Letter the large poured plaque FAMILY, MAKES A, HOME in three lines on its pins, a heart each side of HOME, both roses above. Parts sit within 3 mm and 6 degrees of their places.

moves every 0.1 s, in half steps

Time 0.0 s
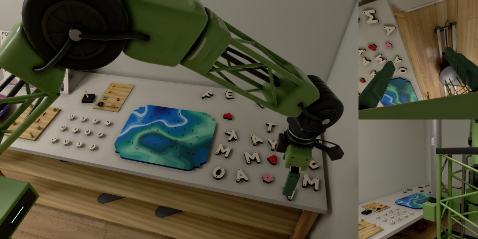C544 R561664358500600500472500404104e464540344

hold
B501500503
B505500510
B510500519
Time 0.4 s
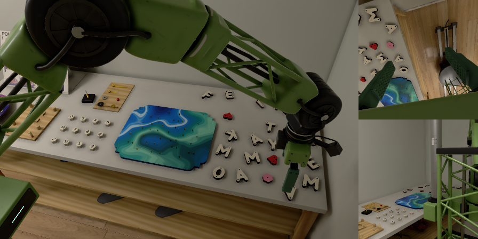C544 R562664362500600500474500404104e464540346

B515500530
B519499539
B523498548
B527498556
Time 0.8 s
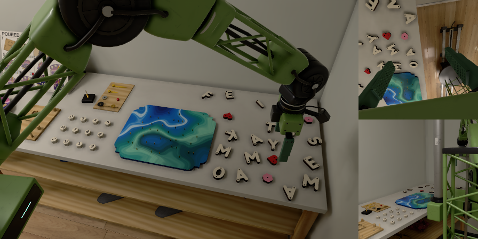C544 R564664389500600500486500401104e469540359

B531497563
B533495569
B534492574
B534490578
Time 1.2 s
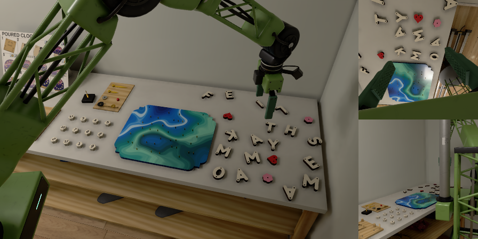C544 R560664433500600500507500400104e473540383

B534489581
B534487582
B532485582
B529484581
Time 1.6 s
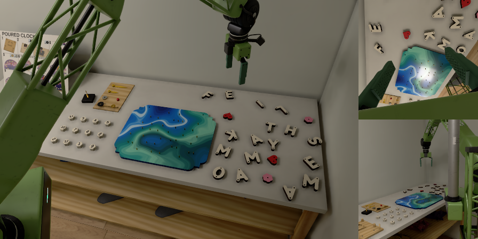C544 R544664474500600500528500404104e469540410

B526484579
B523484575
B519484570
B516485564
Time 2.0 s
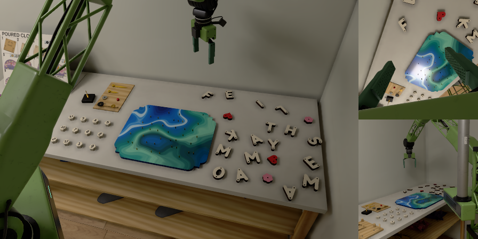C544 R513664512500600500551500414104e458540430

B513487558
B510488550
B508490541
B506493532
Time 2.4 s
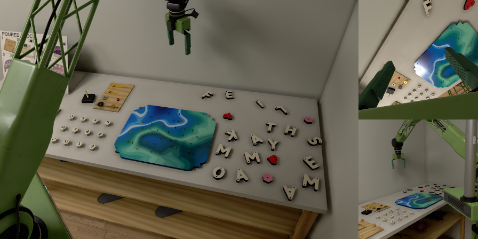C544 R492664528500600500561500421104e446540441

B504495523
B502497513
hold
hold
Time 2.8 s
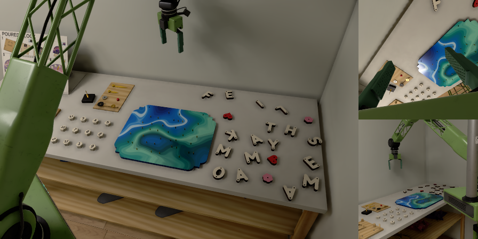C544 R484664533500600500565500424104e442540444

hold
hold
R504504500500504500500
R512512500500514500500
R528528497500532500500
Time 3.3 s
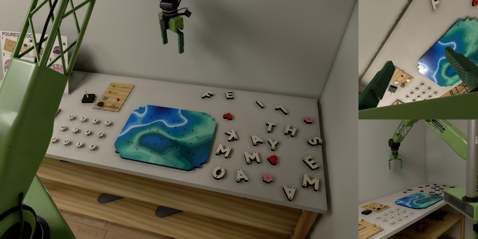C544 R485665533500600500561500421104e443541444

R546546496500550500500
R564562494500568500500
R573574494500580500500
R579578492500586500500
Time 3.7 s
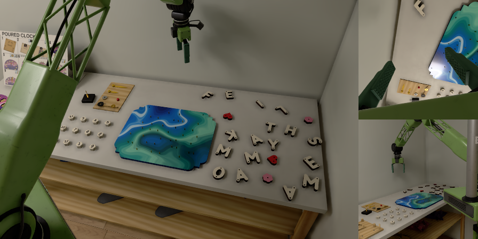C544 R498677531500600500519500402104e452550447

R579578492500588500468
R579578492500586500500
R576574494501584497500
R566564493501574497500
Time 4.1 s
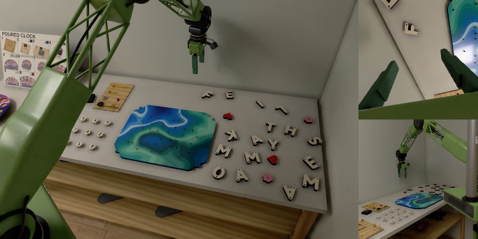C544 R514694530500600499456499410080e464564450

R551550495502558499500
R533532497500538500500
R518516499500520500500
R504506500
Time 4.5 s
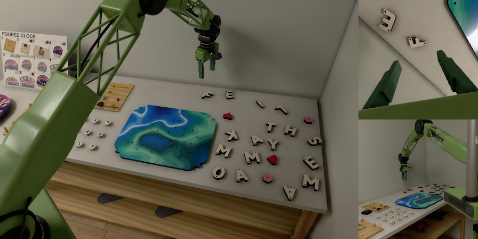C544 R522701529500600500431500428072e470571451

hold
R500500500
hold
R500500500
R500508500e500508500
R500524500e500524500
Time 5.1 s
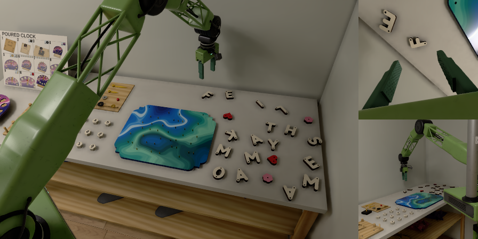C544 R522702529500600500431500428072e470572451

R500540500e500538500
R500550500e501546502
R500552500e501548502
R500548500e501546502
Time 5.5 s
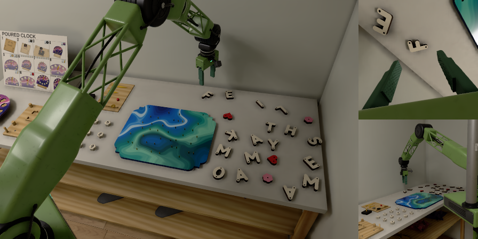C544 R522711529500600500431500428072e470581451

R500542500e500542500
R500538500e500540500
R500538500e500540500
R500540500e500540500
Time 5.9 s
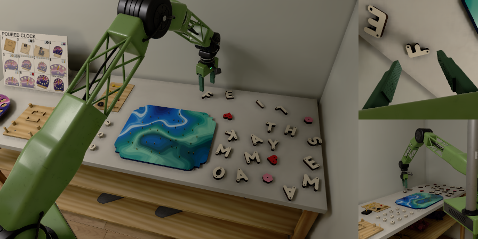C544 R523721529500600500431500428072e470590451

R500536500e499538498
R500524500e498530497
hold
hold
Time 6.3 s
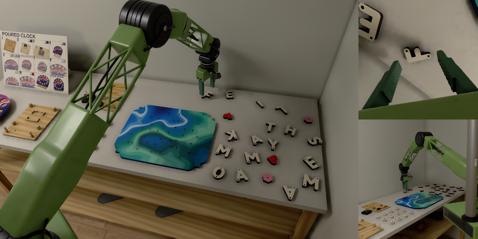C544 R522726529500600500431500428072e470596451

hold
hold
hold
R500508500
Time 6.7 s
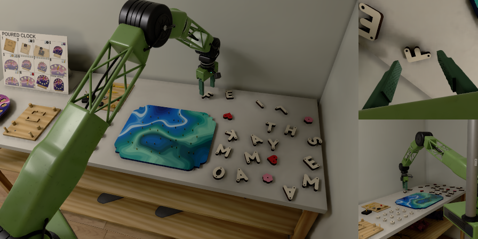C544 R522726529500600500431500428072e470596451

R500516500
R500522500
R498522501
R498526501
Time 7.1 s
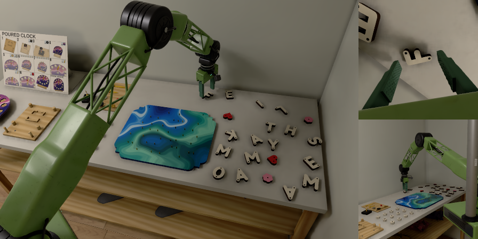C544 R522730529500600500431500428072e471598452

R500530500
R502524499
R500516500
R500506500
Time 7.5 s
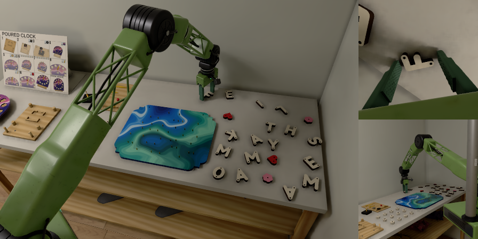C544 R522735529500600500431500428072e472601453

hold
R500500500500500500472
hold
R500502500
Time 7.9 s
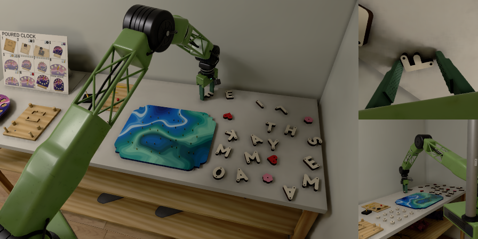C544 R522735529500600500431500428060e472601453

hold
hold
hold
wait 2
R500486500
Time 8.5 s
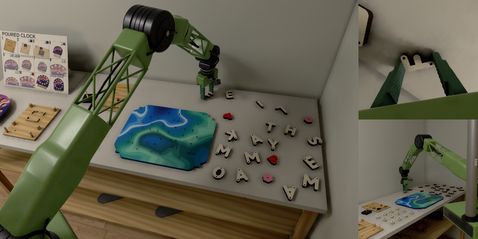C544 R522735529500600500431500428055e472601453

R500468500
R495448496
R488442488500498500500
R472452468500494500500
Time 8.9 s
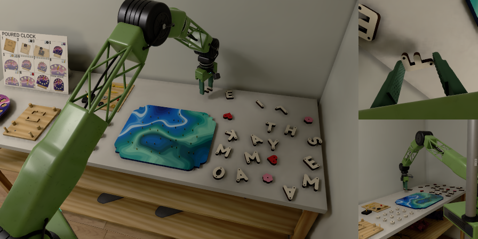C544 R521724527500600500431500427055e470594450

R455468448500490500500
R437486430500486500500
R427494418500482500500
R421498410498482501500
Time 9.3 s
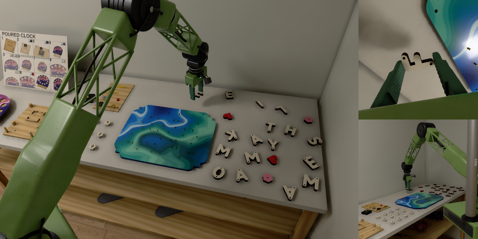C544 R509722514501600501439501421055e463579443

R420500408498482501500
R420500408498482501500
R421500407498480501500
R422502409498480501500
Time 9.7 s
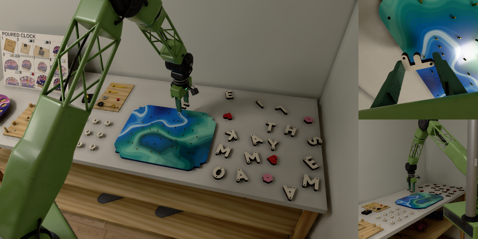C544 R490722492501600500452501412055e455565436

R423508413498482501500
R432510424498486501500
R448512440498488501500
R467512461498492501500
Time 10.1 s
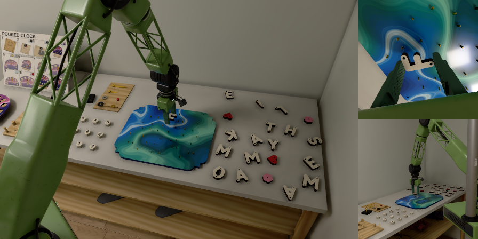C544 R477724477500600500461500408055e450558433

R484510481500496500500
R494506494
hold
R500500500
hold
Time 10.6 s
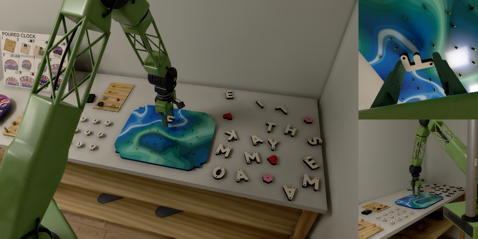C544 R475725476500600500462500408055e449558433

B499501501
B496506511
B491514526
B487521538
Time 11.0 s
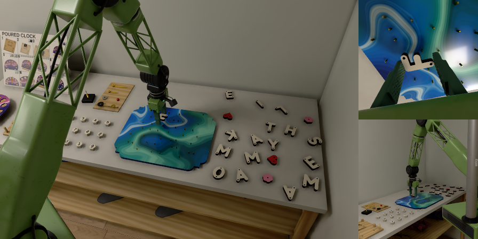C544 R463725482500600500466500406055e442558436

B487521537
B492514523
hold
hold
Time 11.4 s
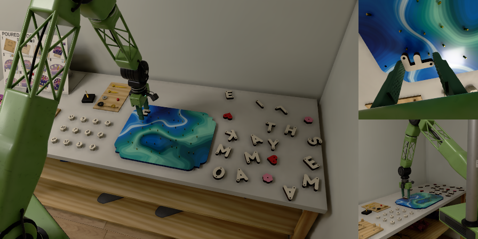C544 R447725489501600500472500404055e426558443

hold
hold
hold
hold
R500506500
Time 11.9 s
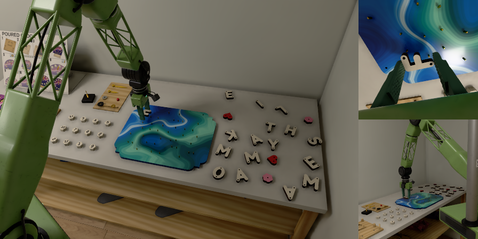C544 R448725489500600500472500404055e427558443

R500514500501500502500
R499520498
R499522498
R500520500
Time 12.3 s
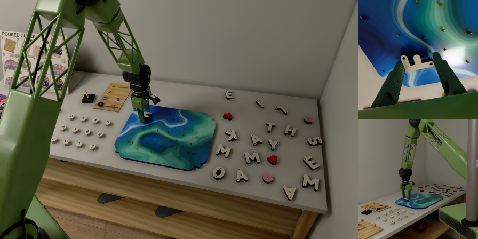C544 R448729488500600501472500404055e428560445

R501516502
R500514500
R500518500
R500522500
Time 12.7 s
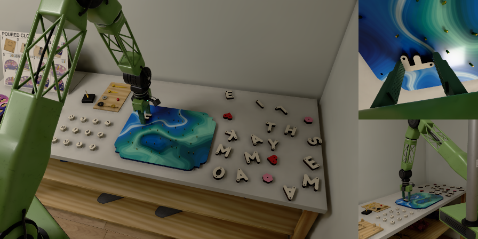C544 R448731489500600501472500404055e429562446

R500522500
hold
hold
R500510500
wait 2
R500504500
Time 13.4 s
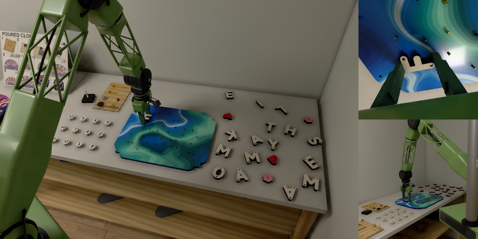C544 R448733489500600501472501404055e429563447

R500500500498500501510
hold
R500500500500500500500
hold
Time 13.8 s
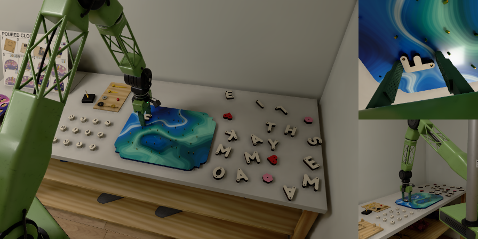C544 R448733489499600500472500404065e429564447

R500496500
R500486500
R500474500
R505460497
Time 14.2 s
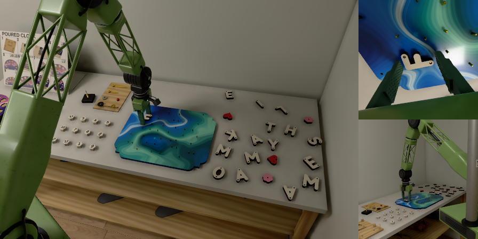C544 R448730489499600500472500404065e429561446

R518454494500498500500
R542460489500492500500
R568476481500488500503
R593490472500486500500
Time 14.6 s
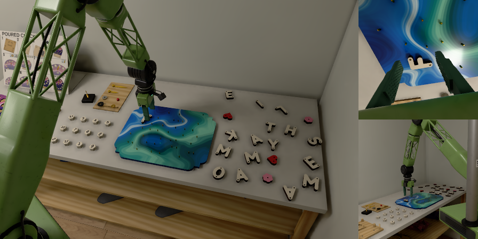C544 R456723486499600500477500403067e432556439

R608496466500484500500
R617502465500482500500
R618502464499482498500
R618500464499482498500
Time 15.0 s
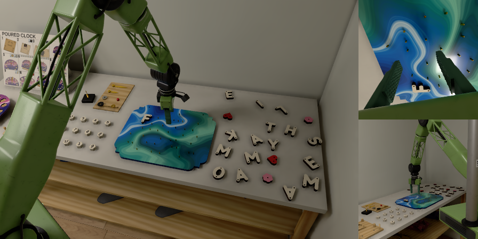C544 R480722479499600500489500401068e448558432

R618500464502480499500
R618500464502480499500
R618500464499482498500
R617500465499482498500
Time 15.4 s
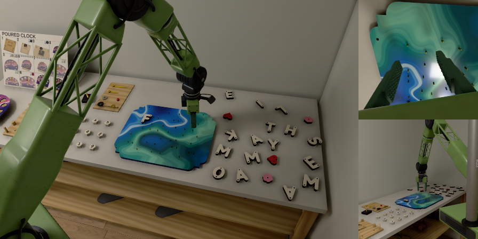C544 R502722472499600501502501400068e463562424

R617502465499482498500
R617500465500482500500
R618500467500482500500
R618500464501482497500
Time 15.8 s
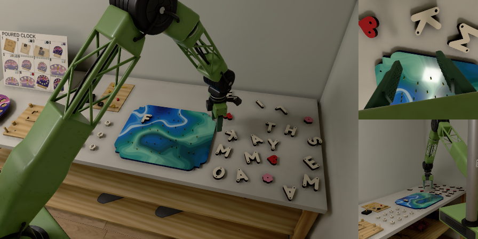C544 R530722463499600500517500401068e477568416

R618502464501482497500
R617506465500482500500
R612512466500482500500
R598522469501484497500
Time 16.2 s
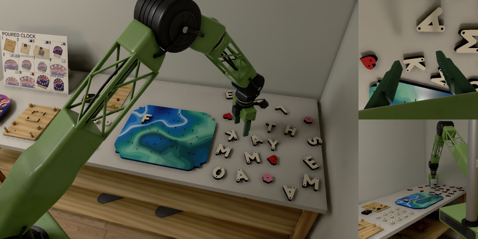C544 R555723455499600500530500405068e490577409

R579524476501488497500
R550520486499492498500
R524516493
R508508498
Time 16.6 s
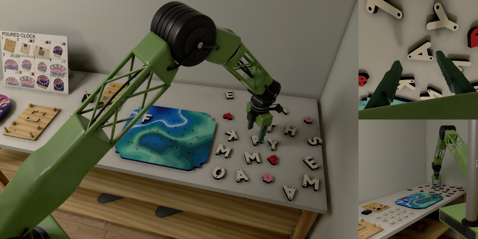C544 R567728452500600500536500407068e497584407

R502502499502500499500
hold
R500500500
hold
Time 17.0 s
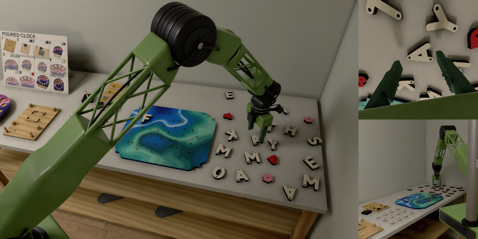C544 R567728452500600500536500407068e498584407

hold
R500510500
R500522500
R500530500
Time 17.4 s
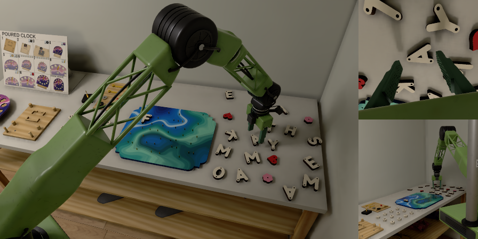C544 R567730452500600500536500407068e498585407

R500528500
R500522500
R500514500
R500506500
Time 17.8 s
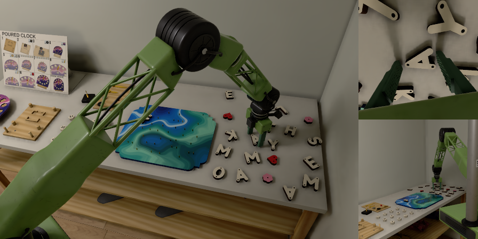C544 R567735452500600500536500407068e500588408

hold
R500500500500500500472
R500500500
hold
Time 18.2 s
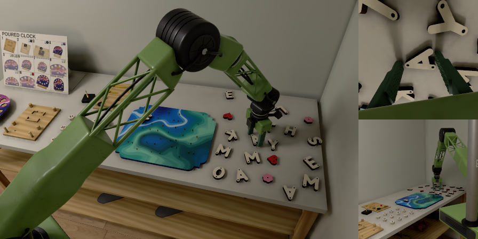C544 R567735452500600500536500407057e500588408

R500502500
hold
hold
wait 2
R500486500
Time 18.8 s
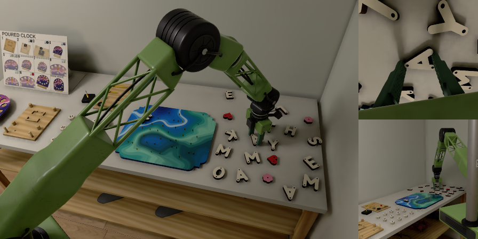C544 R567735452500600500536500407051e500588408

R498468501
R492448502
R484440505500502500500
R459452513498508501500
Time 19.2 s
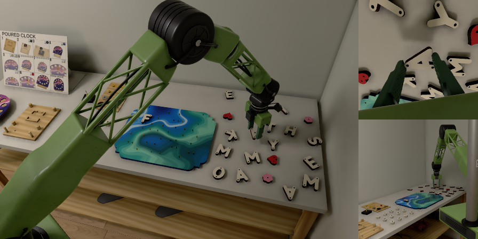C544 R565725452500600501535500406051e496582407

R433468521498512501500
R406486530500516500500
R391494532500520500500
R383500535500520500500
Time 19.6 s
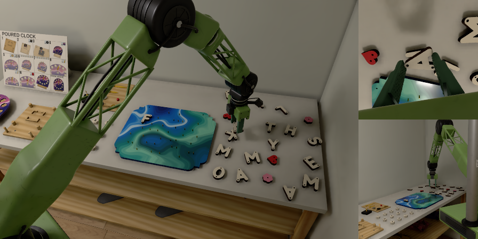C544 R544722459501600500523500403051e485573411

R383502537498520501500
R382500536499520503500
R382500536501520502500
R383498535500522500500
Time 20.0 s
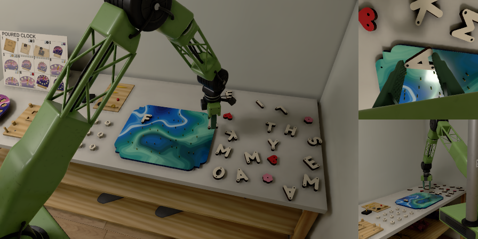C544 R519722467501600500508500400051e472566419

R383500537500522500500
R383500537501520502500
R382500536501520502500
R382500536500520500500
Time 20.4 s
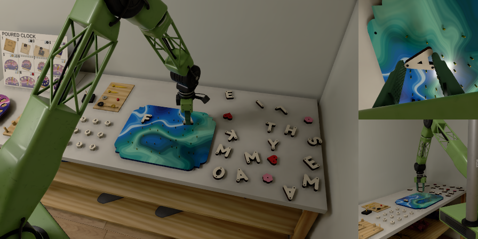C544 R494722475501600500492500400051e458561427

R383500537498520501500
R383504535499520503500
R388512534501520502500
R402518531500518500500
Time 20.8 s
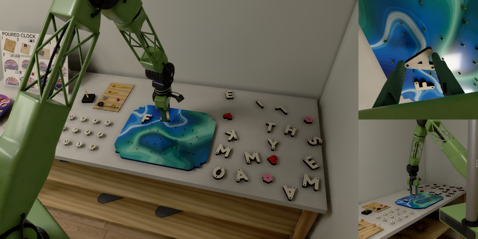C544 R470724482501600500478500403051e443558435

R421520524500514500500
R451520515501508502500
R476516507501504502500
R492508502
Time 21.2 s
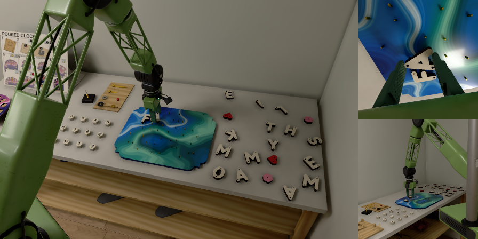C544 R461727485500600500472500404051e436560440

R498502501
hold
hold
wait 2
R500508500
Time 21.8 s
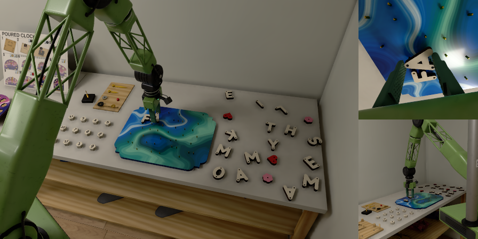C544 R461727485500600500472500404051e436560441

R500516500
R500518500
R500516500
R500516500
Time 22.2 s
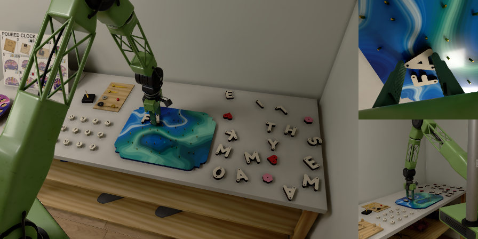C544 R461731485500600500472500404051e437562442

R500518500
R499520498
R500522500
hold
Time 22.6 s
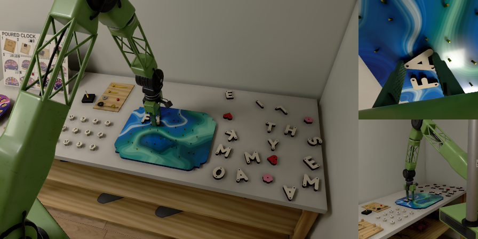C544 R461733485500600500472500404051e438564444

hold
R500512500503500501500
hold
hold
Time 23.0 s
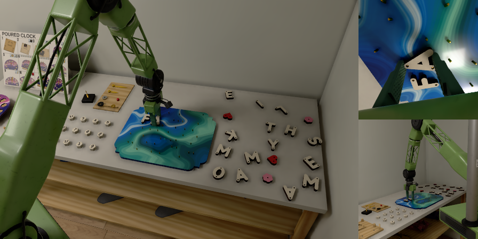C544 R461733485500600500472500404051e438564444

R500506500
R500500500500500500510
hold
hold
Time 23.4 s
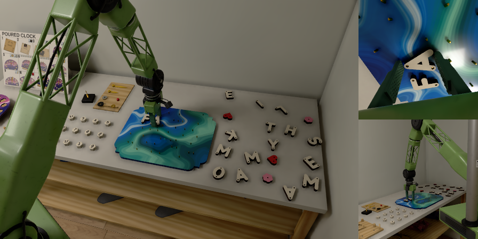C544 R461733485500600500472500404061e438564444

hold
R500496500
R500486500
R502472499
R507458496502498499500
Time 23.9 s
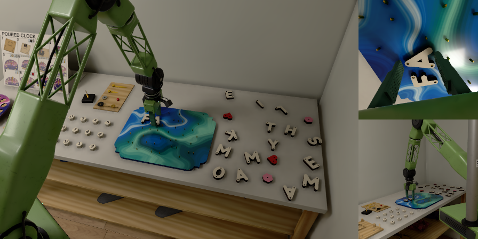C544 R461731485500600500472500404061e437562442

R517452490500494500500
R541458478500484500500
R567474467500474500526
R591488453500464500500
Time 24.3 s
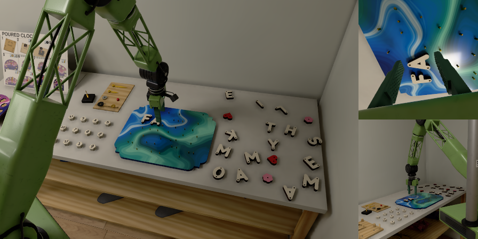C544 R469722481500600501483501401063e440556434

R606496444500456500500
R616500440500452500500
R617502439499452498500
R616502437499454498500
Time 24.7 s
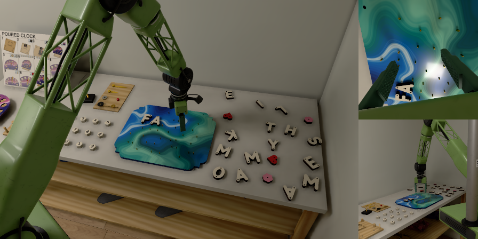C544 R492721468500600501517501401087e456557424

R616500440499454498500
R615500438500452500500
R615502438500452500500
R615506438499454498500
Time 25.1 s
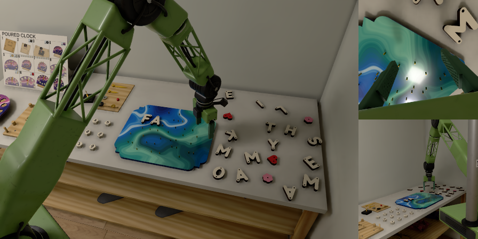C544 R517721455499600501549501413087e471561413

R612508442499456498500
R599512450499460498500
R578516458500468500500
R548514476502480499500
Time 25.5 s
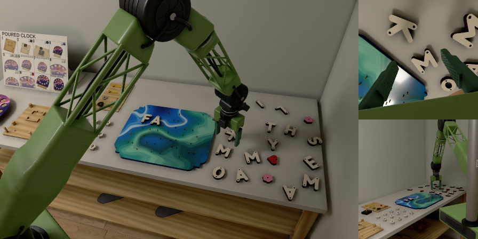C544 R536723445499600500571500429087e484566405

R525510487501490497500
R507506496499496498500
hold
hold
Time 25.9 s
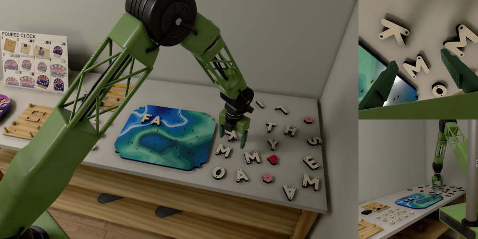C544 R541725442500600500576500435087e486568404

hold
B500499499
B504492491
B510482479
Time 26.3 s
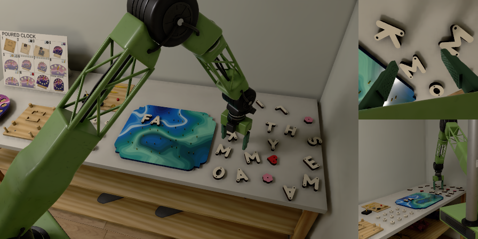C544 R545725439500600500574500433087e487568403

B513475472
B511479476
hold
hold
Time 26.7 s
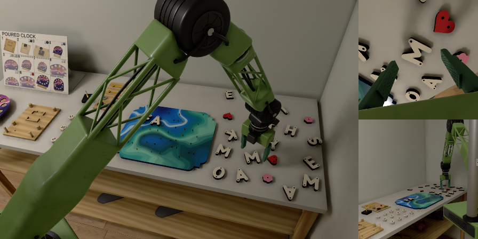C544 R560725426500600500570500429087e502568392

hold
hold
hold
hold
R502508499
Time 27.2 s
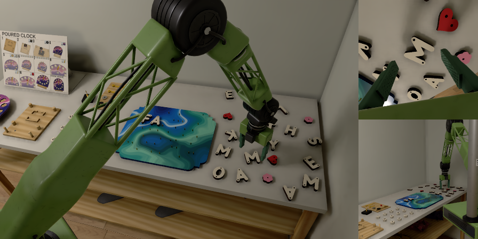C544 R558725427500600500571500429087e501568393

R502516499
R502522499
R502524499
R502526499
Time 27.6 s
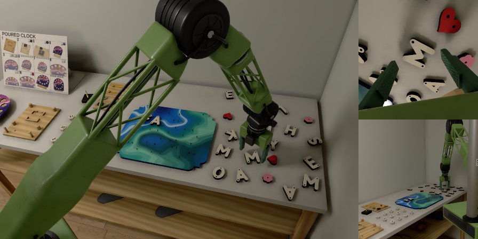C544 R559729427500600500571500429087e503570393

R500528500
R500524500
R500516500
R500506500
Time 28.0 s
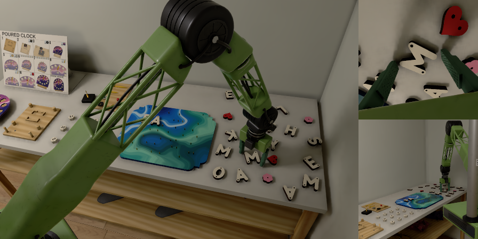C544 R559734427500600500571500429087e505574395

hold
R500500500500500500472
hold
R500502500
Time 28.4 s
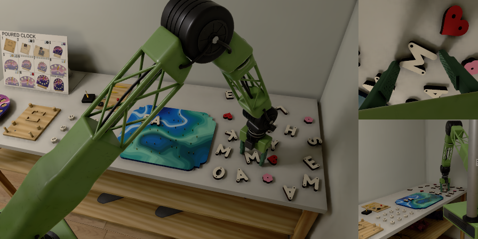C544 R559734427500600500571500429074e505574395

hold
hold
hold
R500486500
R498468501
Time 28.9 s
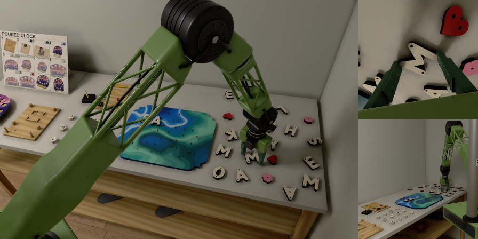C544 R559734427500600500571500429070e505573394

R493448504
R485442509500502500500
R462452523500506500500
R439468539500508500500
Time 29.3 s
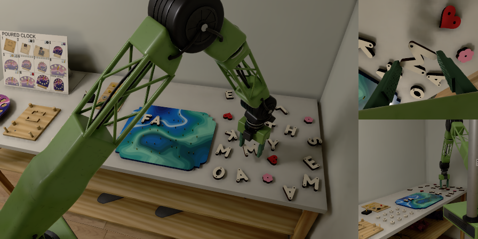C544 R555723429500600500569500428070e498565394

R416486555500508500500
R401496561498510501500
R395500565498512501500
R394500568500512500500
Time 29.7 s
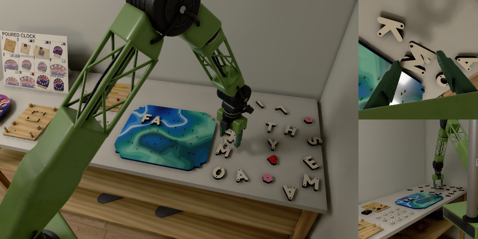C544 R535721442500600499564499423070e486560403

R393498566501512502500
R393500566501510502500
R393502566501510502500
R393500566500512500500
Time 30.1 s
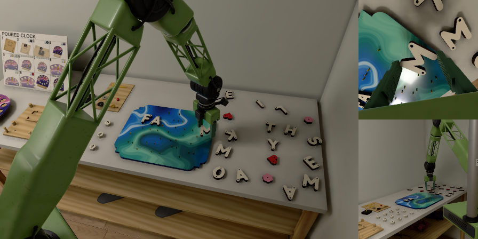C544 R512721456500600500557500418070e472557415

R395500565500512500500
R393500566500512500500
R395504565501512502500
R399512565501510502500
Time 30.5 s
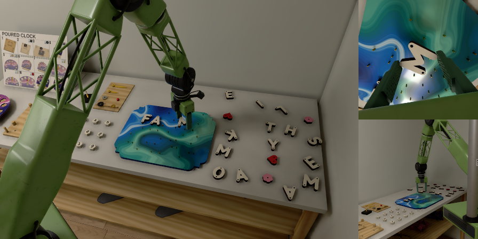C544 R493721468501600500550499413070e457556426

R413518557501510502500
R429520545500508500500
R455518527
R478516513500502500500
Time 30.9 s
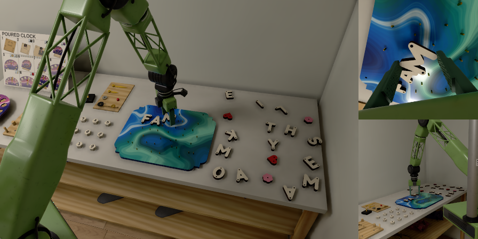C544 R475725480501600500544499410070e448559435

R491510505
hold
R500500500
hold
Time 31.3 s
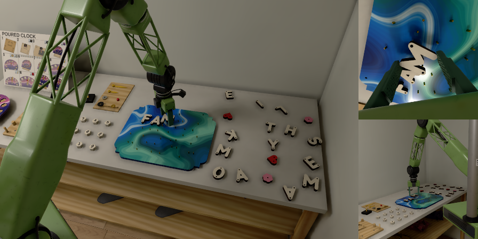C544 R474726481500600500544500410070e448560436

hold
R500508500
R502514499502500499500
R503518501
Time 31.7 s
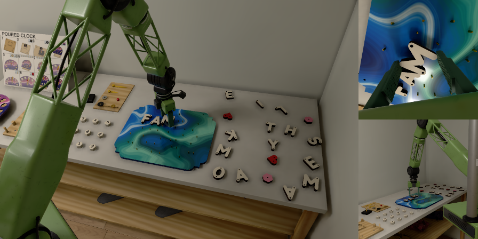C544 R474728481501600500544500410070e448561436

R500516500
R500516500
R500518500
R500518500
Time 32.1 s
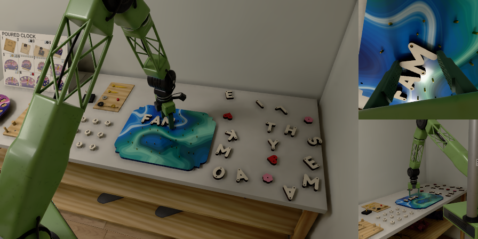C544 R474732481501600501544500410070e449563438

R500516500
hold
R500512500
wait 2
R500504500
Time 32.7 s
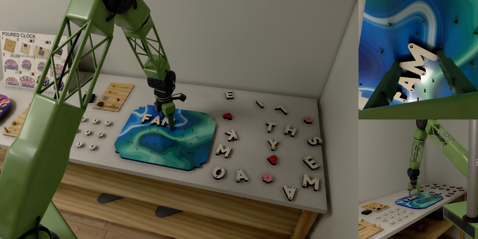C544 R474732481501600501544500410070e449564439

R500500500500500500510
R500498500
hold
hold
R500498500
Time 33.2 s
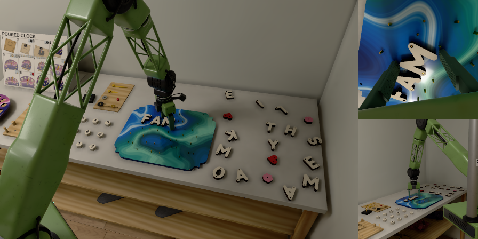C544 R474732481501600501544500410080e449563438

R500488500
R502476499
R507464500
R516458504
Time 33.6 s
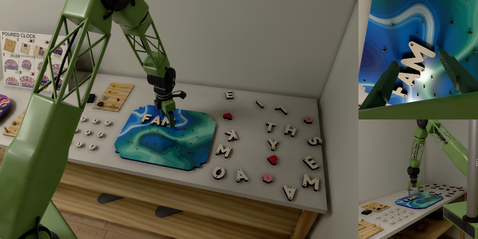C544 R474727481501600501544500410080e448560436

R541464510
R569478517500500500492
R598494523498502501500
R612498528
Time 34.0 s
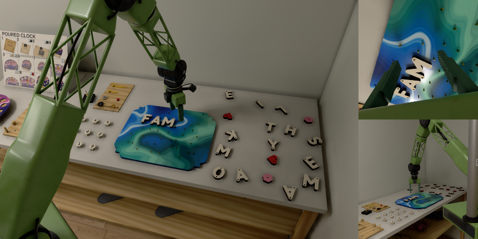C544 R485722483501600500544500410074e454560432

R621500530500502500500
R621500530502502499500
R622502529
R622502529500502500500
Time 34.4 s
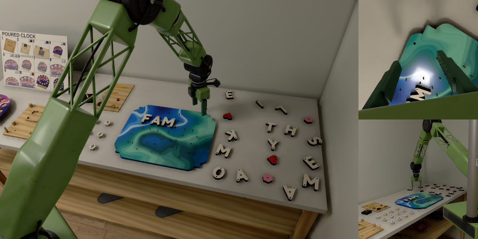C544 R510722489500600500542500409072e468569432

R622500532500502500500
R621500530
R622502529502502499500
R623502531502504499500
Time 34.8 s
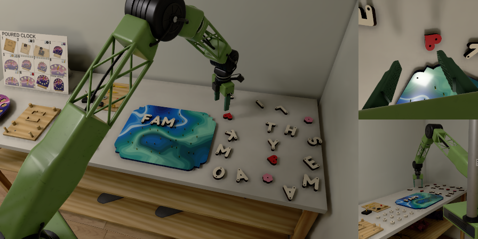C544 R540722496500600500541500409072e482582432

R622502532
R619502531
R621506530501502497500
R618512530
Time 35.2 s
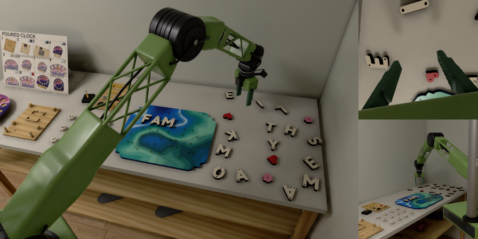C544 R566722503500600500540500408072e495600433

R601520526500502500500
R580524520500502500500
R550522514
R526518508
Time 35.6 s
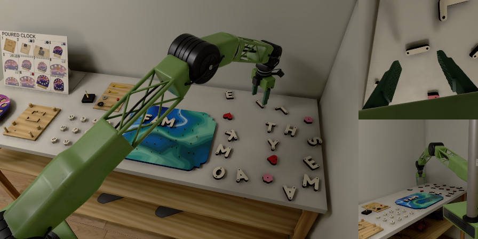C544 R583726507499600500538500408072e504619434

hold
R503504501
hold
hold
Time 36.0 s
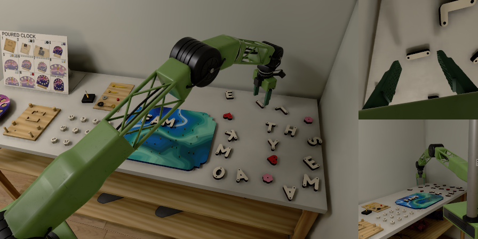C544 R584727507500600500538500408072e505621435

R498510501
R498520501
R500530500
R500530500
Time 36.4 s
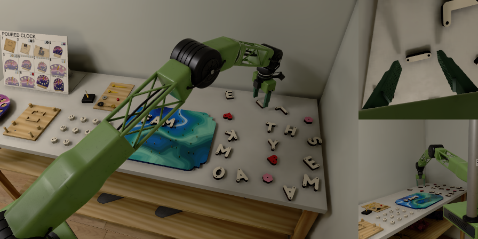C544 R584731507500600500538500408072e506623435

R500522500
R500516500
R500508500
hold
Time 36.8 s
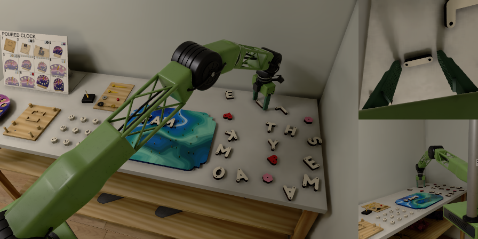C544 R584735507500600500538500408072e506625435

R500500500500500500472
hold
hold
hold
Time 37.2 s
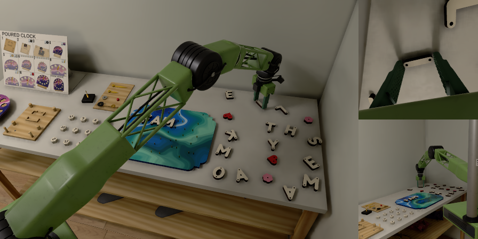C544 R584735507500600500538500408055e506625435

hold
hold
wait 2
R500486500
R500468500
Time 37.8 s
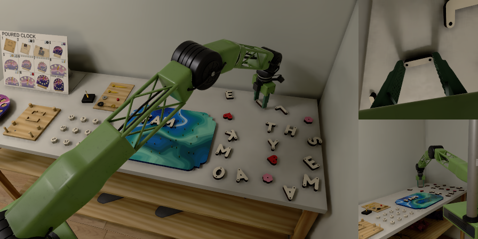C544 R584733507500600500538500408055e506625435

R492450498500502500500
R481444495500504500500
R456452489500508500500
R429468479500514500500
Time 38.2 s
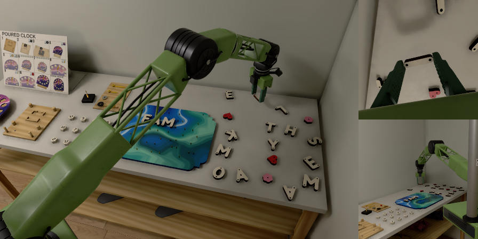C544 R578723505500600500534500406055e502614434

R403486470500520500500
R385494464500522500500
R375498463498524501500
R375498463499524503500
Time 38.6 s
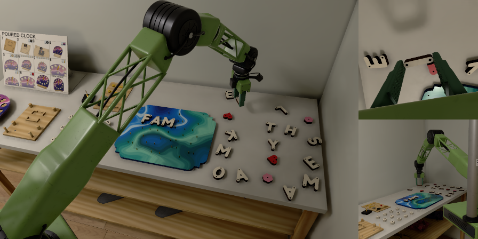C544 R553722498501600500518500402055e490591432

R375498463499524503500
R375500463498524501500
R374500464498524501500
R374500464500524500500
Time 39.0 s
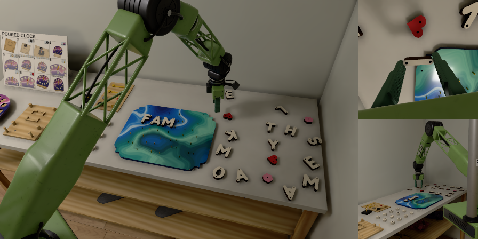C544 R527722490501600500500500400054e477575430

R375500463500524500500
R375500463499524503500
R378504463499524503500
R381510464498524501500
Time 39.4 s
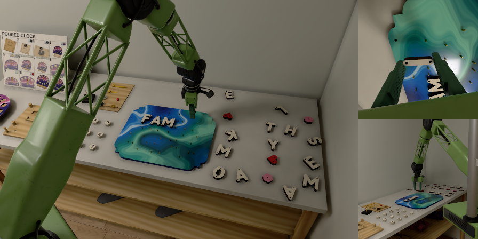C544 R500722483501600501482501402054e463564430

R395518469498520501500
R416522476498516501500
R449518484501510502500
R473512493501504502500
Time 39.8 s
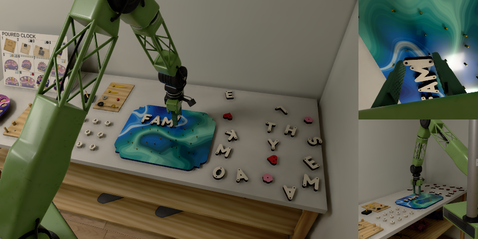C544 R485726478501600500473500404054e455561432

R492506498500502500500
hold
hold
hold
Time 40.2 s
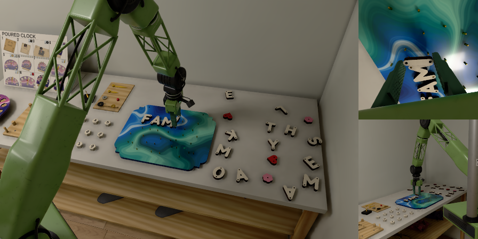C544 R484727478501600500472500404054e455561433

R503494505
R505488516
R511482538501500502500
R519480559
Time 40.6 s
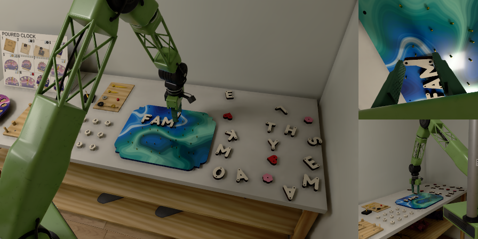C544 R486724484500600500472500404054e454561433

R525482581501500502500
R529490595502500503500
R530502601
R532510600504500502500
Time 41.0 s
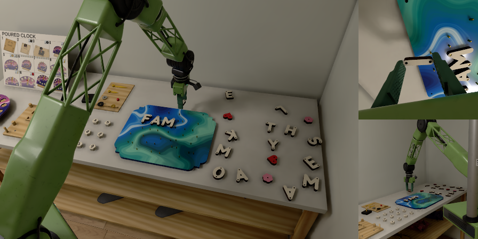C544 R492722503498600501472500404054e455568439

R526516587
R520520569503500501500
R512518544
R508514521
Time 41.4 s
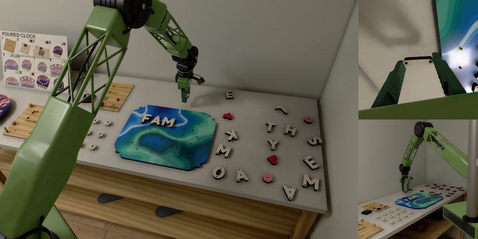C544 R496726516497600502472501404054e457578446

R504506507
hold
hold
hold
R500506500
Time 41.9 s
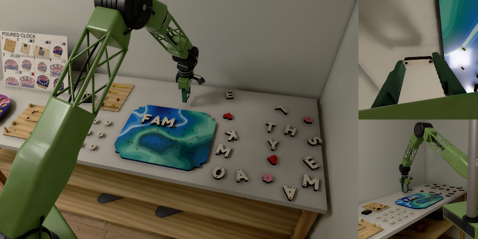C544 R496726517497600502472501404054e458579447

R500514500
R500520500
R500522500
R500524500
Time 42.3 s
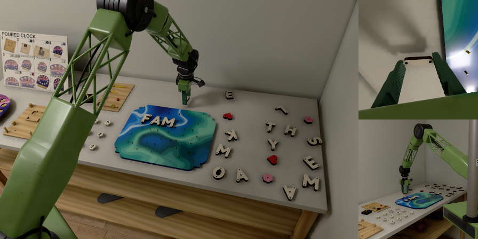C544 R496731517497600502472501404054e458581448

R500526500
R499520498
R500512500
R500506500
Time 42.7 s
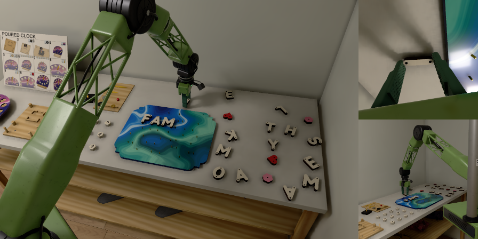C544 R496734516497600502472501404054e459584450

hold
hold
hold
R500500500500500500510
hold
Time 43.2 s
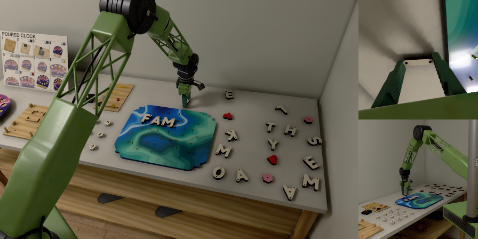C544 R496735516497600502472501404055e459584450

hold
hold
R500494500
R500484500
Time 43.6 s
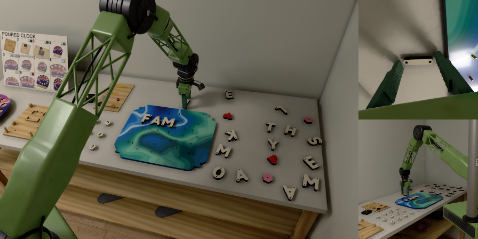C544 R496734516497600502472501404064e459584450

R500474500
R502470499
R502472499
R502478499
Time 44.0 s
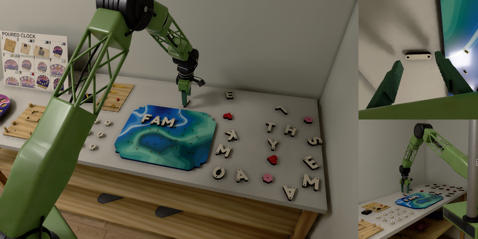C544 R496728516497600502472502404064e458580448

R500486500
hold
hold
hold
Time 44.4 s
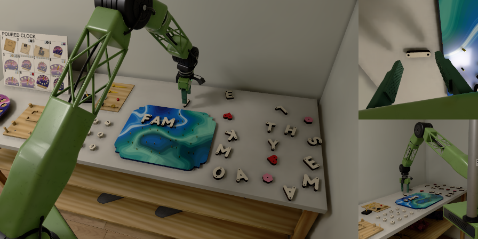C544 R496727516497600502472501404064e458579447

R500506500498520497508
R498512501495536496500
R498518501495532496500
R500520500498518497500
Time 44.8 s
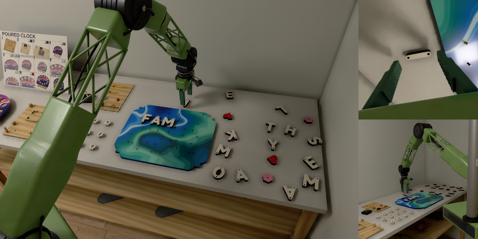C544 R496729516500600500455500411072e457580449

R500524500
R500526500500502500500
R500522500
R500514500500500500472
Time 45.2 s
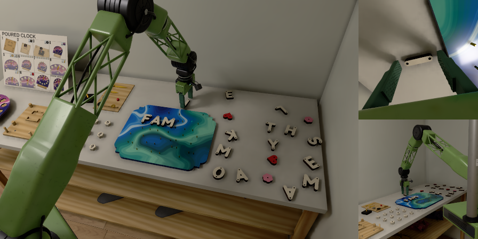C544 R496734516500600500452500412072e458584450

R500508500
hold
hold
hold
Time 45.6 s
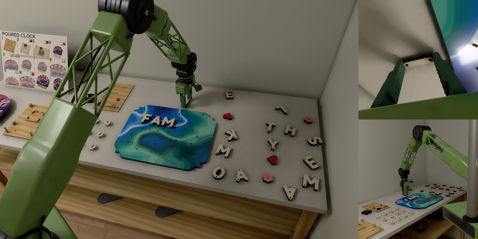C544 R496735516500600500452500412055e458584451

hold
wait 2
R498486501
R499468498
R499450494
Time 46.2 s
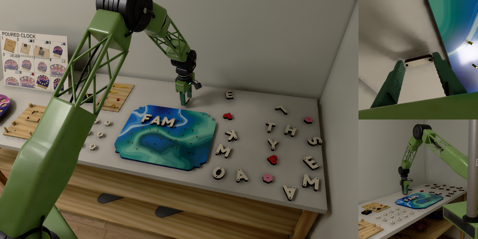C544 R496730516501600500452500412055e457582450

R496442486500498500500
R488452465500494500500
R481470441500490500500
R475488419498488501500
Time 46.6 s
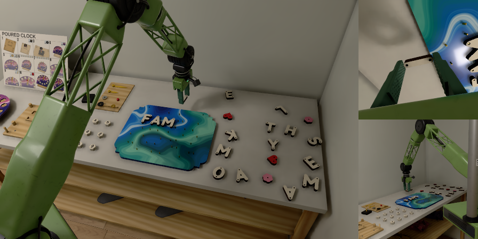C544 R493722507501600500457501410055e455572443

R471496405498484501500
R470504399500484500500
R470510399500484500500
R472516414498486501500
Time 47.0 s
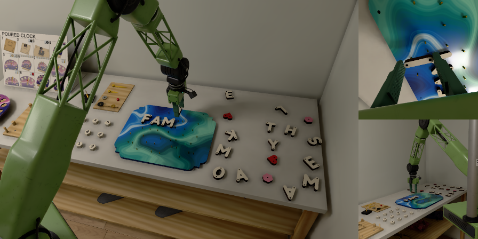C544 R487723486501600501468501405055e454562435

R478520432498488501500
R488518456
R494514478498498501500
hold
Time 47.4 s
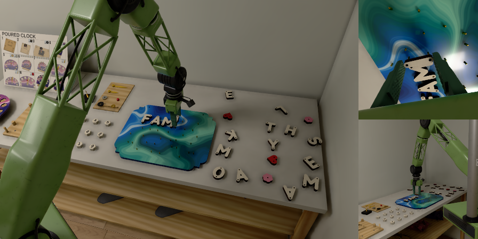C544 R484727478500600500472500404055e455561433

R500504500
hold
hold
R500506500504498502500
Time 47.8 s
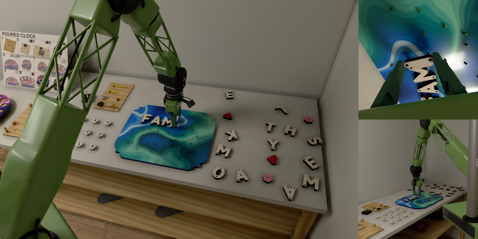C544 R484727478500600500472500404055e455561433

R500514500505498504500
R500518500
R498518501501500502500
R500516500
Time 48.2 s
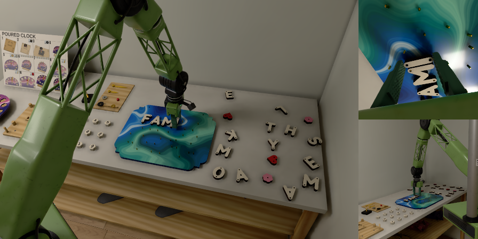C544 R484730478498600502472501404055e457563434

R500520500
R500524500
R500524500
R500518500
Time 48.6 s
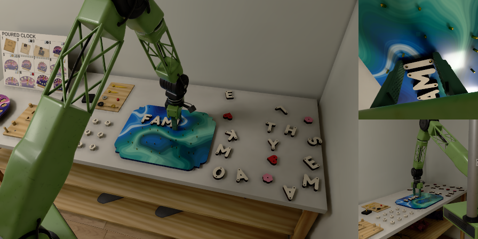C544 R484733478498600502472501404056e458566435

hold
hold
R500504500
R500500500500500500510
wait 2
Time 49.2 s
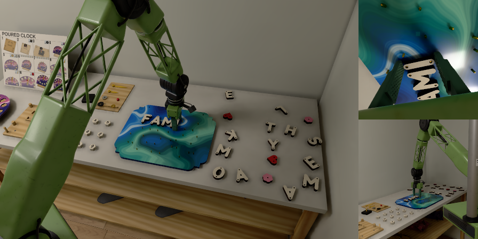C544 R484733478498600502472502404063e458566435

R499500498
R499498498
R499488498
R500474500
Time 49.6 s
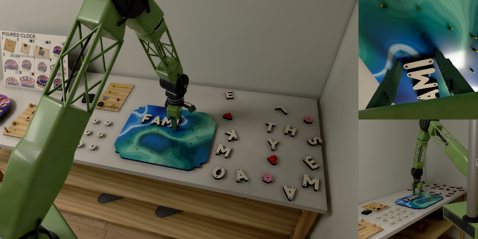C544 R484732478498600502472501404065e458565435

R505458501
R518452503500498500500
R543460505500494500500
R571474509500490500507
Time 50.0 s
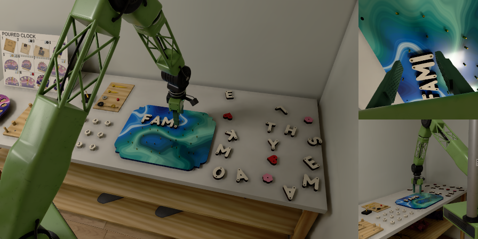C544 R488723479498600502474502403065e457560430

R596490513499486498500
R611498515499482498500
R619500515500482500500
R621502516500482500500
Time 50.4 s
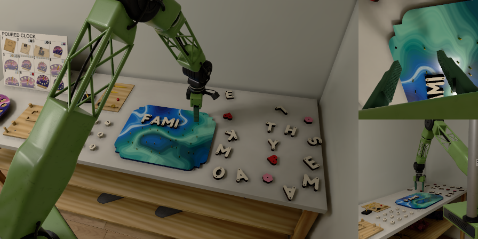C544 R511722481498600501486501401072e469565427

R620502517501482497500
R620502517501482497500
R621500516501484497500
R621502516501484497500
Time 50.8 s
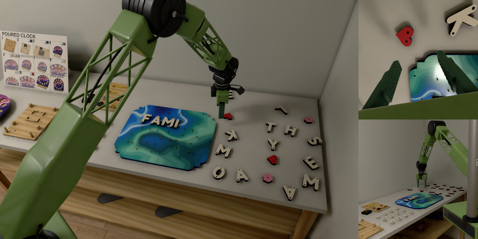C544 R537722485498600501499501400072e482576426

R621500516501482497500
R620500517499482498500
R621502516499482498500
R621502519501482497500
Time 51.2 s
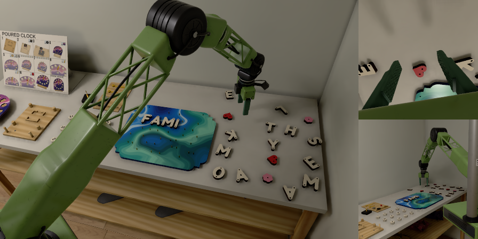C544 R562722488499600500512500401072e495589425

R621500516502482499500
R620502517502482499500
R619508515501484497500
R612512517499484498500
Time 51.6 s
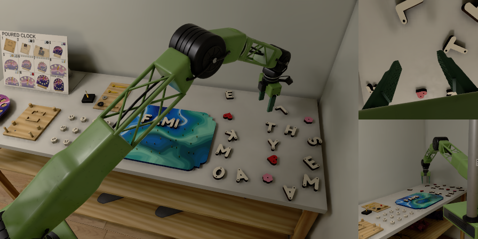C544 R588722491499600501525501403072e508609425

R600520515499486498500
R583526514501488497500
R552522509501492497500
R526518505
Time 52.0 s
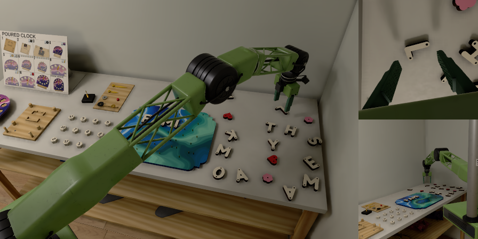C544 R605726493500600500534500406072e517633426

R511510503
R503504501
hold
hold
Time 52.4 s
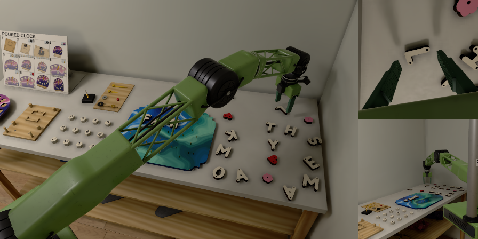C544 R607728494500600500534500406072e518635426

R500510500
R500520500
R500528500
R500528500
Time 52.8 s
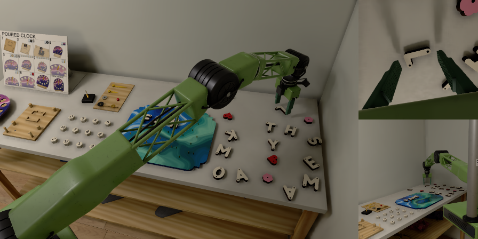C544 R607731494500600500534500406072e518637426

R500522500
R500516500
R500508500
hold
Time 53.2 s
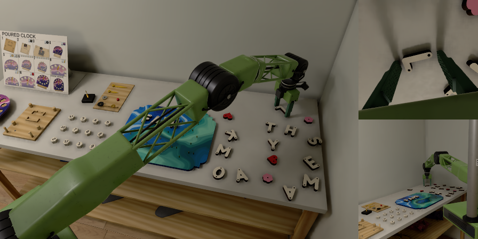C544 R607735494500600500534500406072e518639426

R500500500500500500472
hold
hold
hold
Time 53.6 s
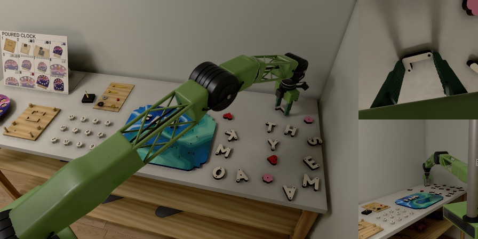C544 R607735494500600500534500406055e518639426

hold
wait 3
R500486500
R498468501500498500500
R492450498500494500500
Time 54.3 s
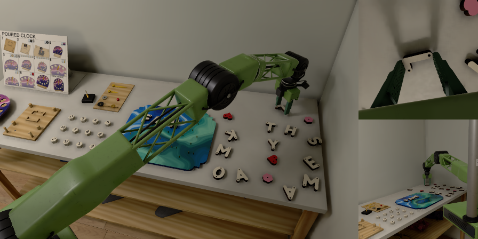C544 R607732494500600500534500406055e518637426

R482444497500488500500
R456452493500474500500
R428468489500456500500
R405484485500442500500
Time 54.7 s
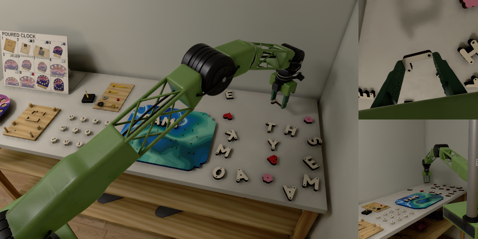C544 R600723493501600500547500412055e512619425

R392494483498432501500
R382498482498426501500
R376498479499424503500
R371498479499422503500
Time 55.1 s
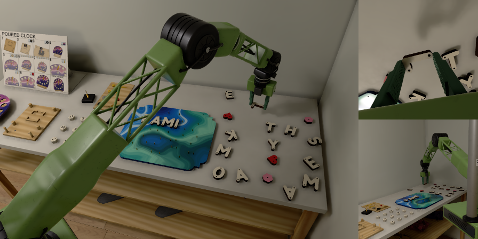C544 R573722488501600501588500452055e500596424

R372500481498420501500
R372500481498420501500
R374498480498420501500
R374500480499420503500
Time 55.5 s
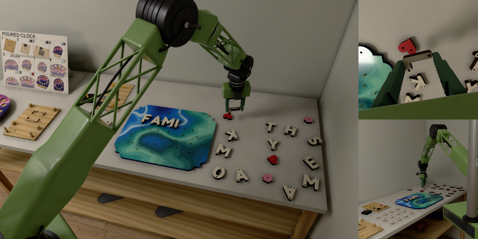C544 R549722485500600500600500502055e486579425

R373500478499420503500
R374500480500422500500
R373500483500422500500
R372502481498420501500
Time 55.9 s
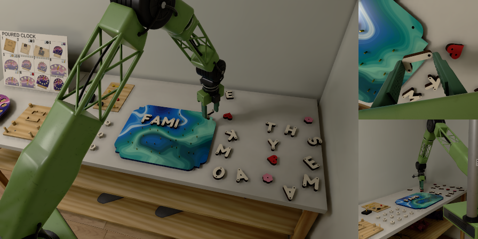C544 R519722480501600500578499563055e472567426

R377508481498422501500
R392516483499432503500
R410520486499444503500
R441520491500462500500
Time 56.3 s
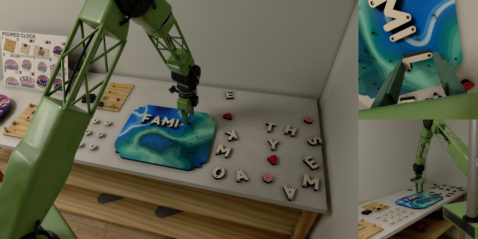C544 R497724477500600500541500591055e461562429

R469514495500480500500
R489508497
hold
R500500500500500500500
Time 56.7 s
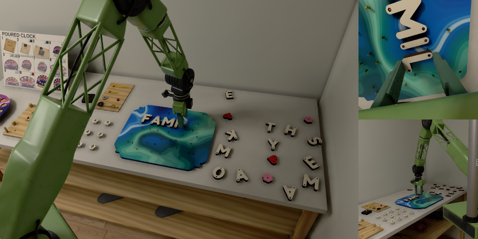C544 R491727476500600500528500596055e459562431

hold
R500502500
R500506500499498498500
R500510500495498496500
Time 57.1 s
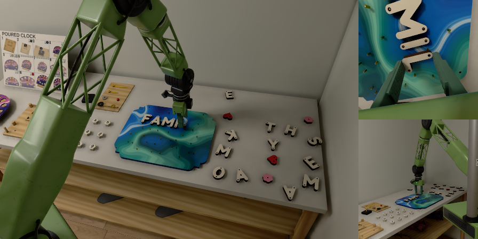C544 R491728476501600499527500596055e459562431

R500514500
R500516500498500497500
R502516499
R500518500
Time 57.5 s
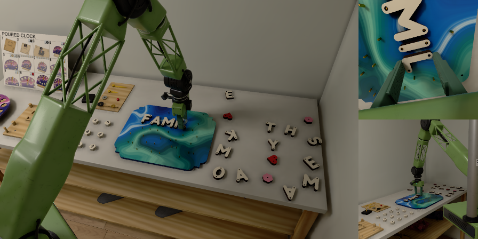C544 R491730476503600498527501596055e459564433

R502522499
R502524499
R502518499
hold
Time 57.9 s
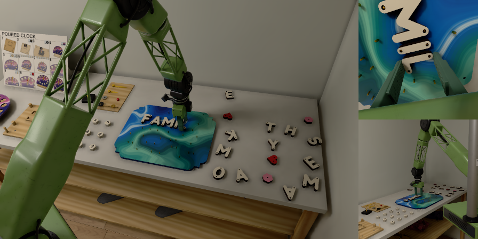C544 R491732476502600498527501596055e460566434

hold
hold
R500504500
R500500500500500500510
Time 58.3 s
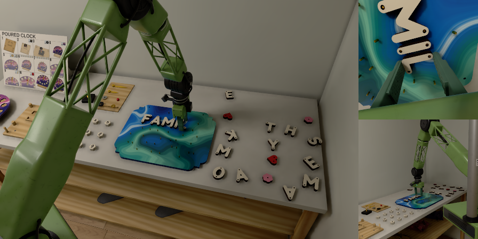C544 R491733476502600498527502596055e460566434

R500498500
hold
hold
R500498500
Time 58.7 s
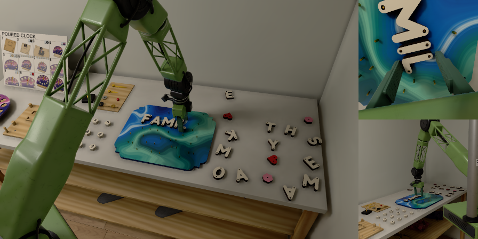C544 R491732476502600498527502596065e460566434

R500488500
R502474499
R508462498
R518456494
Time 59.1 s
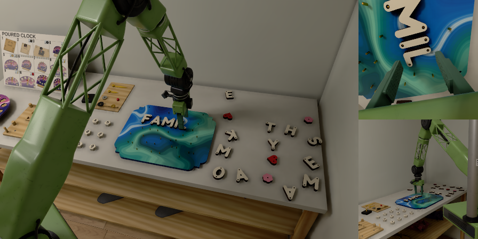C544 R492726475502600498527501596065e459563432

R540464485
R566476477501500502504
R591490469
R607498461
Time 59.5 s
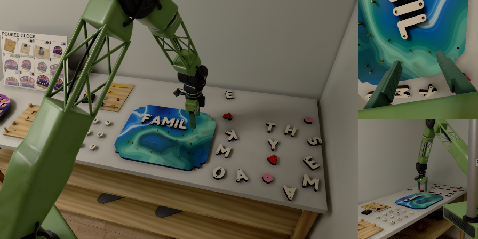C544 R505722471502600498527501596069e465561425

R615500459500498500500
R616500456
R614500457
R615502459503500501500
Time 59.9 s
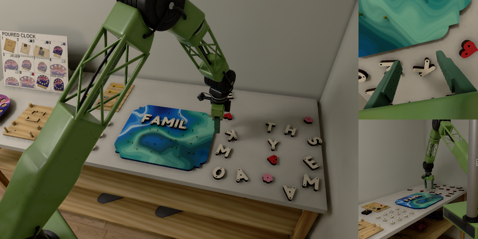C544 R532722461501600498526501596069e480565416

R615500459
R617500458
R615502459500498500500
R615502459
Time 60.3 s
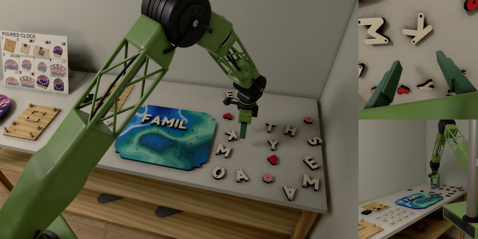C544 R557722452500600499526501597069e494571407

R615506459
R612512461
R596520466500500500500
R577524473
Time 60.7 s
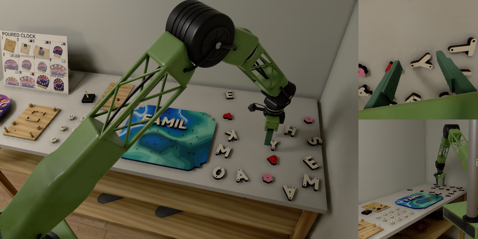C544 R577724444500600499526501597069e507581401

R548522483502500499500
R525516492
R508506498
hold
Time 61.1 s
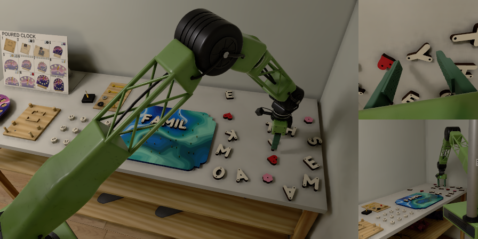C544 R584728442500600500525500597069e511585399

hold
R500500500
R500502500
R500510500
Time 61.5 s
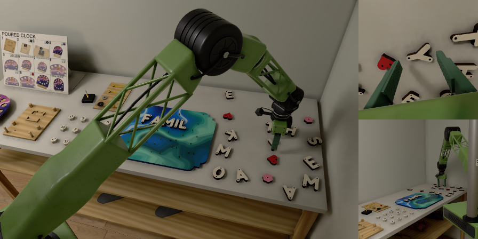C544 R584728442500600500525500597069e511586399

R500520500
R500530500
R500528500
R500522500
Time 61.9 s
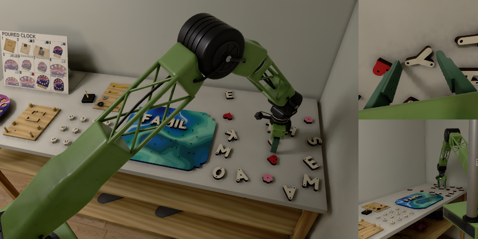C544 R584733442500600500525500597069e513589400

R500516500
hold
hold
R500500500500500500472
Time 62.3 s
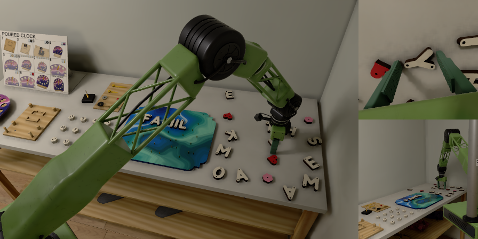C544 R584735442500600500525500597069e514590400

hold
hold
hold
hold
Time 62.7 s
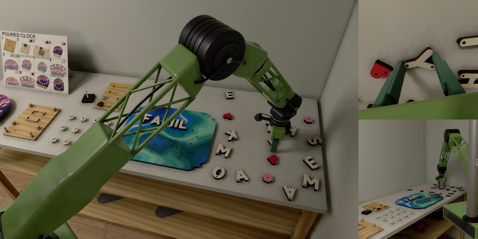C544 R584735442500600500525500597053e514590400

hold
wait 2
R500486500
R500468500
R494448501
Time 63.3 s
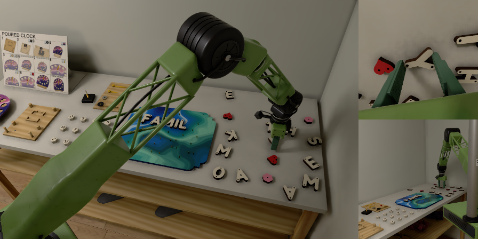C544 R584731442500600500526500597053e513588400

R482442506
R458450516
R433470524
R408486534
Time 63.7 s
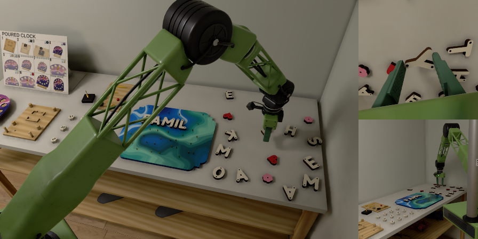C544 R573722446500600500526500597053e505579400

R393496539
R384500544498502501500
R382500545
R383498542
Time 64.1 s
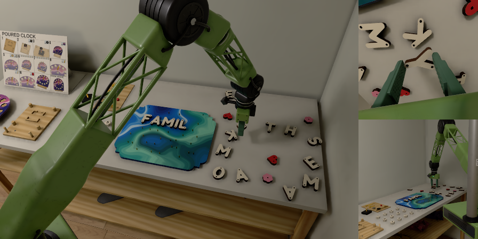C544 R549722455500600499526500596053e493570408

R383500542501502502500
R384500544
R384500544
R384504544
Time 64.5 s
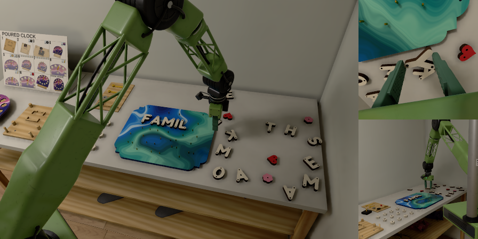C544 R524722464500600500527500596053e479564416

R387512542
R402518535
R421522528500502500500
R450520518
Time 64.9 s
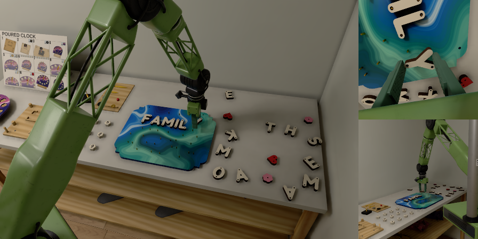C544 R506725471500600500528500596053e468563425

R475516508
R492508502
hold
hold
hold
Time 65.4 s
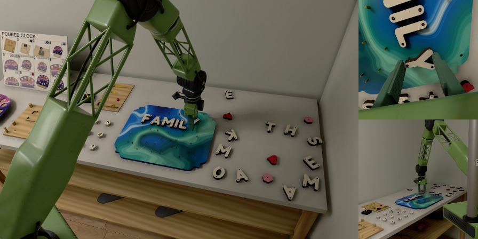C544 R503727472500600500528500596053e467564427

R500506500
R500514500501502497500
R501518502
R500516500
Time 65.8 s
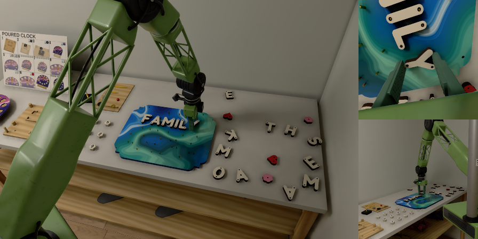C544 R503730472501600500529499596053e467565428

R500516500
R500518500
R500520500
R500520500
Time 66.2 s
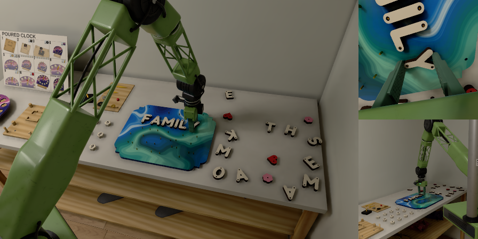C544 R503732472501600500529499596053e468567429

R500516500
hold
hold
R500506500
R500500500500500500510
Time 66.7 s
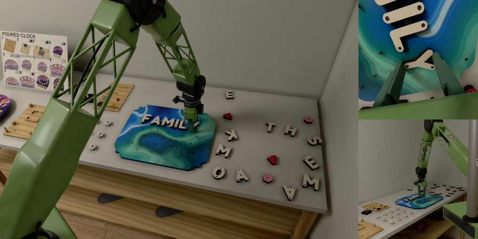C544 R503733472501600500529499596053e468567429

hold
hold
hold
R500496500
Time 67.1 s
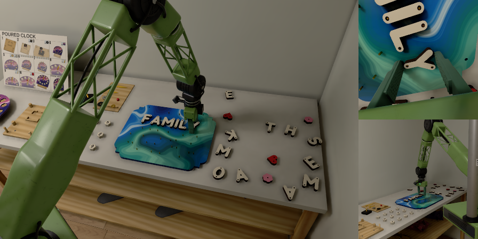C544 R503733472502600501529499596063e468567429

R500486500
R499472498
R503458493500496500500
R511452487500492500500
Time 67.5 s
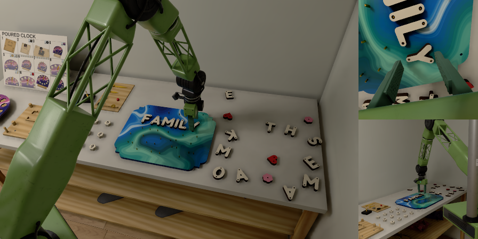C544 R503727472502600501528499596063e466563427

R527460467498486501500
R545476447498476501525
R562490428500466500500
R570498414500460500500
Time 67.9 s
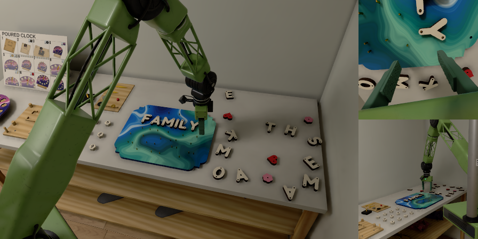C544 R514721459501600500508499600080e471559418

R576506408498458501500
R575512411498458501500
R564520424498464501500
R550524440500472500500
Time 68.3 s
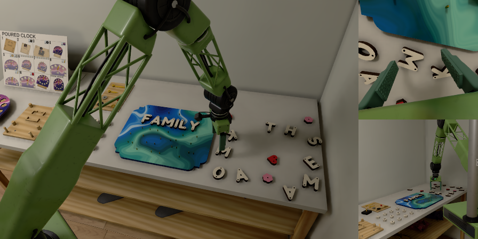C544 R528724441500600500479500598088e483560406

R533522462500482500500
R517514478500490500500
R505508492
hold
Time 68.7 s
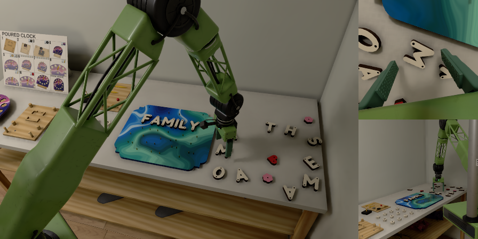C544 R531727437500600500473500596088e488562404

hold
hold
R500510500
R500522500
R500530500
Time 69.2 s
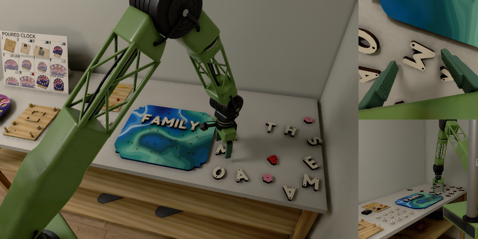C544 R531730437500600500473500596088e489564404

R500528500
R500522500
R500514500
R500508500
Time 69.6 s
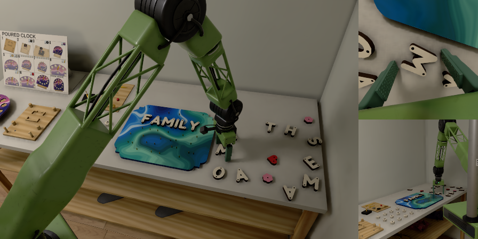C544 R531734437500600500473500596088e491567406

hold
hold
R500500500500500500472
hold
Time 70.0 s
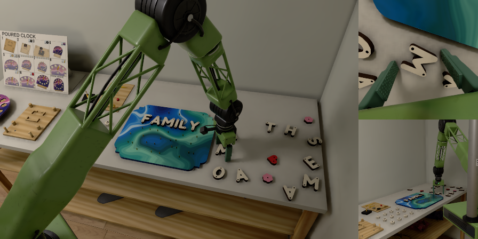C544 R531734437500600500473500596083e491567406

hold
hold
hold
hold
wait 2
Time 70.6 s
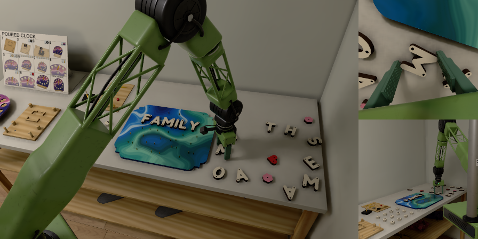C544 R531734437500600500473500596070e491567406

R500484500
R498466501
R493448504
R485444509500498500500
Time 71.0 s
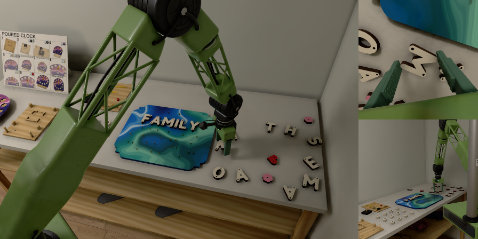C544 R531727438500600500473500596070e488563404

R462452525500492500500
R439468541498488501500
R414486556498484501500
R399496565500480500500
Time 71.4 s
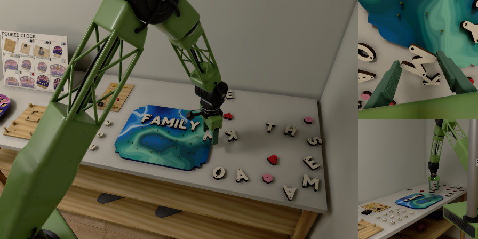C544 R516721447500600500464500593070e477556408

R392500569500480500500
R391500572501480502500
R390500570501478502500
R390500570500478500500
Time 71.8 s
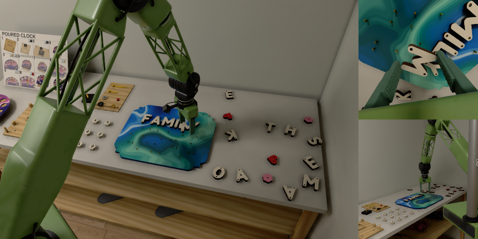C544 R493721462500600500449500586070e462555420

R392504569500480500500
R396508567501480502500
R409512559501482502500
R428514548501486502500
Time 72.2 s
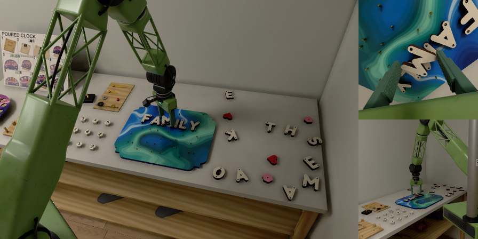C544 R472723476500600500438500578070e448555431

R455512529500492500500
R476508514500496500500
R491504505
hold
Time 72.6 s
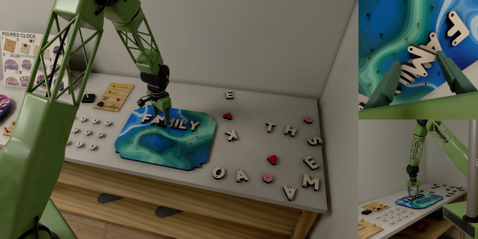C544 R468724479500600500436500577070e444557435

hold
B500501500
B497506497
B491514491
B484525485
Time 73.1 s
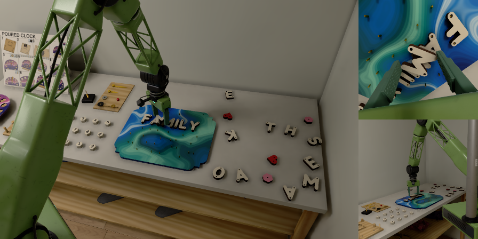C544 R467724479500600500437500577070e442557435

B478536479
B472544475
B467549471
B464552468
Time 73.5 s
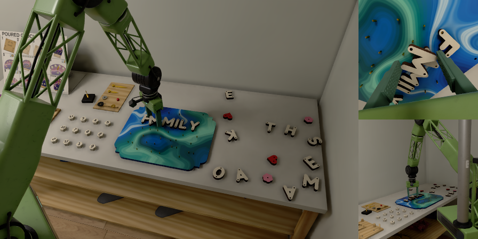C544 R458724477500600500442500582070e431557435

B462552467
B461550468
B462547469
B465542472
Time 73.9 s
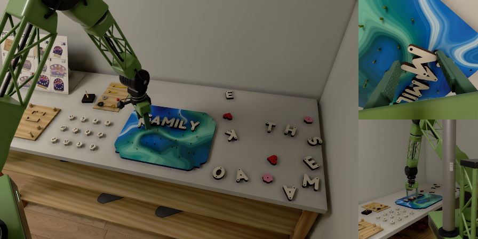C544 R447724474500600500450500587070e415557435

B469536476
B474528481
B481519486
B490510492
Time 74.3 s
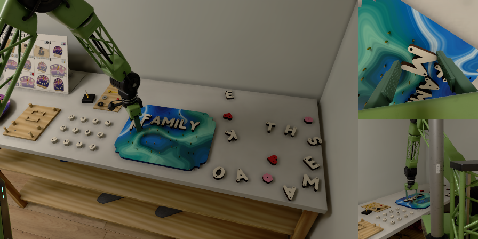C544 R439724471500600500456500590070e405557434

hold
hold
hold
hold
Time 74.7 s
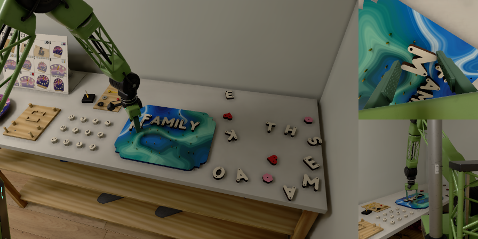C544 R439724471500600500456500590070e405557434

hold
R497506499500508500500
R496514500500514500500
R496518500500512500500
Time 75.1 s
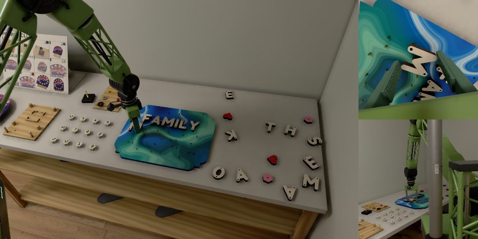C544 R438726471500600500462500592070e405558434

R497520499
R497520499500502500500
R500518500
R500516500
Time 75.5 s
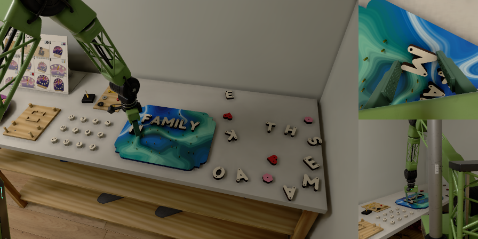C544 R438730471500600500463500593070e406560436

R500516500
R500518500
R500514500
R500514500
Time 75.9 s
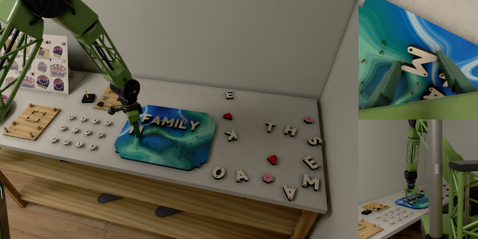C544 R438732471500600500464500593070e408562437

hold
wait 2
R500504500
R500500500498500501511
hold
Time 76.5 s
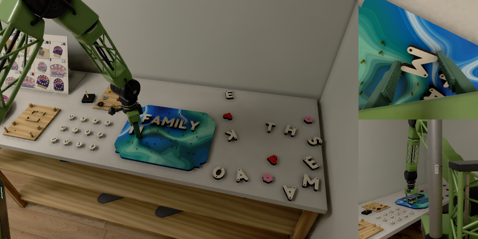C544 R438732471500600499464501593074e408562437

hold
hold
R500496500
R500488500
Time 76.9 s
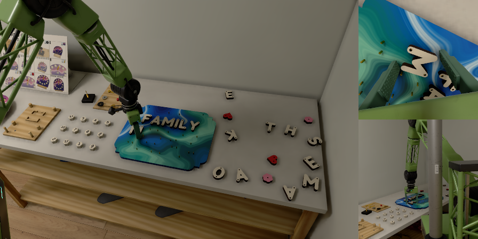C544 R438732471500600499464501593081e408562438

R500476500
R505464497
R515458491
R539466476500504500500
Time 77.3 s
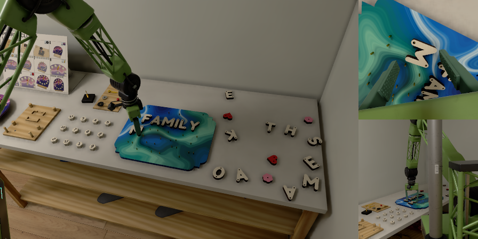C544 R440724469500600499464501593081e406557434

R565478464500508500487
R589490449500510500500
R601496442500512500500
R609500437500512500500
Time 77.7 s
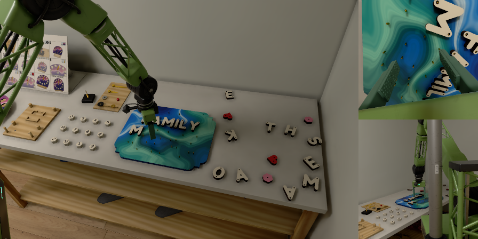C544 R456722460500600499470501595081e415557424

R611500436500514500500
R611500436502514499500
R611502436501512497500
R610502434499512498500
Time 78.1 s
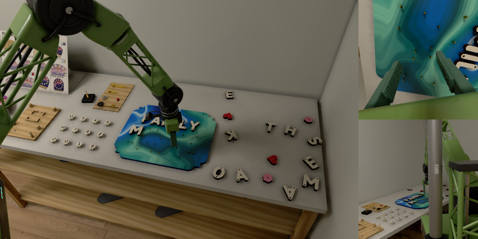C544 R483722444500600500480500598068e428561412

R611500436499512498500
R611500436500512500500
R609500437500514500500
R611500436499514498500
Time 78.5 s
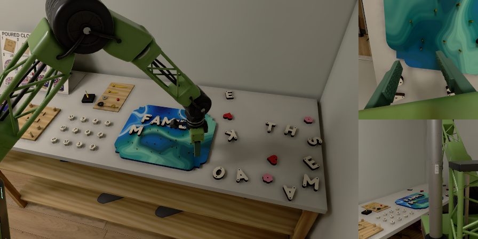C544 R506722431499600500490500600068e441567401

R611502436499512498500
R611502436500512500500
R609500437502512499500
R609500437501512497500
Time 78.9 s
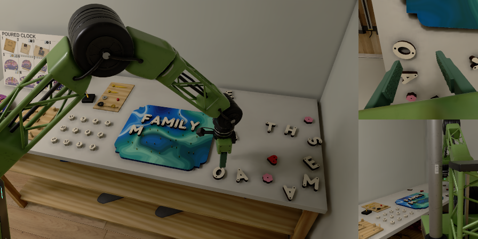C544 R527722419499600500498500600068e452575390

R611500436499514498500
R611502436499514498500
R611502436499512498500
R609500437501512497500
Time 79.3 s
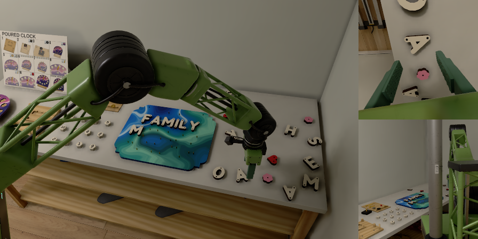C544 R553722403499600499509501600068e463587380

R609502437502512499500
R609506437500512500500
R607514441499512498500
R592522447499512498500
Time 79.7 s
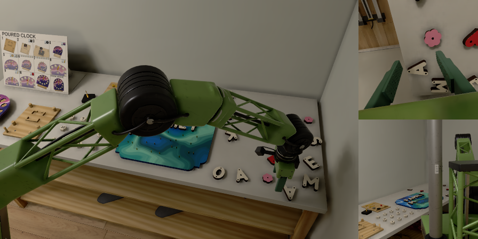C544 R576724390499600500518500598068e475604371

R572524457499510498500
R547522474
R523518488502502499500
R508508498
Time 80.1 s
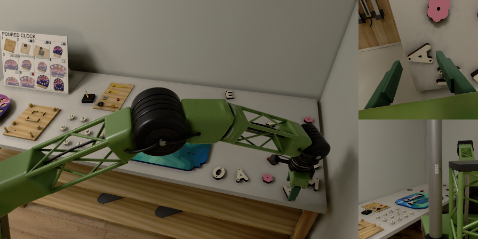C544 R584728385499600500522500598068e481617367

R503502498
hold
hold
R500510500
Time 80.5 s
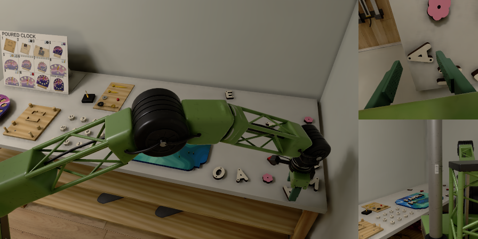C544 R585728385500600500522500598068e481617367

R500520500
R500528500
R500528500
R500524500
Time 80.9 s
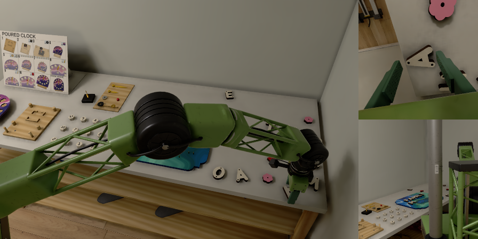C544 R585733385500600500521500598068e482620367

R500518500
hold
hold
R500498500499500498472
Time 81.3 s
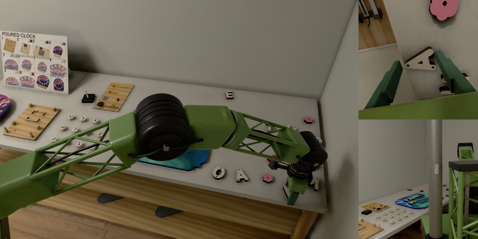C544 R585735385500600500521500598068e482622367

R500500500
hold
hold
R500502500
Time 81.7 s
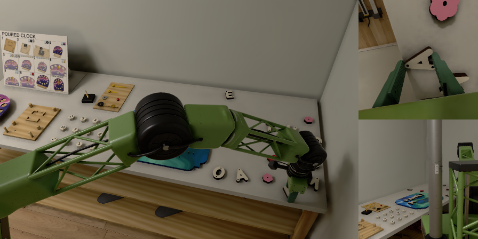C544 R585735385500600500521500598051e482621367

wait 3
R500486500
R500468500
R495448503500504500500
R485442509501510502500
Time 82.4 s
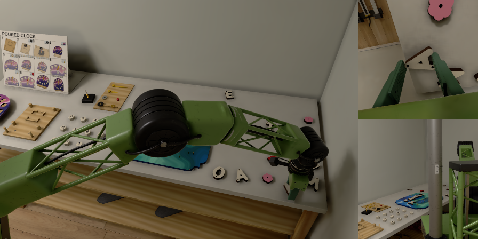C544 R584729385501600500522500597051e481617367

R462452525501526502500
R437468540498542501500
R413486554498558501500
R400494562500568500500
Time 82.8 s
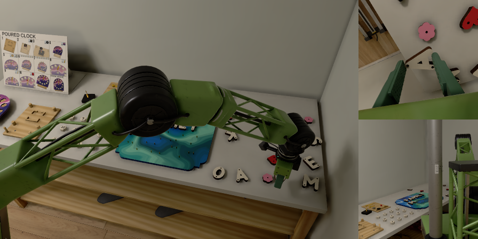C544 R572722393500600500549500587051e473602372

R395498563500572500500
R396500564501572502500
R396500564501572502500
R396498564501572502500
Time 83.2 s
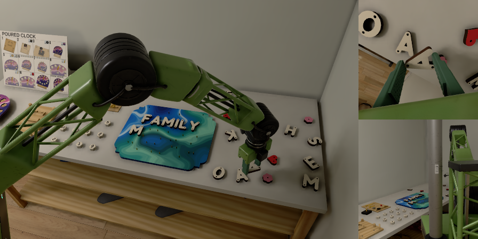C544 R553722405501600500583499555051e463587381

R396498564499572503500
R397500562499572503500
R398500563500572500500
R396500564500572500500
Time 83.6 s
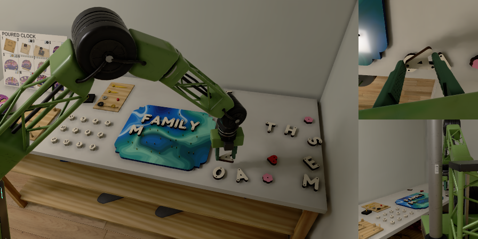C544 R528722420500600500600500499051e452576391

R398500563501572502500
R401500561501570502500
R401498561501568502500
R401500561500568500500
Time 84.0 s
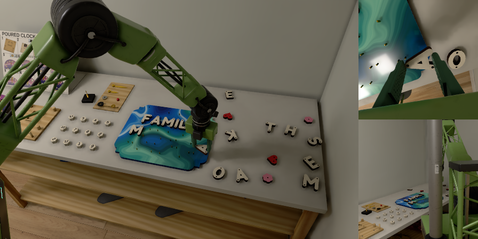C544 R506722433500600500586500449051e442568401

R403500560500568500500
R401500561501568502500
R401500561501570502500
R401498561501570502500
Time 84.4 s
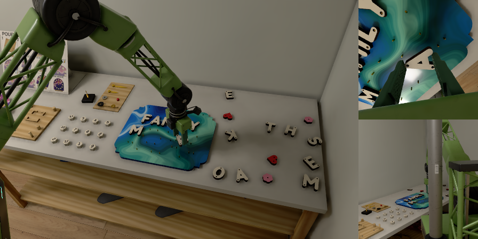C544 R486722447500600500551500414051e431563411

R403500560501568502500
R403504560500568500500
R403508560498568501500
R410514556501562502500
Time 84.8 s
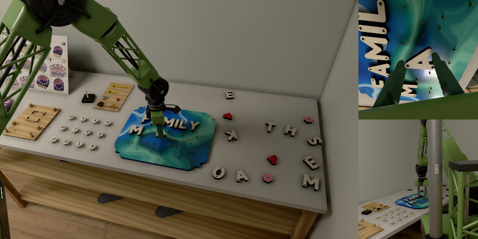C544 R465723460501600500502500400051e419560422

R423520546501554502500
R445520533500538500500
R469518518500522500500
R488510507501510502500
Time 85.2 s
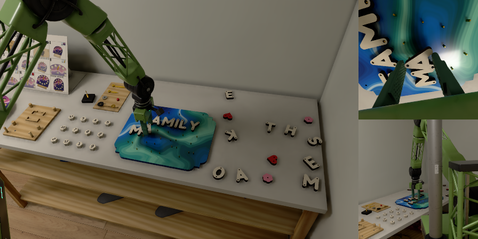C544 R452727467500600500473500404051e414561430

R497504502
R498500501500500500500
R500500500
hold
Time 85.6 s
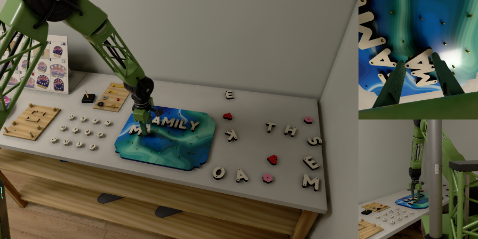C544 R452727467500600500472500404051e414561430

hold
hold
R502508499501502502500
R502514499499504503500
R503518501499504503500
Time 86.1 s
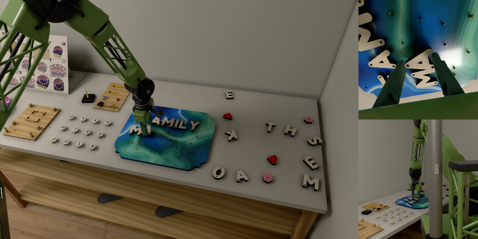C544 R452729467499600500471500404051e415562431

R500516500
R500516500
R500516500
R500520500
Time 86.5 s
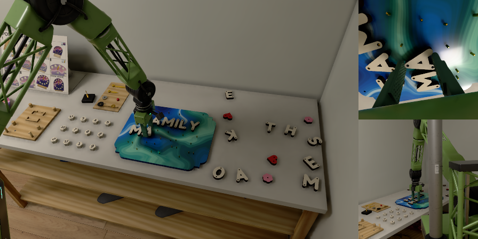C544 R452731467499600501470500405051e416564432

R500520500
hold
hold
R500506500
R500500500500500500510
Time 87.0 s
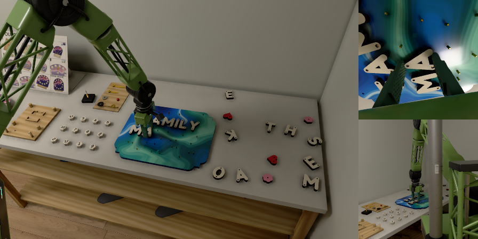C544 R452732467498600500470500405051e417565432

R500498500
hold
hold
R500498500
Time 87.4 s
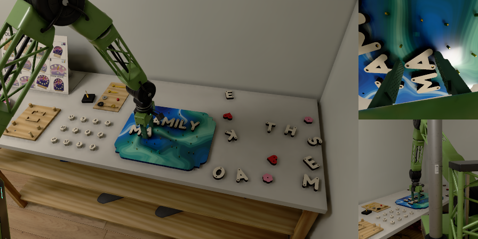C544 R452732467498600500470499405061e416565432

R500488500
R502476499
R507462496500498500500
R518458494500496500500
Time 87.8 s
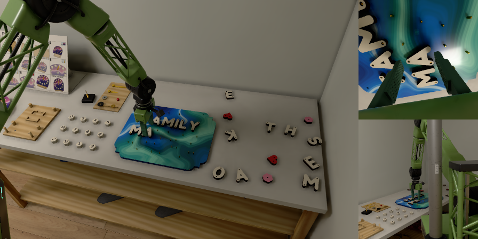C544 R453726467498600500471500404061e415562430

R545464485502492499500
R571476474502488499508
R599490462500484500500
R615498459500482500500
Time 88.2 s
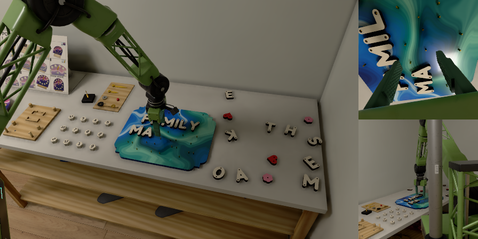C544 R470722461499600500480500402069e420561422

R625502456499480498500
R626502453499480498500
R624506454499480498500
R620510456501480497500
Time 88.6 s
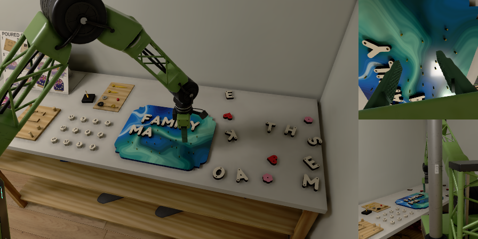C544 R496722451499600500495500400069e434568413

R604514464501482497500
R584516469499486498500
R553514480499492498500
R527510491502496499500
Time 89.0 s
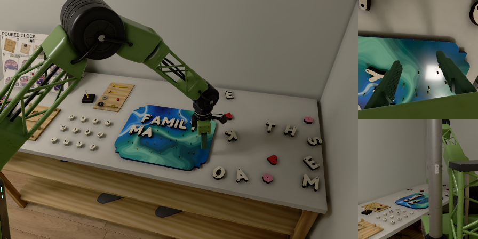C544 R512725445500600500504500400069e444576408

R508504498502498499500
R502504499
hold
hold
B501499500
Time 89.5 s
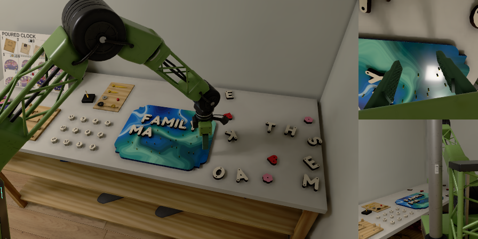C544 R512726445500600500505500400069e445576408

B506494503
B515485508
B525475515
B533467519
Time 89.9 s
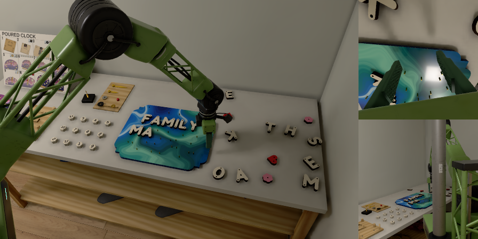C544 R517726447500600500507500400069e451576409

B539460523
B541456525
B540455525
B537457523
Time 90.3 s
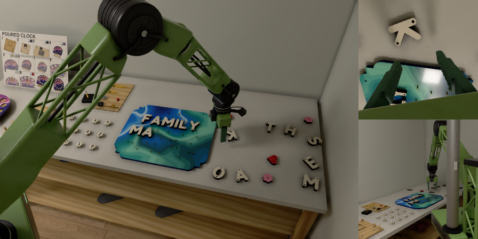C544 R532726454500600500514500401069e469576411

B532463520
B524471515
B514481510
B506492504
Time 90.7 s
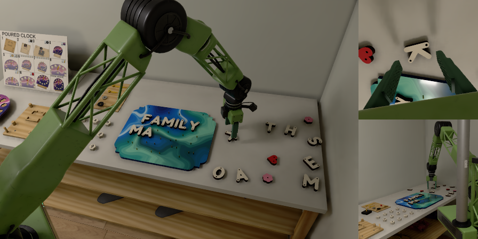C544 R542726458500600500518500402069e481576412

hold
hold
hold
hold
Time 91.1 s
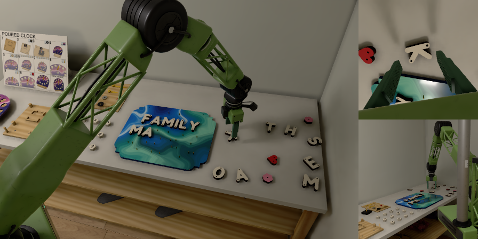C544 R542726459500600500519500402069e481576413

hold
hold
R502508499
R502516499
R502522499
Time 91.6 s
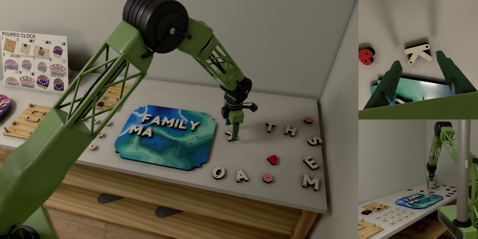C544 R543728459500600500519500402069e482577413

R500524500
R500528500
R500530500
R500522500
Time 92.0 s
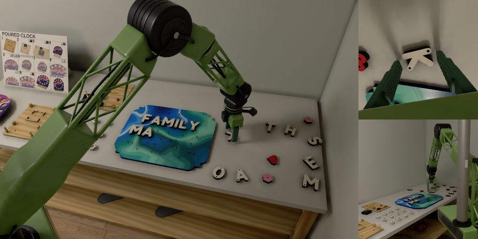C544 R543733459500600500519500402069e484581414

R500514500
R500506500
hold
R500500500500500500472
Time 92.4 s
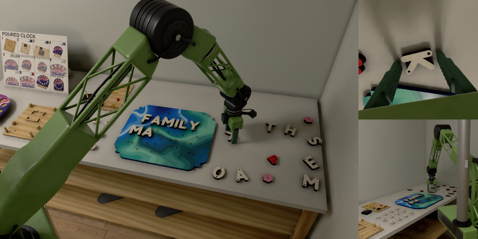C544 R543735458500600500519500402069e484582415

hold
hold
R500500500
hold
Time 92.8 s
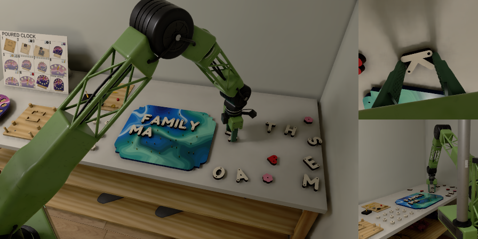C544 R543735458500600500519500402052e484582415

hold
R500484500
R500466500
R495448499500496500500
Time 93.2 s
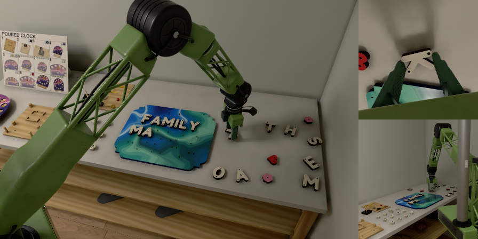C544 R543732459500600500519500402052e483580414

R487444501500488500500
R469452502500470500500
R451468504500452500500
R434486502498434501500
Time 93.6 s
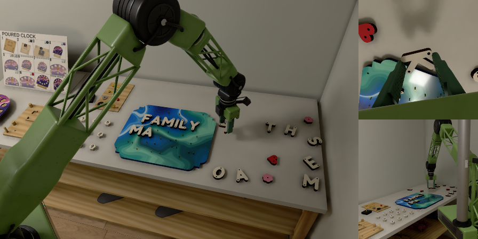C544 R535722459500600501544500410052e477572412

R420496503500424500500
R414500505500418500500
R414500505500416500500
R414500505498414501500
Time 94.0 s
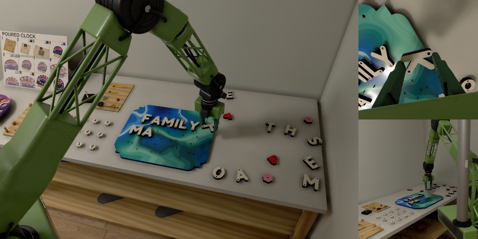C544 R517722460500600500588500452052e468565415

R413500506498416501500
R413498506500416500500
R414500505500416500500
R414500505499414503500
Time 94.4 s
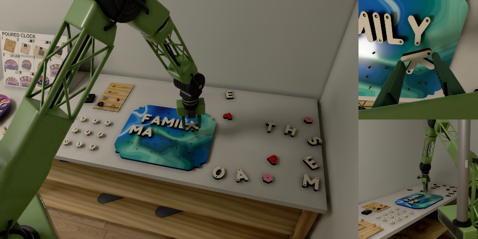C544 R501722461501600500600499505052e458559419

R414500505499414503500
R414500505500416500500
R414500505500416500500
R414504505500416500500
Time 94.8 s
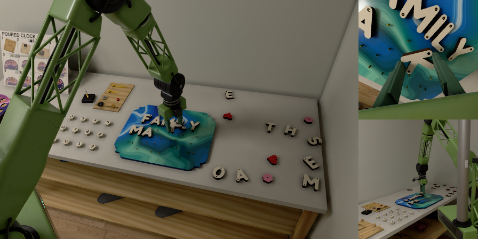C544 R480722462500600500573500569052e448555423

R417512505500418500500
R428518504500430500500
R444522503499444503500
R464520503499464503500
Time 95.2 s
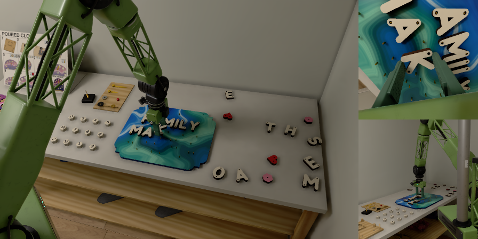C544 R466726463500600500533500595052e441555428

R482516501500482500500
R493508500
R497502499500498500500
hold
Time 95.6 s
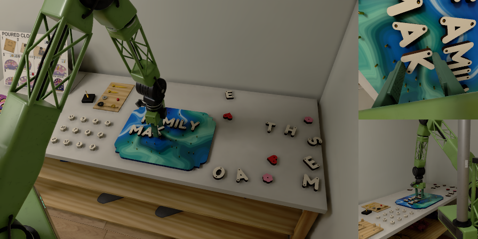C544 R464727463500600500528500596052e440556430

hold
R501508502
R501514502499500498500
R501518502
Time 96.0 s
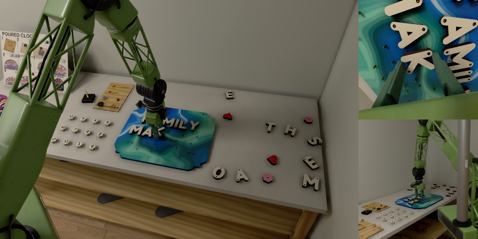C544 R464729463500600499528501596052e441557431

R500516500
R500516500
R500516500
R500518500
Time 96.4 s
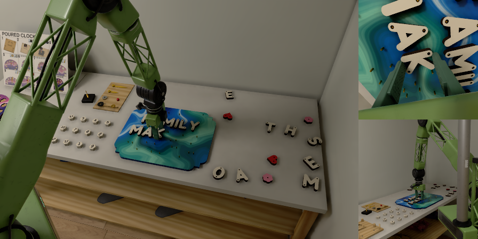C544 R464732463501600500528500596052e442559432

R502518499
hold
R502510499
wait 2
R500504500
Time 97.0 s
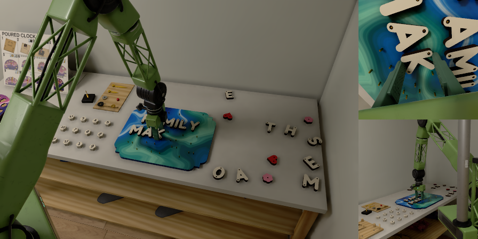C544 R464733464501600500528500596052e442560433

R500500500499500498510
hold
hold
hold
R500496500
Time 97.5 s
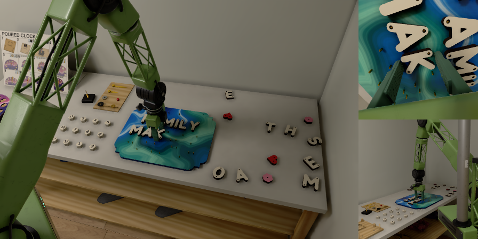C544 R464733463501600499528500596062e442560433

R500486500
R502474499
R507462503
R513456511
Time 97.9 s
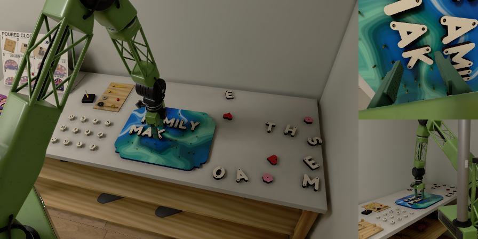C544 R465728464501600499528500596062e440556430

R532464525500496500500
R552478541500494500509
R575492555500492500500
R587496564500492500500
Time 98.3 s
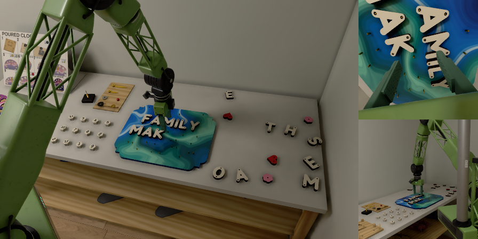C544 R475722472501600499524501597071e442556429

R593500570500490500500
R595502574502490499500
R594500572502490499500
R596500571502490499500
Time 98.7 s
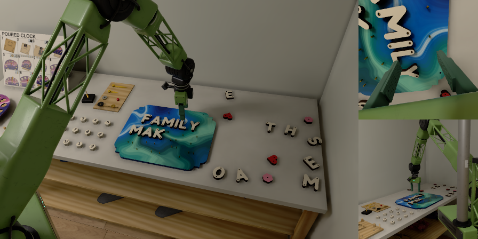C544 R495722487501600499517501599071e451566433

R594502572502490499500
R594502572501490497500
R594502572501490497500
R594500572502490499500
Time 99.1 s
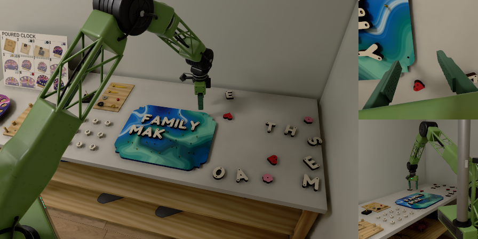C544 R513722500502600499510501599071e460580438

R594502572502490499500
R594502572501490497500
R594508572501490497500
R590514569502490499500
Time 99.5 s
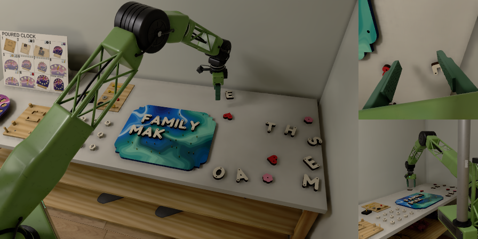C544 R536722517502600499502501600071e469598444

R578522561502492499500
R564526548502494499500
R542524531
R522520517501498497500
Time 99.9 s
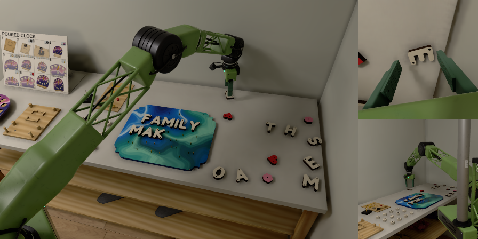C544 R550727527502600500497500600071e477618448

hold
hold
hold
hold
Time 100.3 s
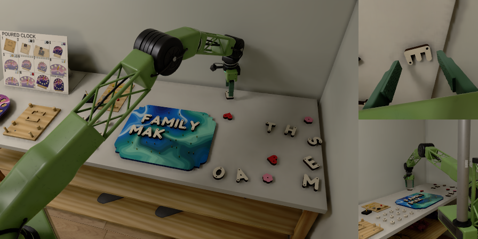C544 R550728528503600500497500600071e477620449

R502512499
R502524499
R503530501
R501528502
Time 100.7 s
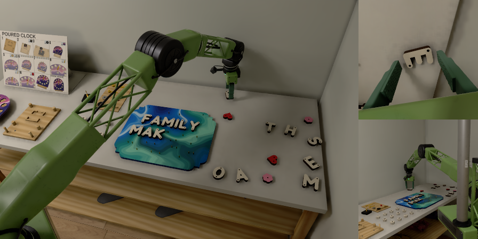C544 R551732528503600500497500600071e478622449

R500522500
R500516500
R500506500
R500502500
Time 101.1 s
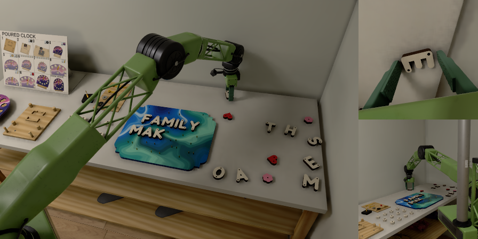C544 R551735528503600500497500600071e478624450

R500500500501500502473
R500502500
hold
hold
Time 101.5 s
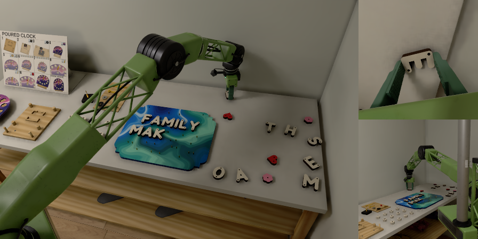C544 R551735528502600501497499600055e478624450

hold
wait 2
R500484500
R499466498
R494448494
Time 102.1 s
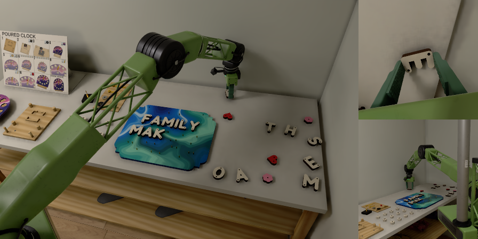C544 R551733528502600501497500600055e478622449

R486442488500502500500
R468450470498504501500
R448466452498506501500
R428484434500508500500
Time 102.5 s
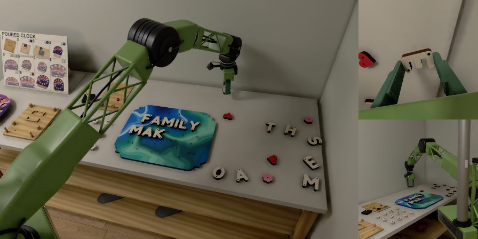C544 R544723522502600500499500600055e474607445

R413494421500510500500
R408498415498512501500
R408500415498512501500
R407498414498512501500
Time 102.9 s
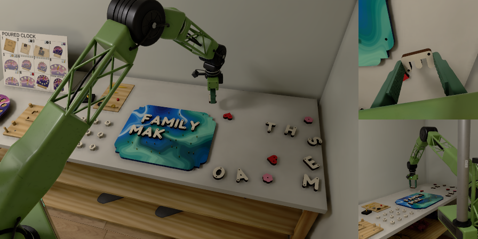C544 R525722505503600500507499600055e464584438

R407498414498512501500
R406500416498512501500
R406500416498512501500
R408500415498510501500
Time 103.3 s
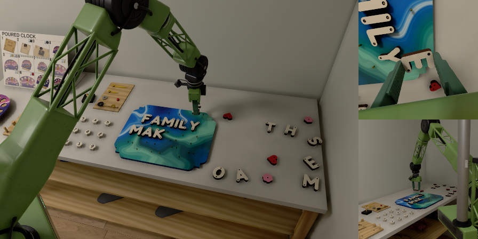C544 R505722487503600500516500599055e456569431

R408500415499510503500
R408506415499512503500
R411512418498512501500
R423518430498510501500
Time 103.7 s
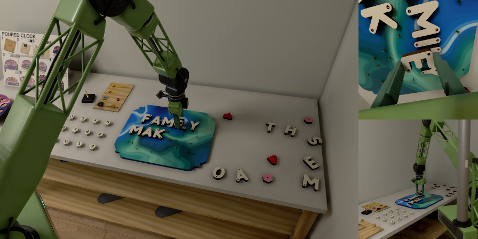C544 R488722471502600500523500597055e448558426

R438522444500508500500
R461520465
R481516483
R492508495498500501500
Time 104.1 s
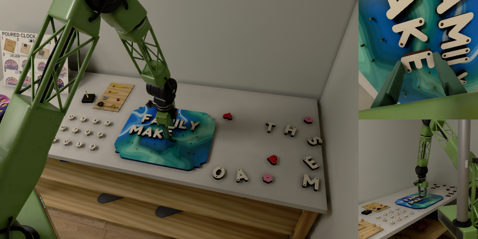C544 R476727460503600500528499596055e446557426

hold
R500500500
hold
hold
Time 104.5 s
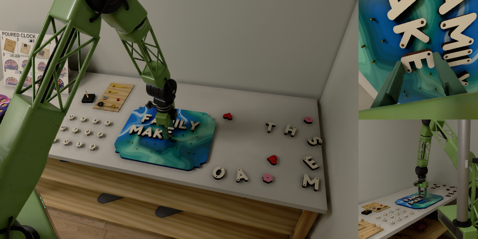C544 R476727460502600499528500596055e446557426

hold
R501506502
R503514501501502497500
R503518501
R500516500
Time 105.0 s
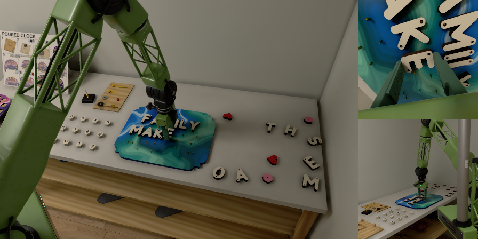C544 R476730460504600499529500596055e447559428

R500516500
R502518499
R502518499
R500518500
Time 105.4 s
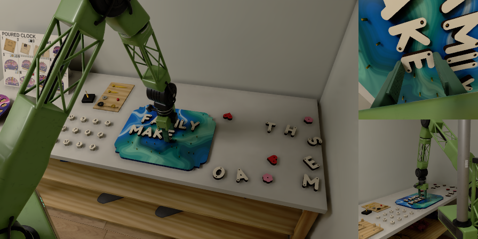C544 R476732460503600499529500596055e448561429

hold
hold
R500504500
R500500500500500500510
hold
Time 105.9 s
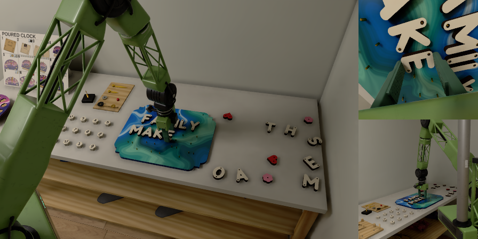C544 R476732460504600499528500596056e448561429

hold
hold
R502496499
R500488500
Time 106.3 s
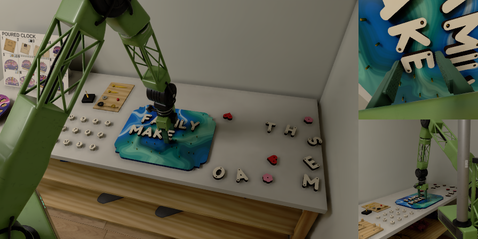C544 R476732460504600499528500596065e448561429

R500476500
R506466499502504499500
R520460498502510499500
R544468495500522500500
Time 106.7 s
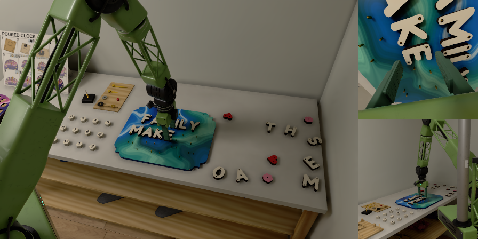C544 R477727460504600500530499595065e447556425

R569478494502536499487
R594492490502550499500
R612496489503558498500
R621502488503564498500
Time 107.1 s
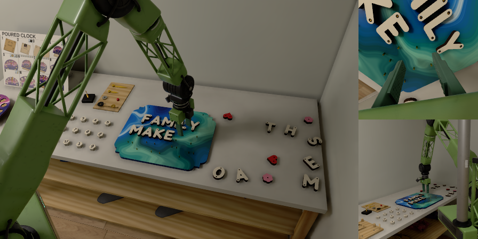C544 R496723458505600500561497579052e455558419

R621500488503564498500
R620500487503564498500
R620500487505564497500
R621500488505564497500
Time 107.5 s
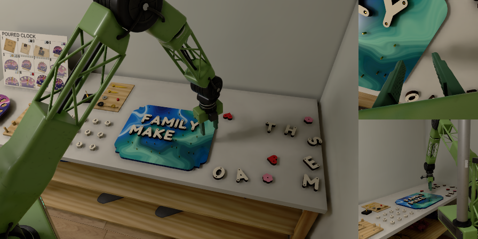C544 R522723455506600500591495541052e469564413

R621502488503564498500
R621502488503564498500
R621500488505564497500
R621500488505564497500
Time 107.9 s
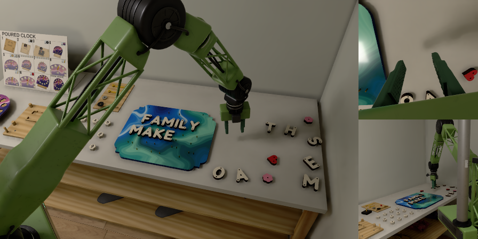C544 R548723452507600500600494495052e481573408

R620500487505564497500
R621502488505564497500
R621500488505564497500
R621502488506564499500
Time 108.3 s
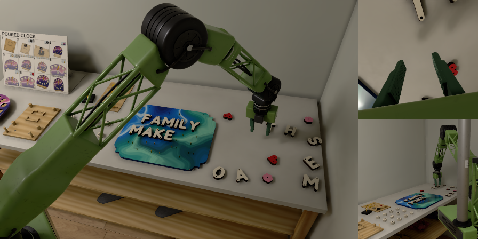C544 R574723449508600500586493449052e493585404

R620500487508564498500
R620500487507564496500
R621502488505564497500
R621508488506564499500
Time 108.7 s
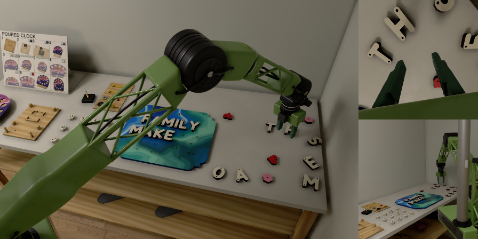C544 R600722447509600500553496415052e505601400

R617516489508562498500
R601520489505554497500
R580526494503542498500
R552524497503526498500
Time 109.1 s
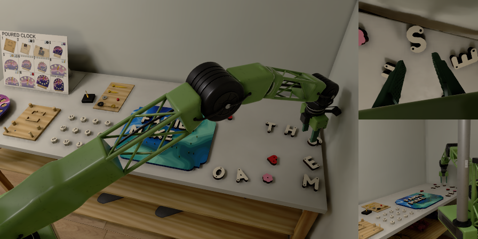C544 R621726444509600500515499401052e517624398

R527518498503514498500
R509506499
hold
hold
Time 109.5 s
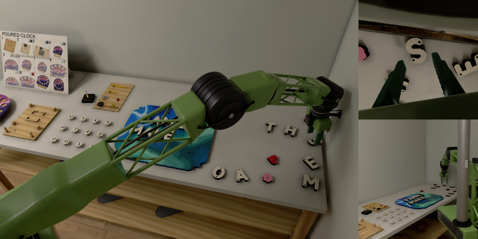C544 R625729444510599501509500400052e518629397

R500500500
R500502500
R500512500
R503520501
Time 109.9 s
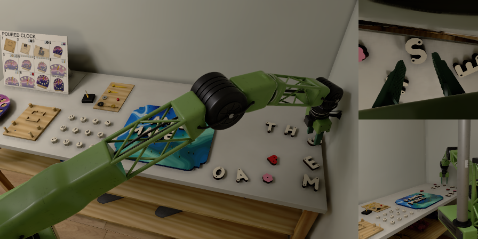C544 R625730444510599501509500400052e518629397

R503528501
R503528501
R503522501
R503514501
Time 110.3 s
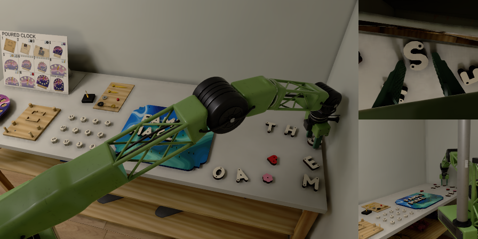C544 R625735444510599501509500400052e519634398

R500506500
hold
hold
R500500500500500500472
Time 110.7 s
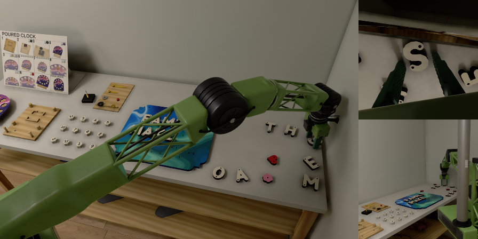C544 R625736444510599501509500400052e520634398

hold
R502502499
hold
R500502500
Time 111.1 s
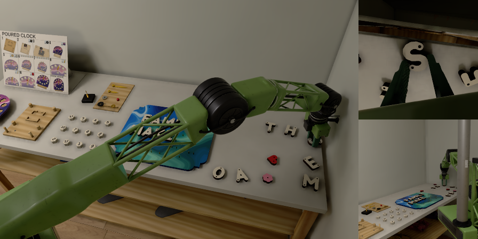C544 R625736444510599501509501400035e520634398

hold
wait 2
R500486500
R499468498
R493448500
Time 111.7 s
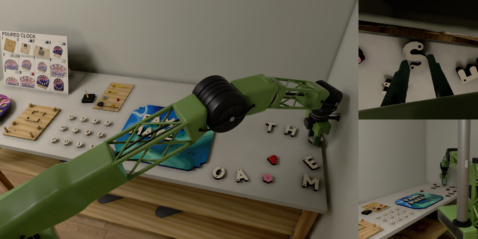C544 R625732444510599501509500400035e519632397

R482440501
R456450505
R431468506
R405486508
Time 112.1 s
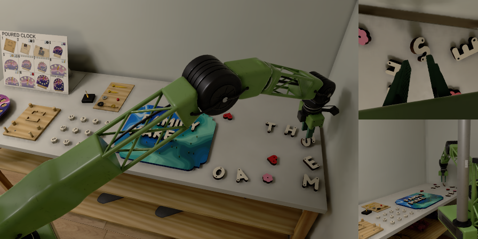C544 R614723445511599502509501400026e514616398

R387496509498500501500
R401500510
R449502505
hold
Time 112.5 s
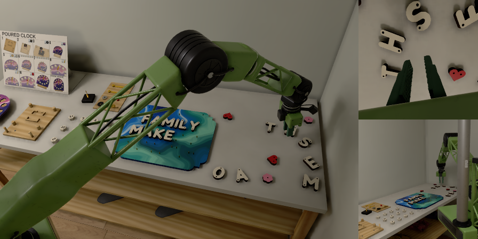C544 R598723446511599501509500400024e504599400

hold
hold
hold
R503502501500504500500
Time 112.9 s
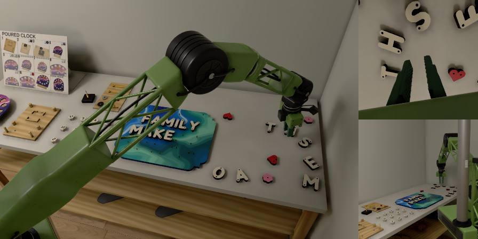C544 R598723446510599501509500400024e505600400

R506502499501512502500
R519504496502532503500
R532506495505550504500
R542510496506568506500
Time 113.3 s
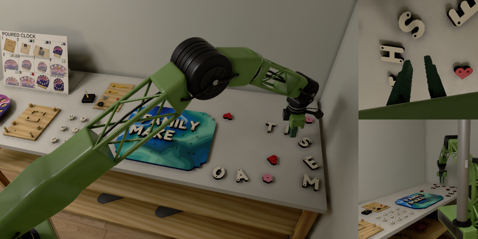C544 R603724446508600501481502402024e507604399

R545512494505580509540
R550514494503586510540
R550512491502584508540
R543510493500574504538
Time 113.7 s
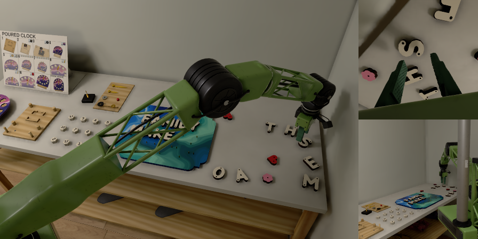C544 R614726444502600500428501431054e514619398

R535508496500558504500
R521504499501538502500
R512504497500520500500
hold
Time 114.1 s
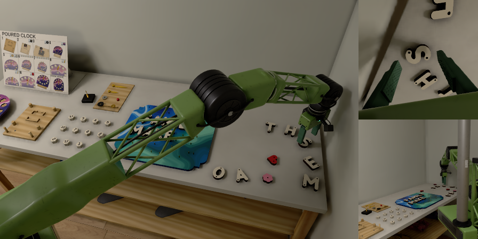C544 R618727444500600500413500451072e518628398

hold
hold
hold
R500512500
R500522500501500502500
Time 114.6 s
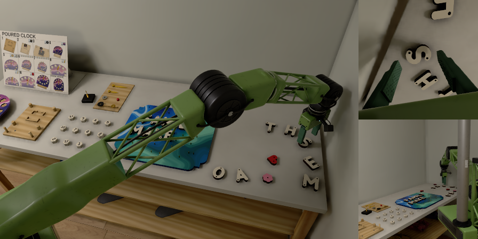C544 R618728443500600500413500450072e518628398

R500528500
R500528500
R498524501
R500518500
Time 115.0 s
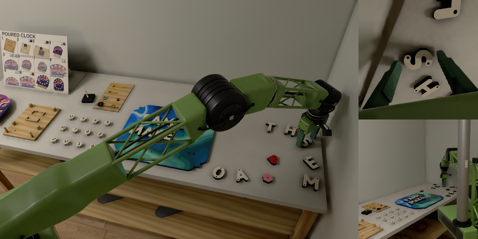C544 R617734444500600500413500450072e519632398

R500506500
hold
R500500500500500500472
hold
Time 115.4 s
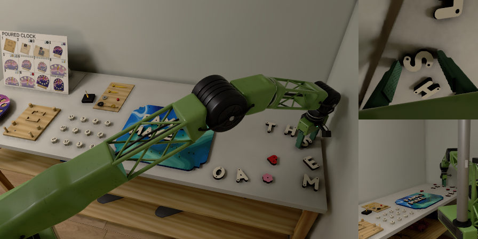C544 R617735444500600500413500450068e519632398

hold
hold
hold
hold
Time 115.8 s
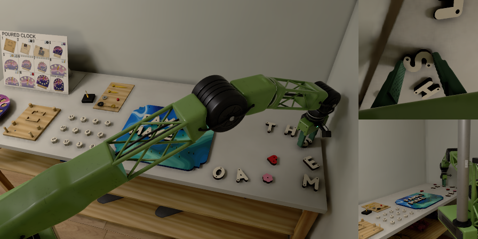C544 R617735443500600500413500450054e519632398

R500484500
R498468501
R491450501
R480446502500496500500
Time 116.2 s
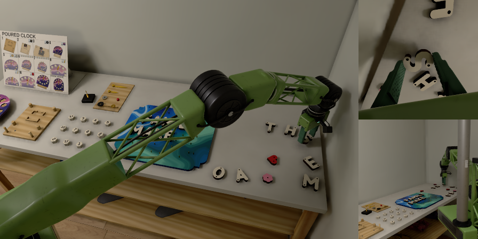C544 R616728444500600500413500450054e518628398

R455454503500492500500
R427468506500488500500
R399484511500484500500
R380494513500480500500
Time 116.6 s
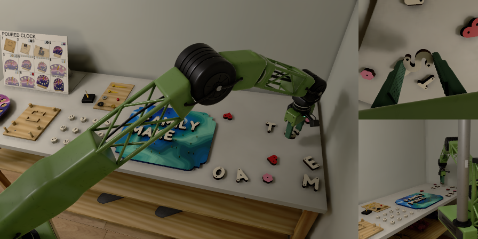C544 R603722445500600500418500443054e509608399

R373498513500478500500
R372498511498478501500
R370500512499478503500
R370500512499478503500
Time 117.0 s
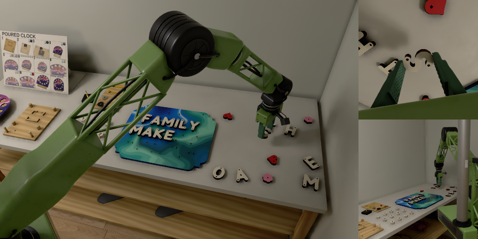C544 R575722448501600500428501431054e496587402

R370498512499478503500
R371500514500478500500
R373500513500478500500
R372498511499478503500
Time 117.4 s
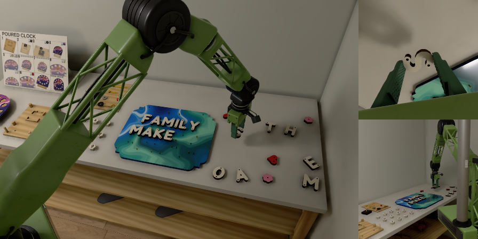C544 R544722451501600500442501419054e482573406

R372500511499480503500
R371500514498480501500
R371500514500478500500
R373500513501478502500
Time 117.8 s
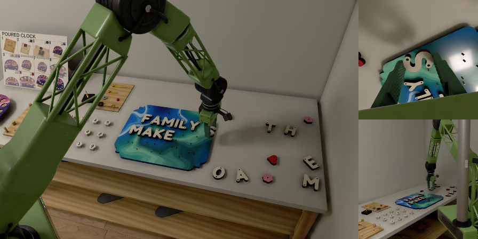C544 R517722454501600500456501410054e469563412

R374504512499478503500
R377510513498478501500
R392516511498482501500
R414520507501486502500
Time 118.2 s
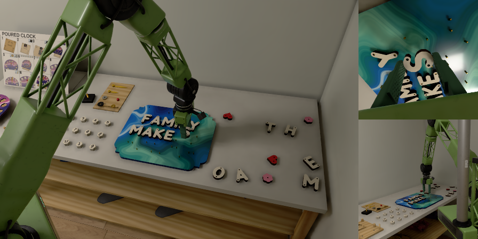C544 R492724456501600500469500405054e456558418

R448520506501492502500
R472514503500496500500
hold
hold
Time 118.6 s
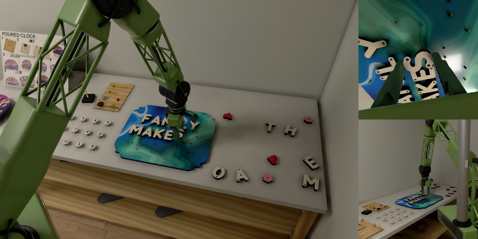C544 R487727457500600500472500404054e454558421

hold
R500502500
hold
hold
R500508500501500502500
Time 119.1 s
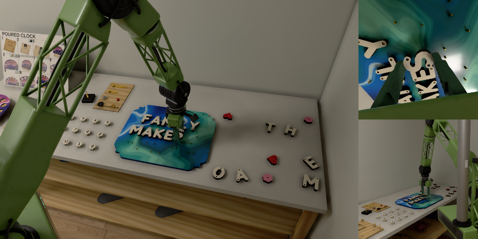C544 R487727457500600500472500404054e454558421

R500516500500500504500
R500518500
R500516500
R500516500
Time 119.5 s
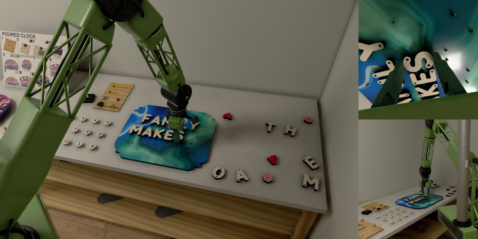C544 R487730457498600500472500404054e456561423

R500520500
R500524500
R500526500
hold
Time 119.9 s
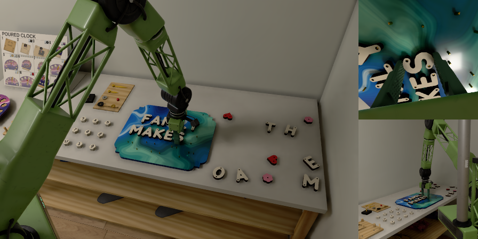C544 R487733457498600500471500404055e457563424

hold
hold
R500504500
R500500500500498500510
hold
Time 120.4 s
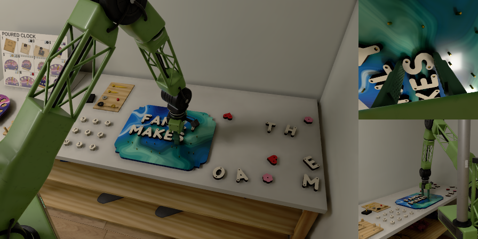C544 R487734457499600500471500404055e457564424

hold
hold
R499500498
R499490498
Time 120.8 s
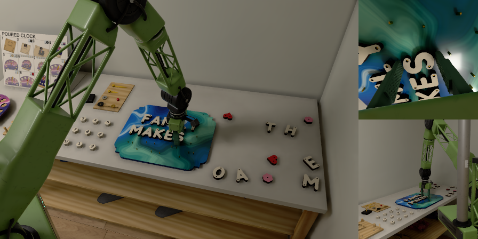C544 R487733457499600500472500404064e457563424

R502474499
R503458498500496500500
R506450494500488500500
R517458485500472500500
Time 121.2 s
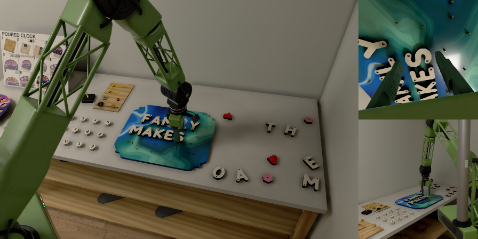C544 R487727457499600500474500403064e454558420

R528474476500454500504
R536490471502440499500
R541496466502430499500
R543500463500426500500
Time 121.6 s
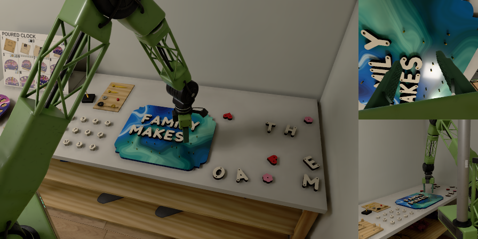C544 R493722451499600501510501401068e457555414

R543502463500426500500
R542500465500426500500
R544500464500424500500
R543500463502424499500
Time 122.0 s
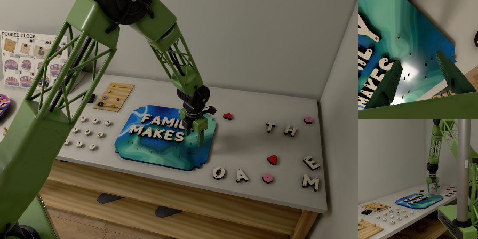C544 R503722443498600500567501425068e463556408

R543500463502426499500
R543500463501426497500
R544502464499424498500
R544500464499424498500
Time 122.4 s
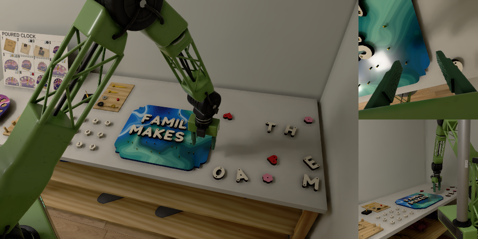C544 R511722436499600500594501465068e469557402

R544498464500424500500
R543500463500426500500
R543500463500426500500
R542500465502424499500
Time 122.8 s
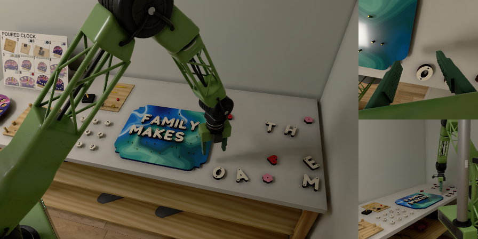C544 R522722427499600500596501526068e474558396

R542500465502424499500
R543502463499426498500
R543502463499426498500
R543500463500424500500
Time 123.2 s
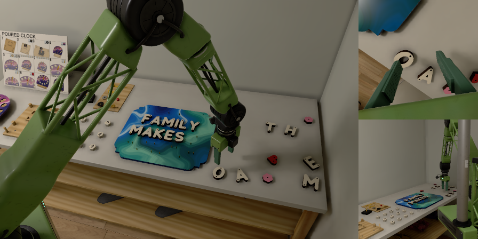C544 R531722419500600500568500573068e479560390

R543500463500424500500
R544506464499424498500
R542512465501426497500
R537520469500434500500
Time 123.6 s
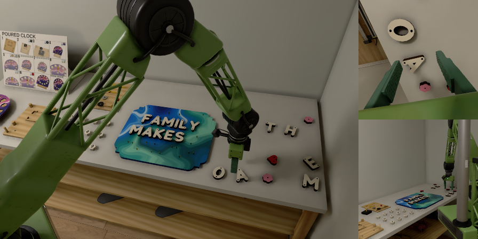C544 R540723411500600500519500598068e485562385

R530524473500448500500
R519522484500466500500
R509514492500484500500
R503506498
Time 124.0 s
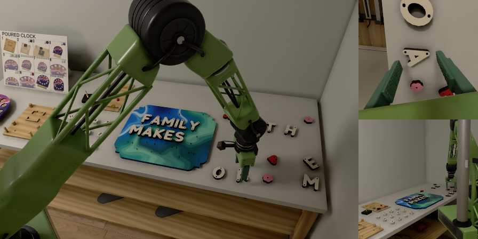C544 R544728407500600500491500600068e489566383

hold
R500500500
hold
R500504500
R500512500
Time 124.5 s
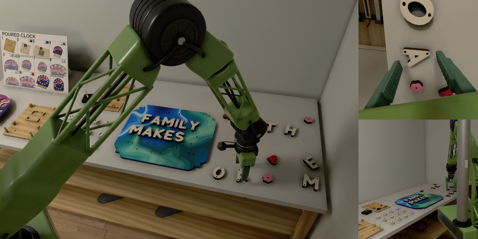C544 R545728407500600500491500600068e490566383

R500522500
R500528500500498500500
R500528500
R500522500
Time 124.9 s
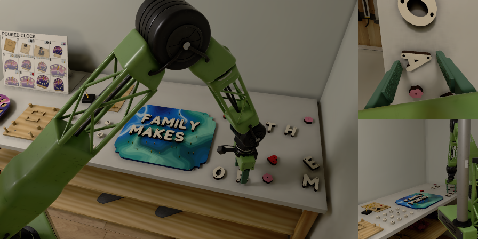C544 R545733407500600500490500600068e492570384

R500514500
hold
R500502500
R500500500500500500472
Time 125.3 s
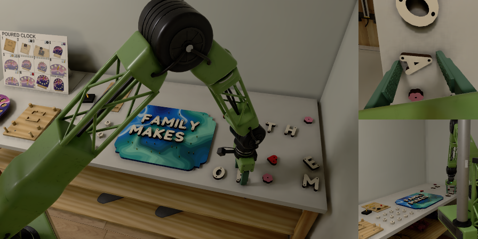C544 R545735407500600500490500600068e493571384

hold
R500502500
hold
hold
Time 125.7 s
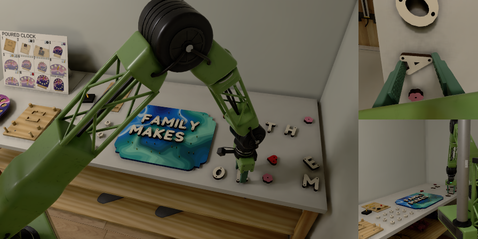C544 R545735407500600500490500600051e493571384

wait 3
R500486500
R500468500
R496448505502502499500
R488442514500504500500
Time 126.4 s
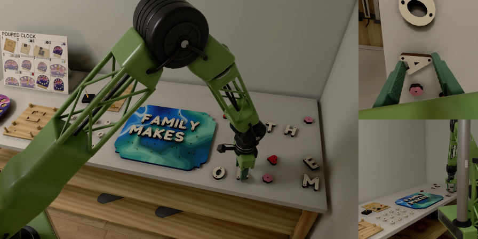C544 R544729408500600500491500600051e490567383

R468452533500508500500
R453470554500512500500
R434486572500518500500
R423496586500520500500
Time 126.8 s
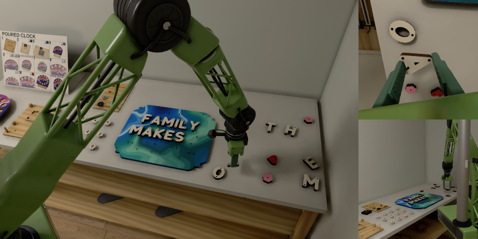C544 R535722418500600500500500600051e481560389

R415498592500522500500
R415500592500522500500
R415506592501522502500
R419512590501522502500
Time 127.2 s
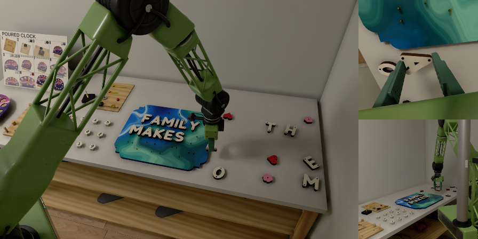C544 R517722438501600500516500599051e470559404

R430520577500518500500
R444522562500514500500
R464520538501510502500
R482514520
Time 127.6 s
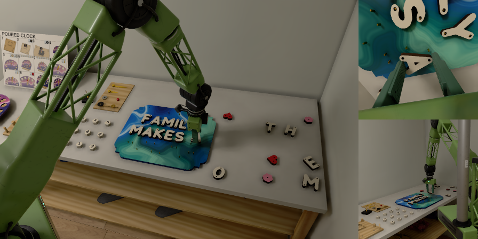C544 R506726451500600500527500596051e464561415

hold
R499502503500500500500
hold
hold
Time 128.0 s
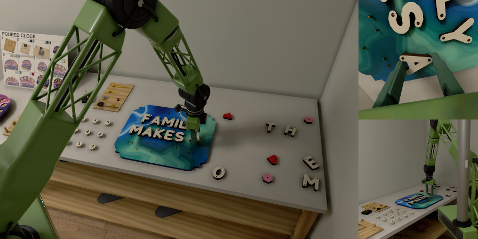C544 R504727452500600500528500596051e464562416

R500508500500502500500
R500516500
R500520500500502500500
R499516498
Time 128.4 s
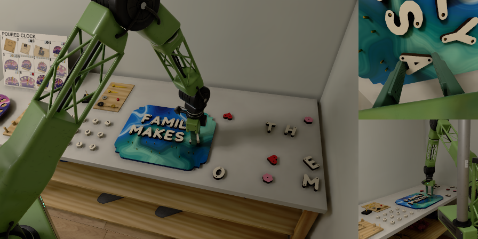C544 R504730452500600500529500596051e465564417

R499514498
R500518500
R500520500
R500520500
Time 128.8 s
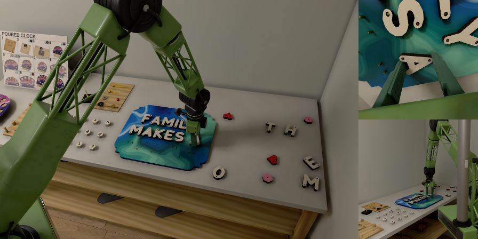C544 R504732452500600500529500596051e466566418

hold
hold
R500508500
R500502500500500500510
R500500500
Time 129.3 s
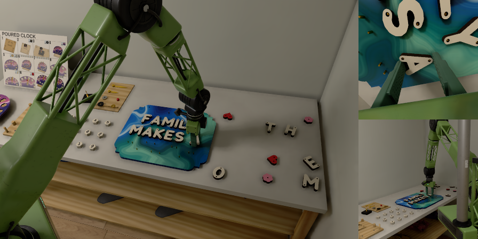C544 R504733452500600500529500596054e466566418

hold
hold
R500496500
R500488500
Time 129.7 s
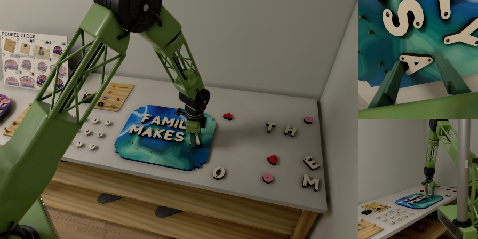C544 R504732452500600500529500596061e466565418

R502476499
R507462500
R517456501500502500500
R544464504500504500500
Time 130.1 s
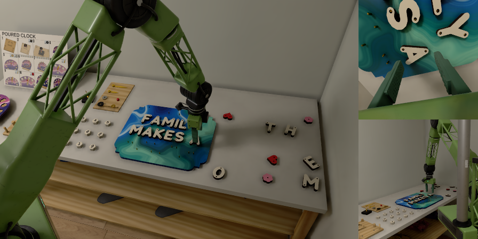C544 R507724452500600500530500595061e464561415

R574478507500504500508
R602490511500506500500
R618496511500508500500
R627502513500508500500
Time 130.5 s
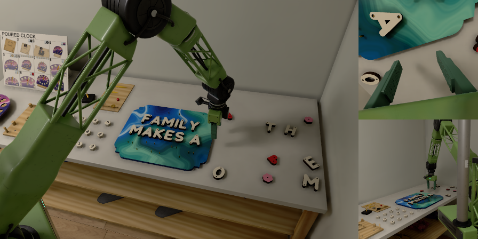C544 R529722454500600500534500594069e472566411

R630502511502508499500
R628502512502508499500
R630500511499508498500
R629502514499508498500
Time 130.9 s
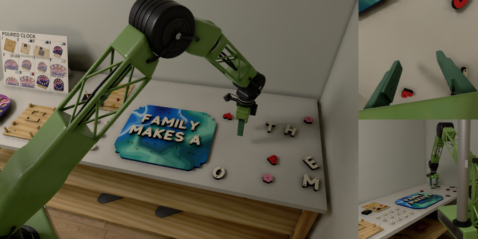C544 R557722457500600499540501592069e485578409

R629502514502508499500
R628502512502508499500
R628502512501508497500
R627508513499508498500
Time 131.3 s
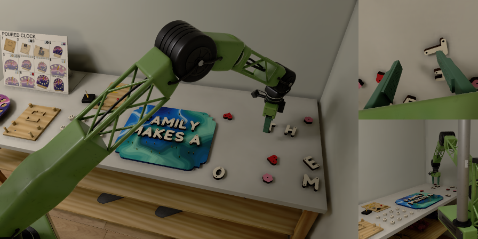C544 R584722459500600500545500589069e498596408

R621514512500506500500
R607524511502506499500
R587526509501506497500
R557522506
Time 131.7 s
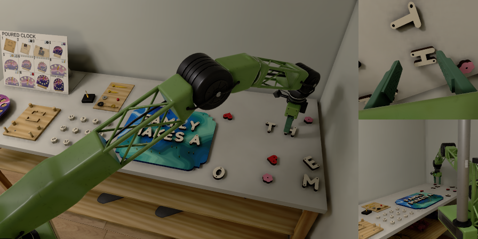C544 R604725460500600500549500587069e510620408

R529520506
R511508503
hold
hold
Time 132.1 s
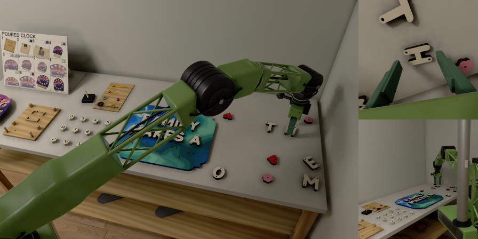C544 R608728461500600500549500587069e512627408

hold
R498512501
R500522500
R500528500
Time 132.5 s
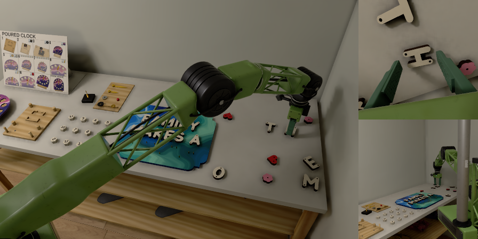C544 R608731461500600500549500587069e512628408

R500528500
R500522500
R500518500
hold
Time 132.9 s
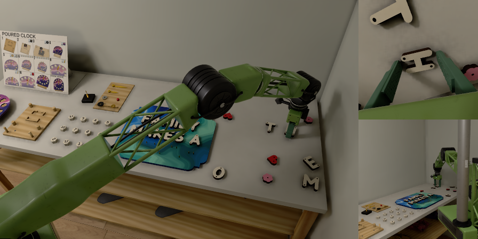C544 R607735461500600500549500587069e513630409

hold
R500500500500502500472
hold
R500502500
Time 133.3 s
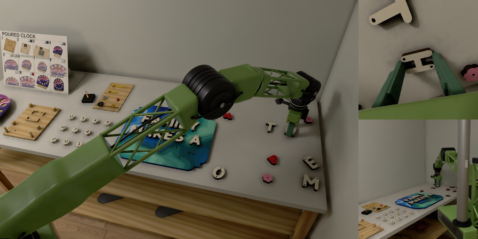C544 R607735461500600500550500587053e513631409

hold
hold
hold
R500484500
R498468501
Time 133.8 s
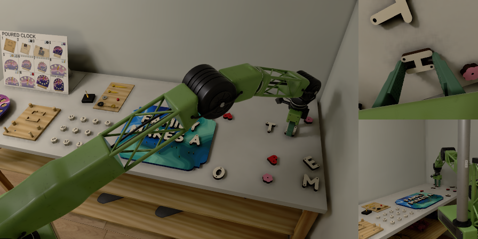C544 R608733461500600500550500587052e513630409

R493448500
R483442499500498500500
R459448497
R431468494500496500500
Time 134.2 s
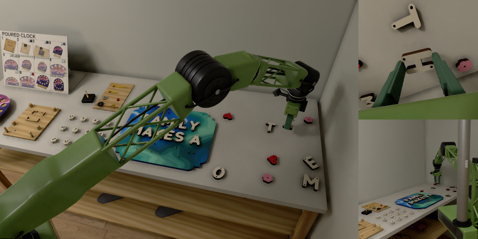C544 R601723461501600500549500587052e509618408

R404486492
R389494489501496502500
R382498489499494503500
R380500490498494501500
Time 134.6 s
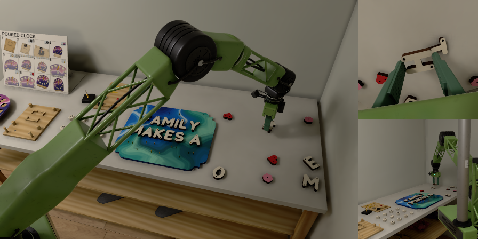C544 R578722459501600500546500589052e498596408

R378500491498496501500
R377496489499496503500
R380498490499494503500
R379500488500494500500
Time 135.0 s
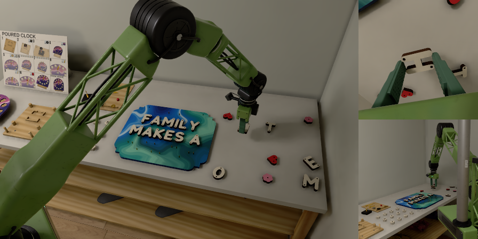C544 R555722457500600500543500590052e485579409

R379500488500494500500
R380500490
R381500492499496503500
R378500491499494503500
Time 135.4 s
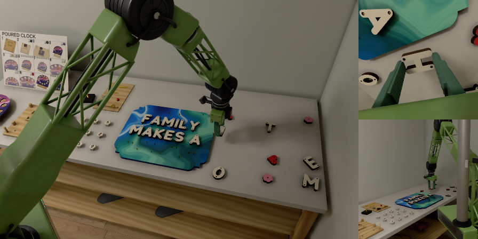C544 R526722455501600500539499592052e473567411

R380498490498494501500
R380500490498494501500
R380500490
R380500490501496502500
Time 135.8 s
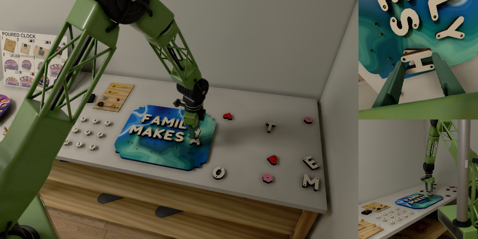C544 R503722453501600500536500593052e461558414

R380500490501494502500
R380500490500494500500
R380500490498494501500
R380500490
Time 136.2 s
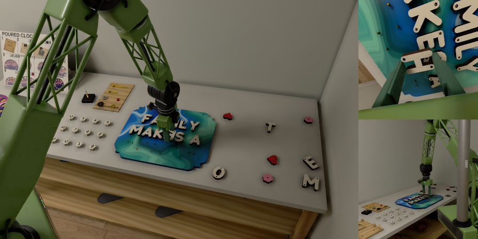C544 R474722451501600500532500595052e448552418

R381504492499496503500
R384512490501494502500
R400518492500494500500
R420522494
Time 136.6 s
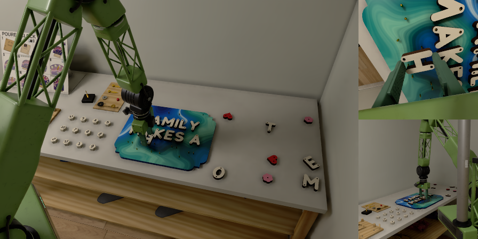C544 R454724449501600500529500596052e436549424

R449520496
R475514497
R492508498
hold
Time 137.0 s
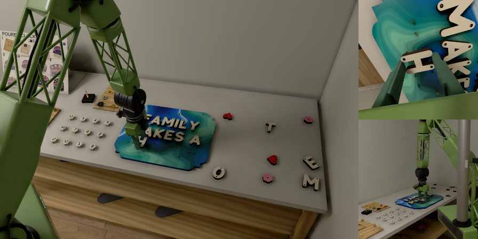C544 R446727448500600500528500596052e433551428

hold
hold
R500508500
R498514501499498498500
R498518501
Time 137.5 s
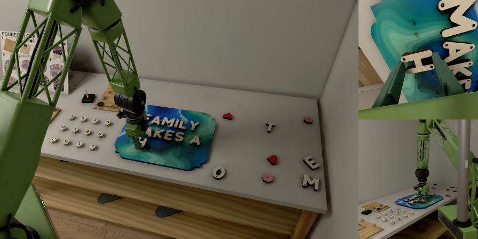C544 R446729448501600500528500596052e433552430

R500516500
R502514499
R500518500
R500518500
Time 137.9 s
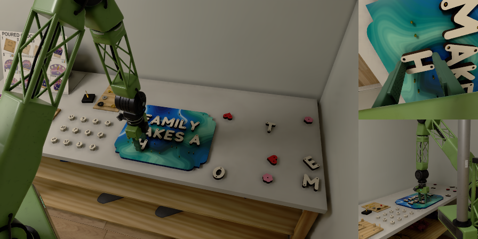C544 R446732448501600499528500596052e435555432

R500516500
R500512500
hold
hold
R500506500
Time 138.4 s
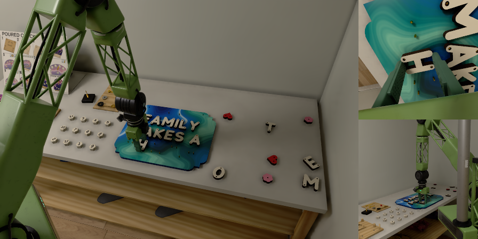C544 R446733448501600500528500596052e435555433

R500500500500500500510
hold
hold
hold
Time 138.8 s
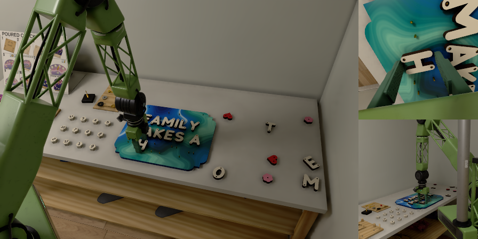C544 R446733448501600500528500596062e435555432

R500496500
R500486500
R502476499
R506462499
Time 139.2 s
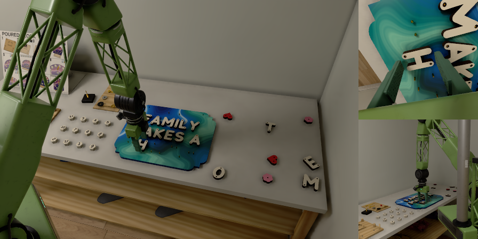C544 R446729448501600500528500596062e434553431

R518456494500502500500
R542462484500504500500
R569476475500504500510
R596490466500506500500
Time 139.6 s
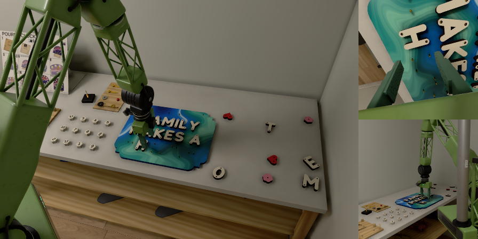C544 R455722445501600500530500595063e436547422

R611498459500508500500
R620502456501508502500
R622500455500508500500
R623498457500508500500
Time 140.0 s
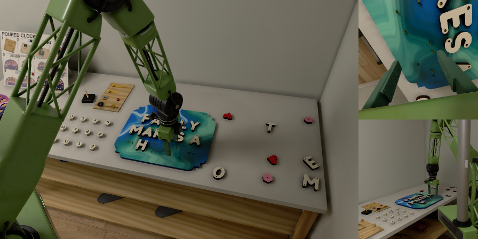C544 R483722435500600500536500593072e452549410

R622500458500508500500
R620504456500508500500
R614508457500508500500
R600514464499508498500
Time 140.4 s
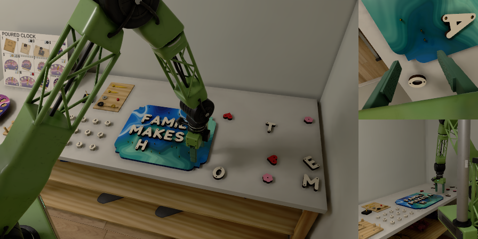C544 R508723426499600500541500591072e467554399

R580514471499506498500
R550514482
R527510491
hold
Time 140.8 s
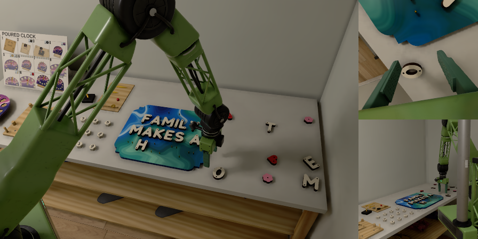C544 R517725422500600500543500590072e475558396

hold
R500500500
hold
B500500499
B500500490
B500500478
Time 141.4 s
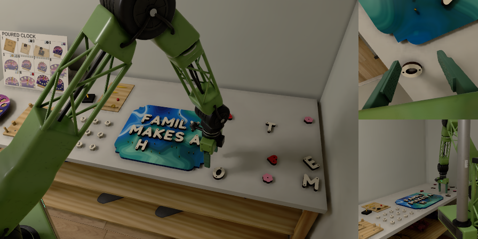C544 R518725422500600500543500590072e475558395

B500500471
B500500477
hold
hold
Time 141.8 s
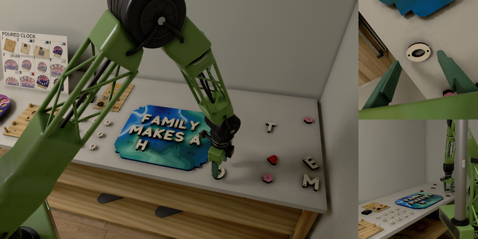C544 R524725410500600500549500587072e480558387

hold
hold
hold
R500508500
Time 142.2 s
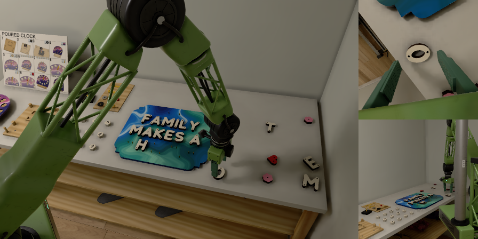C544 R524726411500600500549500587072e480558387

R500516500
R500522500
R499524498
R500528500
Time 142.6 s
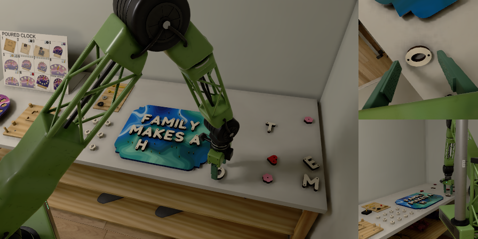C544 R524730410500600500549500587072e482561388

R500528500
R500522500
R500516500
hold
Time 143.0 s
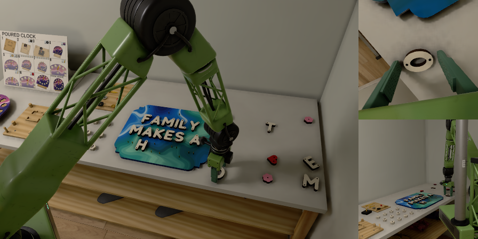C544 R524735410500600500549500587072e485565390

hold
R500498500500500500472
R500500500
R500502500
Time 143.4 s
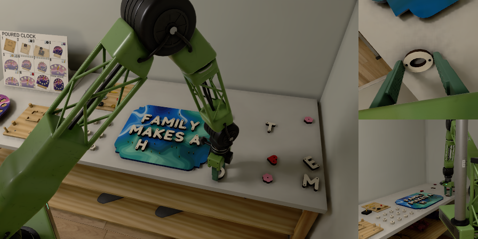C544 R524735411500600499549500587055e485565390

hold
hold
hold
R500486500
R500468500
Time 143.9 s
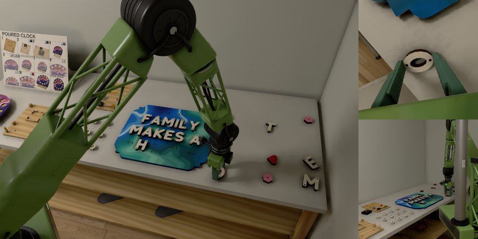C544 R524734411500600500549500587054e484564390

R494450501
R484444508
R461452521500496500500
R436470533500494500500
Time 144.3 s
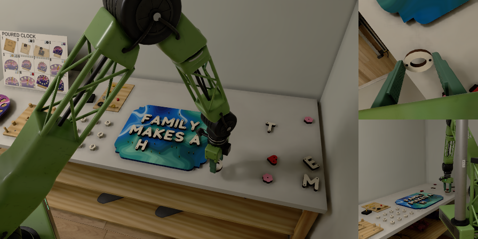C544 R522724412500600500549500587054e477556388

R411488546500492500500
R396496553500488500500
R389498557501488502500
R388500558501488502500
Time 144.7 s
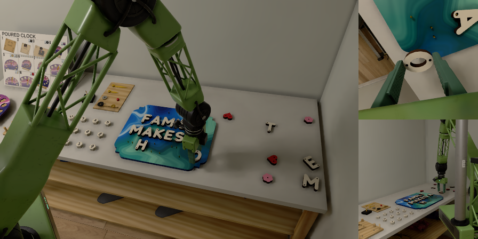C544 R499722423501600500542500591054e465551398

R388502558501488502500
R387502560500488500500
R388504558500490500500
R393510555500490500500
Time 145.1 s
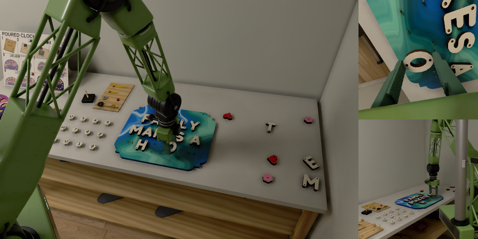C544 R479722435501600500534500594054e450549411

R408516548499490503500
R426520540499492503500
R453518523501496502500
R477514512
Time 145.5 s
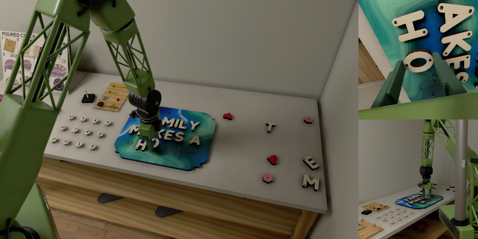C544 R460725444500600499529501596054e442551422

R493508504500498500500
hold
hold
hold
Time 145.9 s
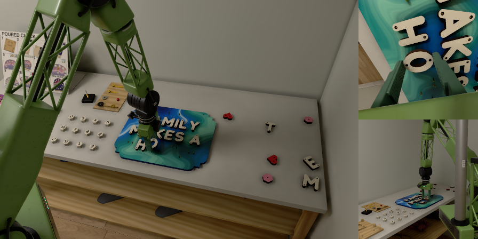C544 R458727445500600500528500596054e441551423

R500508500
R497514499
R498518501
R500516500
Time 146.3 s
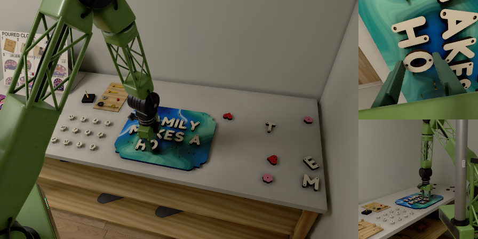C544 R458729445500600499528500596054e442553424

R502516499
R500518500
R500524500
R500526500
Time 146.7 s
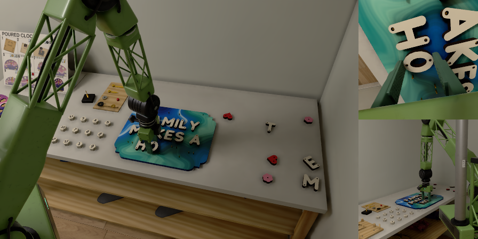C544 R458732445500600500528500596054e444556426

R500518500
hold
R500510500
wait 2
R500504500
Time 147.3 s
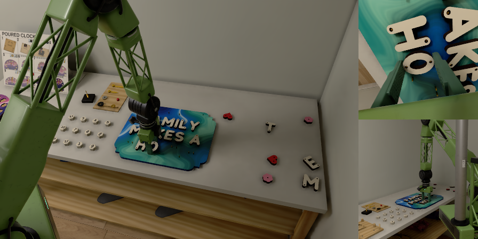C544 R458733445500600500528500596054e444557427

R500500500500500500510
R500498500
hold
hold
R500498500
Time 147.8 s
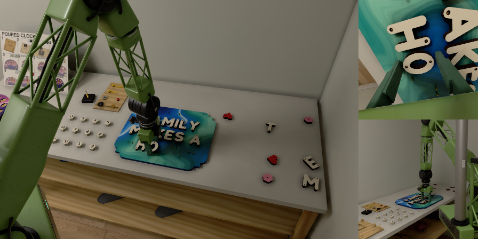C544 R458733445500600500528500596064e444557427

R500486500
R502472499
R506456499500502500500
R518450494500508500500
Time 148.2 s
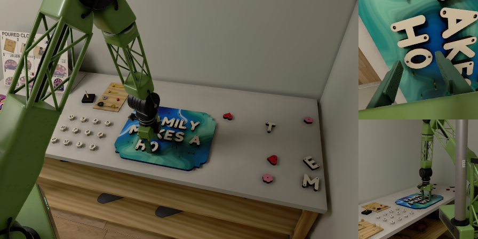C544 R459729445500600500528500596064e442552423

R543458486500520500500
R568474478500534500523
R595488469500546500500
R611496464500554500500
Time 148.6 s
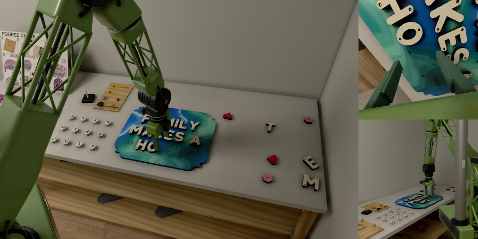C544 R472721440500600500549500587074e447548413

R621500460500558500500
R621502460501560497500
R621500460501560497500
R621500460501560497500
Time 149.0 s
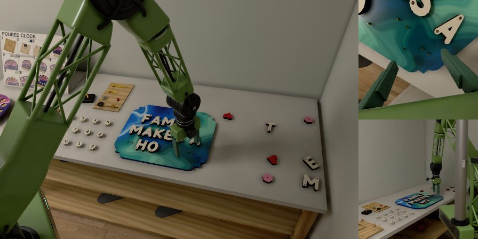C544 R498721432501600500582500558087e462552403

R623500459501558497500
R621500460502558499500
R621502460500560500500
R621502460500560500500
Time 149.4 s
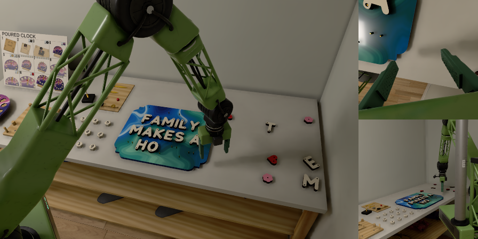C544 R524721423501600500599499517087e475557393

R621498460501558497500
R621500460501558497500
R622502462501558497500
R621502460502560499500
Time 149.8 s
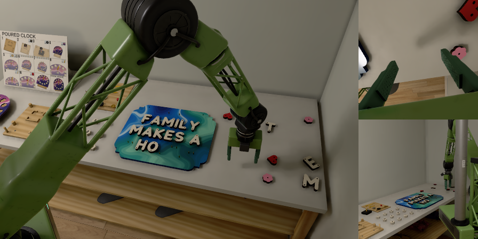C544 R550721414501600500596499474087e487564385

R621500460502560499500
R621500460502558499500
R622500462501558497500
R621502460501558497500
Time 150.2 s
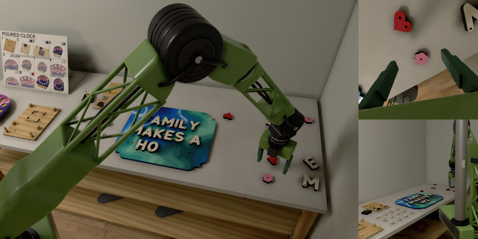C544 R576721406501600500576499435087e499575377

R619506461502558499500
R616514464502558499500
R600522468502550499500
R581524475502538499500
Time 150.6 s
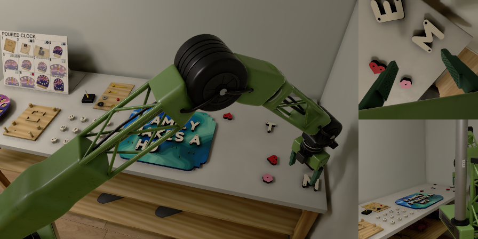C544 R597723398502600501547500412087e511589371

R551520484501524497500
R525516492501512497500
R509508499
R503504501500502500500
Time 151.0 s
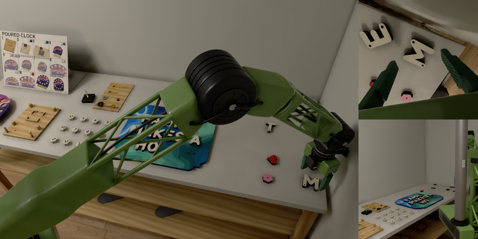C544 R607727395502600501532500405087e515596369

hold
hold
R500510500
R500522500
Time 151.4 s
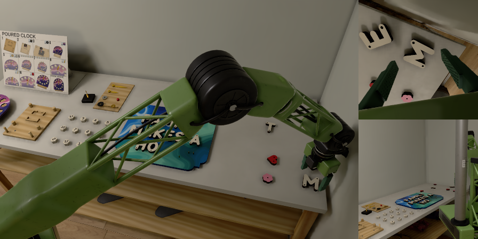C544 R607728395502600501532500405087e516596369

R500530500
R500528500
R500522500
R500516500
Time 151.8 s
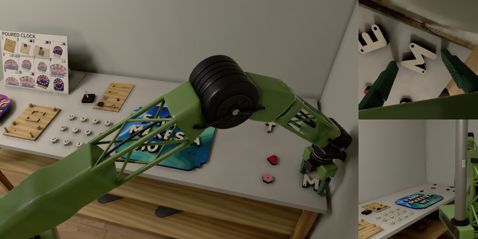C544 R607733395502600501532500405087e517600370

R500508500
hold
R500500500500500500472
hold
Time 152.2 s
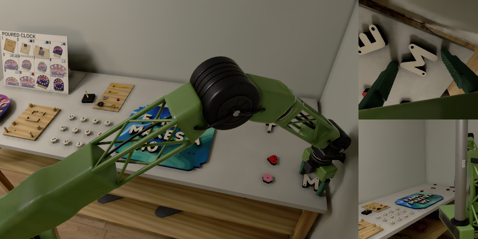C544 R607734395502600501532500405087e517600370

hold
hold
hold
hold
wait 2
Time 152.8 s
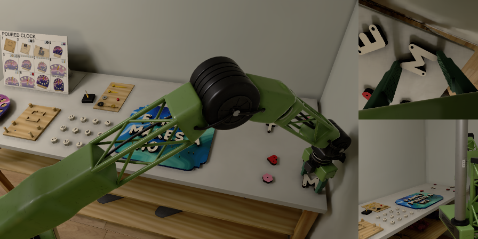C544 R607734395502600501532500405070e517600370

R500486500
R500468500
R494448501
R482442506500498500500
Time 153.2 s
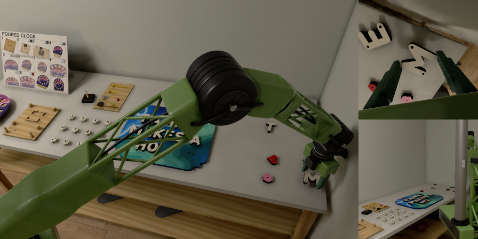C544 R606727396502600501532500405070e516596369

R458450516
R433470524500498500500
R409486531500496500500
R393494536498496501500
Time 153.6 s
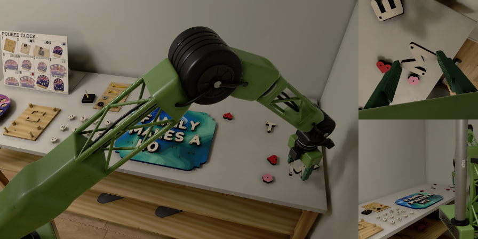C544 R593721400503600501534500406070e507583372

R384498539498496501500
R382502540
R384500539501496502500
R385500541501494502500
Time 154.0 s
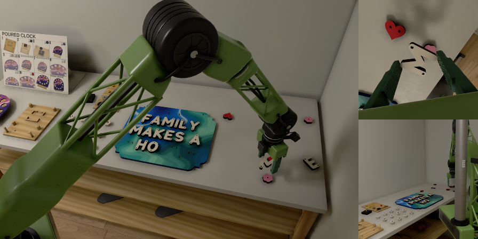C544 R566721410503600501537500407070e496571379

R382500540
R382498540500496500500
R384498539498496501500
R385500541499496503500
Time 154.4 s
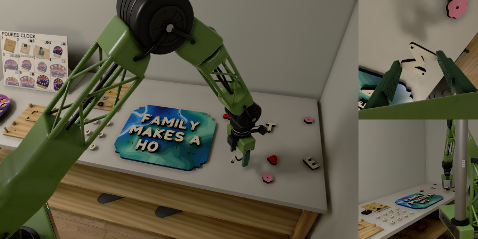C544 R541721419503600501539499408070e484562387

R385500541501496502500
R384500539501496502500
R384502539500496500500
R388508539500496500500
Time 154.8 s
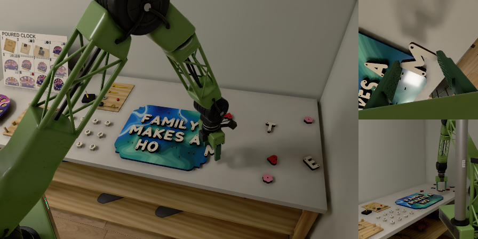C544 R516721427503600501542500409070e472556396

R401510533501496502500
R422514526
R452514517499498503500
R477508509
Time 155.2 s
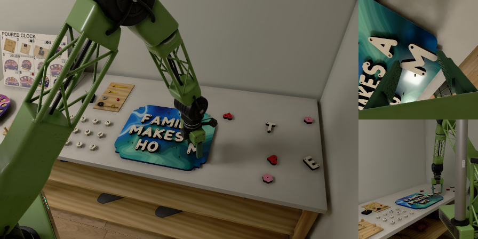C544 R502724432502600501544500410070e465554403

R492504502
hold
hold
hold
R500500500 B497503500
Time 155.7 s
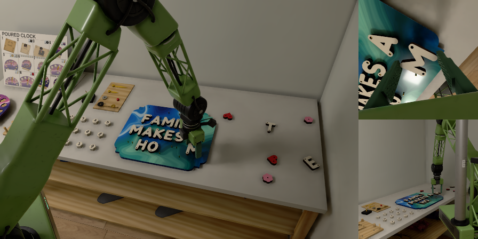C544 R501724432502600501544500410070e465554404

B489512500
B479525500
B470535500
R498500501499500498500 B465539500
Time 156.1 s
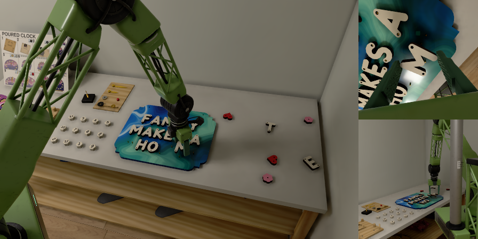C544 R487724437502600501544500410070e453554407

B466538500
B472532501
B482522501
hold
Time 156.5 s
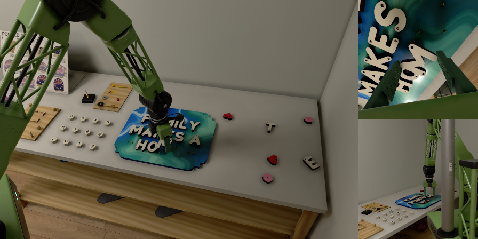C544 R471724442503600501544499410070e435554413

hold
hold
hold
hold
hold
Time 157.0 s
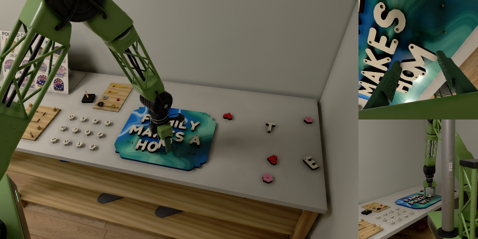C544 R472724441503600501544500410070e435554413

R502506499
R502514499502500499500
R502520499
R501522497
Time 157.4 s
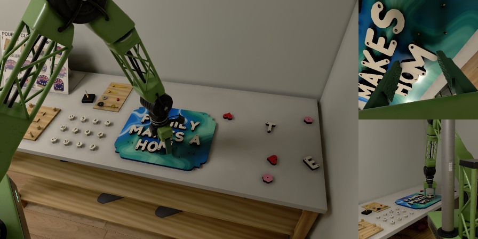C544 R472726441503600501544500410070e437556414

R502520499
R500516500
R500514500
R500516500
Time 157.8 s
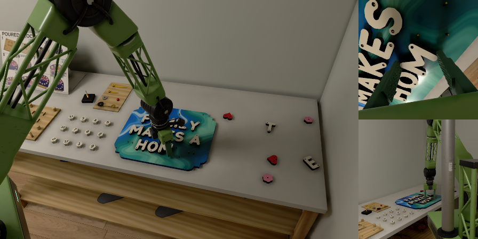C544 R472730441503600502544500410070e439559415

R500518500
R500516500
R500514500
hold
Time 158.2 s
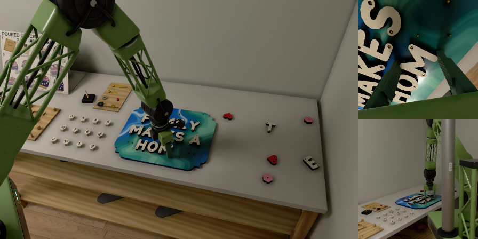C544 R472732441503600502544500410070e440560416

hold
R500504500
R500500500500500500510
hold
hold
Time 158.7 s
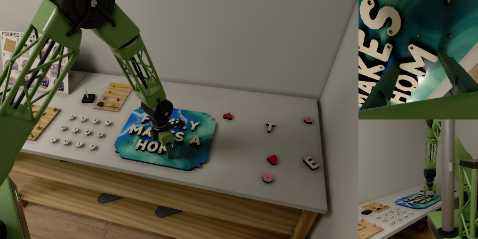C544 R472732441503600502544500410080e440560416

R500498500
R500496500
R500488500
R500476500
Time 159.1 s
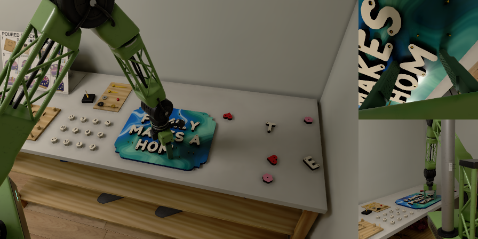C544 R472731441503600502544500410080e439559415

R506462499
R520456498
R545464494500502500500
R572478487500502500492
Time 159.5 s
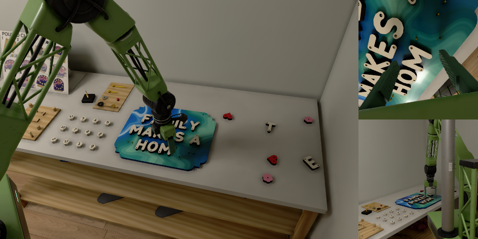C544 R477723440503600502544500410080e437554410

R600492484
R617498481
R626500481501502497500
R628500480
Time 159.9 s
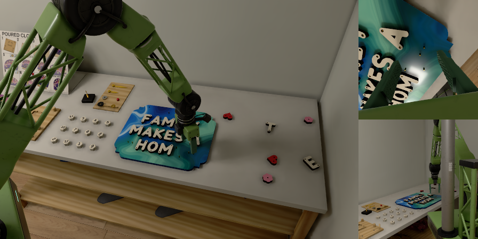C544 R497722437503600502543500410072e448559404

R627500478
R628502480501502497500
R628500480
R626500481
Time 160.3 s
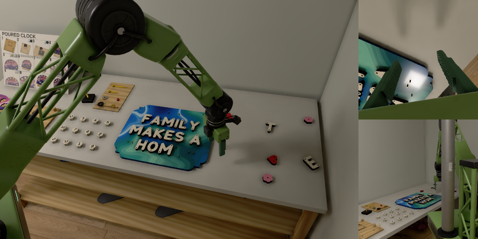C544 R527722432504600502542500409072e460569397

R628502480501502497500
R628502480
R628500480501502497500
R628500480
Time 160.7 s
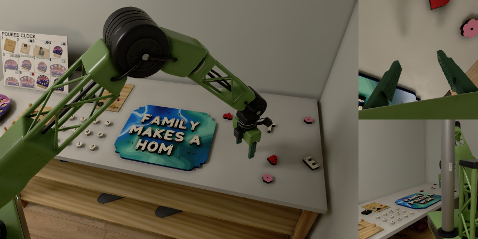C544 R555722427505600502541500409072e472581392

R626500481501502497500
R626502481
R627502482501502497500
R626504481
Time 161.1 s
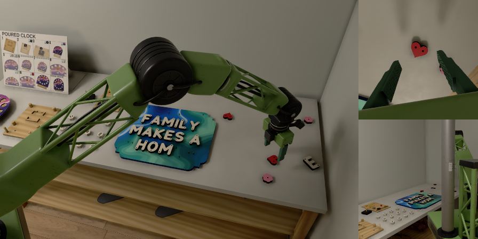C544 R581722423506600502540500408072e485599388

R618506483501502497500
R609510484
R598518485
R588526487501500497500
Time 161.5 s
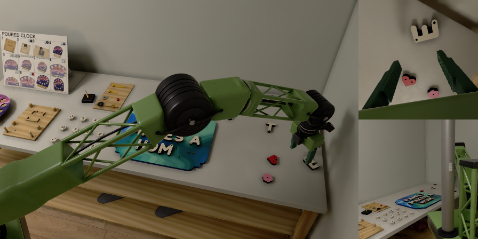C544 R605723419506600502539500408072e496624384

R565526492
R536520495501502497500
R516512500
hold
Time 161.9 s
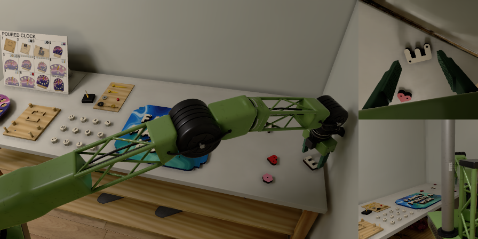C544 R614727417507600503538500407072e501641383

hold
hold
hold
R501512502
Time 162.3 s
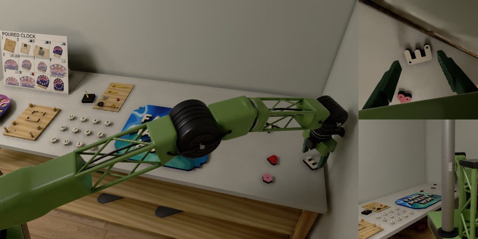C544 R614728417507600503538500407072e501641383

R503522501
R503530501
R503528501
R503522501
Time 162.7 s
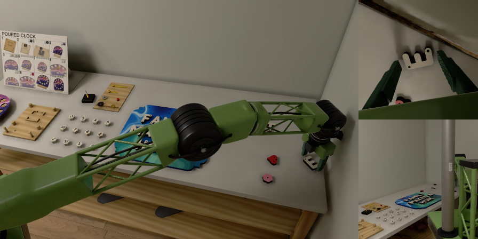C544 R615733417507600503538500407072e502645383

R503518501
hold
hold
R500500500500500500472
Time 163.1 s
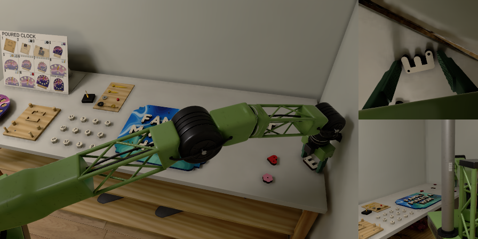C544 R615735417507600503538500407072e502647384

hold
hold
hold
hold
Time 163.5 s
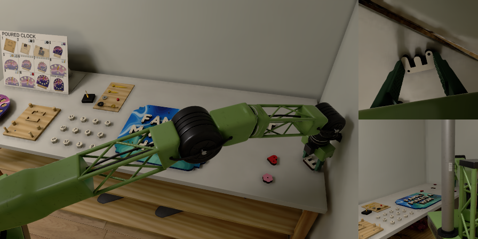C544 R615735417507600503538500407055e502647384

hold
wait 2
R500484500
R498466501
R491448501
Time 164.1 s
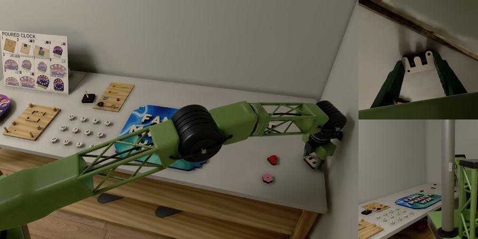C544 R615732417508600503538500407055e502645383

R481444504500502500500
R462450506500506500500
R441468507500508500500
R422484509500512500500
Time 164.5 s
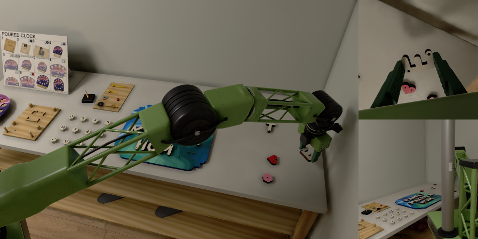C544 R607723419508600503535500406055e497626384

R408492513501514502500
R398496517499514503500
R386500517498516501500
R376500518498518501500
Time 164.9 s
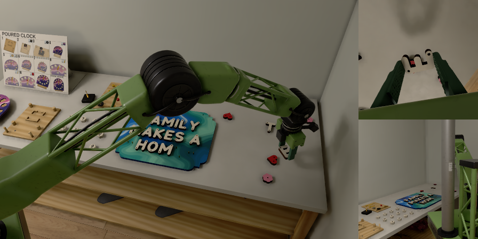C544 R586722422508600502524500403055e486601387

R370498517499520503500
R371498519499520503500
R373500518501520502500
R372498520501518502500
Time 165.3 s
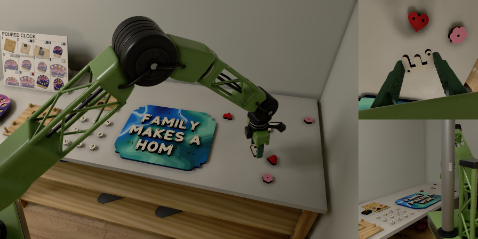C544 R559722426508600501510500400055e473582392

R371500519499518503500
R372500520498518501500
R371500519498520501500
R371500519501520502500
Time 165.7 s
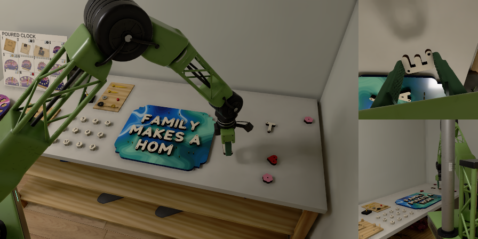C544 R531722430508600499496500400055e460569397

R372500520501518502500
R374500519498518501500
R374506519498520501500
R379514519501518502500
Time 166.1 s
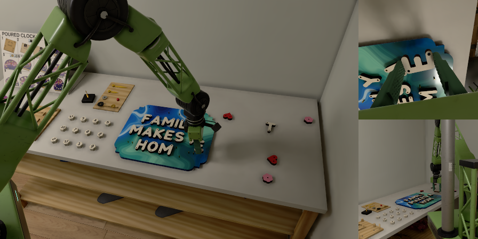C544 R504722434508600498482500402055e448560404

R395518516501516502500
R418522512498512501500
R451520508500508500500
R477516504
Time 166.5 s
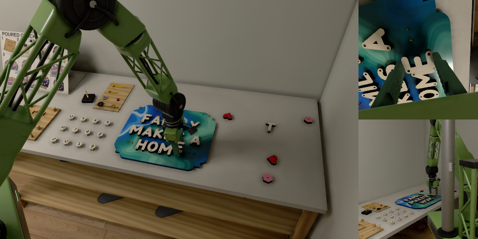C544 R486726437508600497473500404055e442558410

R491508501
hold
hold
hold
hold
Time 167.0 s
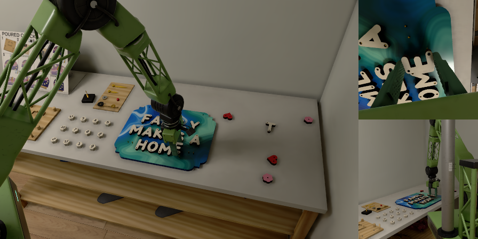C544 R485727437508600498472500404055e442559411

hold
hold
R502500499
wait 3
R498508501499500503500
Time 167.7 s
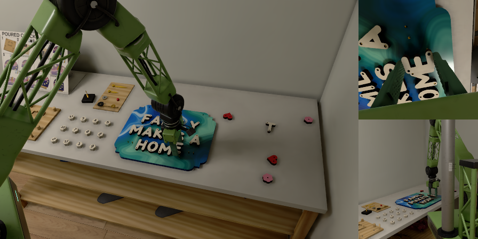C544 R485727437508600498472500404055e442559411

R498516501500500504500
R500518500
R500516500
R500514500
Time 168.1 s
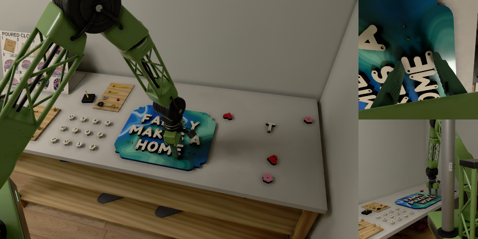C544 R485730437506600498472500404055e444561412

R500516500
R500518500
R500518500
hold
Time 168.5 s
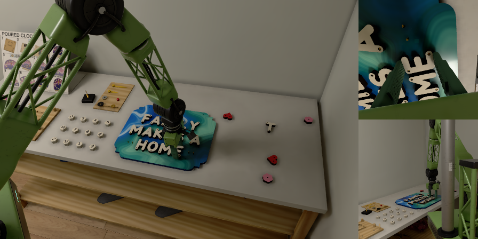C544 R485732437506600498472499404055e445563412

R500510500
hold
hold
R500504500
R500500500500500500510
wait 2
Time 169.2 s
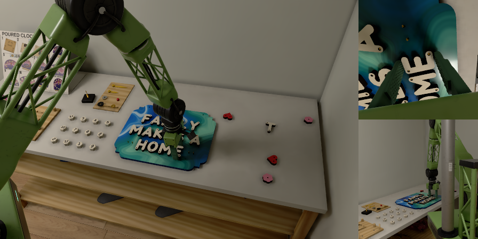C544 R485732437506600498473499404065e445563412

hold
R500496500
R500488500
R501476502
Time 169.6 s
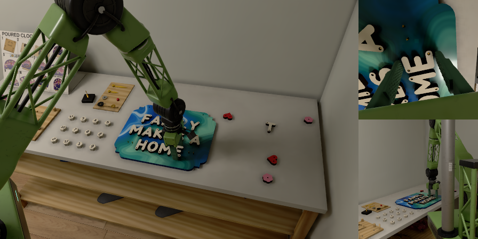C544 R485731437506600498472499404065e445562412

R505464504
R512458512501502502500
R530466526501504502500
R549480543501506502489
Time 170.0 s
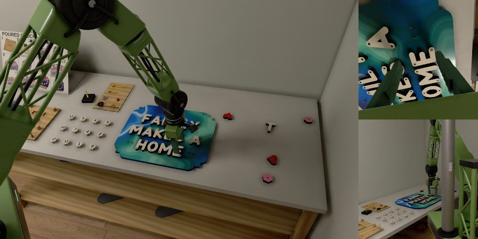C544 R488724440506600498471500404065e442558410

R566492560501506502500
R577498570501508502500
R583502576501508502500
R585502575501510502500
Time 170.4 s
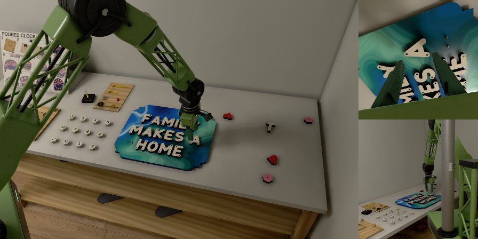C544 R502723452504600498466500406054e447566415

R585500575501510502500
R586502577503508501500
R586502577503508501500
R585502575501510502500
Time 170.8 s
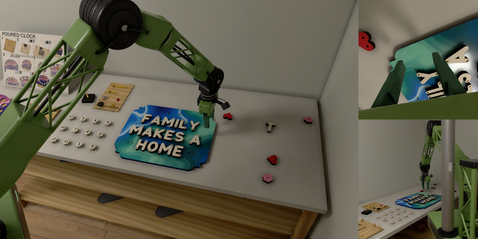C544 R522723470502600499460500409054e454579421

R585506575501510502500
R583514572503508501500
R572522562503506501500
R558526550502506499500
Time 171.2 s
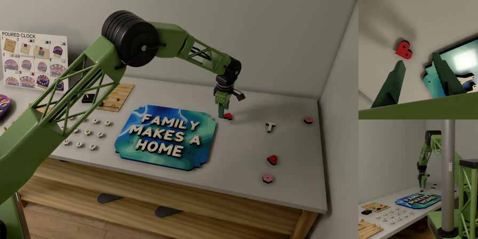C544 R539725485500600499454499411054e462597428

R536522532502504499500
R519516517
R508508505
hold
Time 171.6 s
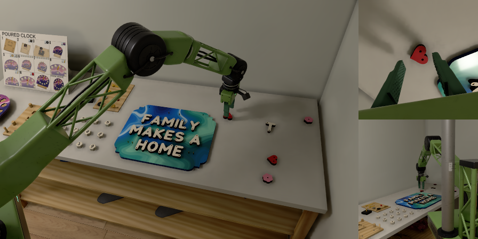C544 R544729490500600500452500412054e465605430

hold
hold
R500512500
R500522500500502500500
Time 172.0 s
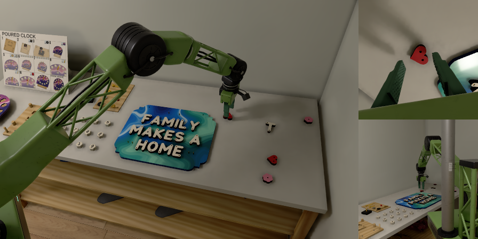C544 R544729490500600500452500412054e465606430

R500530500
R500528500
R500522500
R500516500
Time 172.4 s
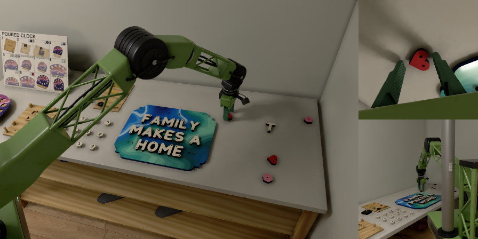C544 R544735490500600500452500412054e466609431

R500508500
hold
R500500500500500500472
R500500500
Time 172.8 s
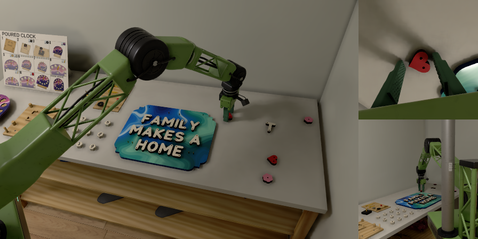C544 R544736490500600500452500412052e467610431

hold
hold
hold
hold
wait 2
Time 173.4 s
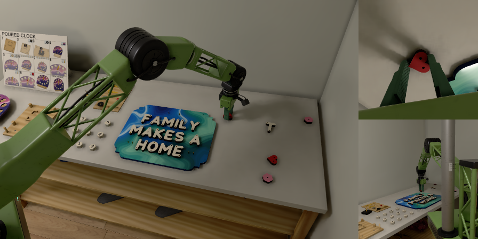C544 R544736490500600500452500412036e467610431

R500484500
R499466498500498500500
R493448497500494500500
R485442495498488501500
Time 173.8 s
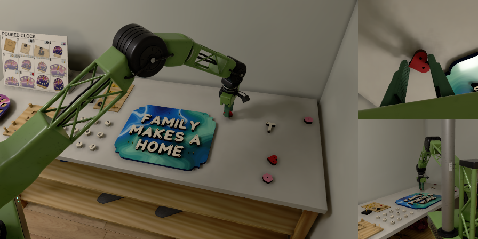C544 R544730489500600500453500412036e465605430

R465450488498470501500
R445468482500452500500
R424486473500434500500
R410494470500422500500
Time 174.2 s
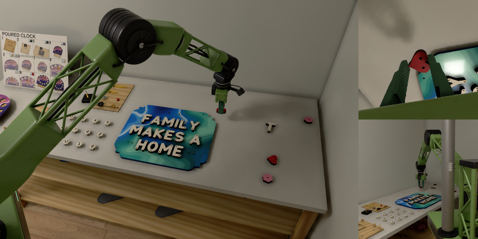C544 R533723486501600500485500401036e458592428

R402498468498416501500
R399500467498414501500
R401500466498414501500
R401498466499414503500
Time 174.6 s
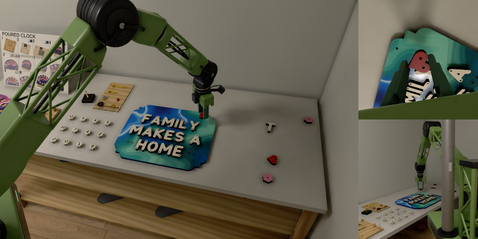C544 R514723480501600500539500408036e448577427

R401498466499412503500
R401500466500412500500
R401500466500414500500
R401500466498414501500
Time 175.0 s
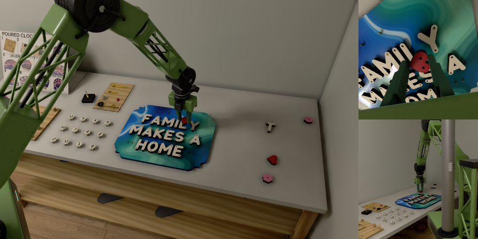C544 R490722472501600501590499456036e439566425

R401500466498414501500
R403500467498414501500
R401500466498414501500
R401500466498414501500
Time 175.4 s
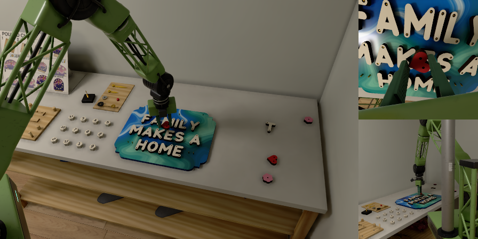C544 R469723465501600500598499519036e429558425

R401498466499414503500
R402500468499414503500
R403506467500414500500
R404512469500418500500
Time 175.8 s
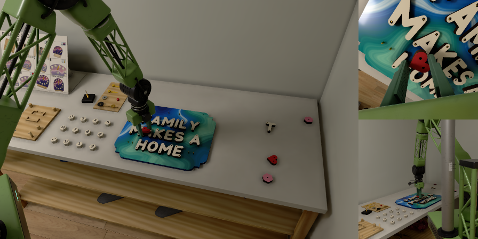C544 R448723458501600501568499574036e420552426

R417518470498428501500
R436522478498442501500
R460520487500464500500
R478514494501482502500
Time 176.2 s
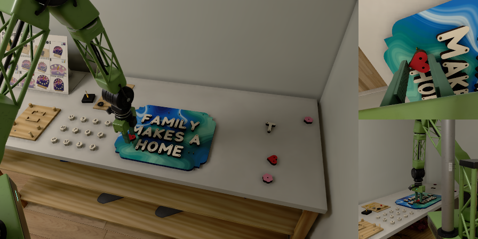C544 R434727453501600500531499595036e415552430

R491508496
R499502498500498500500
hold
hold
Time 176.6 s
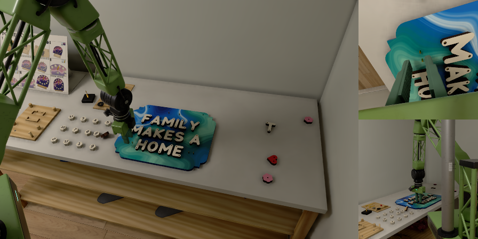C544 R433728452500600500528500596026e415552430

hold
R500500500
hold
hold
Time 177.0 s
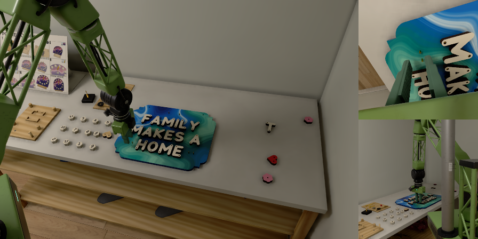C544 R433728452500600500528500596026e415552430

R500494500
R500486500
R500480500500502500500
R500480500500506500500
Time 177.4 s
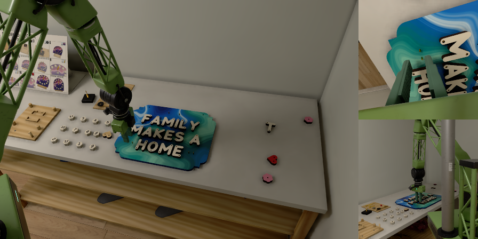C544 R433725452500600501529499596026e414550429

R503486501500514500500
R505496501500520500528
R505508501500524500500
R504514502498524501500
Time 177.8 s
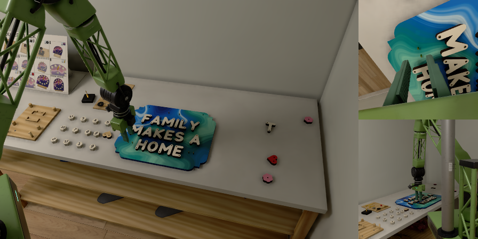C544 R434724453500600501541499591037e414550428

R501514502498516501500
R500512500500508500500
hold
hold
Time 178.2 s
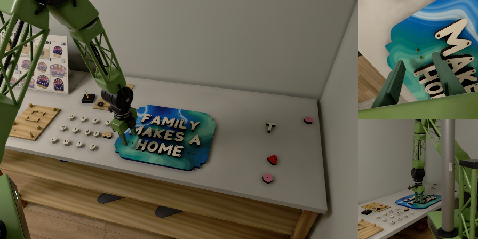C544 R434727453500600500548500588054e415552430

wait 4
R498500501
hold
hold
hold
B499500501
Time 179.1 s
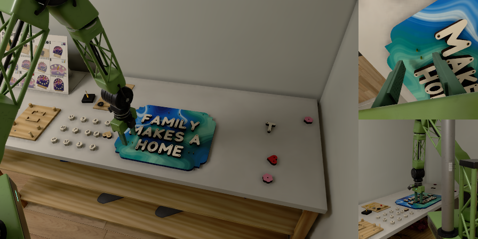C544 R434727453500600500548500588054e415552430

B496504511
B491511528
B486517543
B485518546
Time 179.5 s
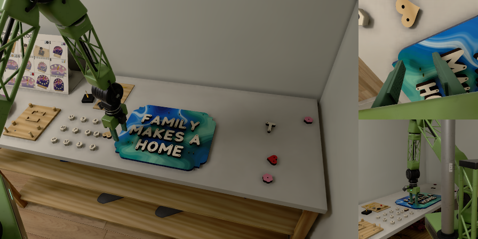C544 R419727462500600500542500591054e402552437

B488515537
B495508519
hold
hold
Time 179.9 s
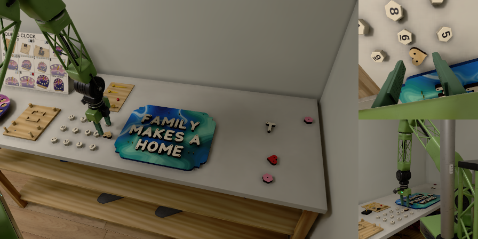C544 R405727470500600500535500594054e389552444

hold
hold
hold
hold
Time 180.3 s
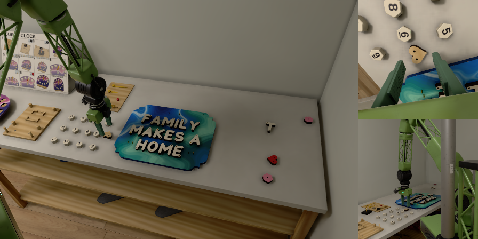C544 R405727469500600500535500594054e390552444

R500508500
R500518500500502500500
R500526500
R498528501
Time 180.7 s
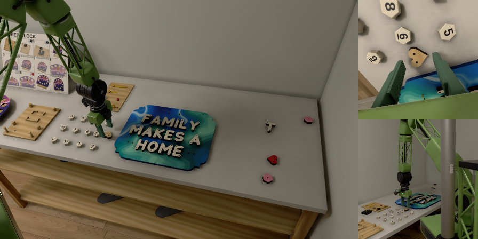C544 R405731469500600500536500593054e391554446

R501530502
R501530502
R500522500
R499514498
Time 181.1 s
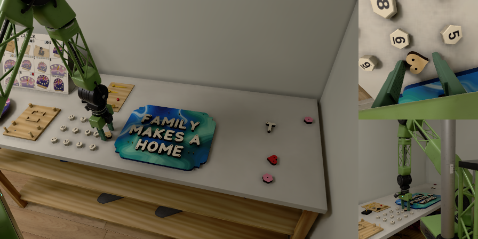C544 R405736470500600500536500593054e394559450

R500508500
hold
hold
R500500500500500500477
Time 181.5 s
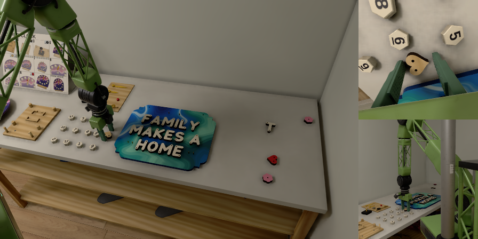C544 R405737470500600500536500593054e394560451

hold
hold
hold
hold
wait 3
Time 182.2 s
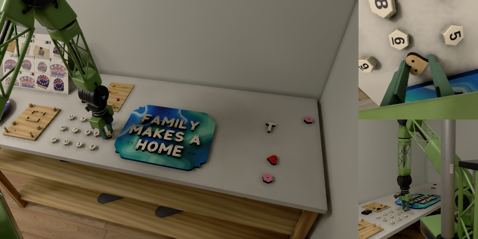C544 R405737470500600500536500593037e394560451

R500484500
R500464500
R506446499500504500500
R519440500500508500500
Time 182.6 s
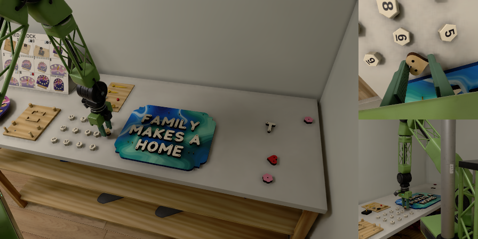C544 R406730470500600500537500593037e392554446

R546448503500520500500
R572466508500534500500
R601486509500546500500
R618496511500554500500
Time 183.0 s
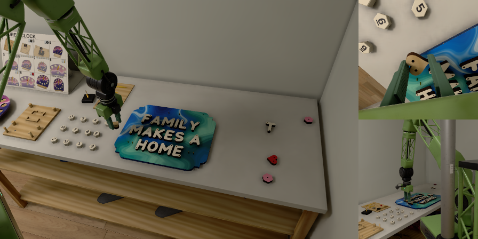C544 R420722471500600500557500582037e397551438

R627500510500558500500
R628502512500558500500
R627500510501558497500
R627500510501558497500
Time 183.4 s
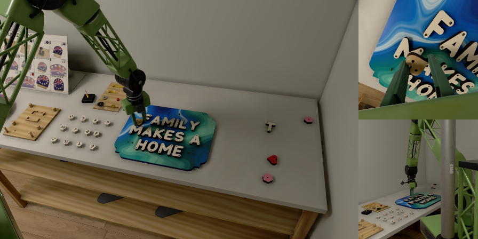C544 R447722473500600500586500550037e412556433

R627502510499558498500
R627500510500558500500
R628502512502558499500
R628500512501558497500
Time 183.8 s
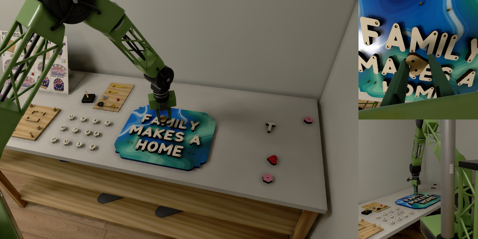C544 R475722475499600500600501509037e426564430

R627500510499558498500
R627500510500560500500
R628502512502560499500
R628502512501558497500
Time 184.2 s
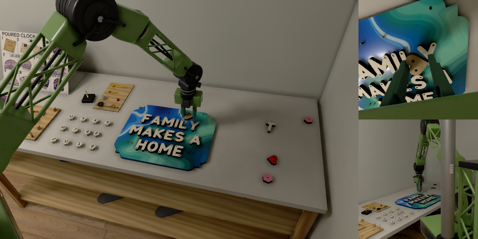C544 R502722477499600500594501466037e439576427

R627500513501558497500
R627502510501558497500
R626514511500558500500
R623526511500556500500
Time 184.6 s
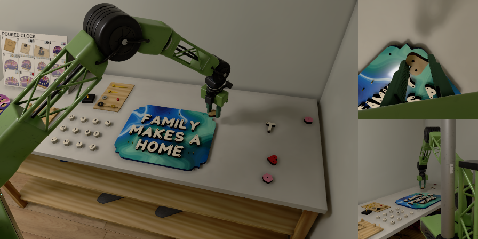C544 R529723479500600500571500429037e452592426

R607540511502548499500
R584544508501538497500
R552540506501524497500
R526534505501512497500
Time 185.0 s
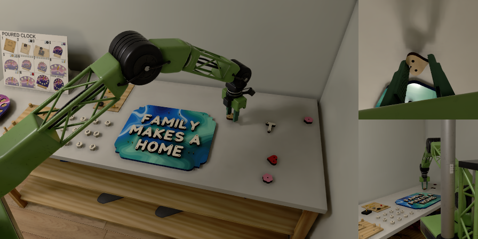C544 R547730480499600500549500413037e463611426

R510524501
R503520501500502500500
R500518500
R498512501
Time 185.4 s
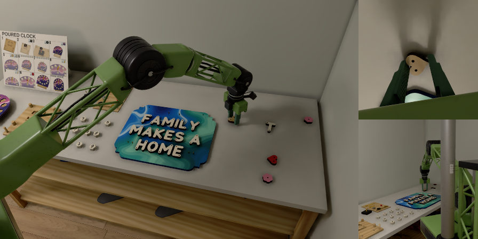C544 R549735481500600500546500411037e464615427

R498506501
R500502500
hold
hold
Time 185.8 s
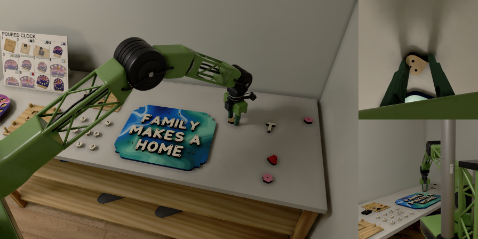C544 R549737481500600500546500411037e464615427

hold
hold
R499500498500500500510
R499500498500500500508
hold
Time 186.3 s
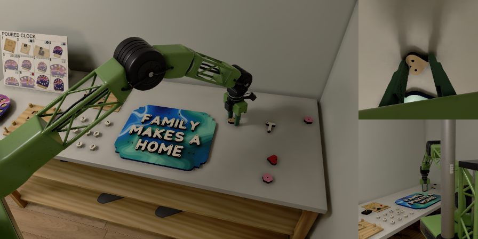C544 R549737481500600500546500411039e464615427

hold
R500496500
R500484500
R500466500
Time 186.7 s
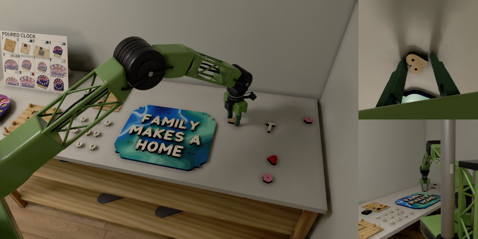C544 R549736481500600500546500411045e464614427

R500450500499498498500
R500440500496492498500
R500450500488482496500
R502468499480472493509
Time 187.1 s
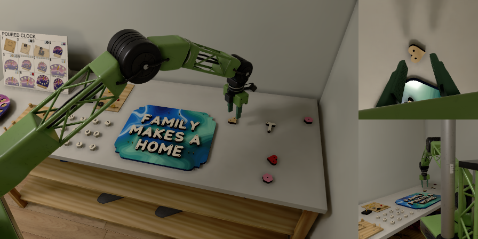C544 R549724480502600496551496414045e461608427

R500488500473462493500
R501494497469456491500
R502498496465452493500
R501498497463452496500
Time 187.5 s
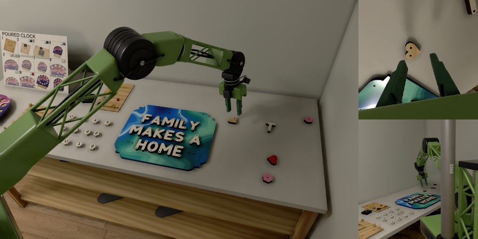C544 R549722480512597477574476437045e457610434

R501498497460454499500
R501494497459454501500
R500494500458456504500
R501496497456458505500
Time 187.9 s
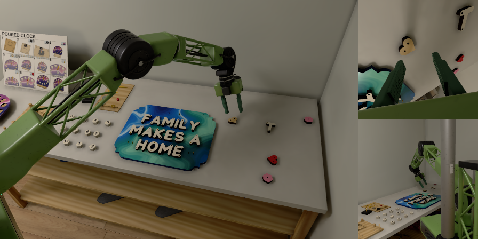C544 R549721479522587456590464475054e454616442

R500494500456460508500
R500492500453462512500
R500494500453464514500
R500494500453466514500
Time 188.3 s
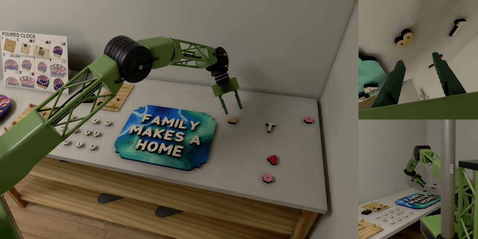C544 R549720479530573439594468508054e451625450

R499498498452468517500
R498508501452470517500
R499522503458476516500
R500524500466484513500
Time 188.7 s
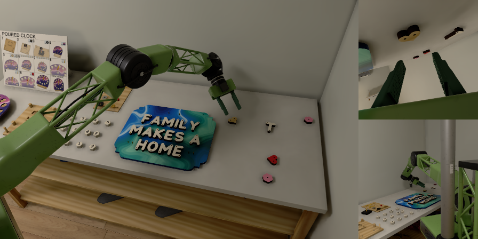C544 R549721480538552424591491540054e450637456

R500526500477490509500
R500520500489494504500
R500510500
hold
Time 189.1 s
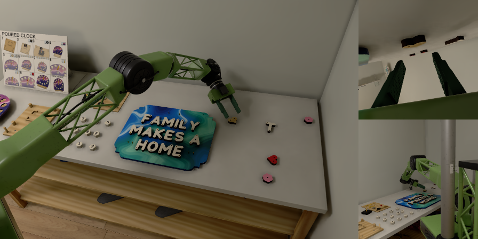C544 R549725479540546421589500545054e450644458

hold
hold
R499510498
R501522497
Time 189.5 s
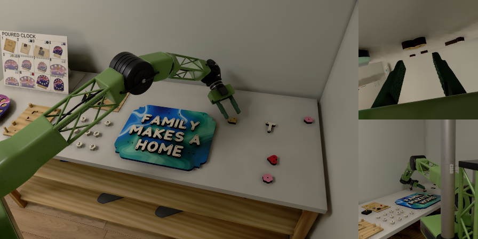C544 R549727479540546421589500545054e450644458

R502530496
R501528497
R500522500
R500514500
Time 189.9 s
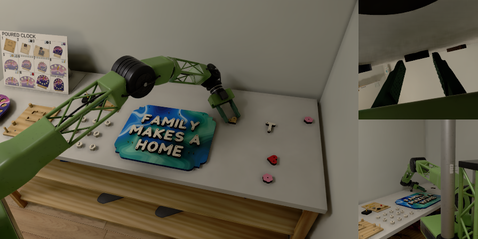C544 R549732479540546421589500545054e450648458

R500508500
hold
R500500500498500501483
R500500500
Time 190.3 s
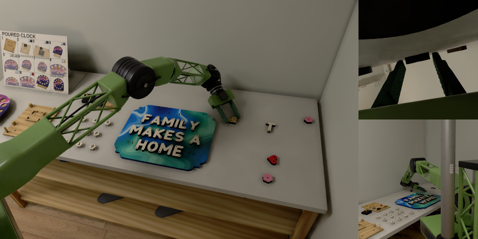C544 R549733479540545420589500545051e451649459

hold
hold
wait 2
R500486500
R500470500
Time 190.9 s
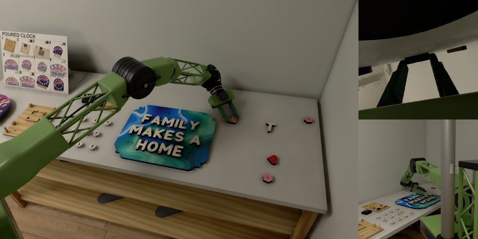C544 R549732479540545420589501545043e450649458

R500452500503500501500
R500448500507500503500
R498460501513500506500
R498478501522500510500
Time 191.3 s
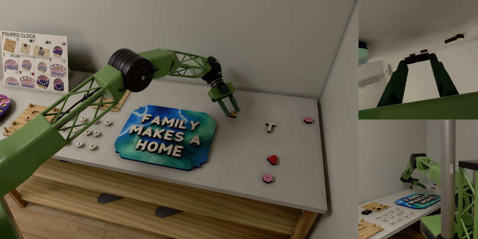C544 R549722479539550423589500545043e450639457

R499496503530500515500
R499504503535502519500
R499510503538502521500
R498510504540500520500
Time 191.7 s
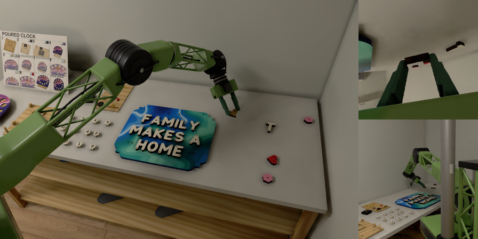C544 R549723480531571437590501544043e452627450

R498508504539500519500
R497508507539500519500
R498508508540500520500
R497504507540500520500
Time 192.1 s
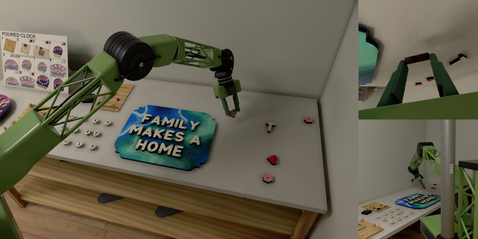C544 R548724481520589460589500545043e455617442

R497506507540500520500
R496504505540500520500
R497502507538500521500
R497502507537500520500
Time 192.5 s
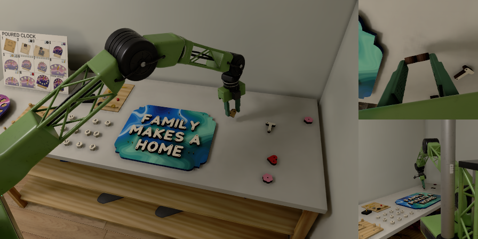C544 R548725482507599487590500545043e459610432

R495502508539500519500
R495500508540500520500
R495500508540500520500
R495500508538500521500
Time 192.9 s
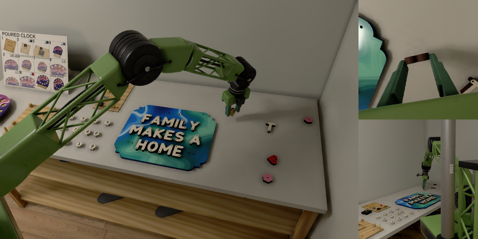C544 R547725484495599511590500544043e464608422

R495496508538498521500
R497496507540498520500
R497496507540500520500
R496496505540500520500
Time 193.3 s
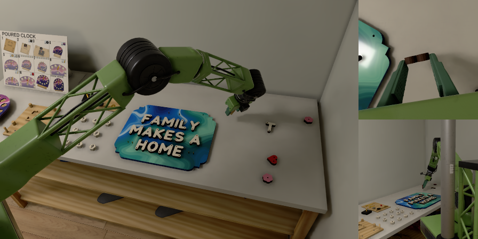C544 R546724485480589542590500544043e470610413

R495502508538500521500
R496506505537500520500
R496516505534498517500
R498522501527498514500
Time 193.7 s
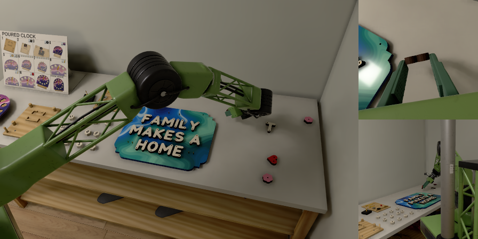C544 R546725487469571563590500545043e476618407

R498520501517500509500
R498516501509500504500
R498514501
R500518500501500502500
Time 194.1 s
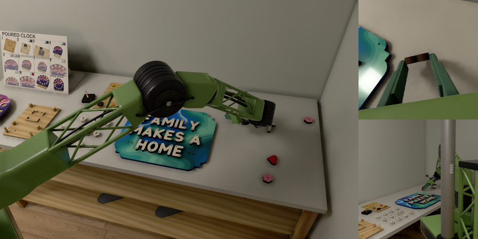C544 R545729487466565568589499545043e479623405

R500516500
R500512500
hold
hold
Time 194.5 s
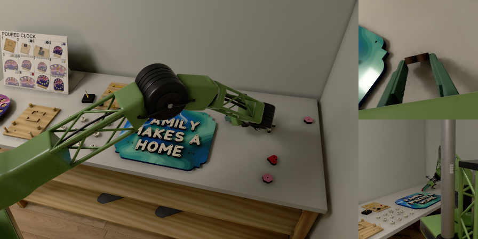C544 R545731487466564569589500545043e480625406

hold
R500500500500500500515
hold
hold
hold
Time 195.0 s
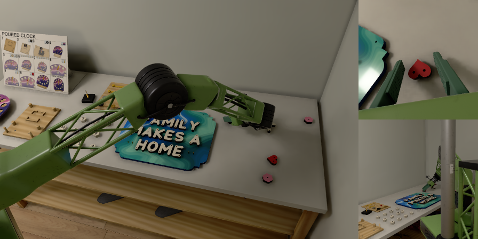C544 R545731487466564569589500545058e479625406

hold
hold
R500494500
R500480500
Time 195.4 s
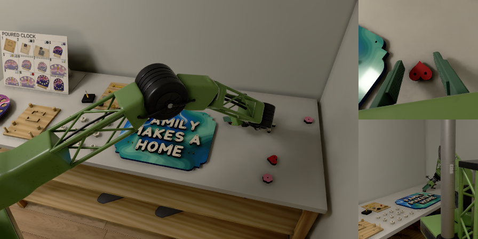C544 R545731487466564569589500545058e479625406

R502462499498500501500
R502450499497502502500
R499454498489510504500
R499466498477518509500
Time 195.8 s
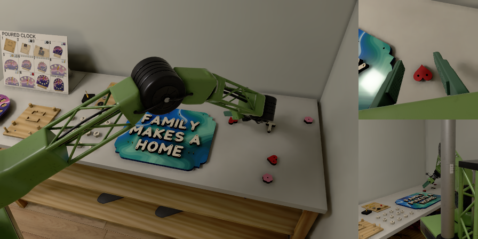C544 R545722487467566567591503542058e477618405

R501484497469526514496
R502500499462534518500
R501506497457542518500
R501508497456544517500
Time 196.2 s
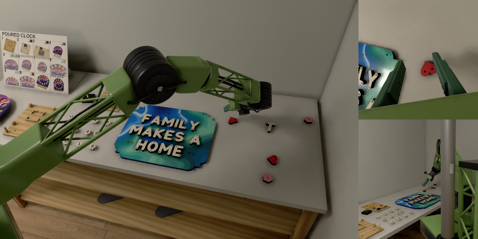C544 R546721486473579555596523515054e473612409

R503504493457546514500
R504504495458548511500
R502506496460550507500
R501506495461552505500
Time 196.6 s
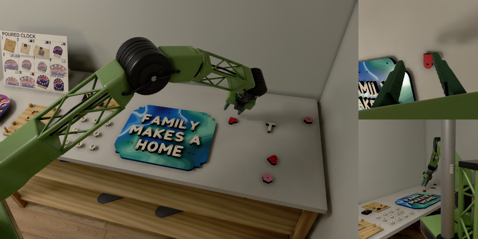C544 R546722485481591538592530473054e469608414

R501504495463552504500
R501502495466552502500
R503504493467554499500
R503506493466554494500
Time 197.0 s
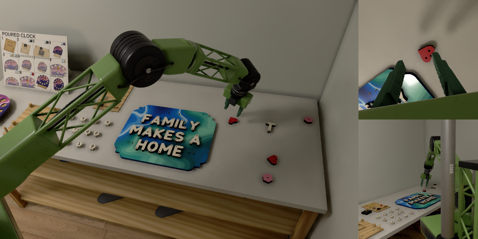C544 R547723484490597521576521439054e464606420

R504512495470550492500
R502516496477544493500
R501518497483534494500
R501516497488520496500
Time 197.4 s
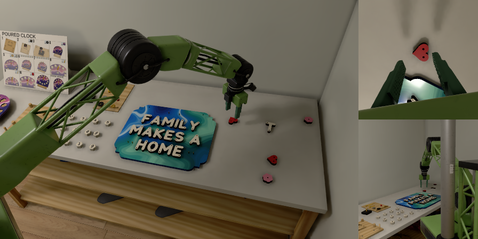C544 R547726483499600502549502413054e462608426

R502510499
R500504500
R500502500500500500500
hold
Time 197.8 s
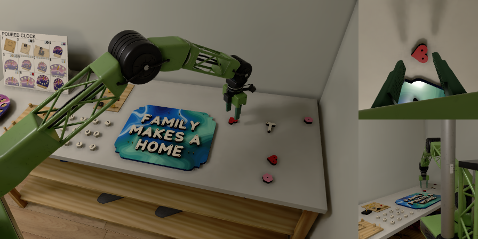C544 R547727483500600500546500411054e462610427

hold
R499508498500512500500
R501516497500524500500
R501524497500520500500
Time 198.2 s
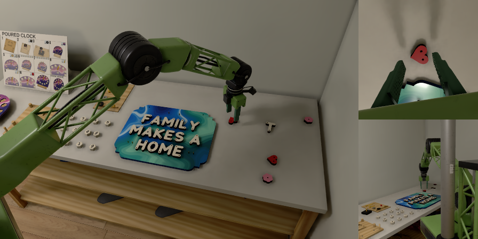C544 R547729482500600500536500407054e462610427

R501526497500512500500
R499528498
R500528500
R501522502
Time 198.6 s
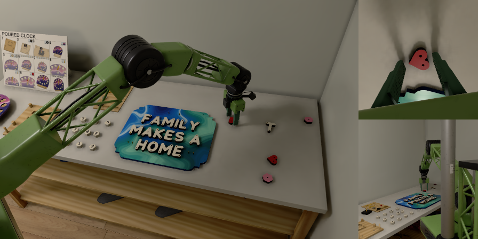C544 R547735482500600500533500406054e463614428

R501516502
R500508500
hold
hold
R500500500500500500475
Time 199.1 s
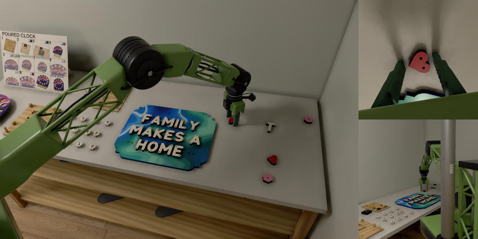C544 R547736482500600500533500406054e464615428

hold
hold
hold
hold
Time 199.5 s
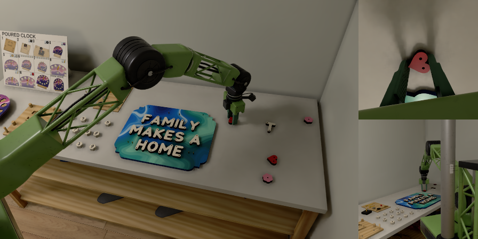C544 R547737482500600500533500406037e464615428

hold
hold
R500500500500500500504
hold
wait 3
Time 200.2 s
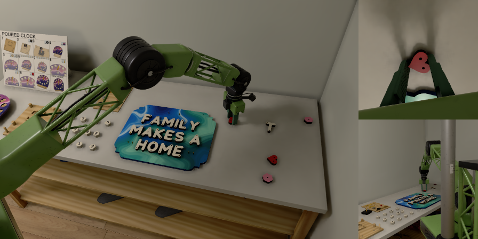C544 R547737482500600500533500406037e464615428

R500484500
R499466498
R492446498500496500500
R481440495500488500500
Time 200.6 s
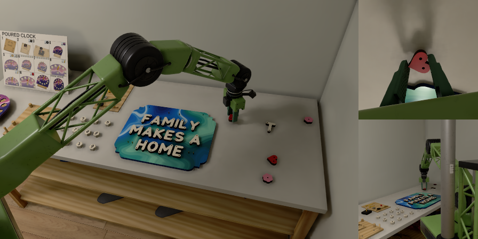C544 R547730482500600500534500406037e462611427

R456446489500472500500
R428466480500454500500
R401484475500438500500
R384494469498428501500
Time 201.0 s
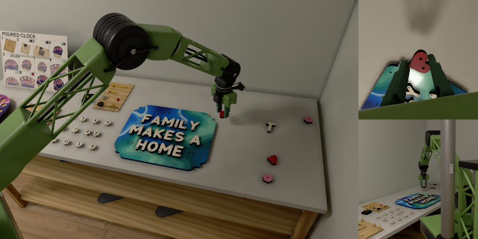C544 R536723479501600500556500417037e454593425

R376498467498422501500
R375500465499420503500
R373500466499420503500
R372500465498420501500
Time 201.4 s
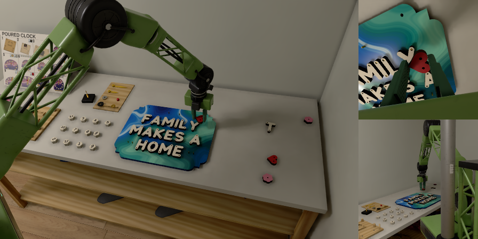C544 R506722471500600500595500468037e441576424

R373500466498420501500
R373498466498420501500
R375500465499420503500
R373500466499420503500
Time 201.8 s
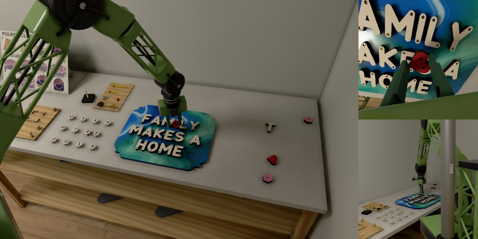C544 R479722464501600500596499526037e429563424

R376500467500420500500
R374502468500420500500
R373506466498420501500
R378512468498424501500
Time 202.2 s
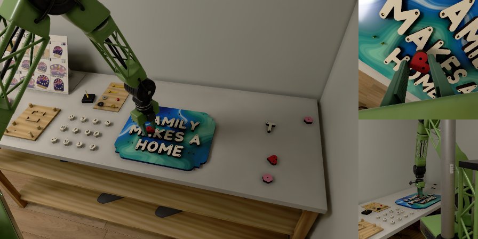C544 R452723457501600500565499576037e417554425

R395520472499434503500
R417522478499446503500
R450522486498466501500
R473516493500482500500
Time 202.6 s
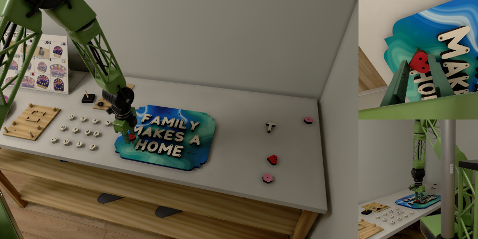C544 R435727453500600500532500595037e411553429

hold
R497502499
hold
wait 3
R503500501
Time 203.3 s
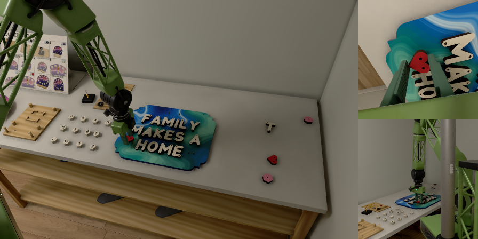C544 R432728452500600500528500596037e411553430

hold
hold
hold
R500510500500502500490
R500518500500504500500
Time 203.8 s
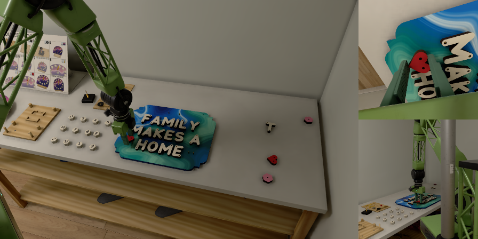C544 R433729452500600500529500596037e412554430

R500520500
R500516500
R500516500
R500516500
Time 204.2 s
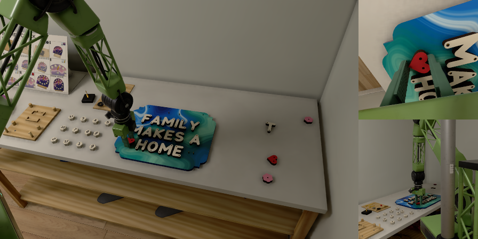C544 R433732452500600500530500595036e414557432

R500518500
R500518500
R500514500
hold
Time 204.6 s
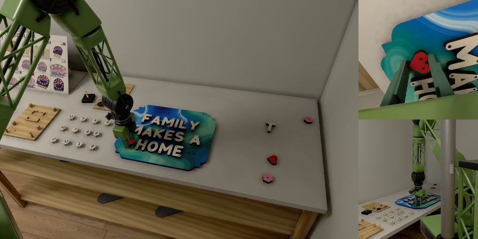C544 R433734452500600500530500595036e415558433

hold
R500506500
R500500500500500500510
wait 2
R500498500
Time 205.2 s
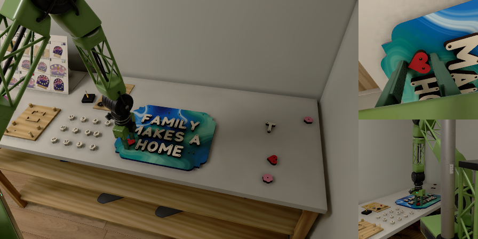C544 R433734452500600500530500595046e414558433

R500496500
R500486500
R501474502500502500500
R505460501500504500500
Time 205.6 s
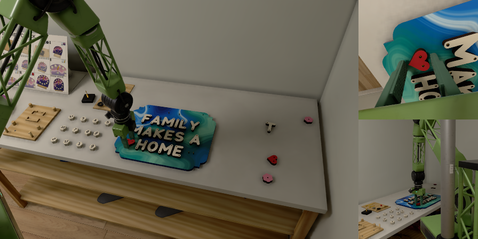C544 R433731453500600500530500595046e413555431

R515454502500510500500
R538464505500526500500
R564476510500542500507
R588490515500556500500
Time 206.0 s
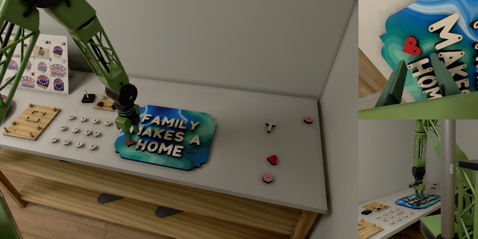C544 R441723454500600500547500588050e413551426

R604496517500566500500
R611500518500572500500
R612502519500572500500
R611502518500572500500
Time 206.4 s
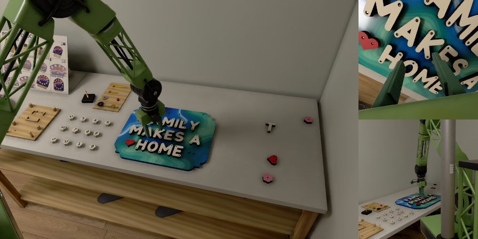C544 R463723457500600500584500554053e423557423

R612502519500572500500
R611504518500572500500
R606510518501570497500
R594516516501562497500
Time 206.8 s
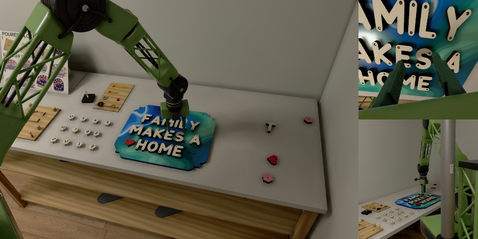C544 R484723461499600500599501510053e434566421

R575518513502548499500
R546516507500530500500
R524510505499516498500
R508504502
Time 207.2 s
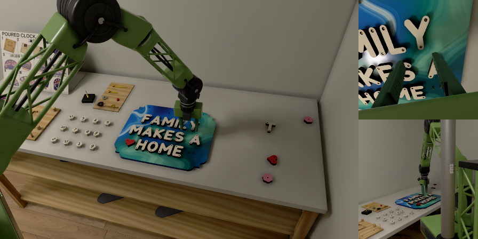C544 R498727463500600499598500478053e440572421

hold
hold
hold
B500499500
B503494498
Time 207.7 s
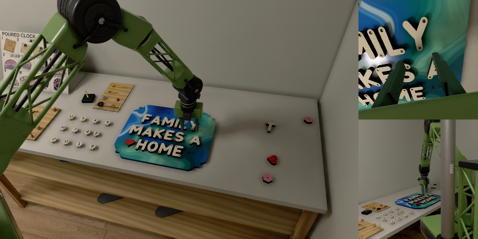C544 R498727463500600500598500478053e441572421

B510485496
B517475493
B523465491
B528457488
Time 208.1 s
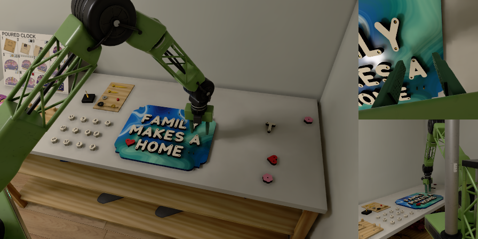C544 R512727456500600500597499476053e453572416

B533451486
R500502500 B536448485
B538446485
B538447486
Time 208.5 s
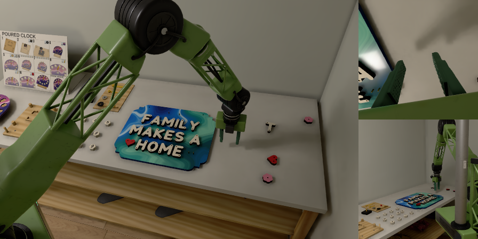C544 R538727443500600500596500473053e482572403

B537451486
B534456487
B529463489
B523471492
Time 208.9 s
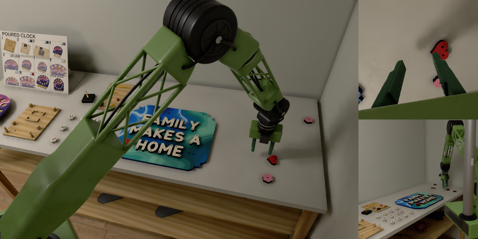C544 R570727427500600500595500469053e509573391

B515480494
B508490497
hold
R499500503500500500500
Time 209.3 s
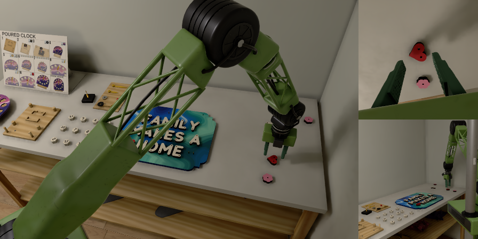C544 R578727423500600500595500468053e516573388

hold
hold
hold
hold
R501508502
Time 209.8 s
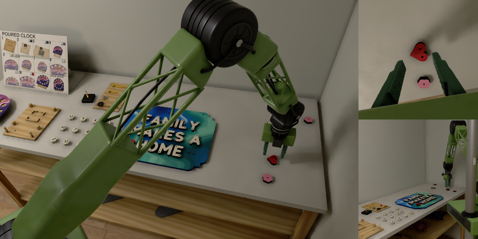C544 R578727423500600500595500468053e516573388

R502516503
R502524503
R502526503500498500500
R501528502
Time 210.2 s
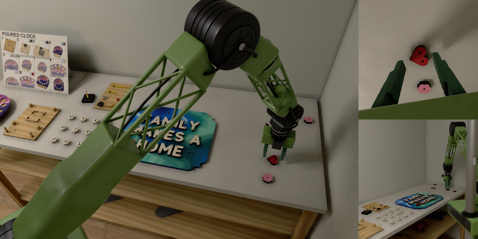C544 R579731423500600500595500468053e518576389

R500530500
R500524500
R500516500
hold
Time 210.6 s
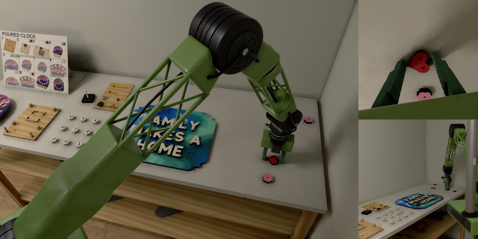C544 R579736424500600500595500468053e520579390

hold
R500500500500500500476
hold
hold
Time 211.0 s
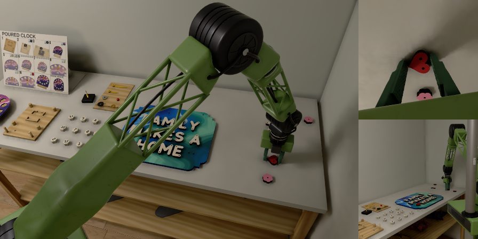C544 R579736424500600500595500468045e520579390

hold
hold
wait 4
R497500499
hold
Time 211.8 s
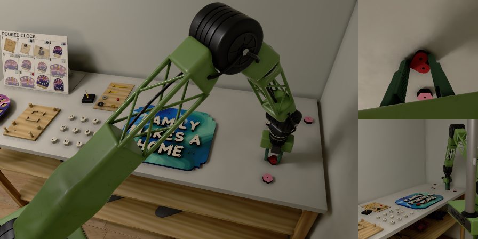C544 R578737423500600500595500468037e520579390

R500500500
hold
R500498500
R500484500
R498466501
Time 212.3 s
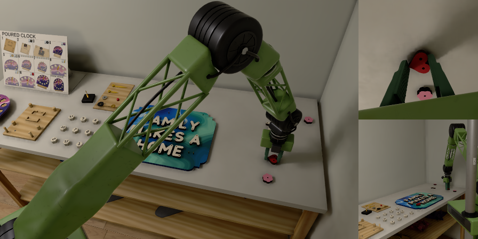C544 R578734424500600500595500468037e519578390

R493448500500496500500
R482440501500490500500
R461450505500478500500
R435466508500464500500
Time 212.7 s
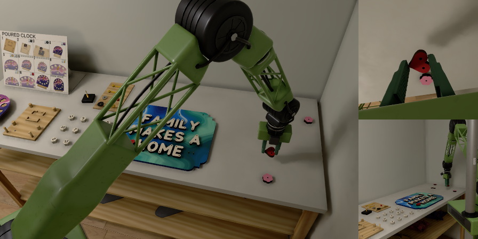C544 R572724424500600500598500480037e513569388

R408484510500448500500
R392494514500438500500
R385500515500434500500
R384502513499434503500
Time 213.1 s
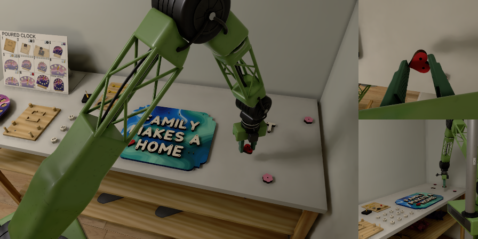C544 R553722427501600500598499519036e502561392

R384500513499434503500
R384500513500434500500
R383500514500434500500
R384500513498434501500
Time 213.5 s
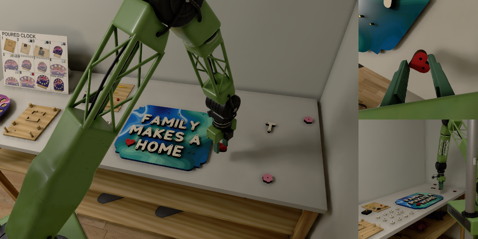C544 R525722430501600500573499568036e490554398

R385506515499434503500
R389512513501436502500
R403518509500444500500
R423524508498456501504
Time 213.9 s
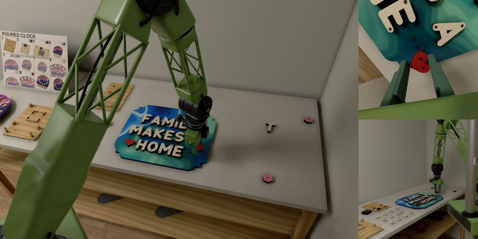C544 R503725433501600500537500593036e479552406

R450522506499472503500
R476516503501486502500
R493508500
R498504501500498500500
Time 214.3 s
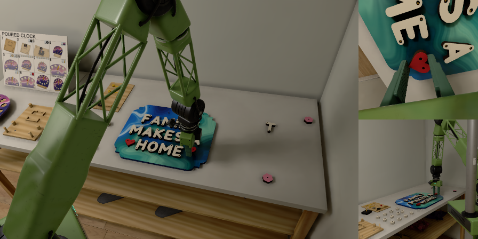C544 R498728433500600500528500596037e477553411

hold
hold
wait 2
R500508500499504498490
R501516502501504497500
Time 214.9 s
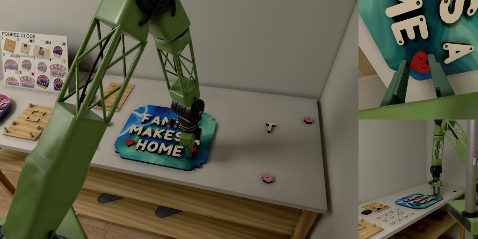C544 R498729433500600500529500596037e477554411

R501518502501502497500
R500516500
R500516500
R500516500
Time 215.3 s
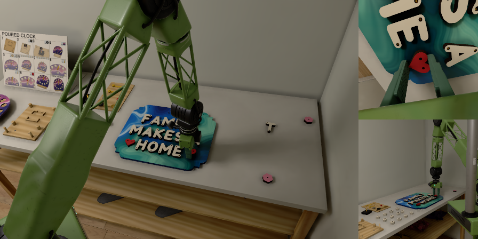C544 R498732433502600500529499596036e479556413

R500518500
R498518501
hold
hold
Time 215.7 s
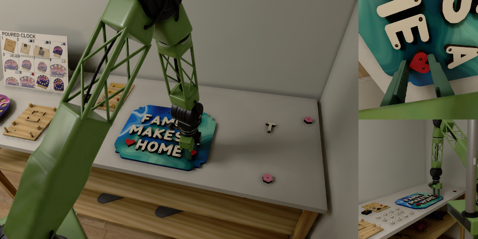C544 R498734433502600500529499596036e480558414

R498504501
R498500501498502501510
hold
R500498500
hold
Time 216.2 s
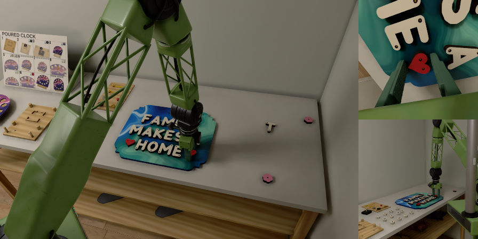C544 R498734434501600499530500595046e479558414

R500496500
R498488501
R500476500
R507462496
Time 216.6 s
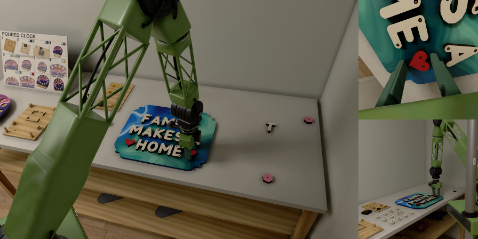C544 R498731433501600499530500595046e478555413

R518456491
R543462482500504500500
R569476471501508502505
R595490457501510502500
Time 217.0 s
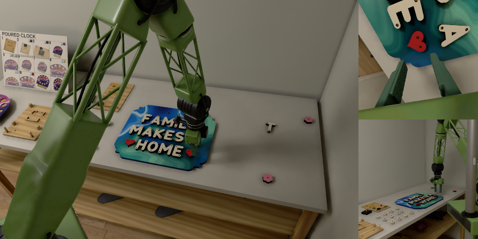C544 R506723430501600500533500594047e480550404

R613496451500512500500
R620500447500514500500
R622502446500514500500
R622500446500514500500
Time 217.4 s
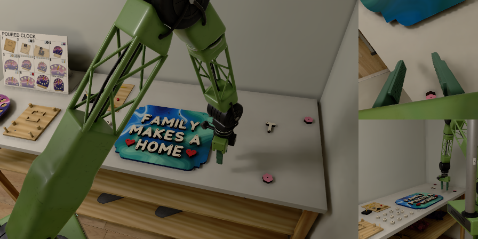C544 R528723420500600500541500591051e494553392

R623500448500514500500
R621508449500512500500
R616514449499512498500
R600520457499512498500
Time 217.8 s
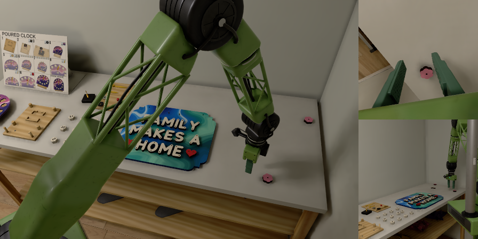C544 R557724407500600500550500587051e508559381

R579524464500510500500
R552522478
R526516489
R510508497501500497500
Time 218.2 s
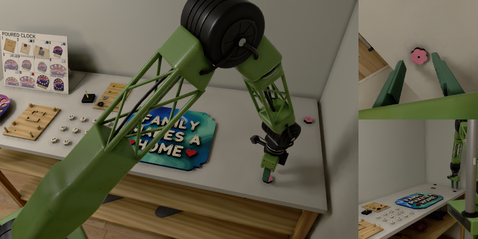C544 R569728402499600500554500584051e516566377

hold
hold
hold
R498510501
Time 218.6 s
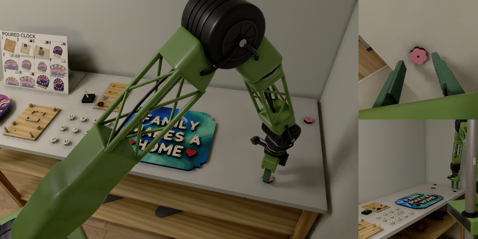C544 R569729402500600500554500584051e516566377

R498522501
R500530500
R500528500
R500522500
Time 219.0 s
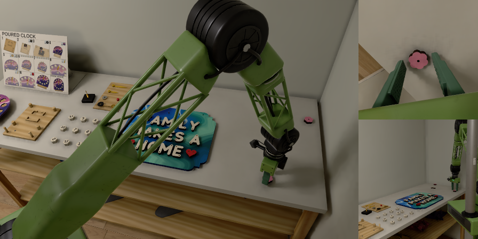C544 R569733402500600500554500584051e519569378

R500516500
hold
hold
R500500500500500500472
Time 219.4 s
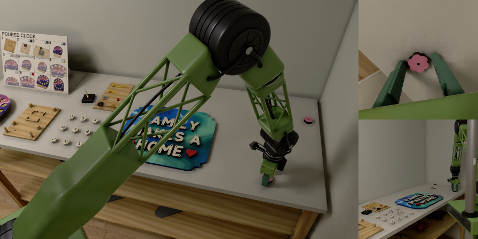C544 R569736402500600500554500584051e520571378

hold
R500502500
hold
hold
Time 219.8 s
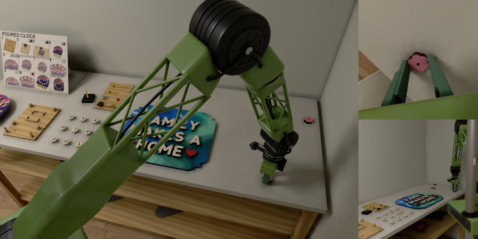C544 R569736402500600500554500584035e520571378

hold
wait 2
R500484500
R498466501
R494448506
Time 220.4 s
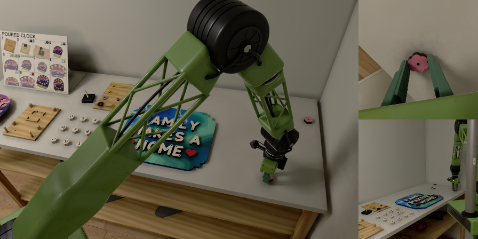C544 R569733402500600500554500584034e518569378

R490442515
R474452534498502501500
R457468556
R441486580500502500500
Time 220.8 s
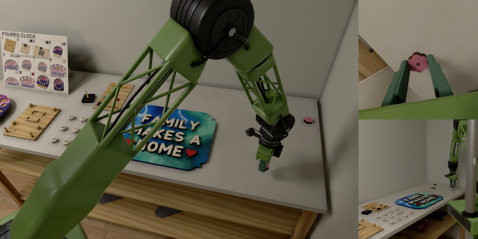C544 R563723409500600500555500584034e510561381

R432496592500502500500
R427500600500504500500
R425500601
R424498599
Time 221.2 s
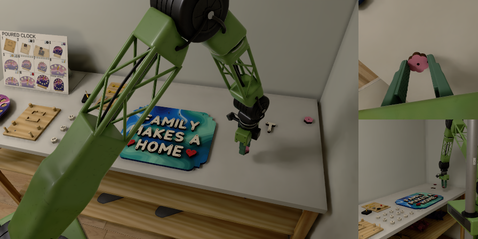C544 R548723430500600499557500582034e500560395

R424500599501502502500
R427506600501504502500
R429508596
R438512584502502499500
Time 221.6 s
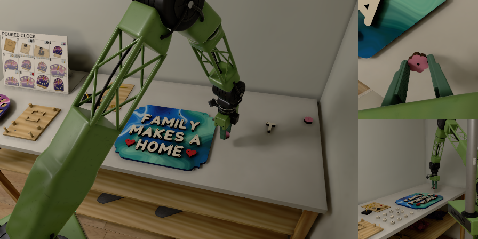C544 R533723451500600499558501581034e489561409

R449514567502502499500
R467512543
R485510521
R495506508
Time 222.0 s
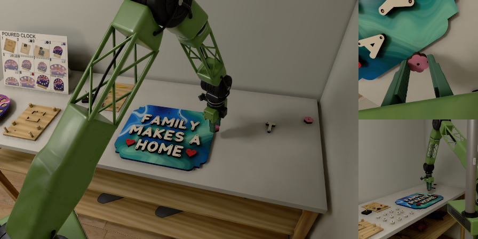C544 R525726461500600500559500581034e484564417

hold
hold
hold
B499500501
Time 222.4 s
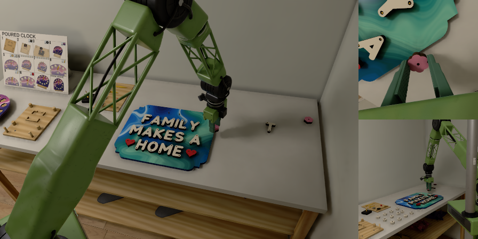C544 R525726461500600500559500581034e485564417

B500499509
B503497524
B506493542
B507491556
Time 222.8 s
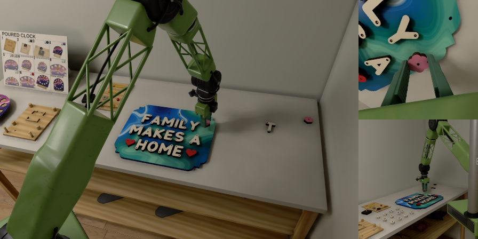C544 R514726472500600500552500586034e479564423

B507490564
R500500500 B507489567
R499498498500502500500 B506489565
B505490557
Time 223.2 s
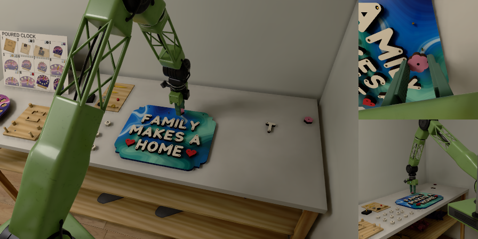C544 R485726492500600500535500594034e461564437

B504493545
B502495529
hold
hold
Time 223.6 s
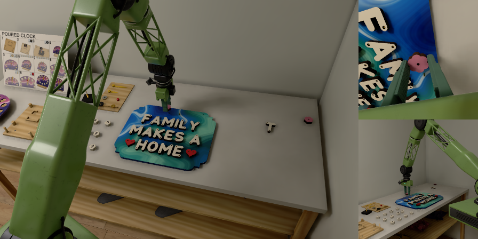C544 R473726498500600500528500596034e450564443

R503502501
hold
hold
hold
R502506499
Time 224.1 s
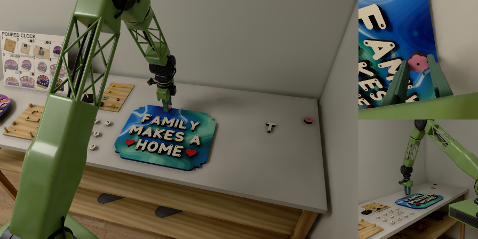C544 R474726498500600500528500596034e451564443

R503514501
R503520501
R500520500
R500518500
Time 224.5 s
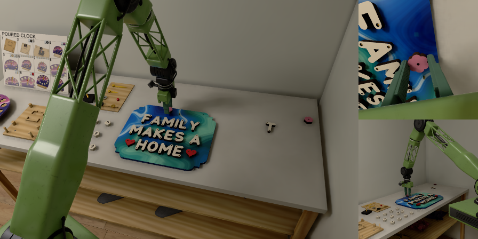C544 R475730498500600500528500596034e452566444

R500518500
R500516500
R500516500
R500518500
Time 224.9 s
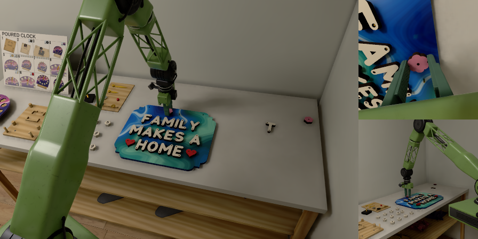C544 R475733498500600500528500596034e453568446

R500518500
R500512500
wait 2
R500504500
R500500500500500500510
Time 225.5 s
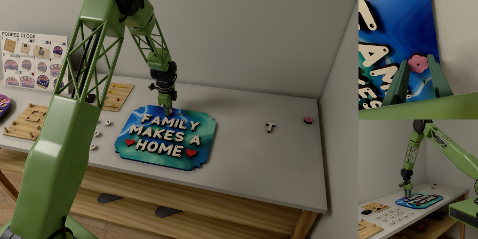C544 R475733498500600500528500596034e453569446

hold
R500498500
hold
R500496500
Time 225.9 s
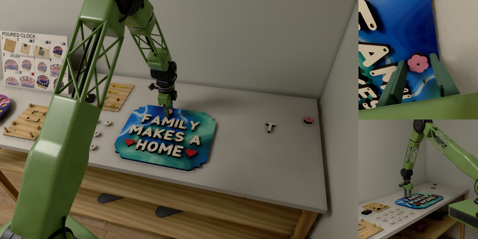C544 R475733498500600500528500596044e453569446

R500488500
R500476500
R506462499
R520458498499502498500
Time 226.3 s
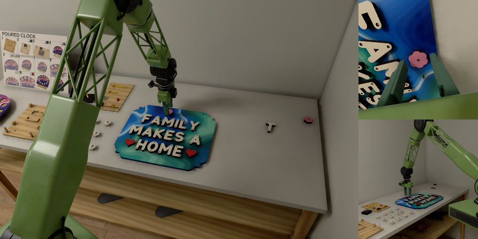C544 R475730498500600500528500596044e452566444

R545464494499506498500
R572476492499510498507
R601490489498516501500
R618498483497518499500
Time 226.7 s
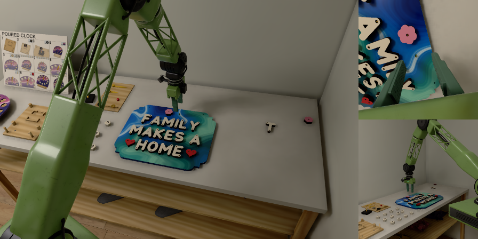C544 R486723497501600499534500594051e460564439

R627500482499518498500
R628500484499520498500
R628500484499520498500
R629502481498518497500
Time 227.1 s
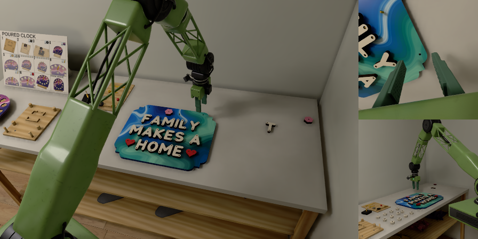C544 R516723492501600498548501588051e476569434

R629500481498518497500
R627500482498520497500
R628502484499520498500
R628500484499520498500
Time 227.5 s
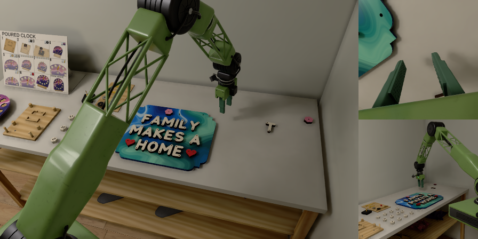C544 R544723489502600496560502580051e491576429

R627500482498518497500
R625502483498518497500
R628500484498518497500
R630502483498520497500
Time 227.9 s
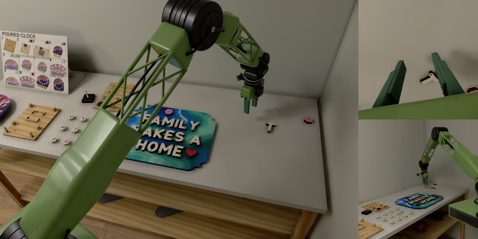C544 R571723485503600494571502571051e506587425

R628502484498520497500
R627500482500518496500
R628500484500518496500
R628502484501518497500
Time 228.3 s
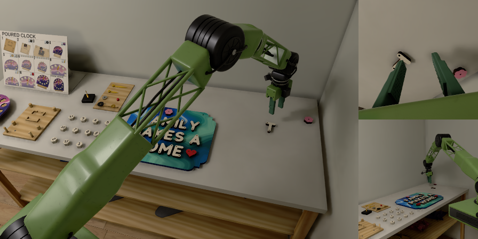C544 R595723481504600493579502561051e520601421

R628508484499520498500
R621514484498518497500
R604522487500516496500
R584526489500512496500
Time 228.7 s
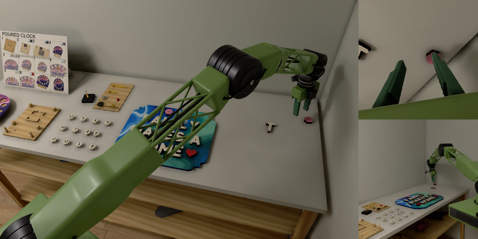C544 R624725477504600491587501549051e533624418

R554524493501508497500
R528520500499504498500
hold
R503504501
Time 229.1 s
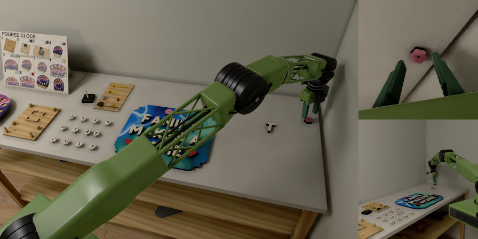C544 R631729476504599490589500545051e537636418

hold
hold
hold
hold
R501510497
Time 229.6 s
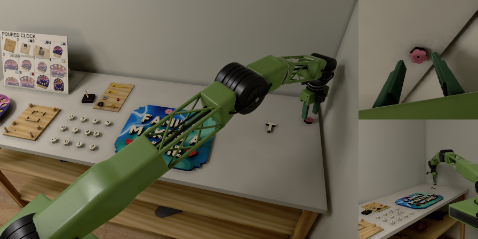C544 R631729476505599490589500545051e537636418

R501522497
R501530497
R501528497
R502522496
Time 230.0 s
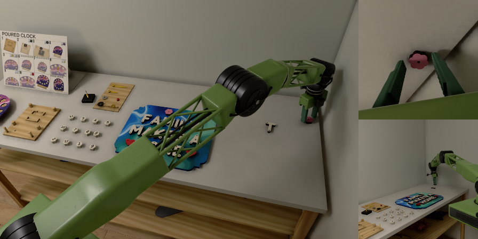C544 R632734476505599490589500545051e538638418

R502516499
hold
hold
R500500500500500500472
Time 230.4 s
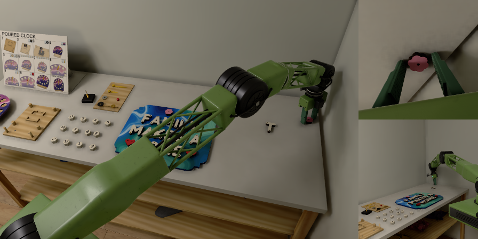C544 R632736476505599490589500545051e538640418

hold
hold
hold
hold
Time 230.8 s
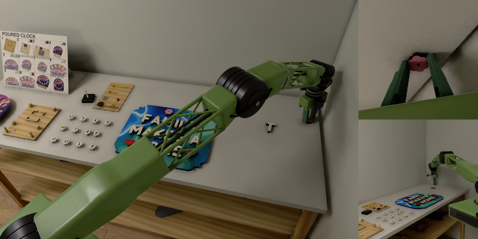C544 R632736476505599490589500545034e538640418

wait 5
R502500499
hold
hold
hold
R500484500
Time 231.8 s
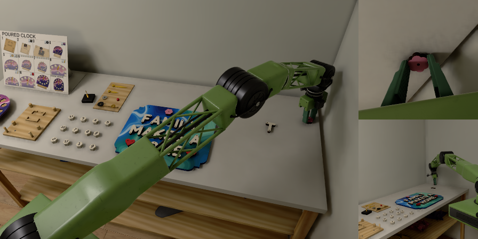C544 R632736476505599490589500545034e539640418

R499468498
R493448500502498499500
R483442503
R459448506500494500500
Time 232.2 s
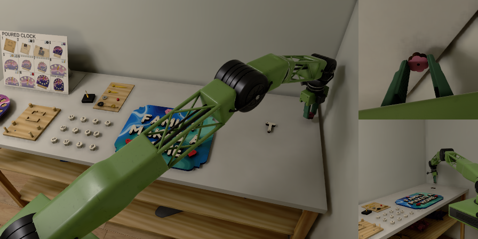C544 R630727476505599491589499546034e537631417

R433468509498488501500
R407484511501484502500
R390492515501482502500
R384498513500482500500
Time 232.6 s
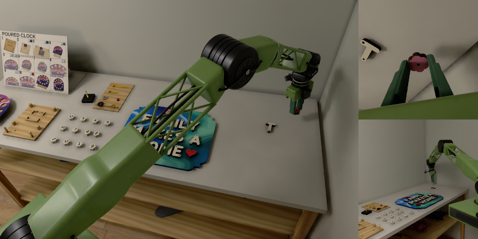C544 R612723478506600492583499555034e526610419

R381500515498482501500
R383500514499482503500
R383498514501482502500
R383498514501482502500
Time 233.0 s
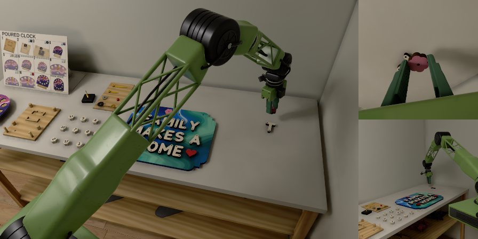C544 R587723481507600493575499566034e513593422

R381498515499480503500
R383500514498480501500
R383500514500482500500
R381498515500482500500
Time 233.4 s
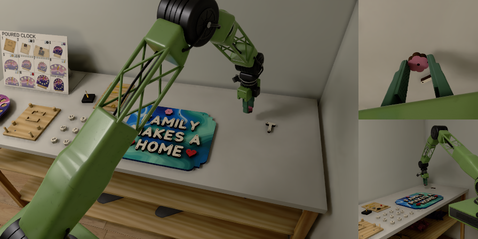C544 R562723484508600494565499576034e499581426

R384500516499480503500
R383500514499480503500
R383500514500482500500
R381500515500482500500
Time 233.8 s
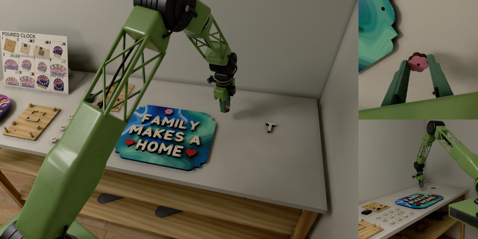C544 R537723488509600495553499584034e485572431

R384500516500480500500
R384500513498480501500
R383500514498482501500
R383504514500482500500
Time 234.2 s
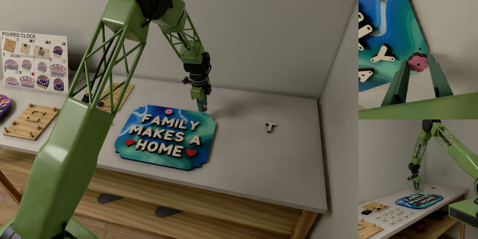C544 R512723491509599496541500591034e470566435

R387512514500482500500
R402518512500484500500
R422522509498488501500
R450520506498492501500
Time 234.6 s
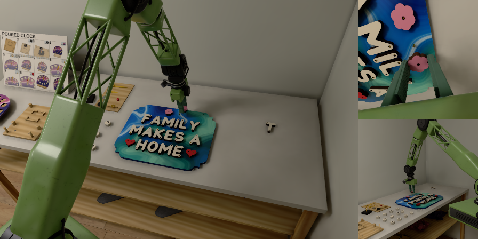C544 R491726494510599497530500595034e458565440

R477516504501496502500
R492508502
hold
hold
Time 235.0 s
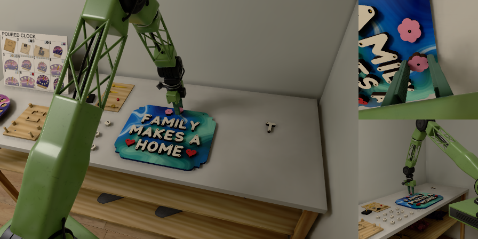C544 R488728494510599498528500596034e457566442

hold
R500508500501500497500
R498516501
R498518501501500497500
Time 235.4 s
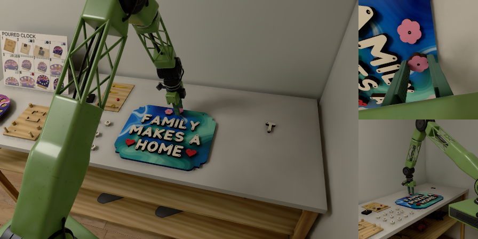C544 R487729494511599498528499596034e456567443

R502516499
R501516497
R500516500
R500518500
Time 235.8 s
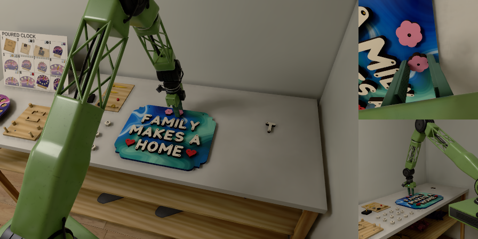C544 R487732494512599498528499596034e457569444

R500518500
hold
hold
R502504499
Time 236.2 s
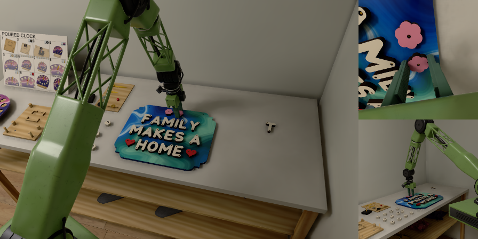C544 R487733494512599498528499596034e457569445

R502500499498500501510
hold
R500498500500500500500
hold
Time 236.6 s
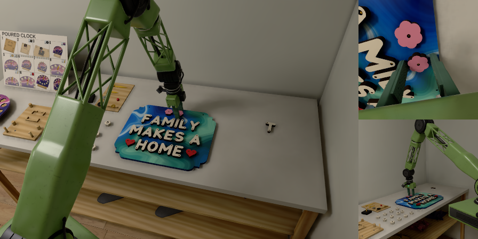C544 R488733494511599497528499596044e457569445

R500496500
R500488500
R499472498
R498450497
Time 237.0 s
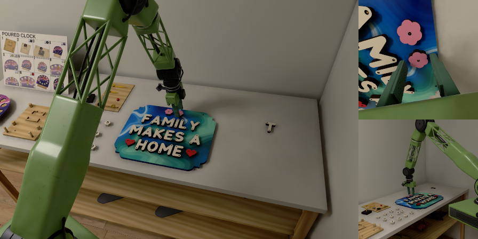C544 R487729494512599498528499596044e456567443

R497432490
R489416478
R482404466500500500540
R479400457500500500540
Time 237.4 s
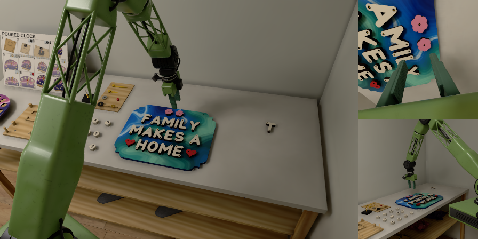C544 R485711489512599498528499596048e451554433

R475402450500500500540
R475412450500500500540
R477424453498500501538
R483444464
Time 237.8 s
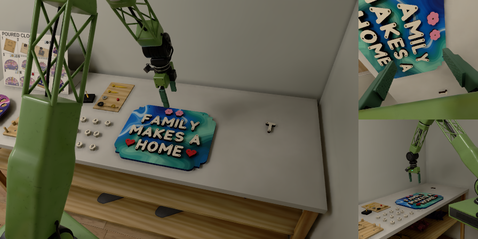C544 R480693479512599498528499596101e444539418

R488462477
R494482490
hold
R500500500
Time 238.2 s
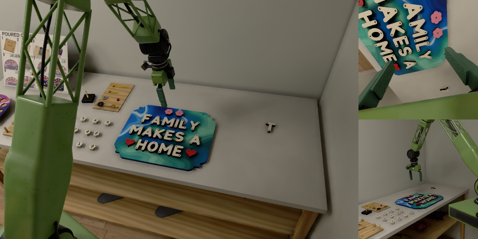C544 R478689476511599498528499596104e442535413

hold
hold
hold
hold
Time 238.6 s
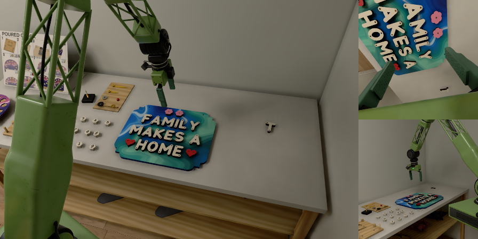C544 R478689476511599498528499596104e442535413

hold
hold
hold
hold
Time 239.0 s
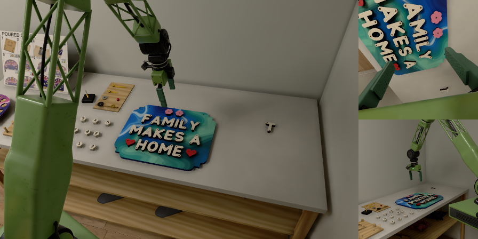C544 R478689476511599498528499596104e442535413

done
